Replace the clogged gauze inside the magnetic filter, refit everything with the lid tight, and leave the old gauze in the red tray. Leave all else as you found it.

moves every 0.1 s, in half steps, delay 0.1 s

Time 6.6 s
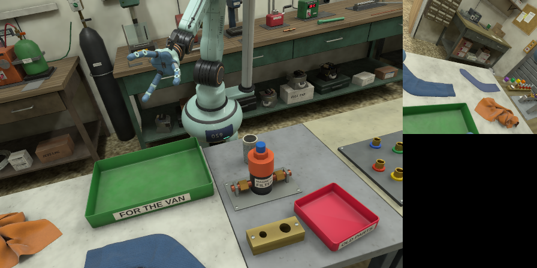C535 R454571429466513407406494533142t500418647i571541647m429541647e514526556

hold
R500496500
R500482500e500484500
R500466500e497466501
R501454498e499458502
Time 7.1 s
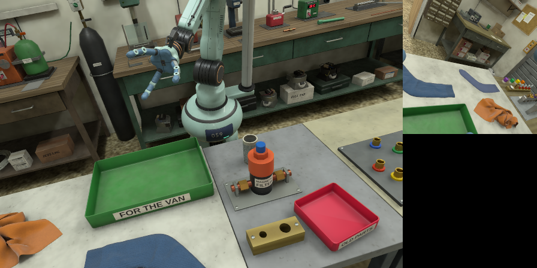C535 R454568429466513407406494533142t500418647i571541647m429541647e514525556

R501448498e502460505
R500446500e502460505
R500456500e500458500
R500460500498500499500e498456499
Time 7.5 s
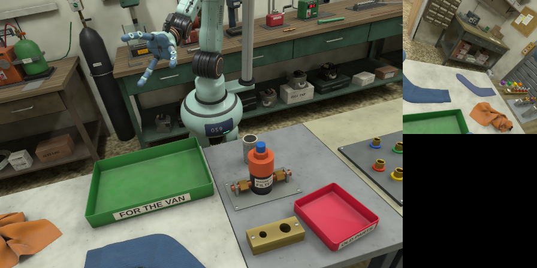C535 R454557429466513407406494533142t500418647i571541647m429541647e514516557

R500458500e498456499
R500458500e498456499
R500464500e497456497
R500478500502500501500e494454492
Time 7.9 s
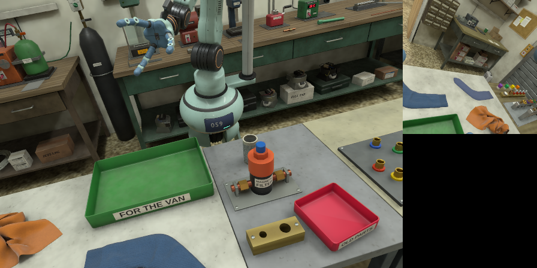C535 R454549429466512407406495533142t500418647i571541647m429541647e514507557

hold
hold
R499504504
hold
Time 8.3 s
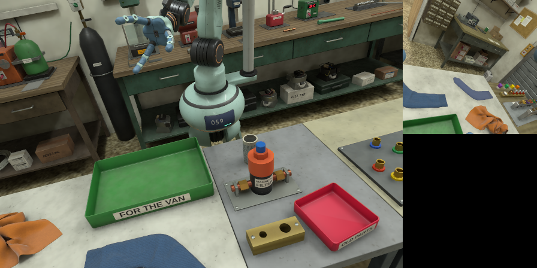C535 R454547428466513407406494533142t500418647i571541647m429541647e513501556

hold
hold
B503504500
B506511500
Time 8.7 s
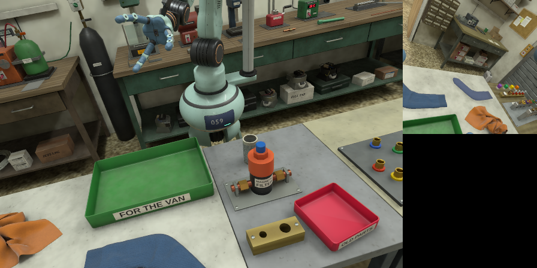C535 R454546428466513407406494533142t500418647i571541647m429541647e513501556

B510519500
B514526500
B517530500
B518531500
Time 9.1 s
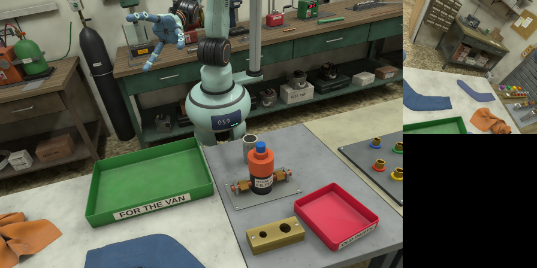C535 R464546426466513407406494533142t500418647i571541647m429541647e521501554

B517530501
B515528501
B513524500
B510518500
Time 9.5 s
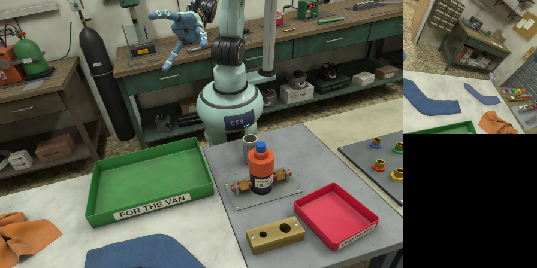C535 R477546422466513407406494533142t500418647i571541647m429541647e536501550

B505510500
hold
hold
hold
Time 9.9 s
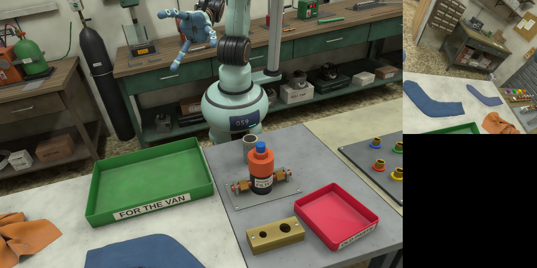C535 R483546421466513407406494533142t500418647i571541647m429541647e542501548

hold
hold
hold
hold
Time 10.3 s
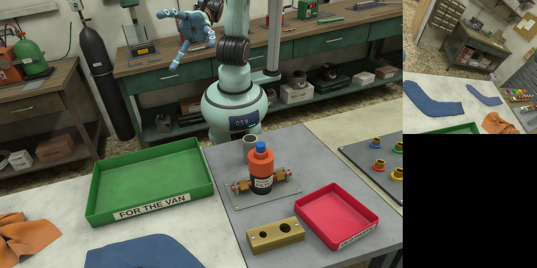C535 R483546421466513407406494533142t500418647i571541647m429541647e541501548

R508510484507500486500t500504500i496498500m504498500
R520520469513502470500t500512500i490494500m510494500
R528528457518504460500i490494500m510494500
R536536453525506454500t500510499i491495499m509495499
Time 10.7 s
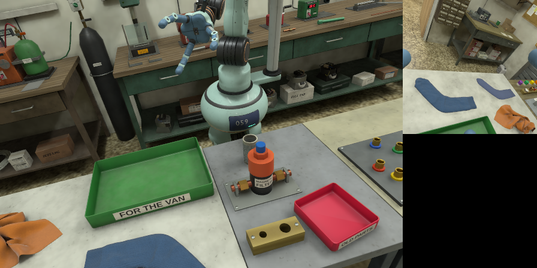C535 R485549416468523408406506534131t500426647i564537647m436537647e539500547

R548546449531508447500t500506500i491495500m509495500
R557556448534512446500t500505500i496498500m504498500
R564566451538518446500t500505500i496498500m504498500
R572576453544522448500t500500501i495497500m505497500
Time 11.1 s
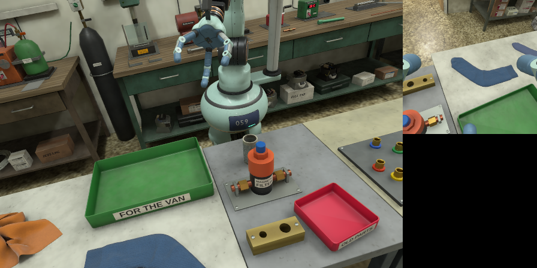C535 R496561406476555420417532546112t500435647i555532647m445532647e531498538

R576584459550526450500t500510501i479488499m521488499
R577590463552530455500t500502500i499499500m501499500
R574596471554532462500t500503499i499499500m501499500
R569598478554532466500t500498499i509505500m491505500
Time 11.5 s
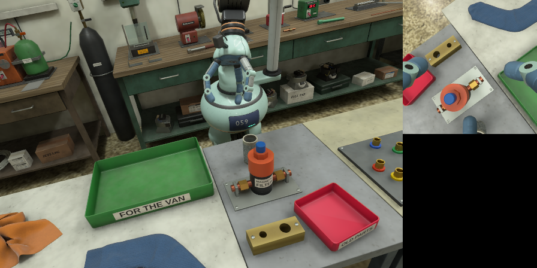C535 R510578398486583445440537571089t500442648i543525647m457525647e526498514

R562598486552532474500
R556592492547530481500
R546580497541526485500
R534568499535522491500
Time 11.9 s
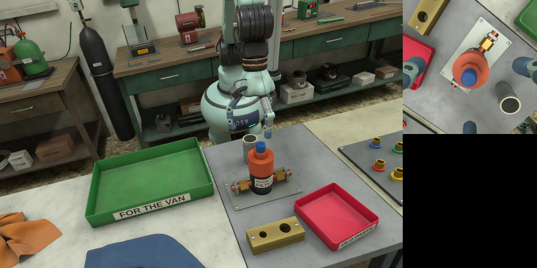C535 R526602396497599487468511594103t500440647i551530647m449530647e526505487

R517540500520512497500
hold
R499500502
hold
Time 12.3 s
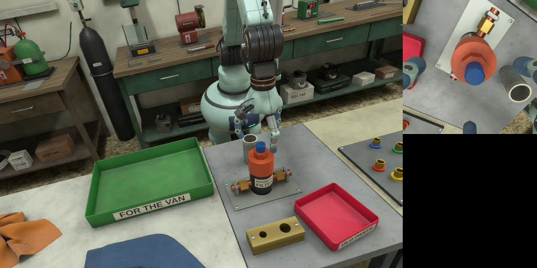C535 R529609396499600500476500597104t500440647i552530647m448530647e527512476

R500504500t500508500i496498500m504498500
R496524501501502498500
R492546504501504498500t500506500i496498500m504498500
R492566506498504499500t500501500i496498500m504498500
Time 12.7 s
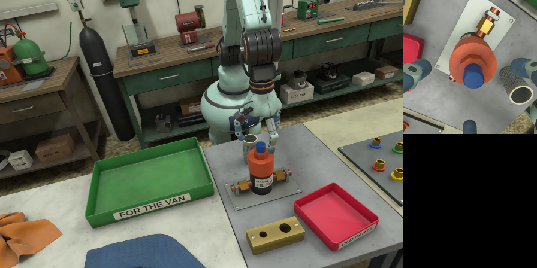C535 R529613396500600500477500597095t500446647i549528647m451528647e527512475

R494576504498504499500i496498500m504498500
R497570503i497498500m503498500
R498552499t500502500
R500528500i496498500m504498500
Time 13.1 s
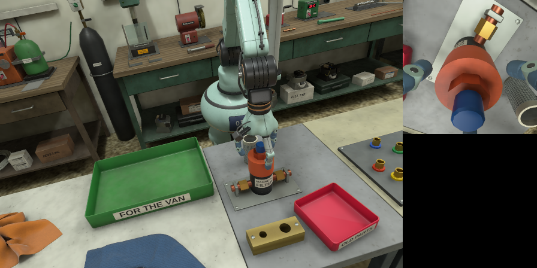C535 R528627397501600500479500598089t500447647i545526647m455526647e527516470

Rt500512499i484491498m516491498
Rt500505499i493496499m507496499
Rt500498500i504502500m496502500
Ri508505500m492504500
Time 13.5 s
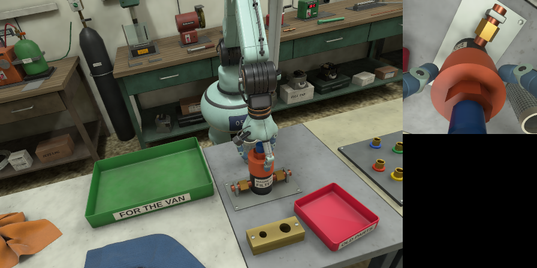C535 R528630397500600500479500598072t500454646i537521646m462522646e527517469

Rt500506500i501501500m499500500
Rt500508499i490494499m510495499
Rt500521496i472484493m528484493
Rt500499500i496498500m504498500
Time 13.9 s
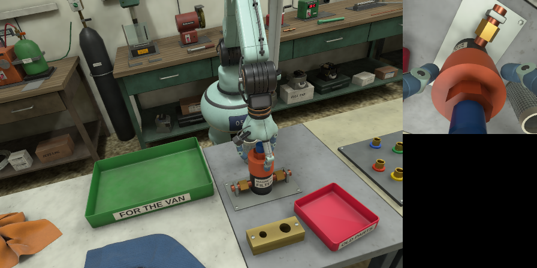C535 R528630397500600500479501598072t500455646i537522646m462522646e527517469

Rt500510499i490494498m511494498
Rt500524495i474485491m527484491
Rt500537487i460477479m541476479
Ri459476478m542475478
R500500500500498500500
R500500500500488500500t500535487
R500500500500476500500
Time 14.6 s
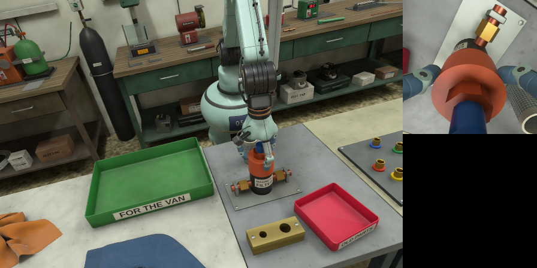C535 R528630397501600500479501598068t500457646i535521646m463521646e527517469

R502500501500458500500i462474479
R502500501500436500500m544479478
R502498501500414500500i465471479m546481478
R501498503500396500500
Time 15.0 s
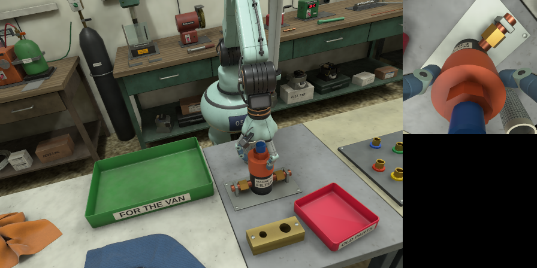C535 R528630397501600500452501587068t500457646i532524646m461518646e527517468

R501500503500388500500
R499500502500388500500i462472478m543479478
R500498500500388500500
R500498500500388500500
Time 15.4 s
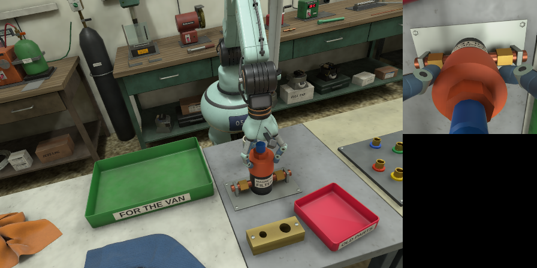C535 R528629397501600500404500527068t500457646i536521646m465521646e527517468

R500500500500388500500
R500500500500388500500
R500498500500392500500
R500498500500392500500
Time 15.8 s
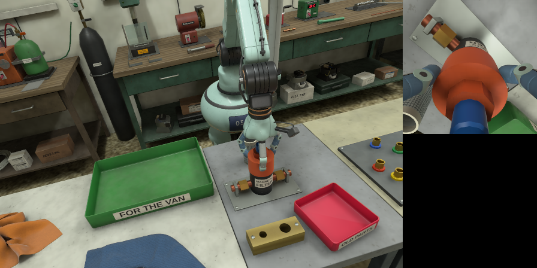C535 R528629397500600501416500446068t500457646i536521646m465521646e527517468

R499498502500390500500
R499498502500388500500
R499498502500390500500
R499498502500388500500
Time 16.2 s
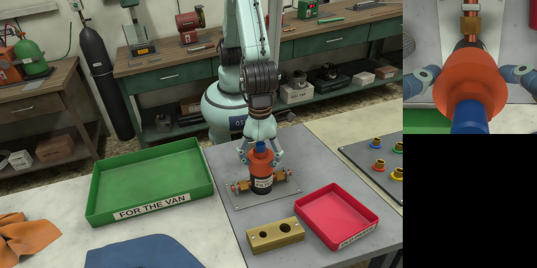C535 R528629397500600500481500402068t500457646i536522646m465521646e527517468

R499498502500390500500
R499498502500392500500
R499498502502390501500
R499498502502390501500
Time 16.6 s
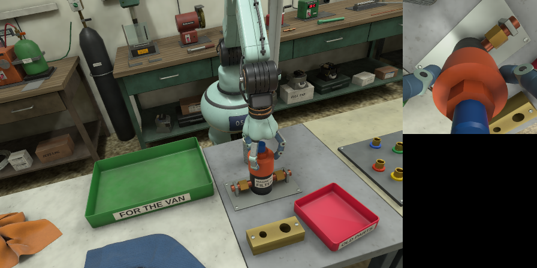C535 R528629397500600500551500414068t500458646i536522646m465521646e527517469

R499498504500390500500
R499498504500390500500
R499498504500390500500
R497498503500392500500i461471478m541477478
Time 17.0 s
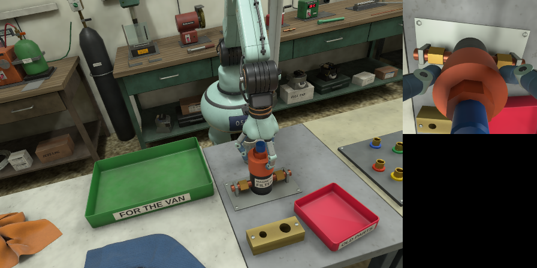C535 R528629397500600500598500481068t500458646i536522646m465521646e527517469

R497498503500390500500
R497498503500390500500
R497498503500390500500
R497498501499394502500
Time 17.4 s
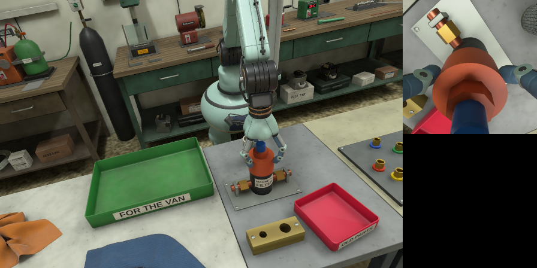C535 R528629397500600500575500566068t500457646i536522646m465521646e527517469

R497498501499420502500
R497498501500450500500
R496498501500474500500
hold
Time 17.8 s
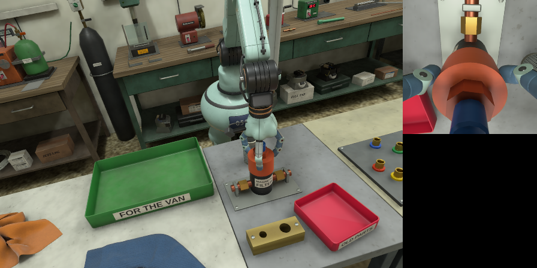C535 R528629397500600500524500597068t500457646i536521646m465521646e527517469

hold
R500500500500500500500
hold
hold
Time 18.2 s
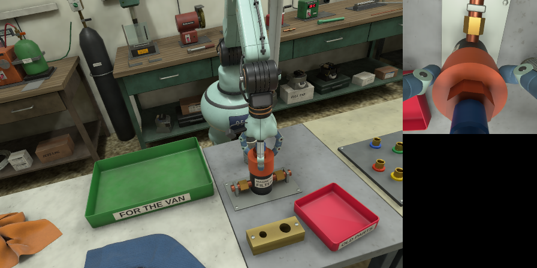C535 R528629397500600500519500598068t500457646i536521646m465521646e527517469

hold
R496500501500506500500t500530490i465474483m536480483
R496500501500510500500t500513497i484488496m516491496
Rt500499500i500500501m499500500
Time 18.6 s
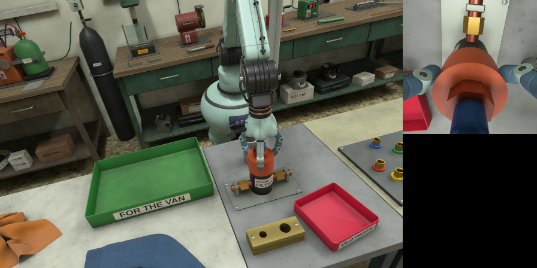C535 R528629397500600500522500598068t500457646i537521646m465521646e527517469

R496500501500504500500t500498500i502501500m498501500
R496500501500508500500t500496500i504502500m497502500
R498500499500516500500t500495500i506503500m495503500
R500500500500536500500t500495500m495503500
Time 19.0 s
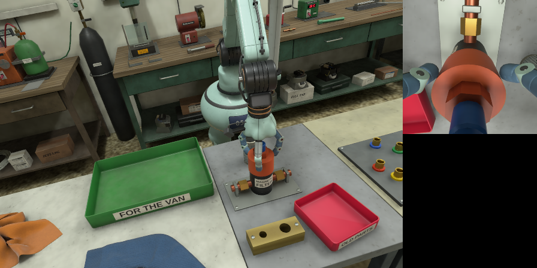C535 R528629397500600500527500596076t500453646i539523646m461523646e527517469

R500500500500560500500t500498500i503501500
R500500500500584500500m498500500
R500500500500600500500
R500500500500608500500m500499500
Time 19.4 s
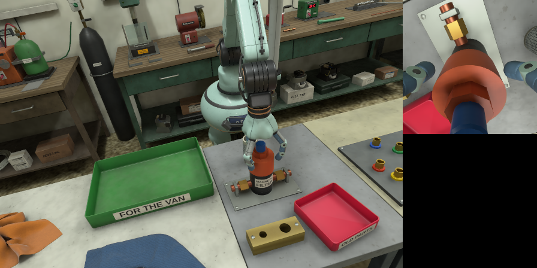C535 R528629397500600500570500571084t500450646i543524647m457525646e527517469

R500500500500610500500m501500500
R500500500500610500500
R500500500500610500500
R500500500500610500500
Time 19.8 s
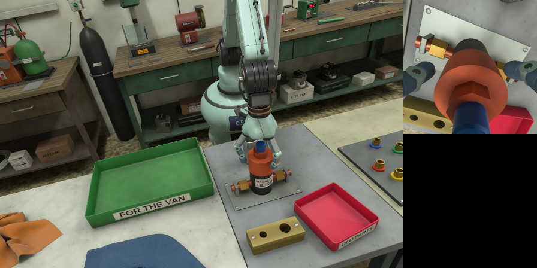C535 R528629397500600500600500506084t500450646i543524647m457525646e527517469

R500502500500612500500
R500502500500612500500
R500500500500610500500
R500498500500608500500
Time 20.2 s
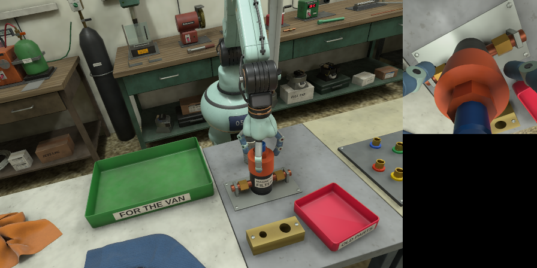C535 R528629397500600500572500430084t500450646i543524647m457525646e527517469

R500500500500612500500
R500500500500612500500
R500500500500612500500
R500500500500608500500
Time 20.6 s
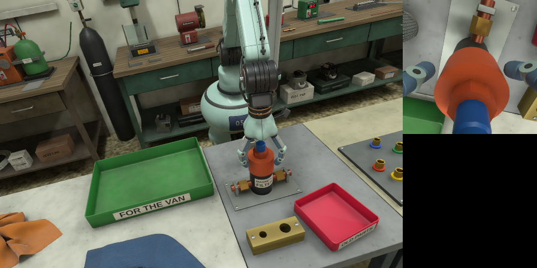C535 R528629397499600500486500401084t500450646i543524647m457525646e527517469

R500500500500610500500
R500500500500610500500
R500500500500610500500
R500500500498608499500
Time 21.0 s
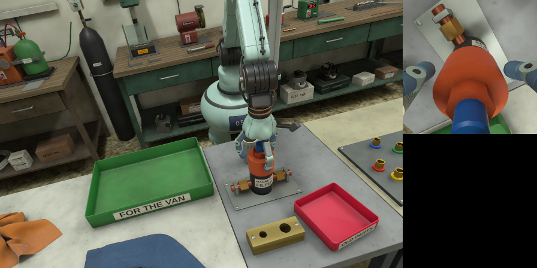C535 R528629397500600501418500443084t500450646i543524647m457525646e527517468

R500500500498598499500
R500500500500560500500
hold
R501500498500502500500
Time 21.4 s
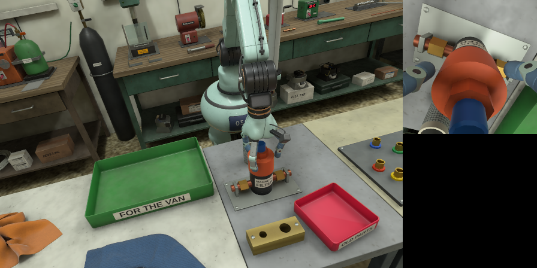C535 R528629397500600500400500495084t500450646i543524647m457525646e527517469

hold
Rt500506501i495497500m505497500
R502500501500498500500t500502500i498499500m502499500
R502502501500494500500t500505500i493496500m507496500
R502502501500488500500t500505500i495498500m504497500
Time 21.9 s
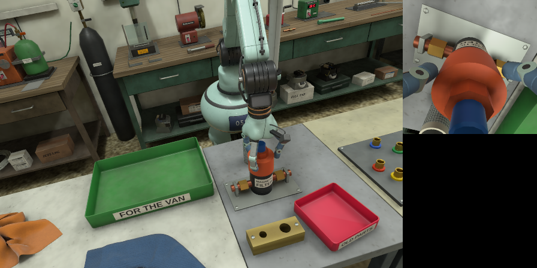C535 R528629397500600500400500496079t500453647i541523647m459524646e527517469

R500500500500478500500m504497500
R500498500500458500500t500501500m502499500
R500500500500434500500t500505499i492494498m508496498
R500500500500412500500t500510498i487491497m514493497
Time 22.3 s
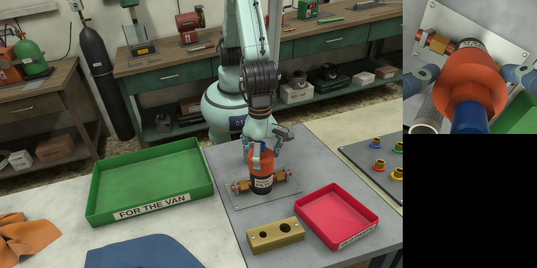C535 R528629397500600500402500483073t500456647i538523647m462522647e527517468

R500500500500396500500t500511498i485490497m516492497
R500498500500392500500t500511498i486490497m515493497
R500498500500390500500
R502498501500388500500
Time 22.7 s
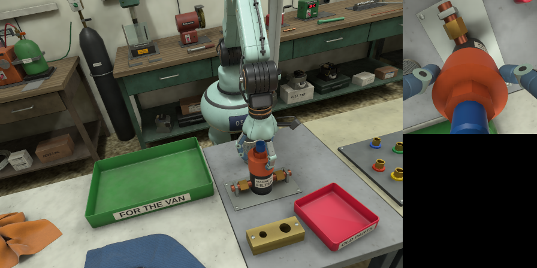C535 R528629397500600500434500425070t500456646i537522647m463521646e527517468

R502498501500388500500
R499498502500390500500
R499498502500390500500
R501498503500390500500
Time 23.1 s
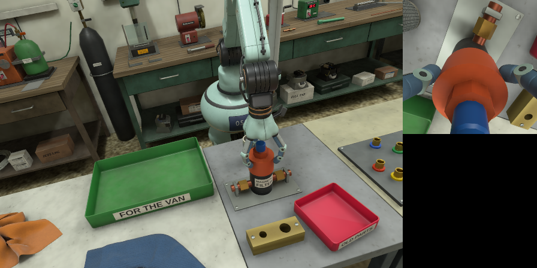C535 R528629397500600500512500401070t500457646i537522647m463521646e527517469

R501498503500388500500
R499498502502388501500
R499498502502390501500
R499498502500390500500
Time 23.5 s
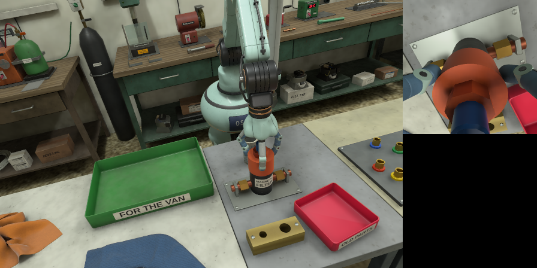C535 R528629397500600500587500450070t500457646i537522647m463521646e527517469

R499498502500390500500
R499498502500388500500i487489496m516493496
R499498502500388500500
R499498502500388500500
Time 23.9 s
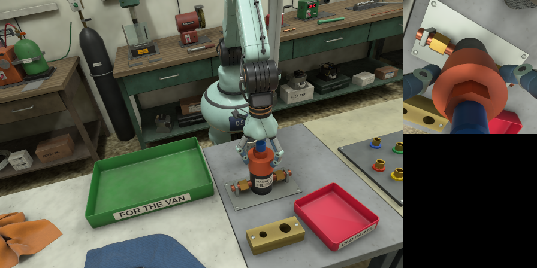C535 R528629397500600500595500530070t500457646i537522647m463521646e527517469

R499498502500392500500
R499498502500396500500
R499498502500408500500
R497498501500446500500
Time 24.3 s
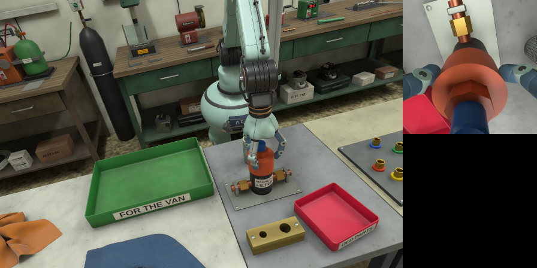C535 R528629397500600500543500590070t500457646i537521647m463521646e527517469

hold
R500498500500498500500
R500498500500500500500
Rt500508499i490493498m511495498
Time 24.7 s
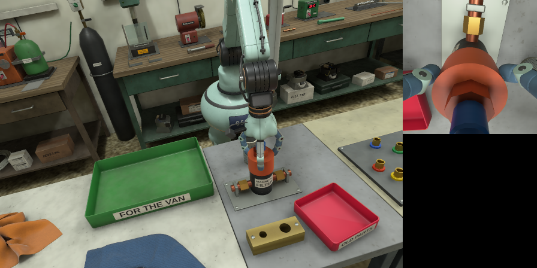C535 R528629397500600500520500598070t500456646i537521646m463521646e527517469

R497498501500504500500t500503500i496497500m504498500
R497500501500508500500t500499500i501500500m499500500
R498500499500510500500t500497500i503502500m497501500
R500500500500514500500t500495500i504503500m496502500
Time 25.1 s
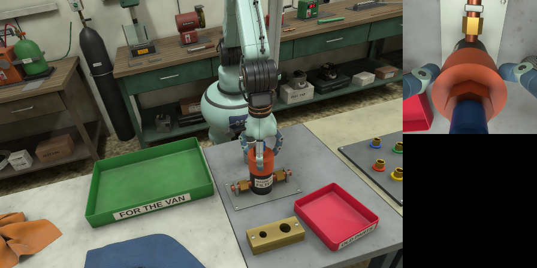C535 R528629397500600500523500597073t500455647i539521647m462523647e527517469

R500500500500530500500t500495500i504504500m495502500
R500500500500552500500t500497500i503502500
R500500500500578500500m498501500
R500500500500596500500
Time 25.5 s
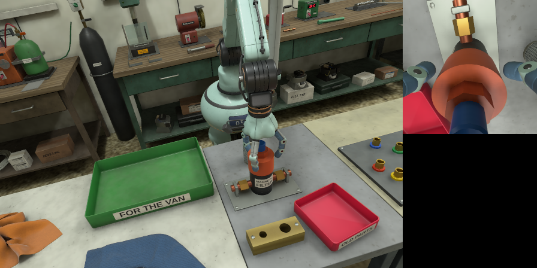C535 R528628397500600500552500586083t500450647i542524647m457525647e527517469

R500500500500604500500
R500500500500608500500
R500500500500608500500
R500500500500608500500
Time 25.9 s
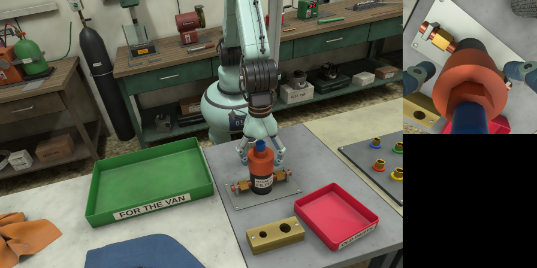C535 R528628397500600499594500534083t500450647i543524647m457525647e527517469

R500500500500608500500
R500500500500606500500
R500500500500608500500
R500500500500606500500
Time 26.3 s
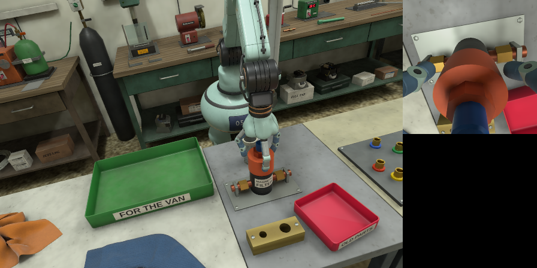C535 R528628397499600500585500447083t500450647i543524647m457525647e527517469

R500500500500608500500
R500500500500608500500
R500500500500608500500
R500500500500608500500
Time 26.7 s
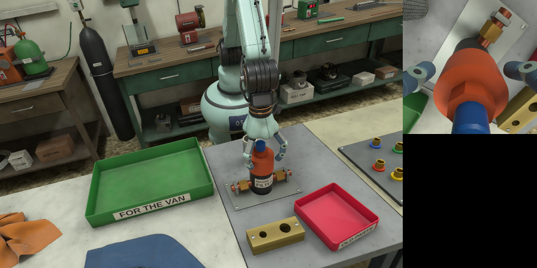C535 R528628397499600500520501402083t500450647i543524647m457525647e527517469

R500500500500608500500
R500500500498608499500
R500500500498608499500
R500500500500606500500
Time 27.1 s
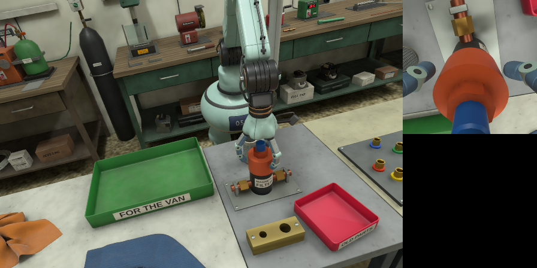C535 R528629397500600500451500413083t500450647i543524647m457525647e527517469

R500500500500606500500
R500500500500604500500
R500500500500580500500
R500500500500552500500
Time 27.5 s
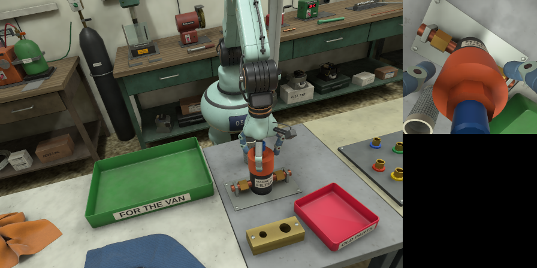C535 R528629397500600501404500474083t500450647i543524647m457525647e527517469

R500500500500526500500
hold
hold
R500500500500496500500t500506500i495497500m505497500
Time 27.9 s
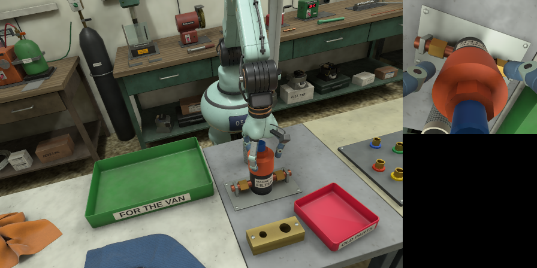C535 R528629397500600501400500498083t500450647i543524647m457525647e527517469

R501500498500494500500t500502500i498499500m502499500
R501500498500488500500t500505499i493496499m507496499
R500500500500478500500t500505500i495498500m504498500
R500500500500456500500m504498500
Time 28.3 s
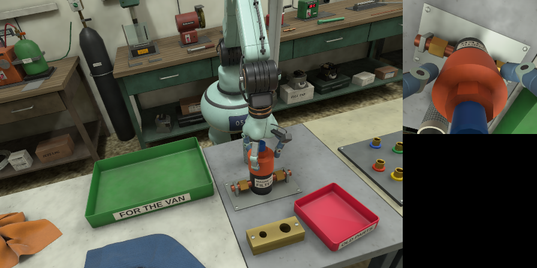C535 R528629397500600501400500491074t500455646i539522646m461522646e527517468

R500500500500434500500t500501500i498499500m502500500
R500500500500412500500t500504499i493495499m508497499
R500500500500398500500t500509498i488491497m514493497
R500500500500390500500t500511498i485490496m516492496
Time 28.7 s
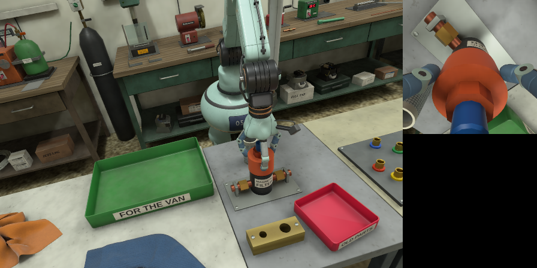C535 R528629397500600501420500441072t500456646i538522647m462521647e527517469

R500498500501390498500
R500498500500390500500m515493497
R500498500500388500500
R501498503500388500500
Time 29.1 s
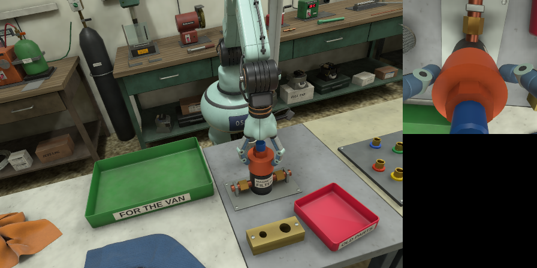C535 R528628397500600500479500402070t500457646i537522646m463521646e527517469

R499498502500390500500
R500498500500390500500
R500498500500390500500
R499498502500388500500
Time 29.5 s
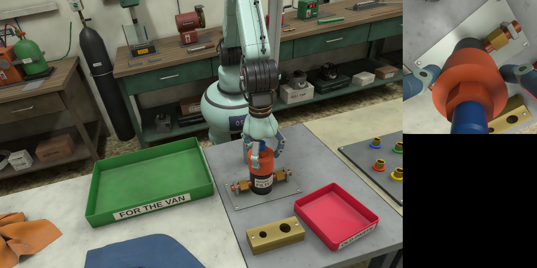C535 R528628397500600500566500425070t500457646i537522646m463521646e527517469

R499498502500388500500
R500498500500390500500
R499498502500390500500
R499498502500390500500
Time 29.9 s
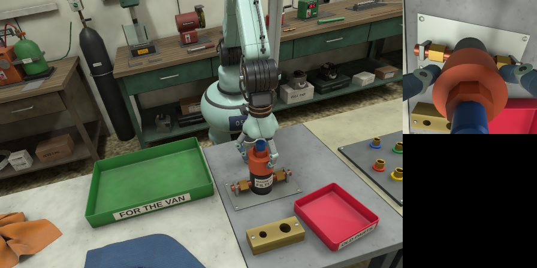C535 R528628397500600500600500499070t500457646i537522646m463521646e527517469

R500498500500390500500
R500498500500388500500
R499498502500390500500
R499498502500394500500i486490496m516494496
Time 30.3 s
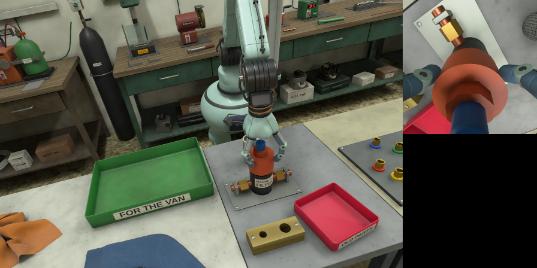C535 R528628397500600500568500573070t500457646i537522646m462521646e527517469

R500498500500404500500
R500498500500440500500
R499498502500480500500
hold
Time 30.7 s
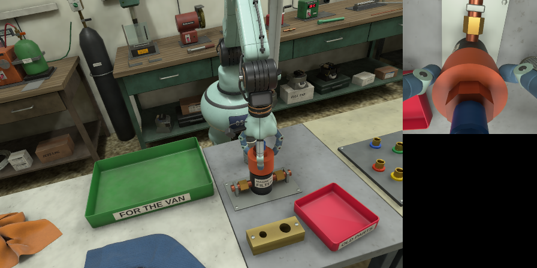C535 R528628397501600500519500598070t500457646i537521646m463521646e527517469

hold
R500500500500504500500t500508499i489493498m512495498
R500500500500508500500t500503500i496498500m504498500
R498500499500510500500t500499500i501501500m499500500
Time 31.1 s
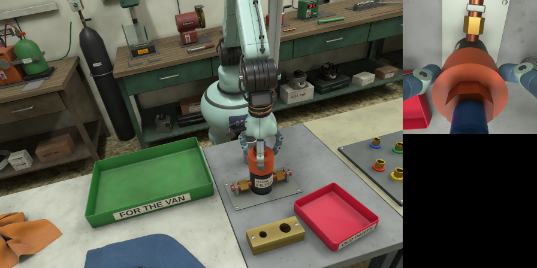C535 R528628397501600500520500598070t500457646i538521647m463522646e527516469

R498500499500514500500t500497500i502502500m497501500
R500500500500532500500t500495500i504503500m496502500
R500500500500552500500t500495500i504503500m495502500
R500500500500576500500i503502500
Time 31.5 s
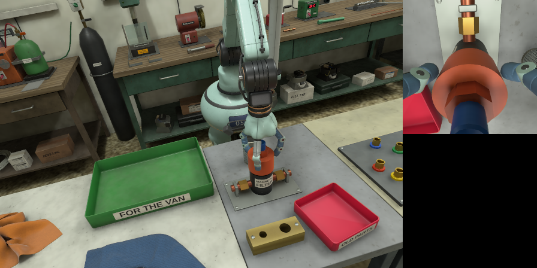C535 R528628397500600499534500594076t500454646i540523647m460523646e527516469

R500500500500598500500m498501500
R500500500500608500500
R500500500500608500500
R500500500500608500500
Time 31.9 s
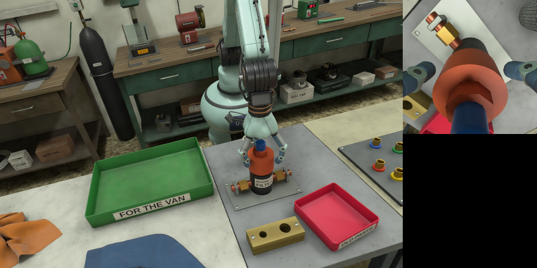C535 R528628397500600499590500543083t500450646i543524647m457525647e527516469

R502500501502608501500
R502500501502608501500
R500500500500608500500
R498500499500608500500
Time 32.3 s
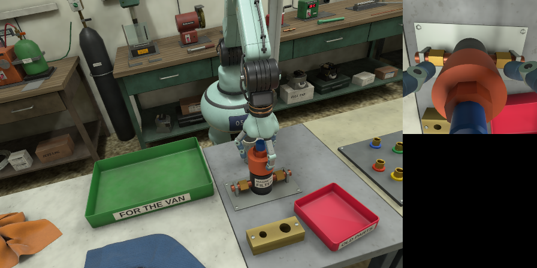C535 R528628397499600500597501474083t500450646i543524647m457525647e527517469

R498500499500608500500
R500500500500608500500
R500500500500608500500
R500500500500606500500
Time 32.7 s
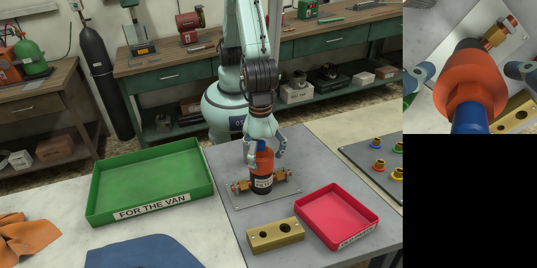C535 R528628397499600500538501407083t500450646i543524647m457525647e527517469

R500500500500606500500
R500500500500608500500
R500500500500608500500
R500500500500608500500
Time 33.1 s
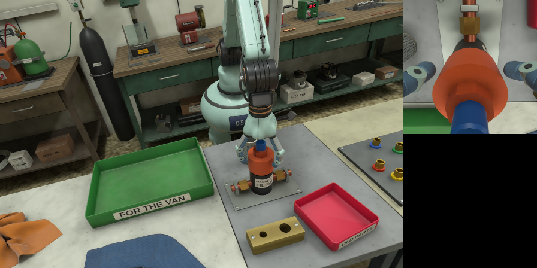C535 R528628397500600501459501409083t500450646i543524647m457525647e527517469

R500500500500608500500
R500500500500608500500
R500500500500604500500
R500500500500580500500
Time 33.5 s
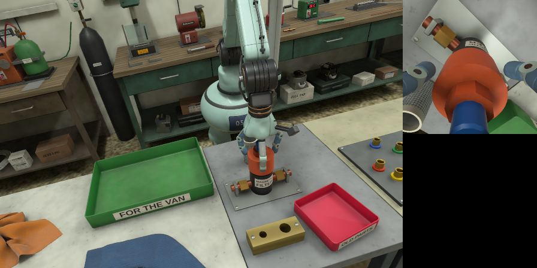C535 R528628397500600501406501467083t500450646i543524647m457525647e527517469

R500500500500550500500
R500500500499526502500
hold
hold
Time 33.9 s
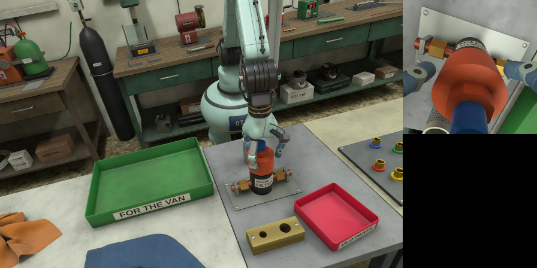C535 R528628397500600501400500500083t500450646i543524647m457525647e527517469

hold
R500500500500496500500t500512500i490495500m510494500
R500500500500494500500t500506499i493496499m507496499
R500500500500488500500t500503500i497498500m503498500
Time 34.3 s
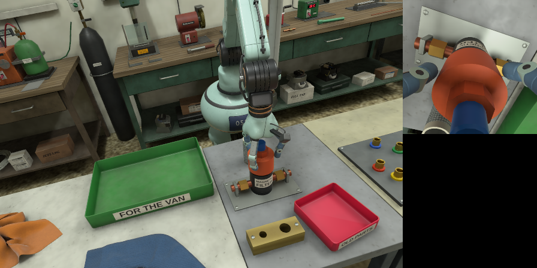C535 R528628397500600500400500498074t500455647i539523647m461522647e527517469

R500500500500478500500t500504499i496497499m504498499
R500498500501456498500t500514498i485490497m516492497
R500498500501434498500t500522495i474484492m526486492
R500498500500412500500t500524494i471482490m529484490
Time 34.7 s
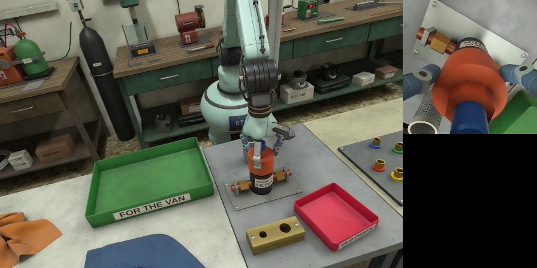C535 R528628397500600501404501474070t500457646i537522647m463521646e527517469

R500498500500398500500
R500498500500390500500m528485490
R500498500500390500500
R500498500500390500500i473481489
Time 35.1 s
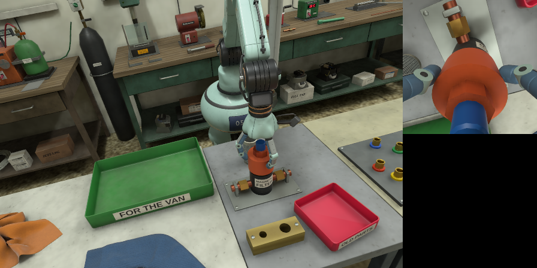C535 R528628397500600501448501414069t500458646i537522646m463520646e527517469

R500498500500388500500
R500496500500388500500
R501496503500390500500
R501496503500390500500
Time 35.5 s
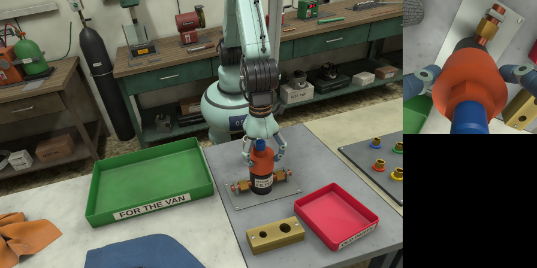C535 R528628397499600500519501402069t500458646i537522646m464521646e527517469

R499496502500388500500
R499496502500390500500
R499496502500390500500
R499496502500390500500
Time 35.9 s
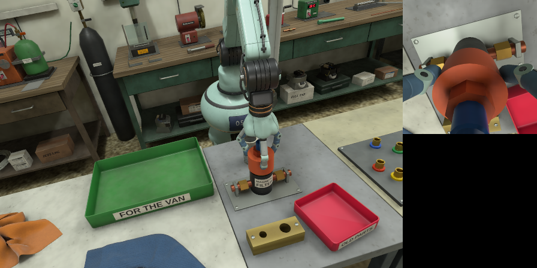C535 R528628397499600500590500457069t500458646i537522646m464521646e527516469

R499496502500388500500
R499494502500388500500
R499494502500388500500
R499494502500390500500
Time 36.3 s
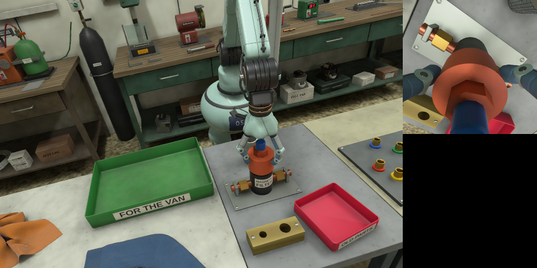C535 R528628397500600499593500538069t500458646i537522646m464521646e527516470

R499494502500390500500
R499494502500394500500
R499494502500402500500
R500494500500438500500
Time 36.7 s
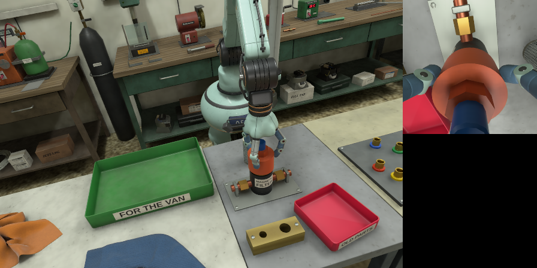C535 R528627397500600500537500593069t500458646i537522646m464521646e527516470

hold
hold
R500498500500500500500
hold
R499496502i473480489m528485490
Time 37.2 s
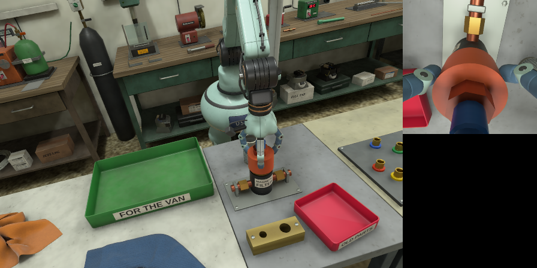C535 R528627397500600500518500598069t500458646i537522646m464521646e527516470

R500476500
R500452500
R500428500
R503416503500502500500
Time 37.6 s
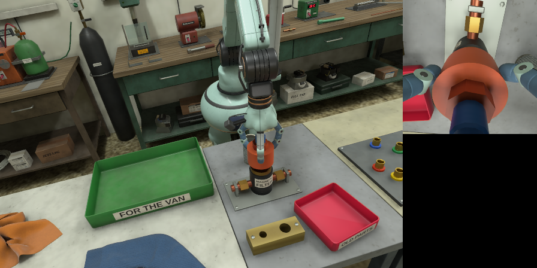C535 R528620397500600500519500598069t500458646i538521646m465521646e527514472

R528430518500508500500
R555454536500516500500i472482489m526484490
R576482548500522500500
R583504553500526500500
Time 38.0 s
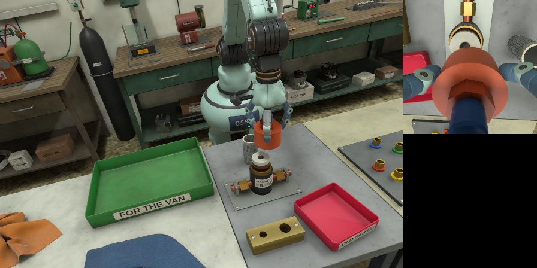C535 R534608401500600499525501597069t500458646i538521646m465521646e529509481

R581524552502526501500
R576538548503524499500
R573552545501522498500
R568560543501520498500
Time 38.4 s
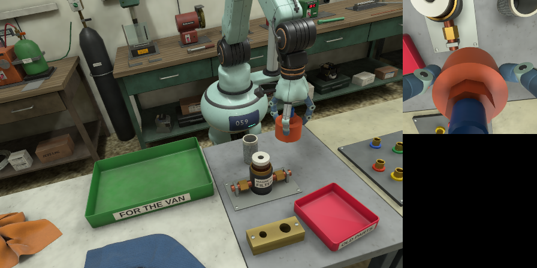C535 R552612412500600499543501590069t500458646i538521646m465521646e534507486

R564566542501518498500
R558570540500518500500
R542574530500514500500
R528574518501508498500i471482489m525483490
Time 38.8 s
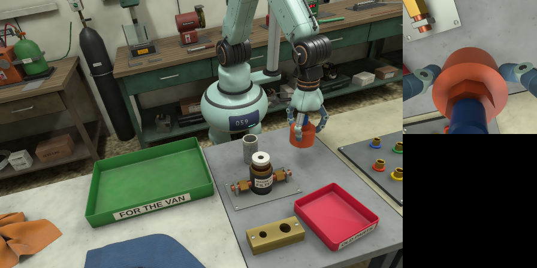C535 R567629422499600499556501583069t500458646i538521646m465521646e540509483

R514564507
R505548504
R499524502
hold
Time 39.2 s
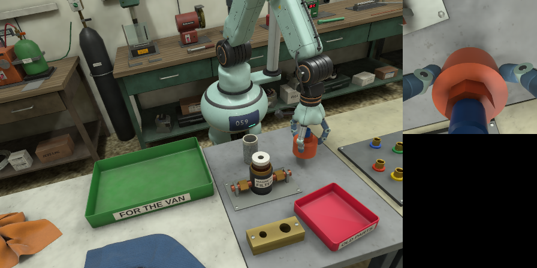C535 R570642423500600500558500581069t500457647i538521646m464521646e545514477

hold
R500498500
R500502500
R500514500
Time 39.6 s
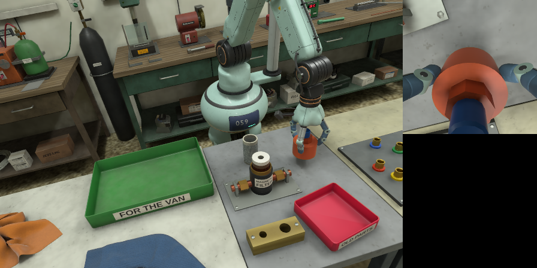C535 R570642423500600500558500581069t500457647i538521646m464521646e545514476

R500528500
R500534500
R498532499
R497528501
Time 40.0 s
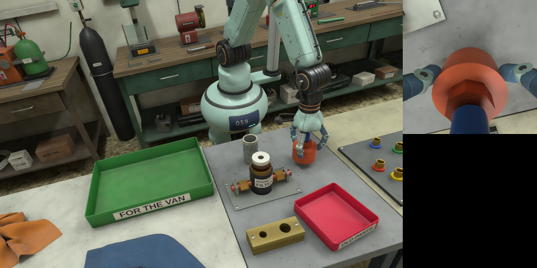C535 R570647423500600500558500581069t500457647i538521646m464521646e546517473

R499522502
R500512500
R500504500
R500500500498500499500
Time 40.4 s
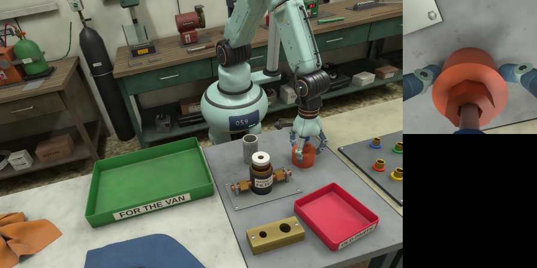C535 R570652423500600500558500581069t500457647i538521646m464521646e547519470

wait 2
Rt500518496i478486494m520487494
R500498500t500506499i492495499m507495499
Rt500499500i501500500m499500500
Rt500497500i503501500m497502500
Rt500496500i504502500m496502500
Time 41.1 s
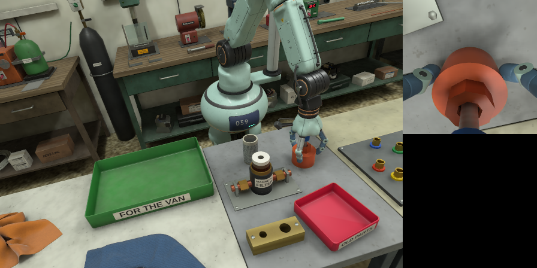C535 R570652423500600499558501581071t500456647i539522647m463521647e547519471

Rt500489500i510506500m489507500
Ri507505500m491505500
Rt500494500
R500496500t500499500
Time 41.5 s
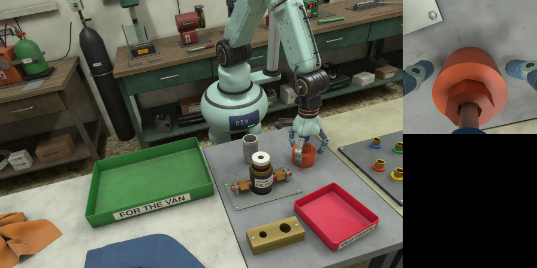C535 R570652423500600499558501581091t500446647i547526647m455526647e547519471

R500476500
R500454500
R500434500
R497420497502502501500
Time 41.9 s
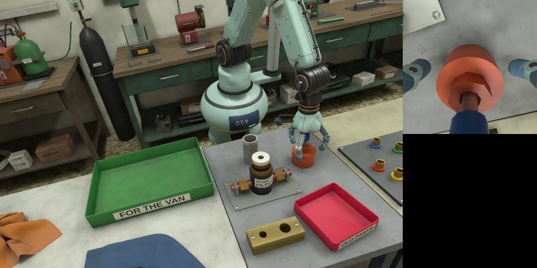C535 R570647423500600499558501581094t500445647i547527647m453527647e546516474

R481418489502512501500
R462424476500524500500
R441448462500538500500
R427472453502548501500
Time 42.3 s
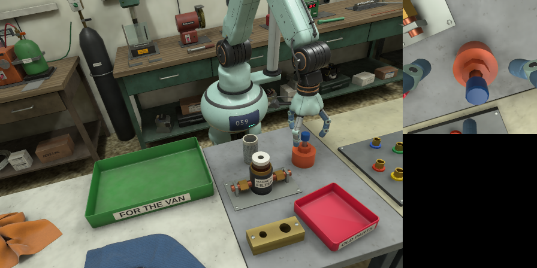C535 R567631422500600499563501577094t500445647i547527647m453527647e540510482

R419484446502554501500
R419486446500554500500
R419488448499554502500
R421488449499552502500
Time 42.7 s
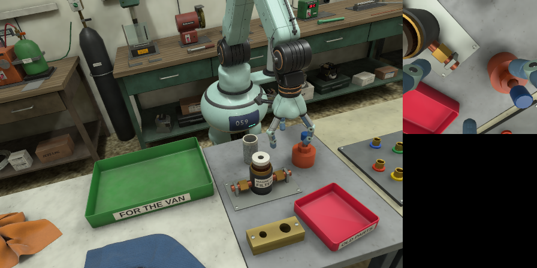C535 R549624410501600500589500545094t500445647i547527647m453527647e534510479

R427490453499548502500
R434494458499544502500
R450500467500534500500
R468506478500522500500
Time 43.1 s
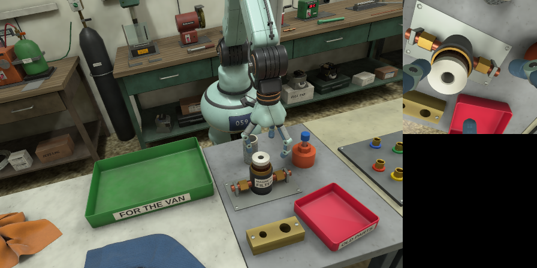C535 R532622400500600500600500509094t500445647i547527647m453527647e529513474

R482506490
R496502499499502502500
hold
R502500501
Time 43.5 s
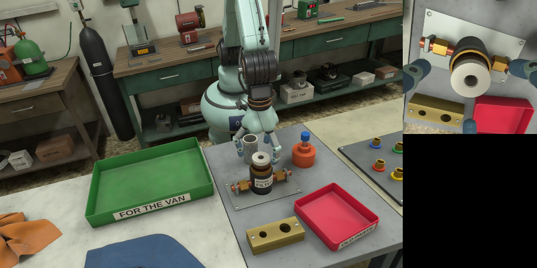C535 R528623397500600500600500499094t500445647i547527647m453527647e527515471

R500506500t500507500i494497500m506497500
R500526500t500512500i490494500m510494500
R502544501t500503500i498499500m502499500
R503548499t500504499i494497499m506497499
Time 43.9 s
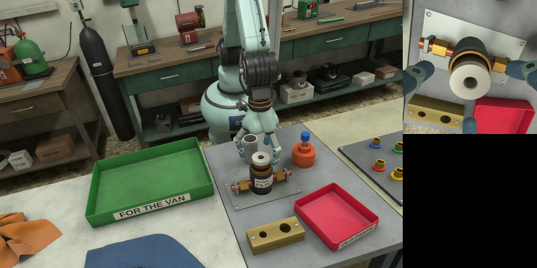C535 R528625397499600500600501499083t500451647i543525647m457525647e527516470

R500540500t500504500i496498500m504498500
R500524500t500505499i495497499m506497499
Rt500503500i498498500m502499500
Rt500504500i495497500m505497500
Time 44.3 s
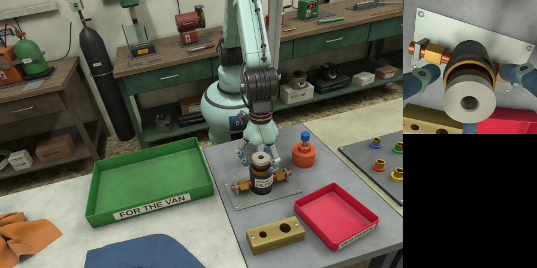C535 R528634397499600500600501499071t500457646i538522646m463522646e527519467

Rt500500501i500500501m500500501
Rt500506500i495497500m505497500
Rt500512500i490494500m510494500
Rt500512500
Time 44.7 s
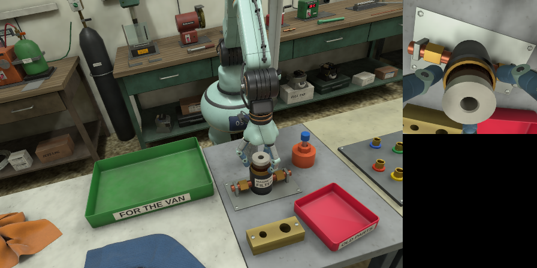C535 R528634397499600500600501499065t500459647i535520647m465520647e527519467

Rt500501500i498499500m502499500
Rt500509497i488493496m512493496
Rt500522490i474485486m527484486
Rt500533483i462478474m539478474
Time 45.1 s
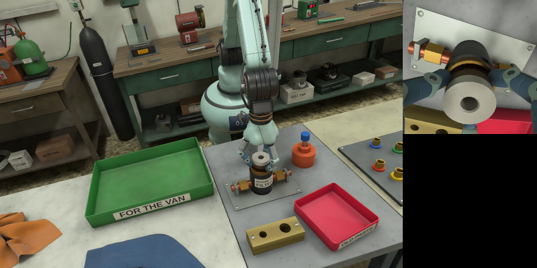C535 R528634397499600500600501499045t500469646i526515646m474515646e527519467

hold
R500494500
R500474500
R500448500t500530485m537478474
R499426502
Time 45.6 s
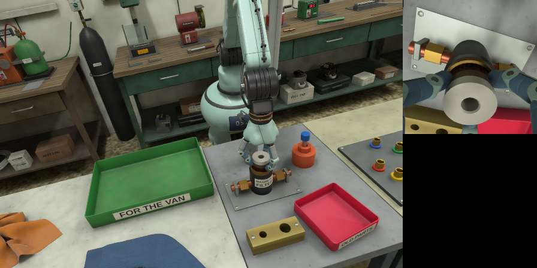C535 R528632397499600500600501499043t500471645i525515645m475515646e527518467

R500410500
R505398498500502500500
R517400489501506498500
R545442469501514498500
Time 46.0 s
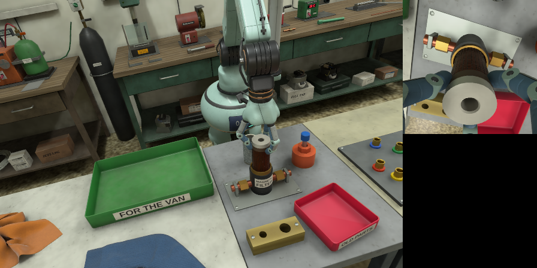C535 R528615397499600499600501499043t500471645i525515645m475515646e527512475

R570490451502522501500
R580522441502524501500
R582522442500524500500
R581518444498524499500
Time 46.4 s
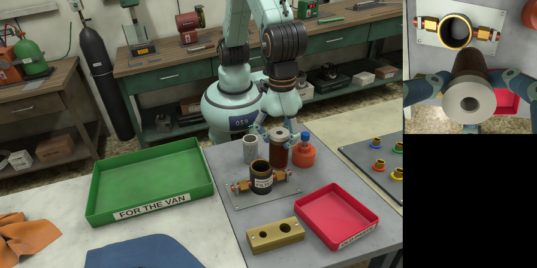C535 R541609387499600500599501485043t500471645i525515645m475515646e532517469

R581516444499526497500
R581520444499526497500
R576526448500522500500
R559544459500516500500
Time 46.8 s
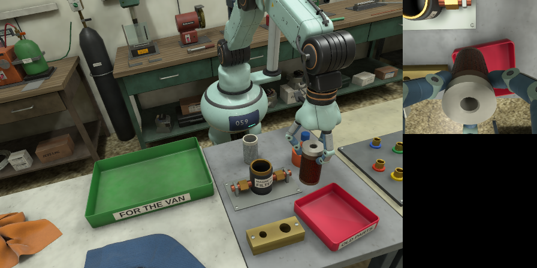C535 R559612375500600500594500466043t500471645i525515645m475515646e540529457

R537558473498512499500
R517556487
R505542498
R500524500
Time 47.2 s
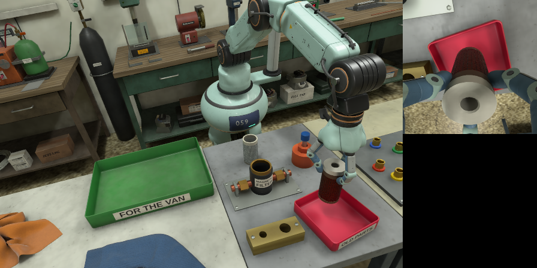C535 R568623369499600500591501457043t500471645i525515645m475515646e545541450

hold
hold
hold
hold
R500516500t500528487i466481478m534479477
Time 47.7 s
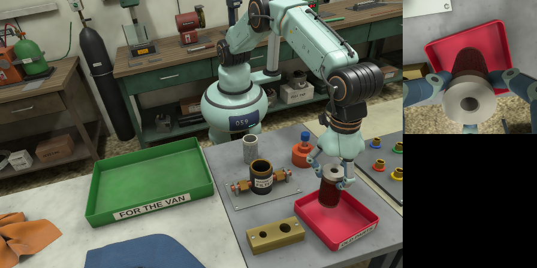C535 R568626369500600500591500458043t500471645i525515645m475515646e546541450

R500534500t500522491i472484485m528482484
R500544500t500517494i477487489m523485488
R500542500t500514495i481489491m520488490
R500536500t500513496i483491493m517489492
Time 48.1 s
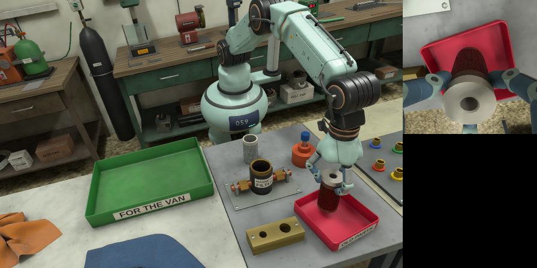C535 R568632368500600500591500458044t500470645i525515645m474515646e546543448

R500524500t500512496i485492494m515491493
R500512500t500511497i487493495m514492494
Rt500510497i488494496m513492495
Rt500509497i489494496m513493495
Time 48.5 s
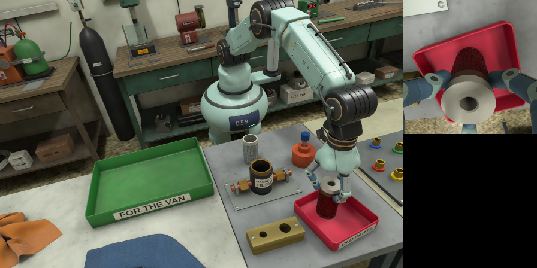C535 R568638368500600500591500458045t500469646i525515646m474515646e546546447

Rm512493495
Rt500507498i492495497m509495497
R500500500500506500500t500502499i497498499m503498499
R500500500500510500500t500499500i501500500m499500500
Rt500497500i502502500m497501500
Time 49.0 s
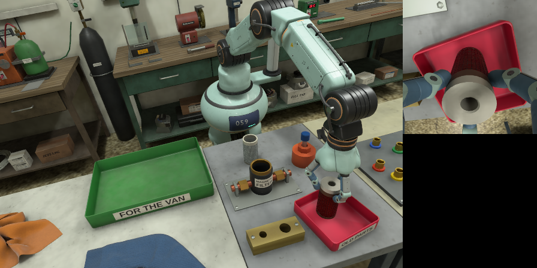C535 R568638368500600500589500455046t500468646i526515646m473515646e546546447

R500500500t500495500i504503500m496502500
Rt500482500i516509500m485509500
Rt500480500i519511500m482511500
Rt500485500i515508500
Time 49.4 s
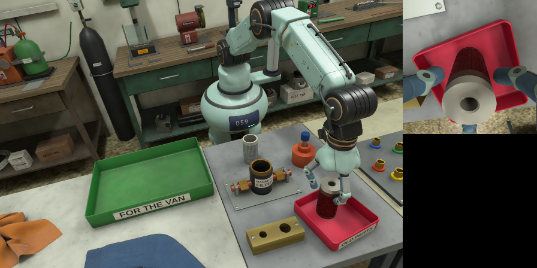C535 R568638369500600500589500454068t500456646i536521646m464520646e546546447

Ri508504500m492505500
R500496500
R499478502500502500500
R495458509500504500500
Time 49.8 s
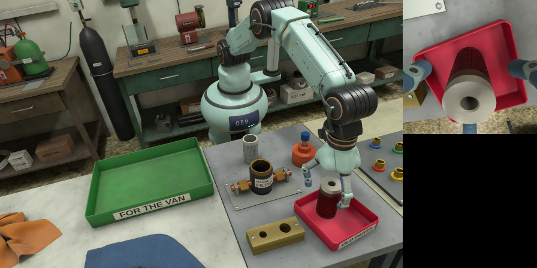C535 R568637369500600500589500454092t500446646i547527646m453527646e546545447

R481450529500514500500
R466454549500526500500
R453472566500536500500
R445492578500540500500
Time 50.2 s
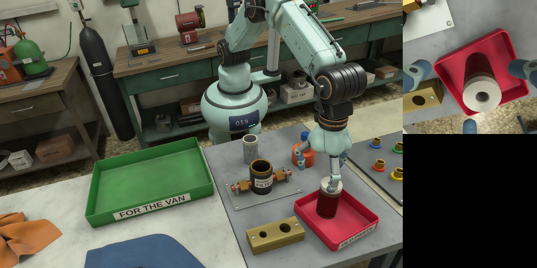C535 R563627376500600499581500442092t500446646i547527646m453527646e543535453

R443502584502542501500
R443502584502544501500
R444502582502544501500
R444502582502542501500
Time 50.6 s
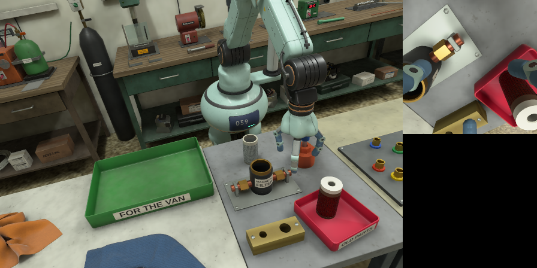C535 R551628394500600499558500419093t500446646i547527646m453527646e537520466

R443504584502542501500
R444504582500544500500
R444502580501544498500
R444502582503542499500
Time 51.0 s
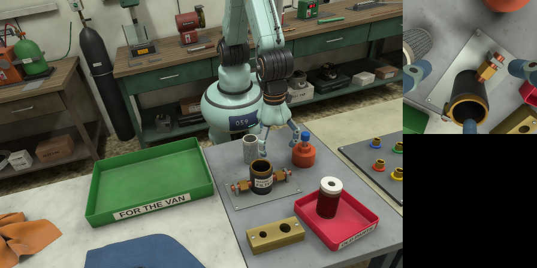C535 R538628412500600499528499404093t500446646i547527646m453527646e531511478

R447504577502538501500
R455506567502536501500
R465510551502528501500
R475512534502518501500
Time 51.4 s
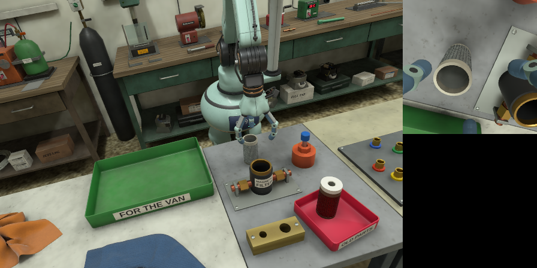C535 R528630428501600499500499400093t500446646i547527646m453527646e527505489

R488510517
hold
hold
hold
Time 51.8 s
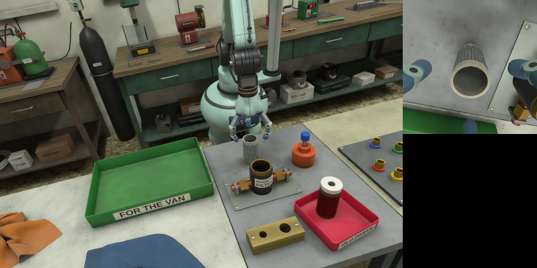C535 R525631432500600500495500400093t500446646i547527646m453527646e526504490

R500516500499502502500t500511500i490495500m510494500
R498530499t500504500i495498500m505497500
R499534497500500500500t500504500i497498500
R500530500t500504500i496497500m504498500
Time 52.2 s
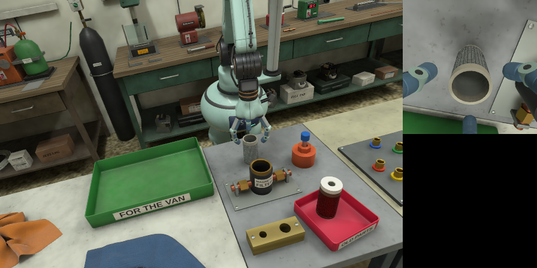C535 R525635432500600500494500400080t500452646i541524646m458524646e526505488

R499518502i495497500m505497500
Ri496498500m504498500
R500500500t500503500i496498500m504498500
Rt500507499i491495498m509495498
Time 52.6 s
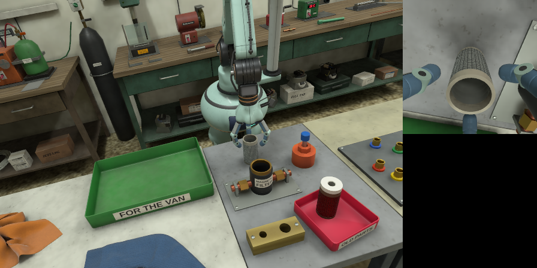C535 R525638432500600500494500400071t500456646i537522646m462522646e526507485

Rt500505500i495497500m505497500
Rt500511500i490494500m510494500
Rt500511501i492495501m509495501
Rt500502500i499500500m501500500
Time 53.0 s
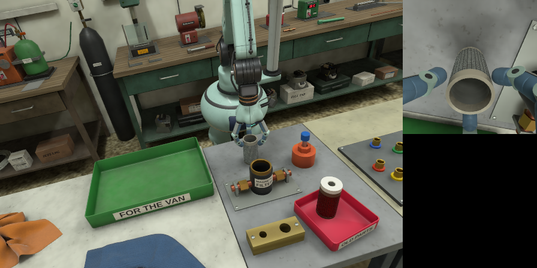C535 R525638432500600500494500400052t500466646i529517646m471517646e526507485

Rt500507497i490494496m510494496
Rt500519492i475485487m525485487
Rt500530485i463479476m537478476
Rt500531485i463479475m537479475
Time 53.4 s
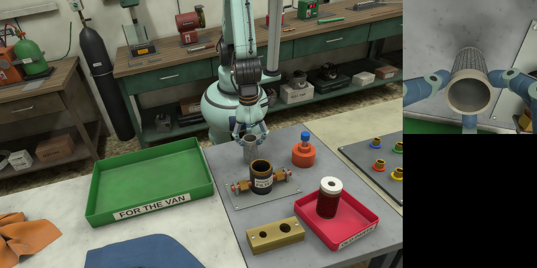C535 R525639432500600500494500400044t500469646i526514645m474514645e526507485

R500496500
R500478500
R500458500
R500438500
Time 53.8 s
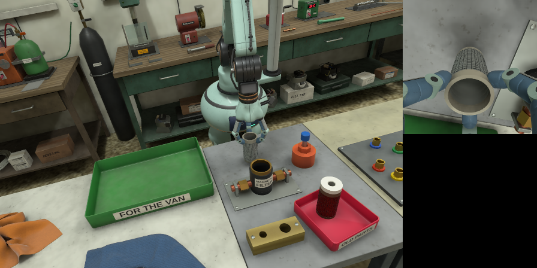C535 R525637431500600500494500400043t500470645i525515645m474514645e526506486

R501422498500502500500
R500414489500506500500
R500416477500512500500
R498434457502520501500
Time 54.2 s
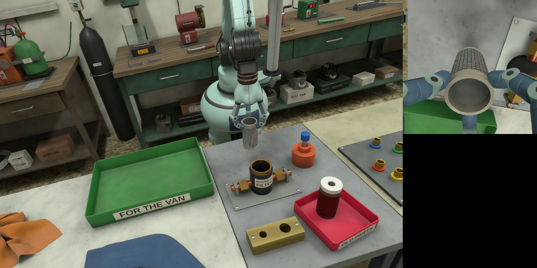C535 R525618430500600499491499400043t500470645i525515645m474514645e526502497

R499456442502528501500
R499476438500530500500
R498492446500526500500
R498496459500522500500
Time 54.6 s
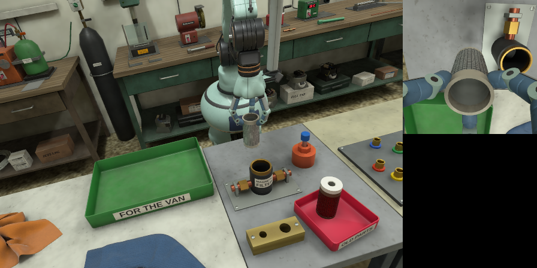C535 R525609418500600500471500404043t500470645i525515645m474514645e526502495

R500498470498516499500
R500498483498508499500
hold
R500500500
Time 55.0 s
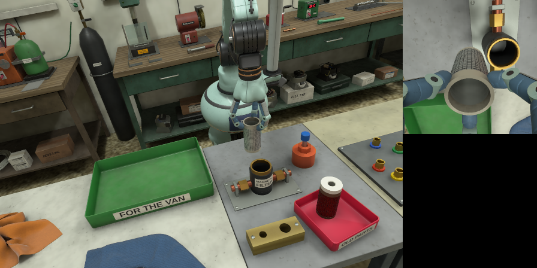C535 R524609413500600500462500407043t500470645i525515645m474514645e526505489

hold
R501500496
R507500475
R510500453
R514502435
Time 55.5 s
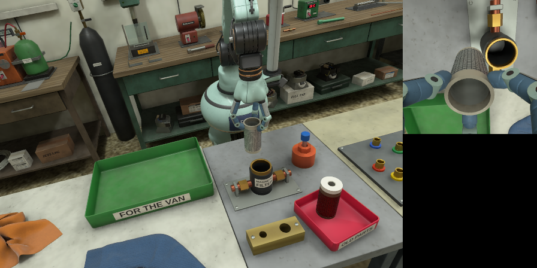C535 R525609411500600500462500407043t500470645i525515645m474514645e526505487

R516506431
R511516451
R505524474
R501522492
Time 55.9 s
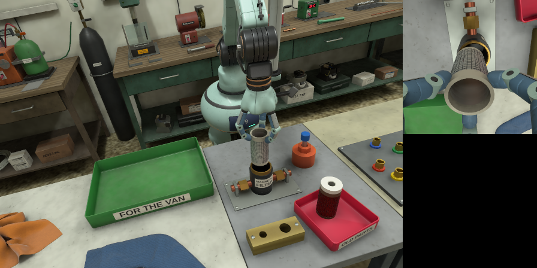C535 R528611398500600501462500407043t500470645i525515645m474514645e527511477

R501514498
R500514500
R500518500
R500528500
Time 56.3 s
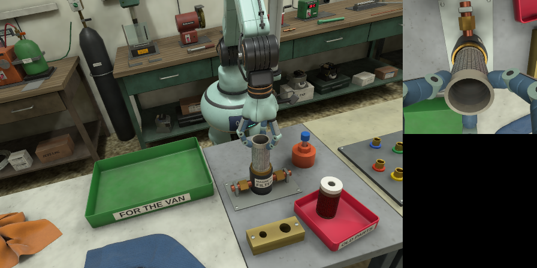C535 R528615397500600500462500407043t500470645i525515645m474514645e527513474

R500538500
R500550500
R500558500
R500562500
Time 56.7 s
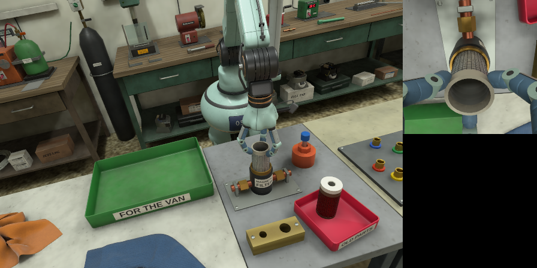C535 R528622397500600500462500407043t500470645i525515645m474514645e527515471

R500558500
R500548500
R500536500
R500520500
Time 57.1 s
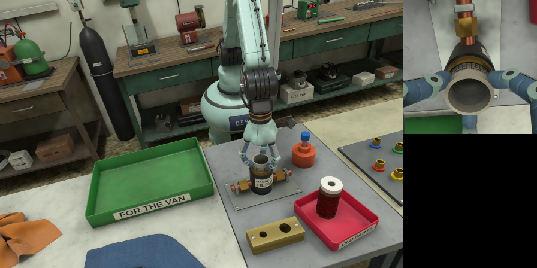C535 R528633397500600500462500407043t500470645i525515645m474515645e527519466

hold
hold
R500510500502506501500t500516494i480488491m520488491
R500502500502510501500t500501500i499500500m501500500
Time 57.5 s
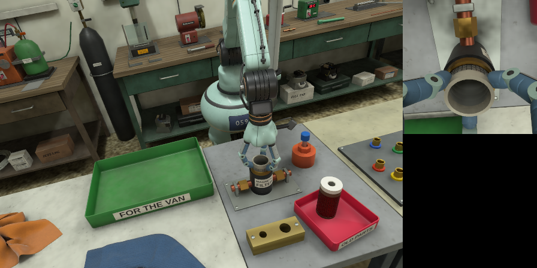C535 R528634397500600500462500407043t500470645i525514645m475514645e527519466

R500500500t500498500i501501500m498501500
Rt500496500i502502500m497501500
Rt500490500i509506500m490505500
Rt500476501i521513501m478512501
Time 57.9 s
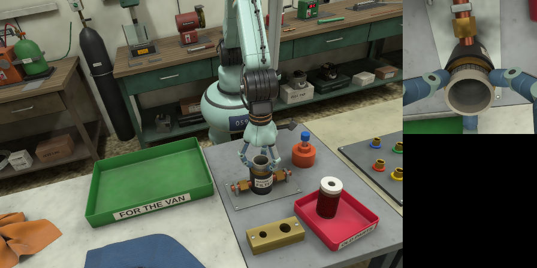C535 R528634397500600500458500409049t500467645i528516645m472516645e527519466

Rt500481501i519511501m482510501
Ri511507501
Rt500498500
R500498500
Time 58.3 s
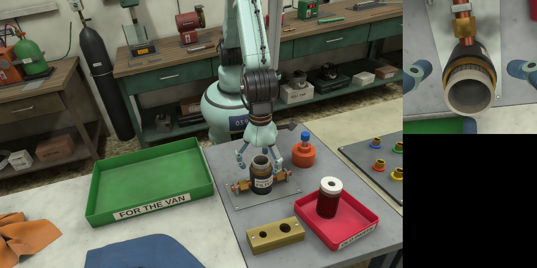C535 R528634397500600500458500409092t500446646i547527646m454527646e527519466

R505482498499500497500
R511460493495500496500
R531454479488496487500
R556462462480490478500
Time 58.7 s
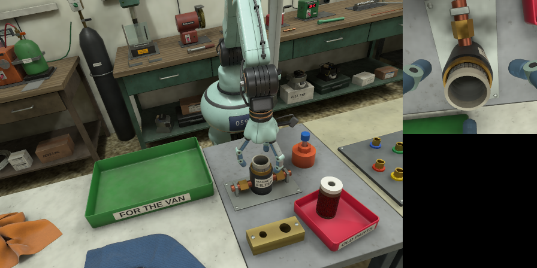C535 R529631396501600500458500409093t500446646i547527647m453527646e527517468

R573474449474488472500
R581484444468488470500
R584492443465488468500
R584494443465486468500
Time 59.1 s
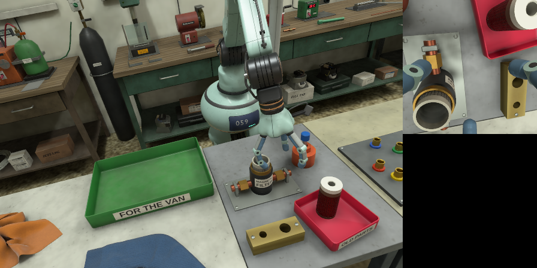C535 R544624386520596481465490407093t500446646i547527647m453527646e528516470

R579494445466488469500
R574496448468490472500
R560502457472492477500
R542510470480496484500
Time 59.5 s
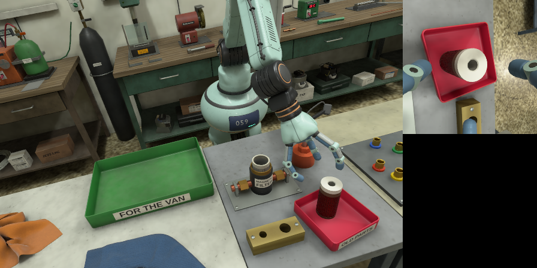C535 R560622374540584464469476408093t500446646i547527647m453527646e530519467

R525510483486498491500
hold
hold
hold
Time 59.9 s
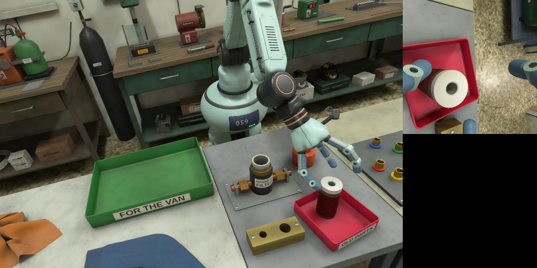C535 R568623368549575455469466411093t500446646i547527647m453527646e532521464

R504516495t500505500i496497500m505497500
R507532492
R509536493t500505500m505497500
R506530494t500501500i499500500m501500500
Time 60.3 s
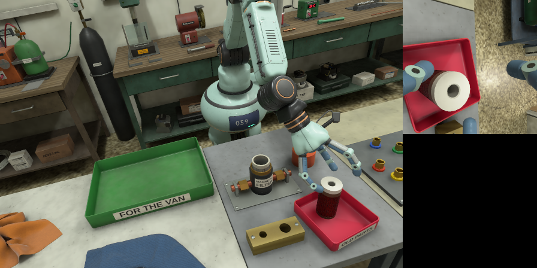C535 R569626368549574455469466411086t500449646i545526647m456525646e532523462

R503516497t500504500i495497500m505497500
Rt500502500i497498500m502499500
R500500500t500504500i495497500m505497500
Rt500500501i499500500m500500501
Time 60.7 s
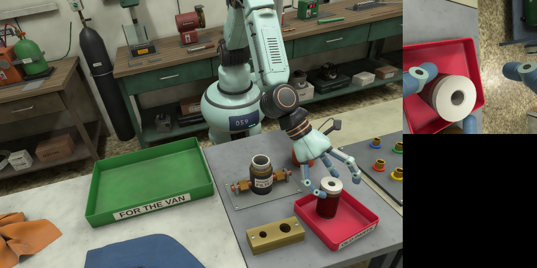C535 R570630367549574455469466411078t500453646i541523647m460523646e533525460

Rt500505500i495497500m505497500
Rt500512500i489494500m510494500
Rt500512500m510494500
Rt500512500i489494500m510494500
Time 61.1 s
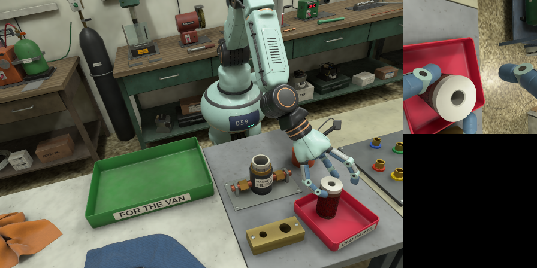C535 R570630367549574455469466411066t500459647i536521647m465520647e533525460

Rt500501499i498499499m502499499
Rt500504498i497498498m505495498
Rt500507497i494496497m509492496
Rt500509497i493496497m510492496
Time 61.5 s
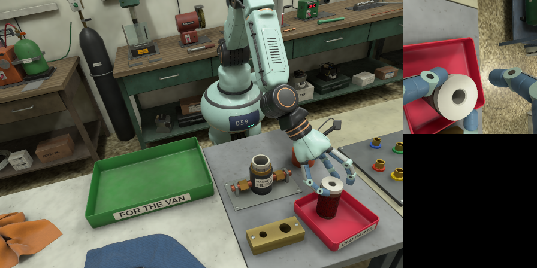C535 R570630367549574455469466411054t500464647i528516646m469519647e533525460

R500496500t500510498i493496498m511491497
R500478500t500510498m510490497
R500456500m509489497
R500436500
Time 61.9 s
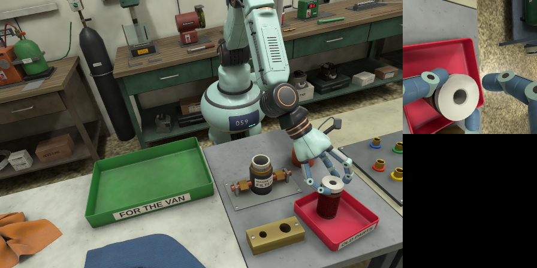C535 R570628367549574455469466411046t500465646i520511643m472520646e532525461

R497422501
R488418511500502500500
R475426523500506500500m508487497
R454452539502510501500
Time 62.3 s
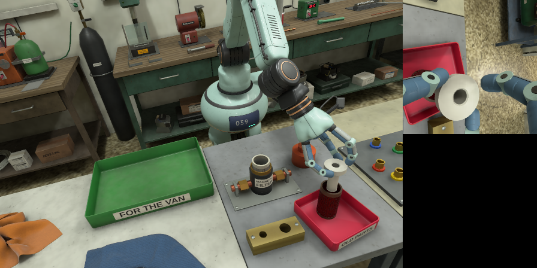C535 R569613368549574454468466411045t500466647i519511643m472520646e531517468

R436480554502514501500
R429496562500516500500
R429500564500518500500
R433500559502516501500
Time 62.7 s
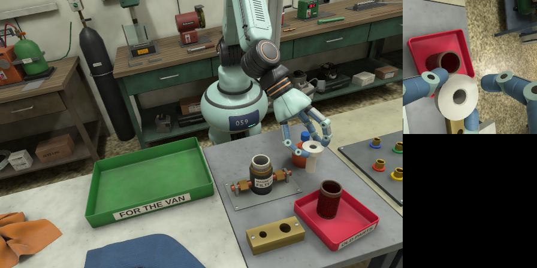C535 R557606378544574450460466415045t500465647i519511643m470519646e527509481

R442500551502514501500
R452500540500512500500
R467500528500508500500
R482500515
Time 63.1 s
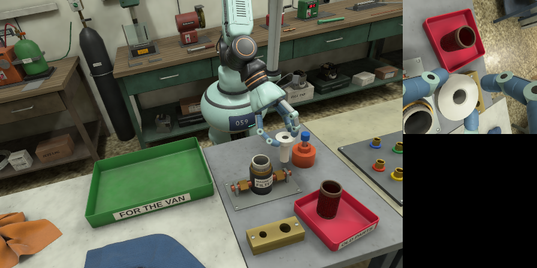C535 R543606390539574445450466420045t500465647i519511643m470519647e525504491

hold
R500502500
Rm508487496
R497500501
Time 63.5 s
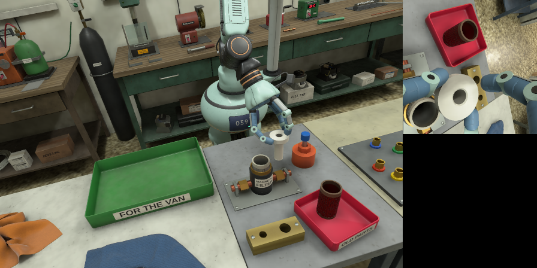C535 R541606392538574445449467421045t500465647i519511643m470519647e524503493

R483500505502500501500
R465502509
R452504511504500499500
R449508514
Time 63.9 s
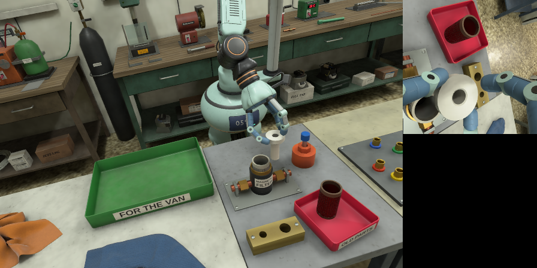C535 R538606393537575445449467420046t500465647i519511643m470519646e523503493

R461518509504500499500
R479530505
R493540502
R498548499
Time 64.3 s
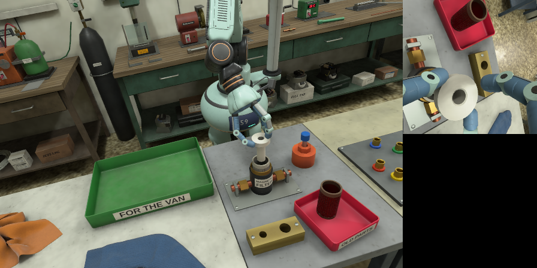C535 R529610395538576448449470419046t500465647i519511643m470518646e521504491

R500556500
R499556502
R499546502
R500532500
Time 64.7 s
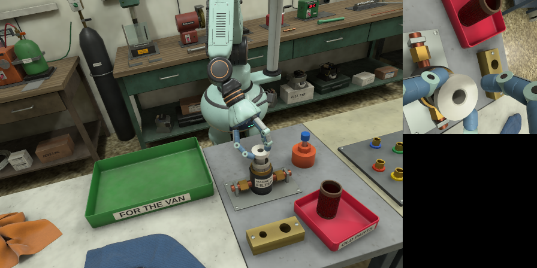C535 R529621395538576448449470419046t500465647i519511643m470518646e519508483

R500520500
R500512500
hold
Rm506487497
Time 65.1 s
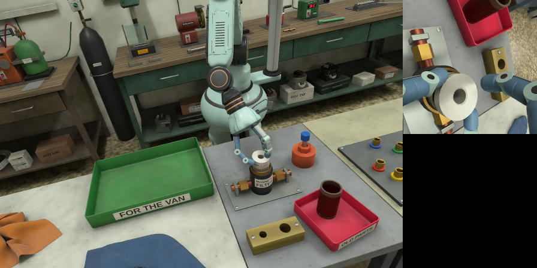C535 R529626395538576447449469419045t500465647i519511643m471519646e518510479

R500504500
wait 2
R503502499
R503500497
R503500497
hold
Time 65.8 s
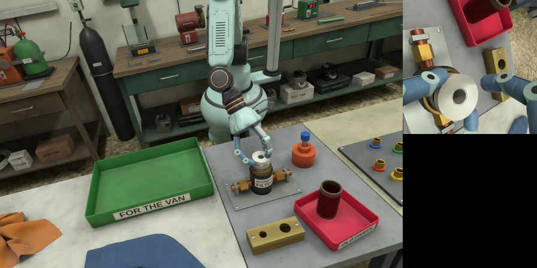C535 R529626395538576447449470419046t500465647i519511643m470518646e518510479

hold
R501500498t500508498m507492498
Rt500503499m502497499
Rt500499500i501501500m499500500
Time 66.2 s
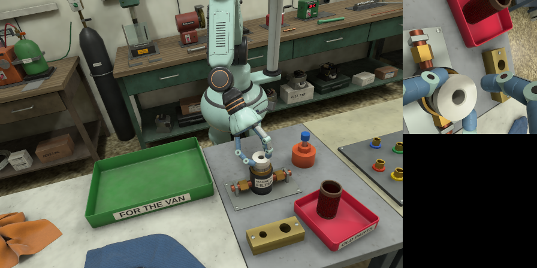C535 R529626394538576447449470419046t500465647i519511643m469518646e518510479

Rt500497500i503502500m498501500
Rt500495500i505503500m496502500
Rt500483500i520511503m486508500
Rt500482500i524514503m484509500
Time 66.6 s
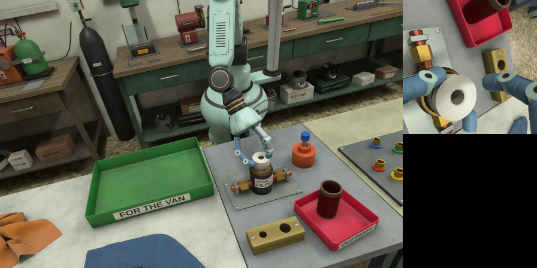C535 R530626394538576447449470419052t500462647i521513643m466519647e518510479

Rt500488500m490506500
Ri511507501
R502498501t500496500i508505501m497502500
R502478501499496504500i506503500m497502500
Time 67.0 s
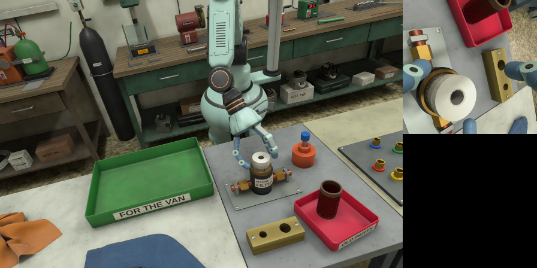C535 R530626394538576447449470419091t500445647i544526646m453527647e518510479

R505458504497490509500
R516454510492470523500
R524464517487450538500
R529482519483438547500
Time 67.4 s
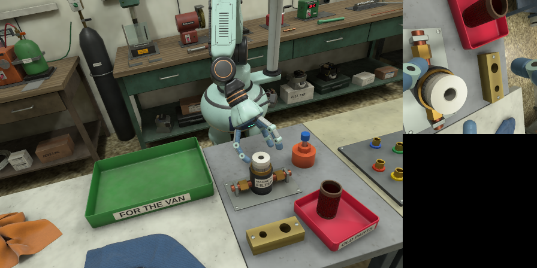C535 R531619395537578449462463415099t500442647i550529647m450529647e520507485

R532496522485430550500
R534504523485424550500
R534504523486424546500
R534504523488424545500
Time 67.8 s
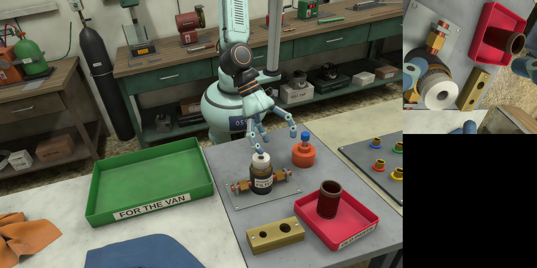C535 R537617400532584456515450415100t500442647i550529646m450529647e524504490

R532504522489422543500
R532504522490422541500
R532504522492422540500
R534504525496420537500
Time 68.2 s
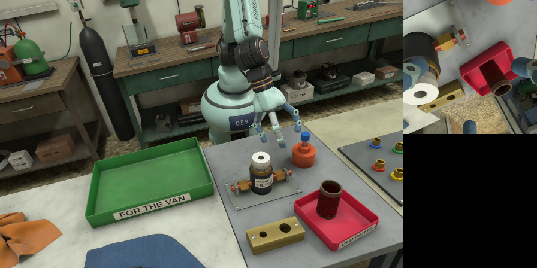C535 R545619405525591466579461453100t500442647i550529646m450529647e527504492

R534504525496418535500
R532504522497418533500
R532506522498418529500
R534506523501416528500
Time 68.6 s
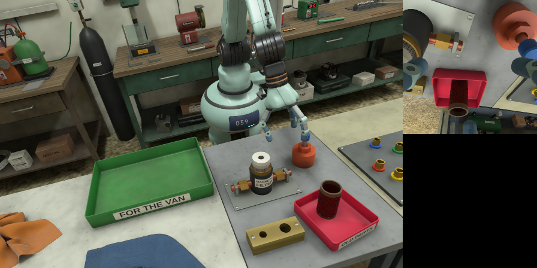C535 R552620411517595475598485511100t500442647i550529646m450529647e530504492

R534504523501414526500
R534504523502412524500
R534504523503414520500
R534504523506414519500
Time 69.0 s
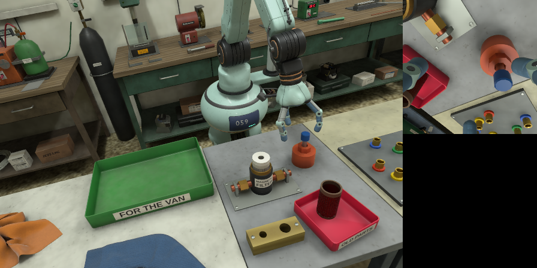C535 R560621416510598485573503569100t500442647i550529646m450529647e534505490

R532504522509414518500
R531506521510418514500
R529510519509426512500
R523518514506444506500
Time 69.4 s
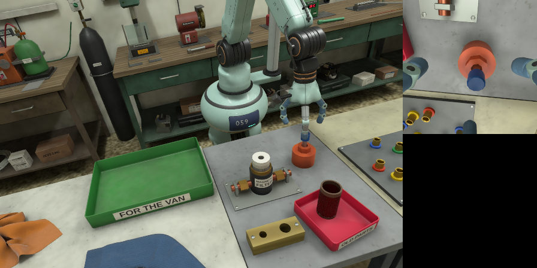C535 R566622421503600495517504599100t500442647i550529646m450529647e538506488

R514524509505464504500
R504518506504482501500
hold
hold
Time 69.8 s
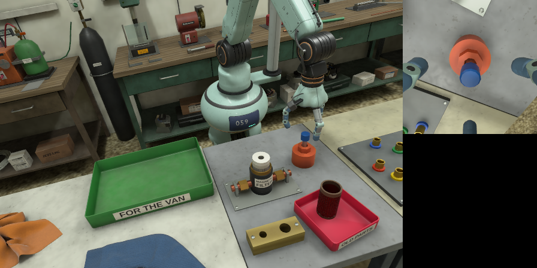C535 R570626424500600500485500599100t500442647i550529646m450529647e541508485

R500500500
R500504500t500507500i495498500m504498500
R500520500
R500540500i495497500m504498500
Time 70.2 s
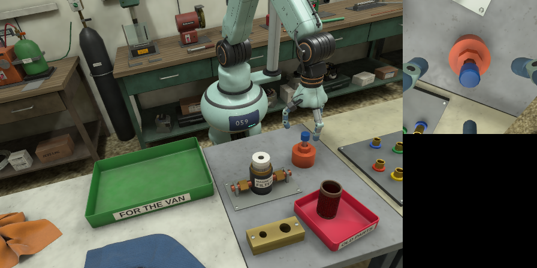C535 R570626424500600500486500599098t500443647i549528646m451528647e541508485

R501560498500498500500t500501500m503498500
R500572500
R500574500t500501500
R500570500i495497500m504497500
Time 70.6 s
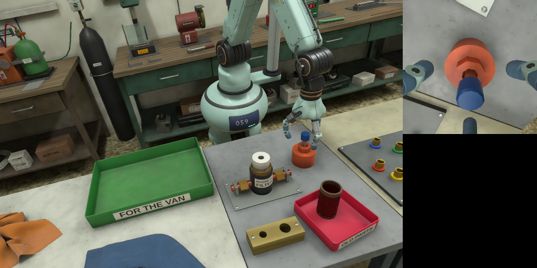C535 R570638424500600500485500599088t500448647i545526646m455526647e544513478

R500558500t500499500i499500500m501500500
R499542502t500500499
R499522502i502501500m499501500
Rt500501500
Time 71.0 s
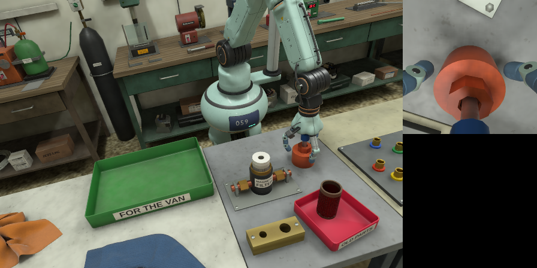C535 R570651424500600500485500599085t500448647i543525646m457525647e547519471

R500500500
hold
Rt500506500i495497500m505497500
Rt500512500i490494500m510494500
Rt500512500i490494500m510494500
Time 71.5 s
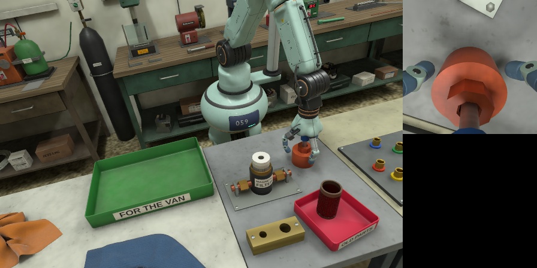C535 R570652424500600500485500599084t500450647i543525647m457525647e547519470

Rt500504499i494497499m506497499
Rt500510497i486491496m513492496
Rt500518495i476485492m522487492
R500496500t500520495i475485492m523487492
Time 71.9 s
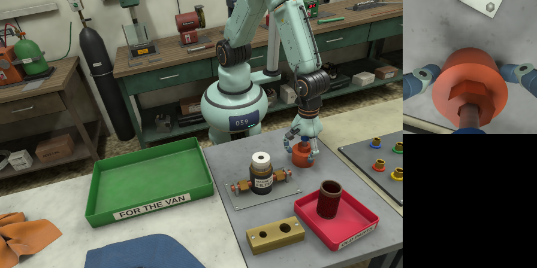C535 R570652424500600500485500599070t500457646i538522646m464521646e547519470

R500476500
R500452500
R498426499i476485492
R495410496
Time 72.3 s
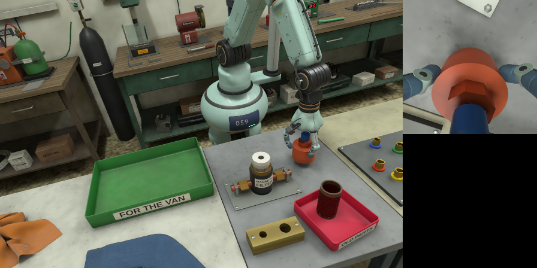C535 R570645424500600500485500599069t500457646i537522646m464521646e546516474

R483402488500504500500
R469406480500508500500
R452416468500512500500
R438428459500514500500
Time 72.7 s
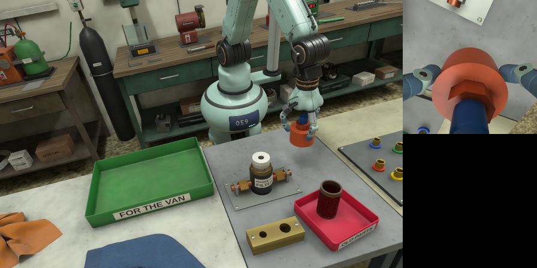C535 R565624420500600499489501599069t500457646i537522646m464521646e540509484

R429438454502516501500
R428444451501518503500
R425454448499518502500
R421466449499518502500
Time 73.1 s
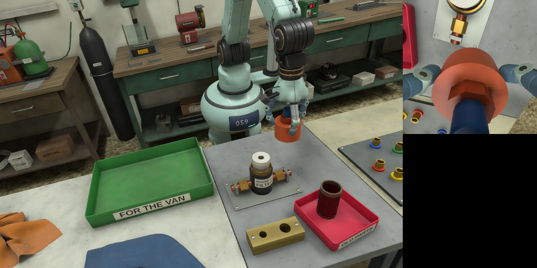C535 R549611410500600500502500600069t500457646i537522646m464521646e534507486

R421484449500520500500
R424496450500518500500
R438502459499514502500
R457504472499510502500
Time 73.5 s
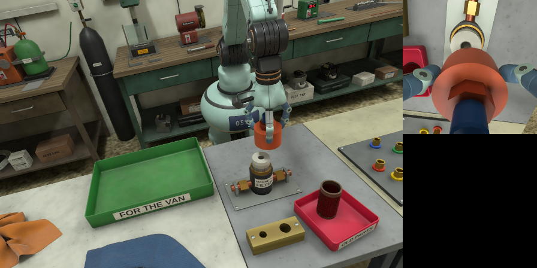C535 R532608400501600500515500599069t500457646i537522646m464521646e529509480

R479502488i477484492m522488493
hold
R500498500
hold
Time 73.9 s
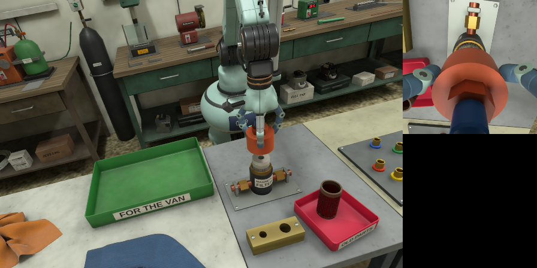C535 R528608397500600500518500598069t500457646i538521646m465521646e527511477

hold
R500506500
R502514501
R502516501
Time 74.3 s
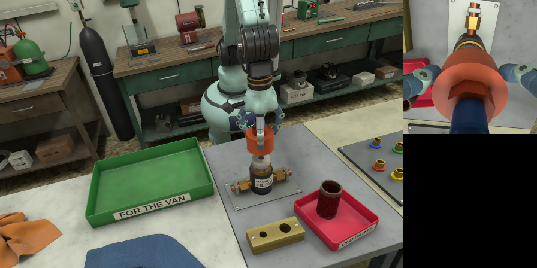C535 R528610397500600500518500598069t500457646i538521646m465521646e527511477

R500514500
R500514500
R500516500
R500522500
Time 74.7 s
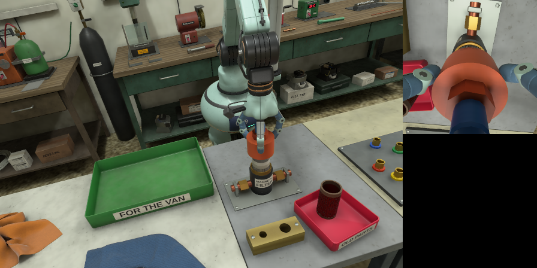C535 R528613397500600500518500598069t500457646i538521646m465521646e527512475

R499530502
R501538503
R501540503
R500538500
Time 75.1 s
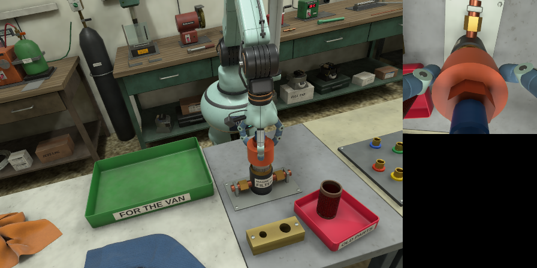C535 R528621397500600500518500598069t500457646i538521646m465521646e527514473

R500532500
R500524500
R500516500
R500508500
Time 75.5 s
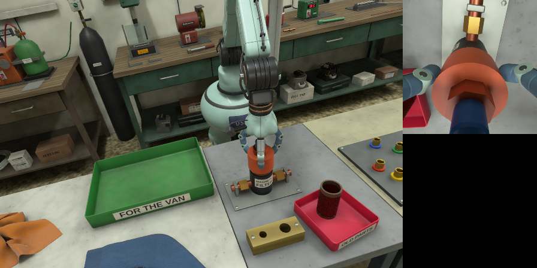C535 R528627397500600500518500598069t500457646i538521646m465521646e527516470

hold
R499502502500502500500m521487493
hold
hold
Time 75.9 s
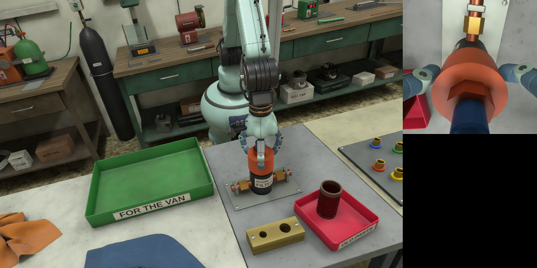C535 R528628397500600500519500598069t500457646i538521646m464521646e527516469

R499502502500512500500t500518496i478485493m519488494
R500502500500532500500t500515497i481487495m517490496
R500502500500564500500t500514497i483488495m515491496
R498502499500594500500t500513497i485489496m513492497
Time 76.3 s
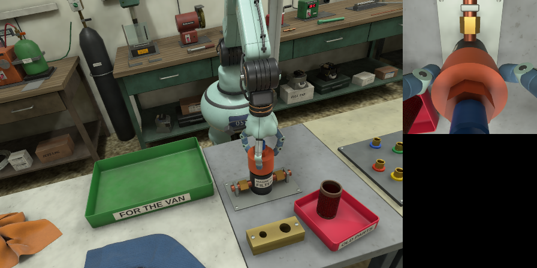C535 R528628397500600499535501593069t500457646i538521646m464521646e527516469

R497502501501608498500t500512497m512492497
R499502502501612498500t500512498i486490497
R499502502500612500500t500511498i487490497m511493498
R499502502500612500500m511494498
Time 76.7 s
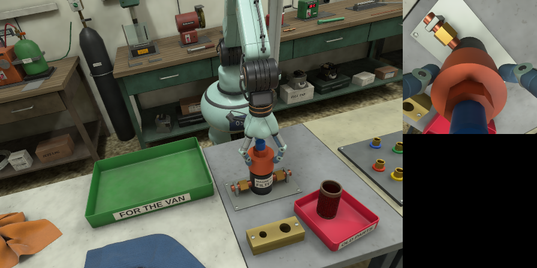C535 R528628397500600500592500540070t500456646i537521646m464520646e527516469

R499502502500612500500i488491497
R499502502500612500500
R499502502500610500500
R499502504501612498500
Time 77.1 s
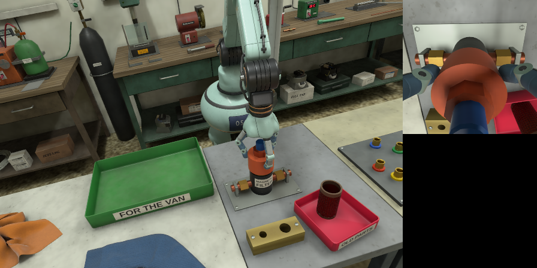C535 R528628397500600500591500459070t500456646i537521646m463520646e527516469

R499502504501610498500
R501502503502612501500
R501502503502612501500
R501502503500612500500
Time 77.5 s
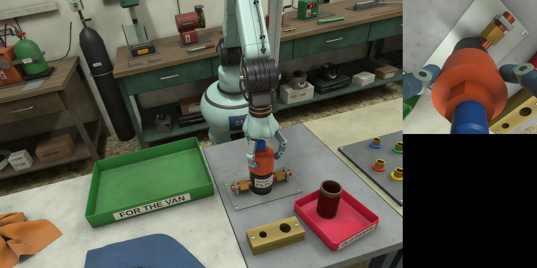C535 R528628397500600500531500405070t500457646i537522646m463521646e527517469

R501502503500612500500
R501502503500612500500
R501502503500612500500i489489497m510493498
R501502503500610500500
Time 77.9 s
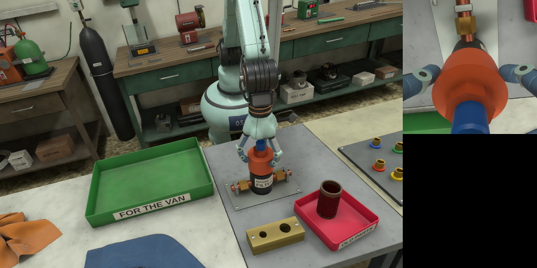C535 R528628397500600500450500413070t500457646i538522646m464521646e527517469

R502502501501610498500i488489497
R502502501498612499500
R502502501500612500500
R502502501500610500500
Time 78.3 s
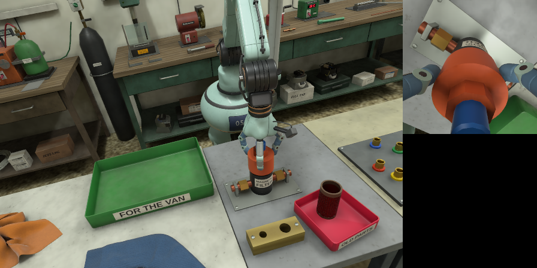C535 R528628397500600500405500469070t500457646i538521646m464521646e527517469

R502502501500612500500
R502502501500610500500
R502502501500610500500
R500502500500608500500
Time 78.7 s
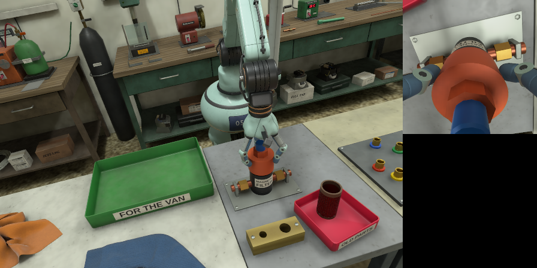C535 R528628397500600500418500557070t500457646i538521646m464521646e527517469

R500502500500604500500
R500502500500590500500
R500502500500554500500
hold
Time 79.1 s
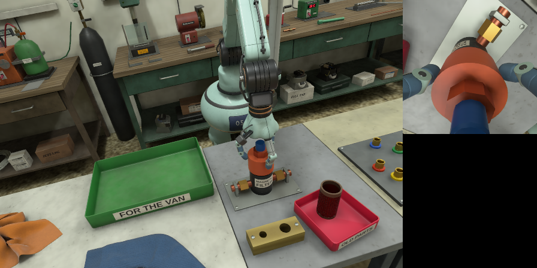C535 R528628397500600500475500597070t500456646i538521646m464521646e527517469

hold
R500502500500500500500
hold
Rt500507499i490493498m506495499
R500500500500496500500t500503500i497498500m502498500
R500498500500492500500t500499500i501500500m499501500
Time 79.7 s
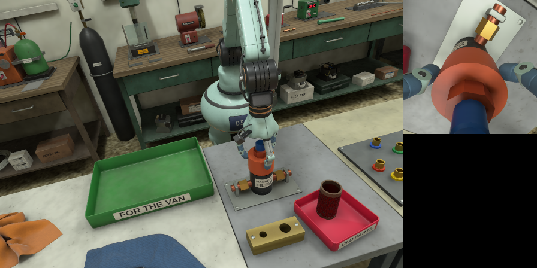C535 R528628397500600500478500598070t500456646i538521646m464521646e527517469

R500498500500490500500t500497500i503501500m497502500
R500500500500486500500t500495500i504502500m496503500
R500500500500468500500i504502500
R500500500500448500500t500498500i502501500m496502500
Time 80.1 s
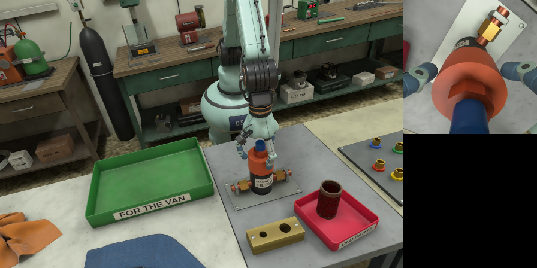C535 R528628397500600500468500595078t500452646i542522646m460523647e527517469

R501500498500422500500i501501500m497502500
R500500500500402500500i500501500
R500500500500396500500
R500500500500394500500
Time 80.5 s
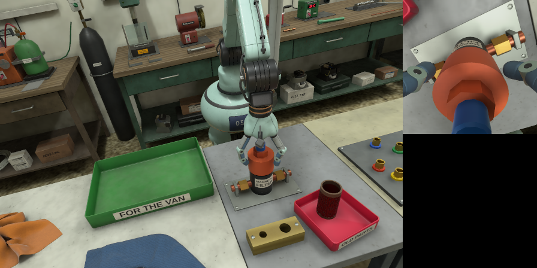C535 R528628397500600500419500559083t500451646i543524646m457525647e527517469

R500500500500392500500
R500500500500392500500
R500500500500394500500
R500500500500392500500
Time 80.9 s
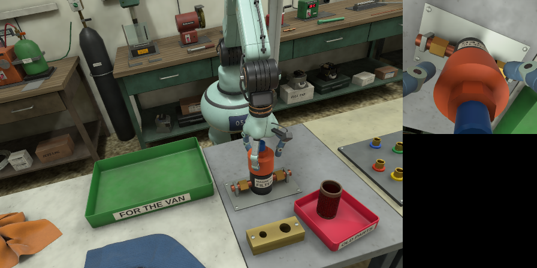C535 R528628397500600500402500482083t500451646i543524646m457525647e527517469

R500500500500394500500
R498500499501394498500
R498500499501392498500
R500500500500394500500
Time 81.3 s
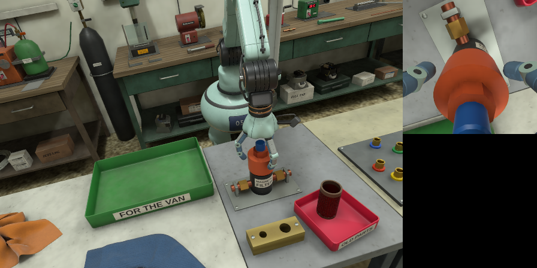C535 R528628397500600500445500417083t500451646i543524646m457525647e527517469

R500500500500392500500
R500500500500392500500
R500500500500394500500
R500500500500394500500
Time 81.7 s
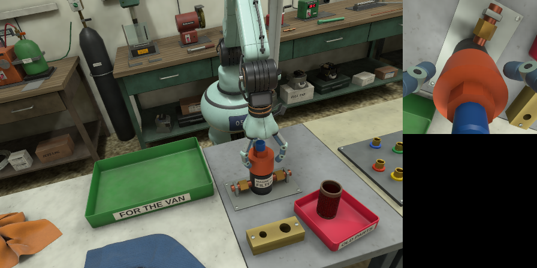C535 R528628397500600500523500403083t500451646i543524646m457525647e527517469

R500500500500394500500
R500500500500394500500
R500500500500394500500
R500500500500398500500
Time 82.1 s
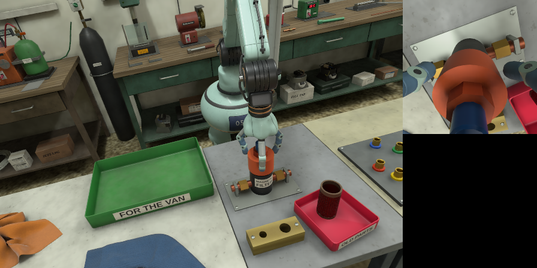C535 R528628397500600500586500449083t500451646i543524646m457525647e527517469

R500500500500420500500
R502500501500450500500
R502500501500474500500
R500500500
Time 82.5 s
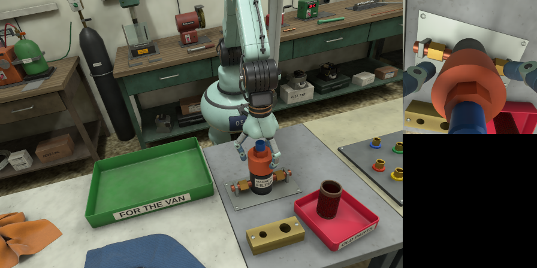C535 R528628397500600500600500496083t500451646i543524646m457525647e527517469

hold
hold
R500500500500504500500t500506500i494497500m505497500
R500500500500506500500t500502500i498499500m502499500
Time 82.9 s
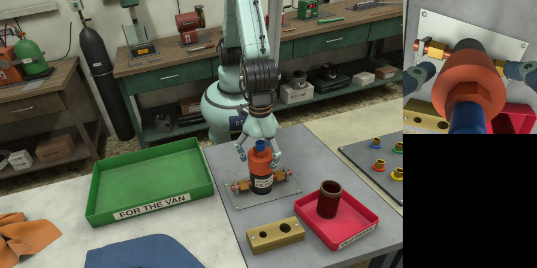C535 R528628397500600500600500499082t500451646i542524646m457525647e527517469

R500500500500512500500t500505500i493496500m507496500
R500500500500522500500t500505500i496498500m504497500
R500500500500544500500i496498500m500499500
R500502500500566500500t500502500m503498500
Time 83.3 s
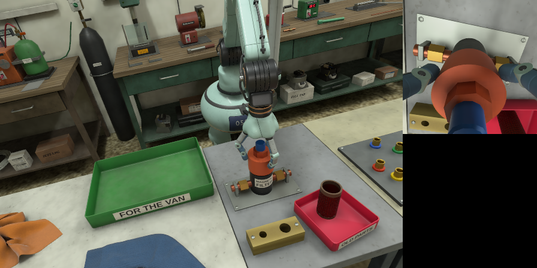C535 R528628397500600500599500485073t500456647i538521646m461523647e527517469

R500502500500586500500t500506499i491496499m509494498
R500500500500600500500t500510498i486493497m515491497
R500500500500610500500t500511498i485492497m516491497
R500500500500612500500
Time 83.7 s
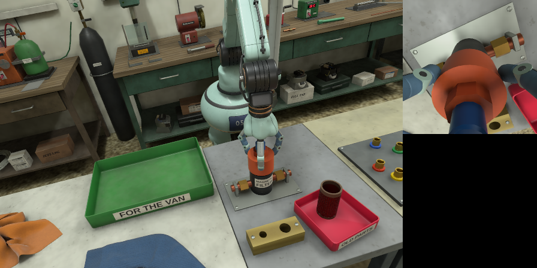C535 R528628397500600500568500427070t500457646i537521646m462522647e527517469

R500500500500612500500
R500500500500610500500
R499500502500610500500i485492496
R499500502500610500500
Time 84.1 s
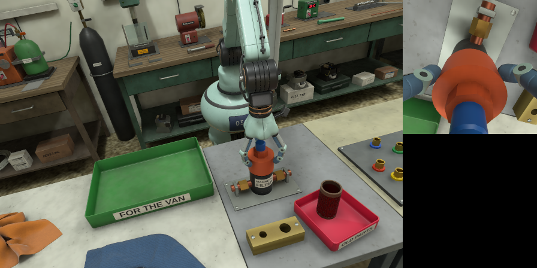C535 R528628397500600500501500400070t500457646i537521646m462523647e527517469

R499500502500612500500
R499500502500610500500
R499500502500610500500i484493496
R499500502500610500500
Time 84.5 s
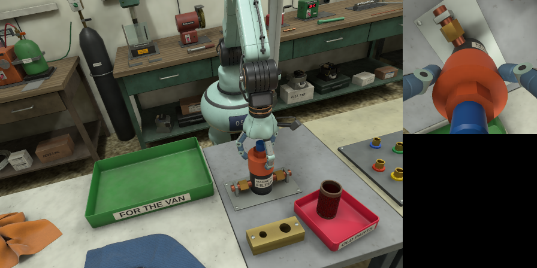C535 R528629397500600500421500439070t500457646i538521646m463523647e527517469

R499500502500610500500
R501500503500610500500
R501500503500610500500
R501500503500612500500
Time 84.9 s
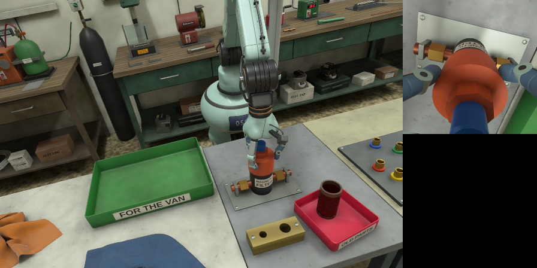C535 R528629397500600500402500518070t500457646i538521646m463523647e527517469

R501500503500610500500i483494496m513490496
R501500503500610500500
R501500503500608500500
R501500503500594500500
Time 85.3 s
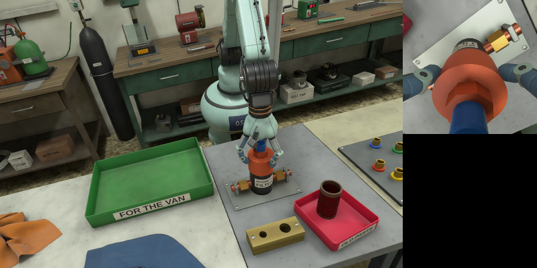C535 R528629397500600500447500585070t500457646i537521646m463522646e527517469

R501500503500558500500
R501500503500520500500
hold
hold
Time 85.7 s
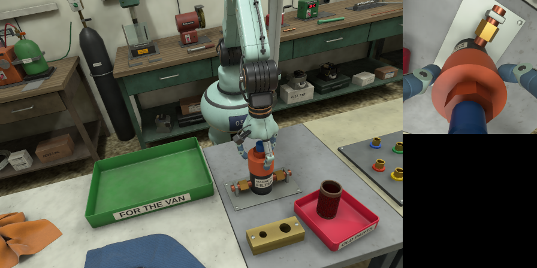C535 R528629397500600499480500598070t500457646i537521646m463522646e527517469

R502500501500496500500t500508499i487496498m511494498
R502500501500492500500t500503500i496499500m504498500
R502500501500488500500t500499500i501500500m499501500
R502500501500484500500t500497500i503501500m498502500
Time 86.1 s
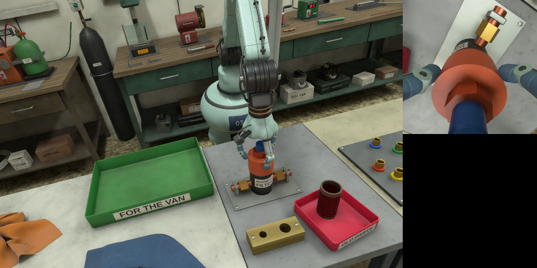C535 R528629397500600499477501597072t500456647i538521646m462522647e527517469

R501500503502468501500t500495500i504502500m496502500
R501500503502448501500t500494500i505503500m496502500
R500500500501422498500t500497500i503502500
R501500498501402498500
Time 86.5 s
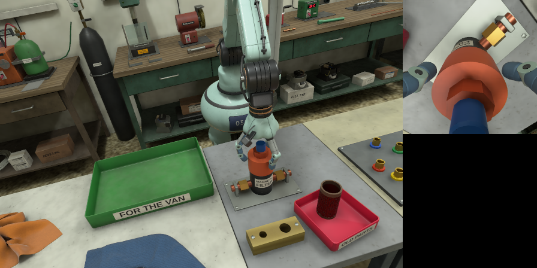C535 R528629397500600500448500585082t500451647i542524646m458524647e527517469

R500500500500394500500
R500500500500390500500
R500500500500390500500
R500500500500390500500
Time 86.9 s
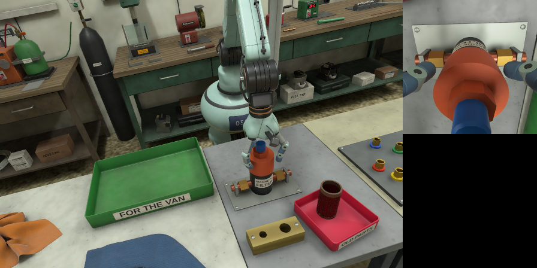C535 R528629397500600500403500522083t500450647i543524646m457524647e527517469

R500500500500392500500
R500500500500392500500
R500500500501390498500
R500500500501392498500
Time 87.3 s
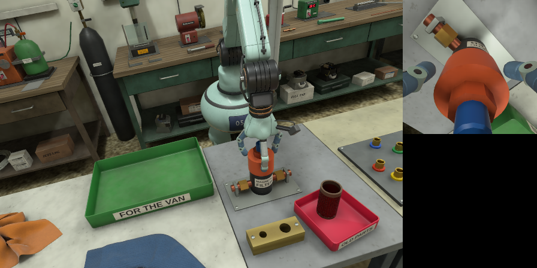C535 R528629397500600500417500444083t500450647i543524646m457524647e527517469

R498500499500392500500
R500500500500390500500
R500500500500390500500
R500500500500392500500
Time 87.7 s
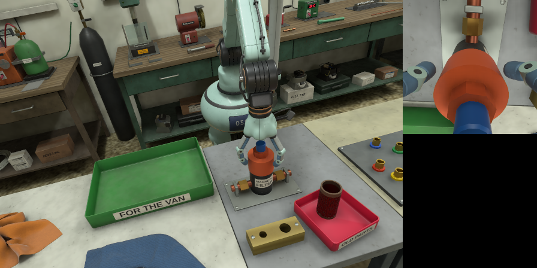C535 R528629397500600500475500403083t500450647i543524646m457524647e527517469

R500500500500392500500
R500500500500392500500
R500500500500390500500
R500500500500390500500
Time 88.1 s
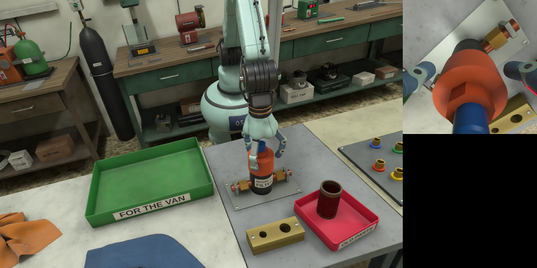C535 R528629397500600500562500421083t500450647i543524646m457524647e527517469

R500500500500392500500
R500500500500396500500
R500500500500418500500
R500500500500448500500
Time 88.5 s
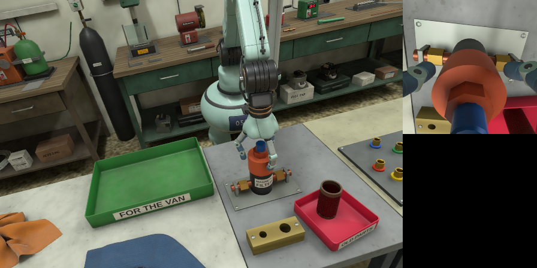C535 R528629397500600500599500488083t500450647i543524646m457524647e527517469

R500500500500474500500
hold
hold
R500500500500504500500t500506500i495497500m505497500
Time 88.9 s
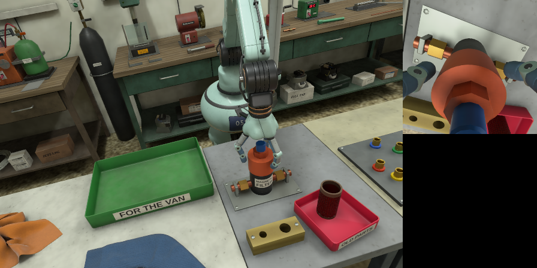C535 R528629397500600500600500505083t500450647i543524646m457524647e527517469

R500500500500506500500t500502500i498499500m502499500
R500500500500512500500t500505499i493496499m507496499
R500500500500522500500t500505500i495498500m504498500
R500500500500544500500i496498500m500500501
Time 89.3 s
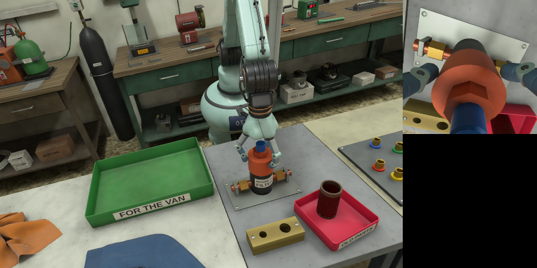C535 R528629397500600500600500498074t500455646i538522646m461523646e527517469

R500500500500566500500t500501500i499500500m501499500
R500502500500586500500t500504499i494497499m507495499
R500502500500600500500t500509498i488493498m514491497
R500500500500606500500t500511498i485492497m516490496
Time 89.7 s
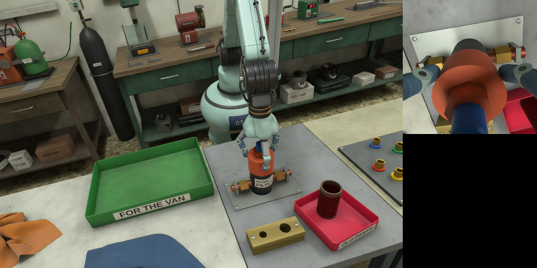C535 R528629397500600500584500446072t500456646i537521646m462523647e527517469

R500500500500606500500
R500500500500606500500
R500500500500606500500
R499500502500606500500
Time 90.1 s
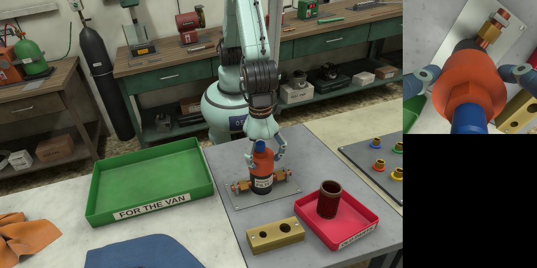C535 R528629397500600500520500402070t500457646i536521646m462523646e527517469

R499500502500606500500m514490497
R499500502500608500500
R499500502500608500500
R499500502500606500500
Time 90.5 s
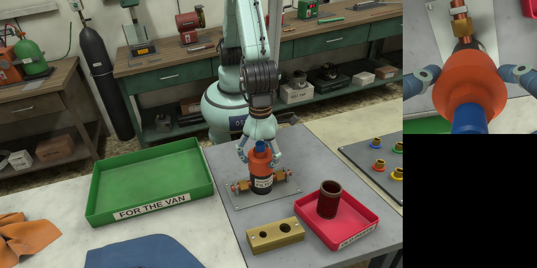C535 R528629397500600500444500417070t500457646i537521646m463523646e527517469

R499500502500606500500
R499500502500608500500
R501500504500608500500
R501500504500606500500
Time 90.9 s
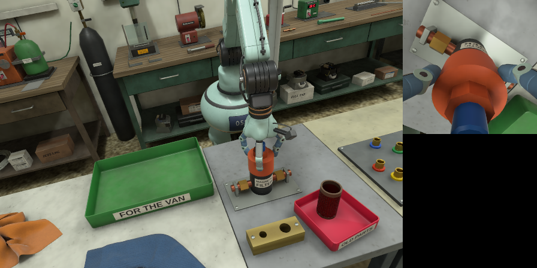C535 R528629397500600499401500483070t500457646i537520646m463523646e527517469

R501500503500606500500i484494496
R501500503500606500500
R501500503501606498500
R501500503501606498500
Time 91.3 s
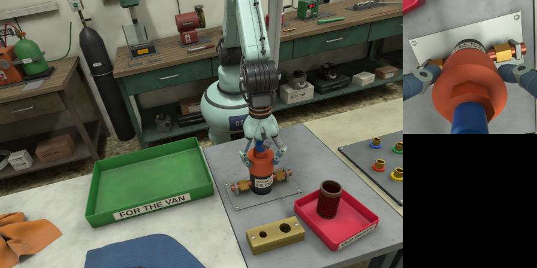C535 R528629397500600499419500559070t500457646i537521646m463523646e527517469

R501500503500604500500
R503500503502578501500
R503500503500552500500
R502500501500526500500
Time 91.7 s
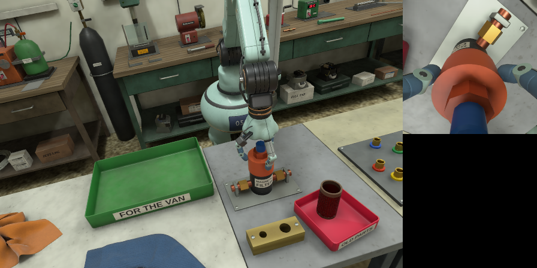C535 R528629397500600500469500595070t500457646i537520646m463523647e527517469

hold
hold
R504500501500494500500t500508499i488496498m510492498
R504500501500490500500t500503500i496499500m503497500
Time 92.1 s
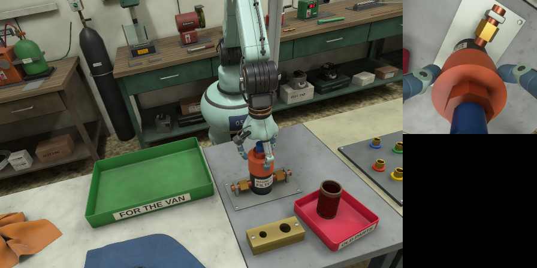C535 R528629397500600500480500598070t500457646i536520646m463523647e527517469

R502500501500490500500t500499500i501500500m499501500
R502500501500486500500t500497500i503501500m497502500
R502500501500468500500t500495500i504502500m496503500
R502500501500446500500t500495500i505503500m496502500
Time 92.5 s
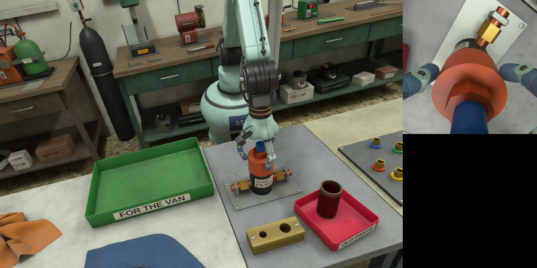C535 R528629397500600500470500595075t500454647i539522646m461524647e527517469

R500500500500420500500
R500500500500400500500t500499500
R500500500500392500500i501501500
R500500500500390500500
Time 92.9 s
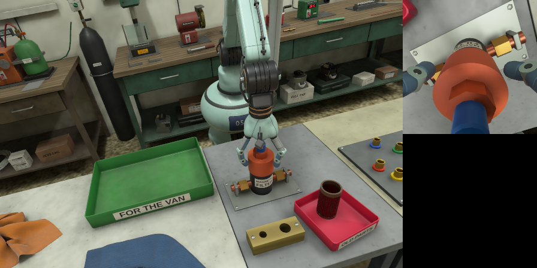C535 R528629397500600499419500559083t500450647i543524646m457525647e527517469

R499500502500390500500
R499500502502390501500
R500500500502390501500
R501502498500390500500
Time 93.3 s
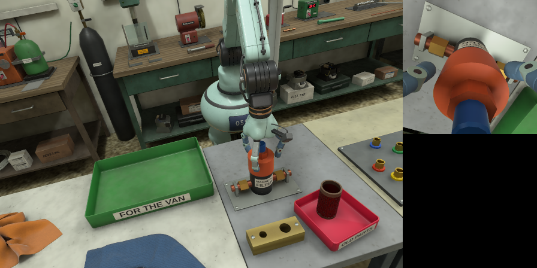C535 R528629397500600500402500480083t500450647i543525647m457525647e527517469

R500500500500388500500
R500500500500388500500
R500500500501390498500
R500500500500392500500
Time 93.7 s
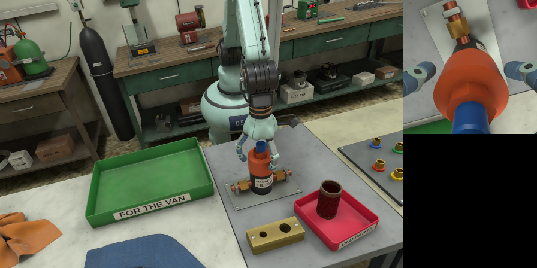C535 R528629397500600500449500414083t500450647i543525647m457525647e527517469

R500500500500388500500
R500500500500390500500
R500500500500390500500
R500500500500390500500
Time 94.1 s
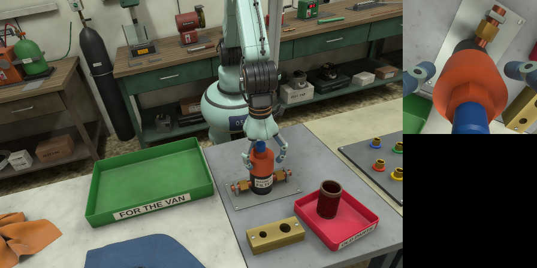C535 R528629397500600500528500404083t500450647i543525647m457525647e527517469

R500500500500388500500
R500500500500388500500
R500500500499390502500
R500500500499394502500
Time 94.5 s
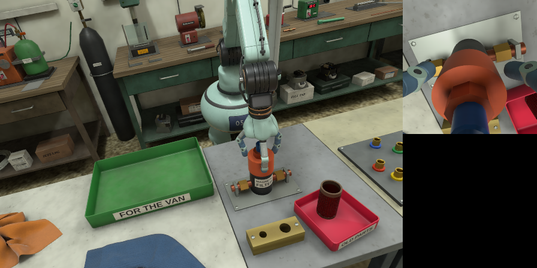C535 R528629397500600500590500457083t500450647i543525647m457525647e527517469

R500500500500414500500
R500500500500440500500
R500500500500468500500
hold
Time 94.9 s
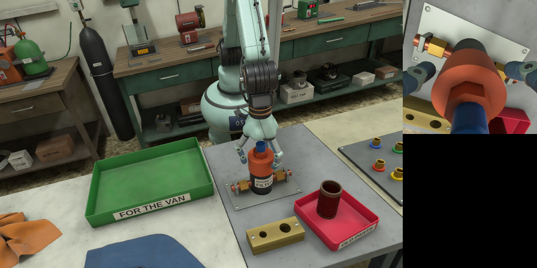C535 R528629397500600500599500513083t500450647i543525647m457525647e527517469

hold
hold
R500500500500502500500t500512500i490494500m510494500
R500500500500506500500t500509499i489494499m511493499
R500500500500512500500t500503500i497498500m503498500
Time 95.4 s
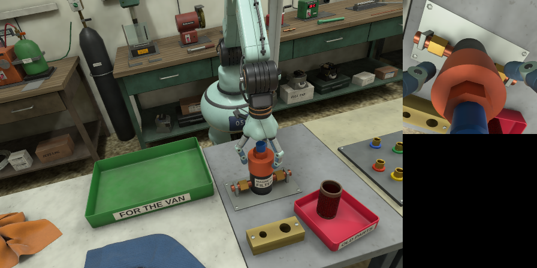C535 R528629397500600500599500514079t500453647i541524647m459524647e527517469

R500500500500522500500t500506499i493496499m507495499
R500500500500544500500t500521495i476487493m524485492
R500500500500566500500t500534489i461478482m539477482
R500500500500582500500t500537486i458476477m543474477
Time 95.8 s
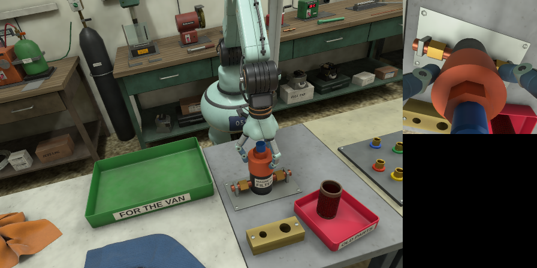C535 R528629397500600500600500494070t500457647i537521647m463522647e527517469

R500500500500594500500
R500500500500598500500
R500500500500600500500
R500500500500600500500
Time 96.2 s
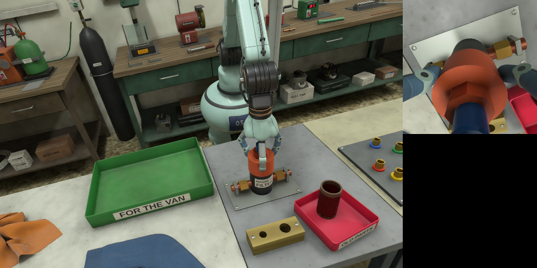C535 R528630397500600500581500441068t500458646i536521646m463522646e527517468

R500500500500598500500
R500500500500598500500
R500498500500598500500
R499498502500600500500
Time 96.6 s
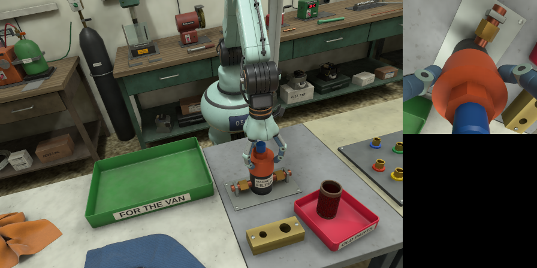C535 R528630397500600500510500401068t500459646i536521646m463522646e527517468

R499500502500600500500
R499500502500600500500
R499498502500600500500
R499500502500600500500
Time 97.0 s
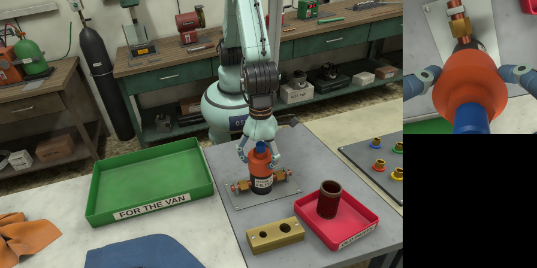C535 R528630397500600500440500420068t500459646i536521646m464523646e527517468

R499500502500598500500
R499498502500598500500
R499498502500600500500t500534487i457477477
R499500502500600500500
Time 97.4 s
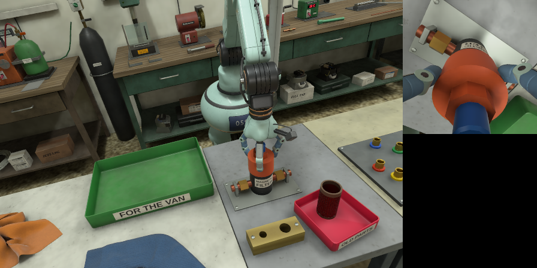C535 R528630397500600500404500473068t500459646i536521646m464523646e527517468

R501500503500598500500
R501498504500590500500
R501498504500576500500
R501498503500562500500
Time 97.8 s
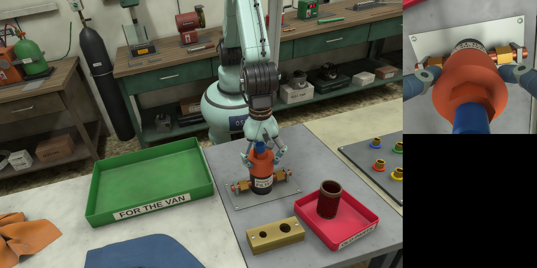C535 R528630397500600500414500551068t500458646i537520646m464522646e527517468

R501498503500550500500
R501498503498540499500i456479477m540472477
R501498503500530500500
R501498503500524500500
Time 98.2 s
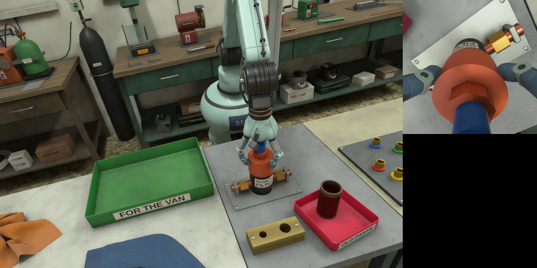C535 R528630397500600500440500580068t500458646i538519646m465523646e527517468

R499498502500518500500
R499498502500514500500i453483477m536469478
R498498499500508500500
R498500499500498500500i450485477m533467479
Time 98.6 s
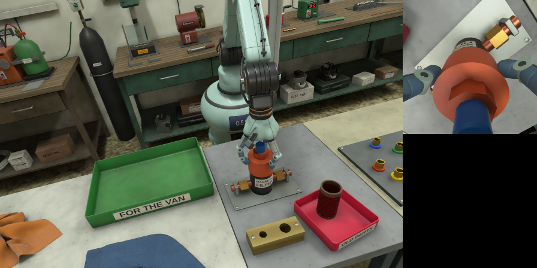C535 R528630397500600500449500586068t500458646i541517646m469525646e527517468

hold
hold
Ri451485477m534467478
hold
R500500500500502500500t500522494i469487490m525481490
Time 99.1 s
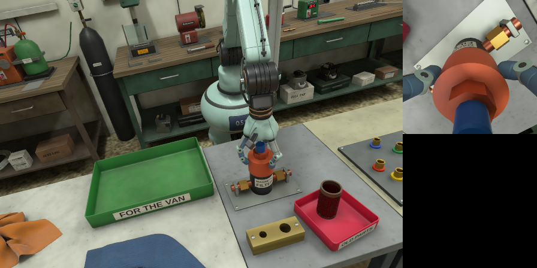C535 R528630397500600500447500584068t500458646i540518646m467524646e527517468

R500498500500494500500t500504499i494498499m504496499
R499498502500492500500t500498500i501500500m499501500
R499498502500496500500t500496500i503501500m498502500
R500498500t500493500i506503500m493504500
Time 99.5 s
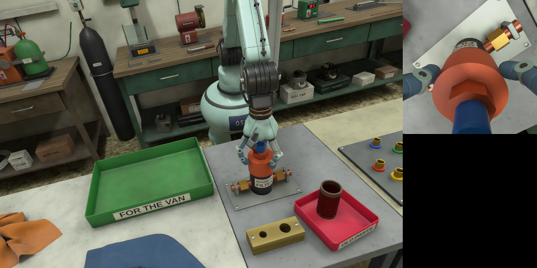C535 R528630397500600500442500582073t500456646i541520646m465524646e527517468

Rt500482500i515511500m482509500
Rt500485500i511510500m484506500
Rt500491500i506507500m490503500
Rm497499500
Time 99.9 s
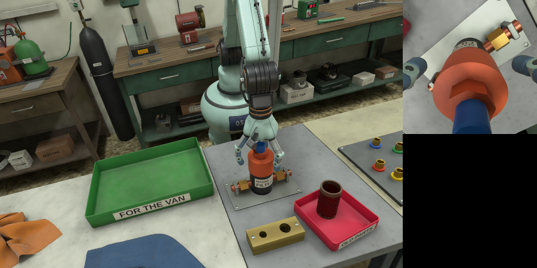C535 R528630397500600500442500582104t500440646i553529647m449532647e527517469

R500490500
R500468500
R500444500
R500422500
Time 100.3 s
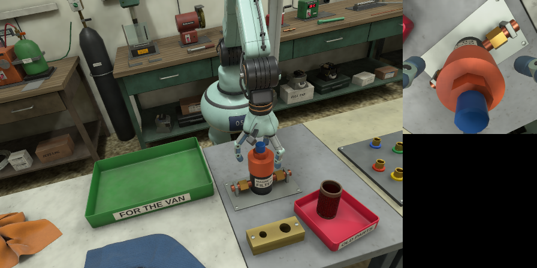C535 R528625397500600500442500582106t500439646i553530647m448530647e527516470

R499414508492496499500
R498418525477490500500
R499432540464486500500
R498450548455482501500
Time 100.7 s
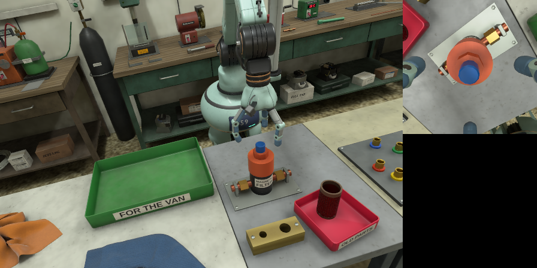C535 R528608400500599488439510578106t500439646i553530647m448530647e527508482

R497464552450482504500
R497470550449482505500
R498470548451482506500
R499472546456486506500
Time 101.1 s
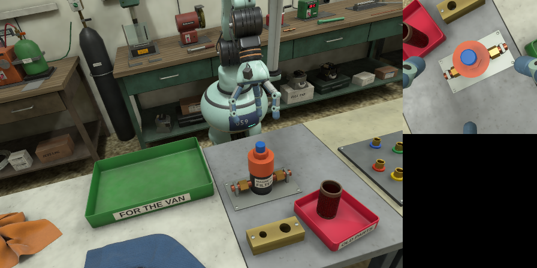C535 R528599410501588452428534560106t500439646i553530647m448530647e526498510

R499476538462488506500
R499482527471490505500
R498490516481494506500
R497496508490498503500
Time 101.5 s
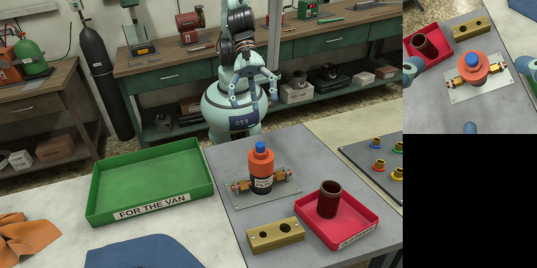C535 R528594417502573431422544544106t500439646i553530647m448530647e526497529

hold
hold
hold
R500500500500500500500
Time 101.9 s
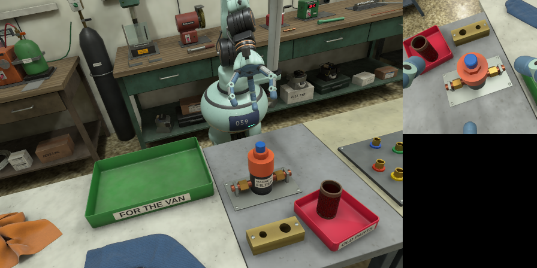C535 R527594417502571430421544543106t500439646i553530647m448530647e526497531

hold
hold
hold
hold
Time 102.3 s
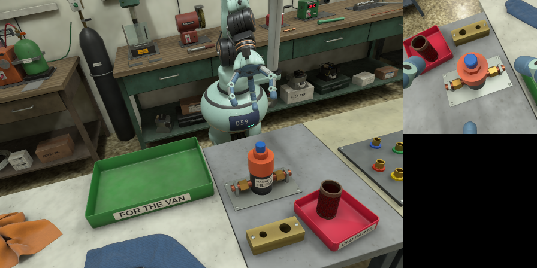C535 R527594417502571430421544543106t500439646i553530647m448530647e526497531

hold
hold
hold
hold
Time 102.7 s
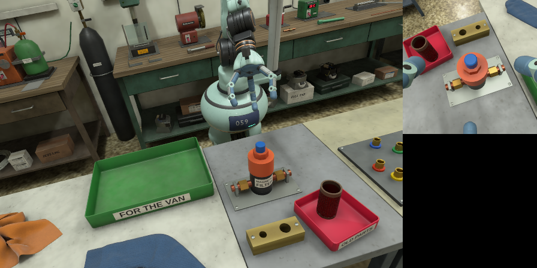C535 R527594417502571430421544543106t500439646i553530647m448530647e526497531

done
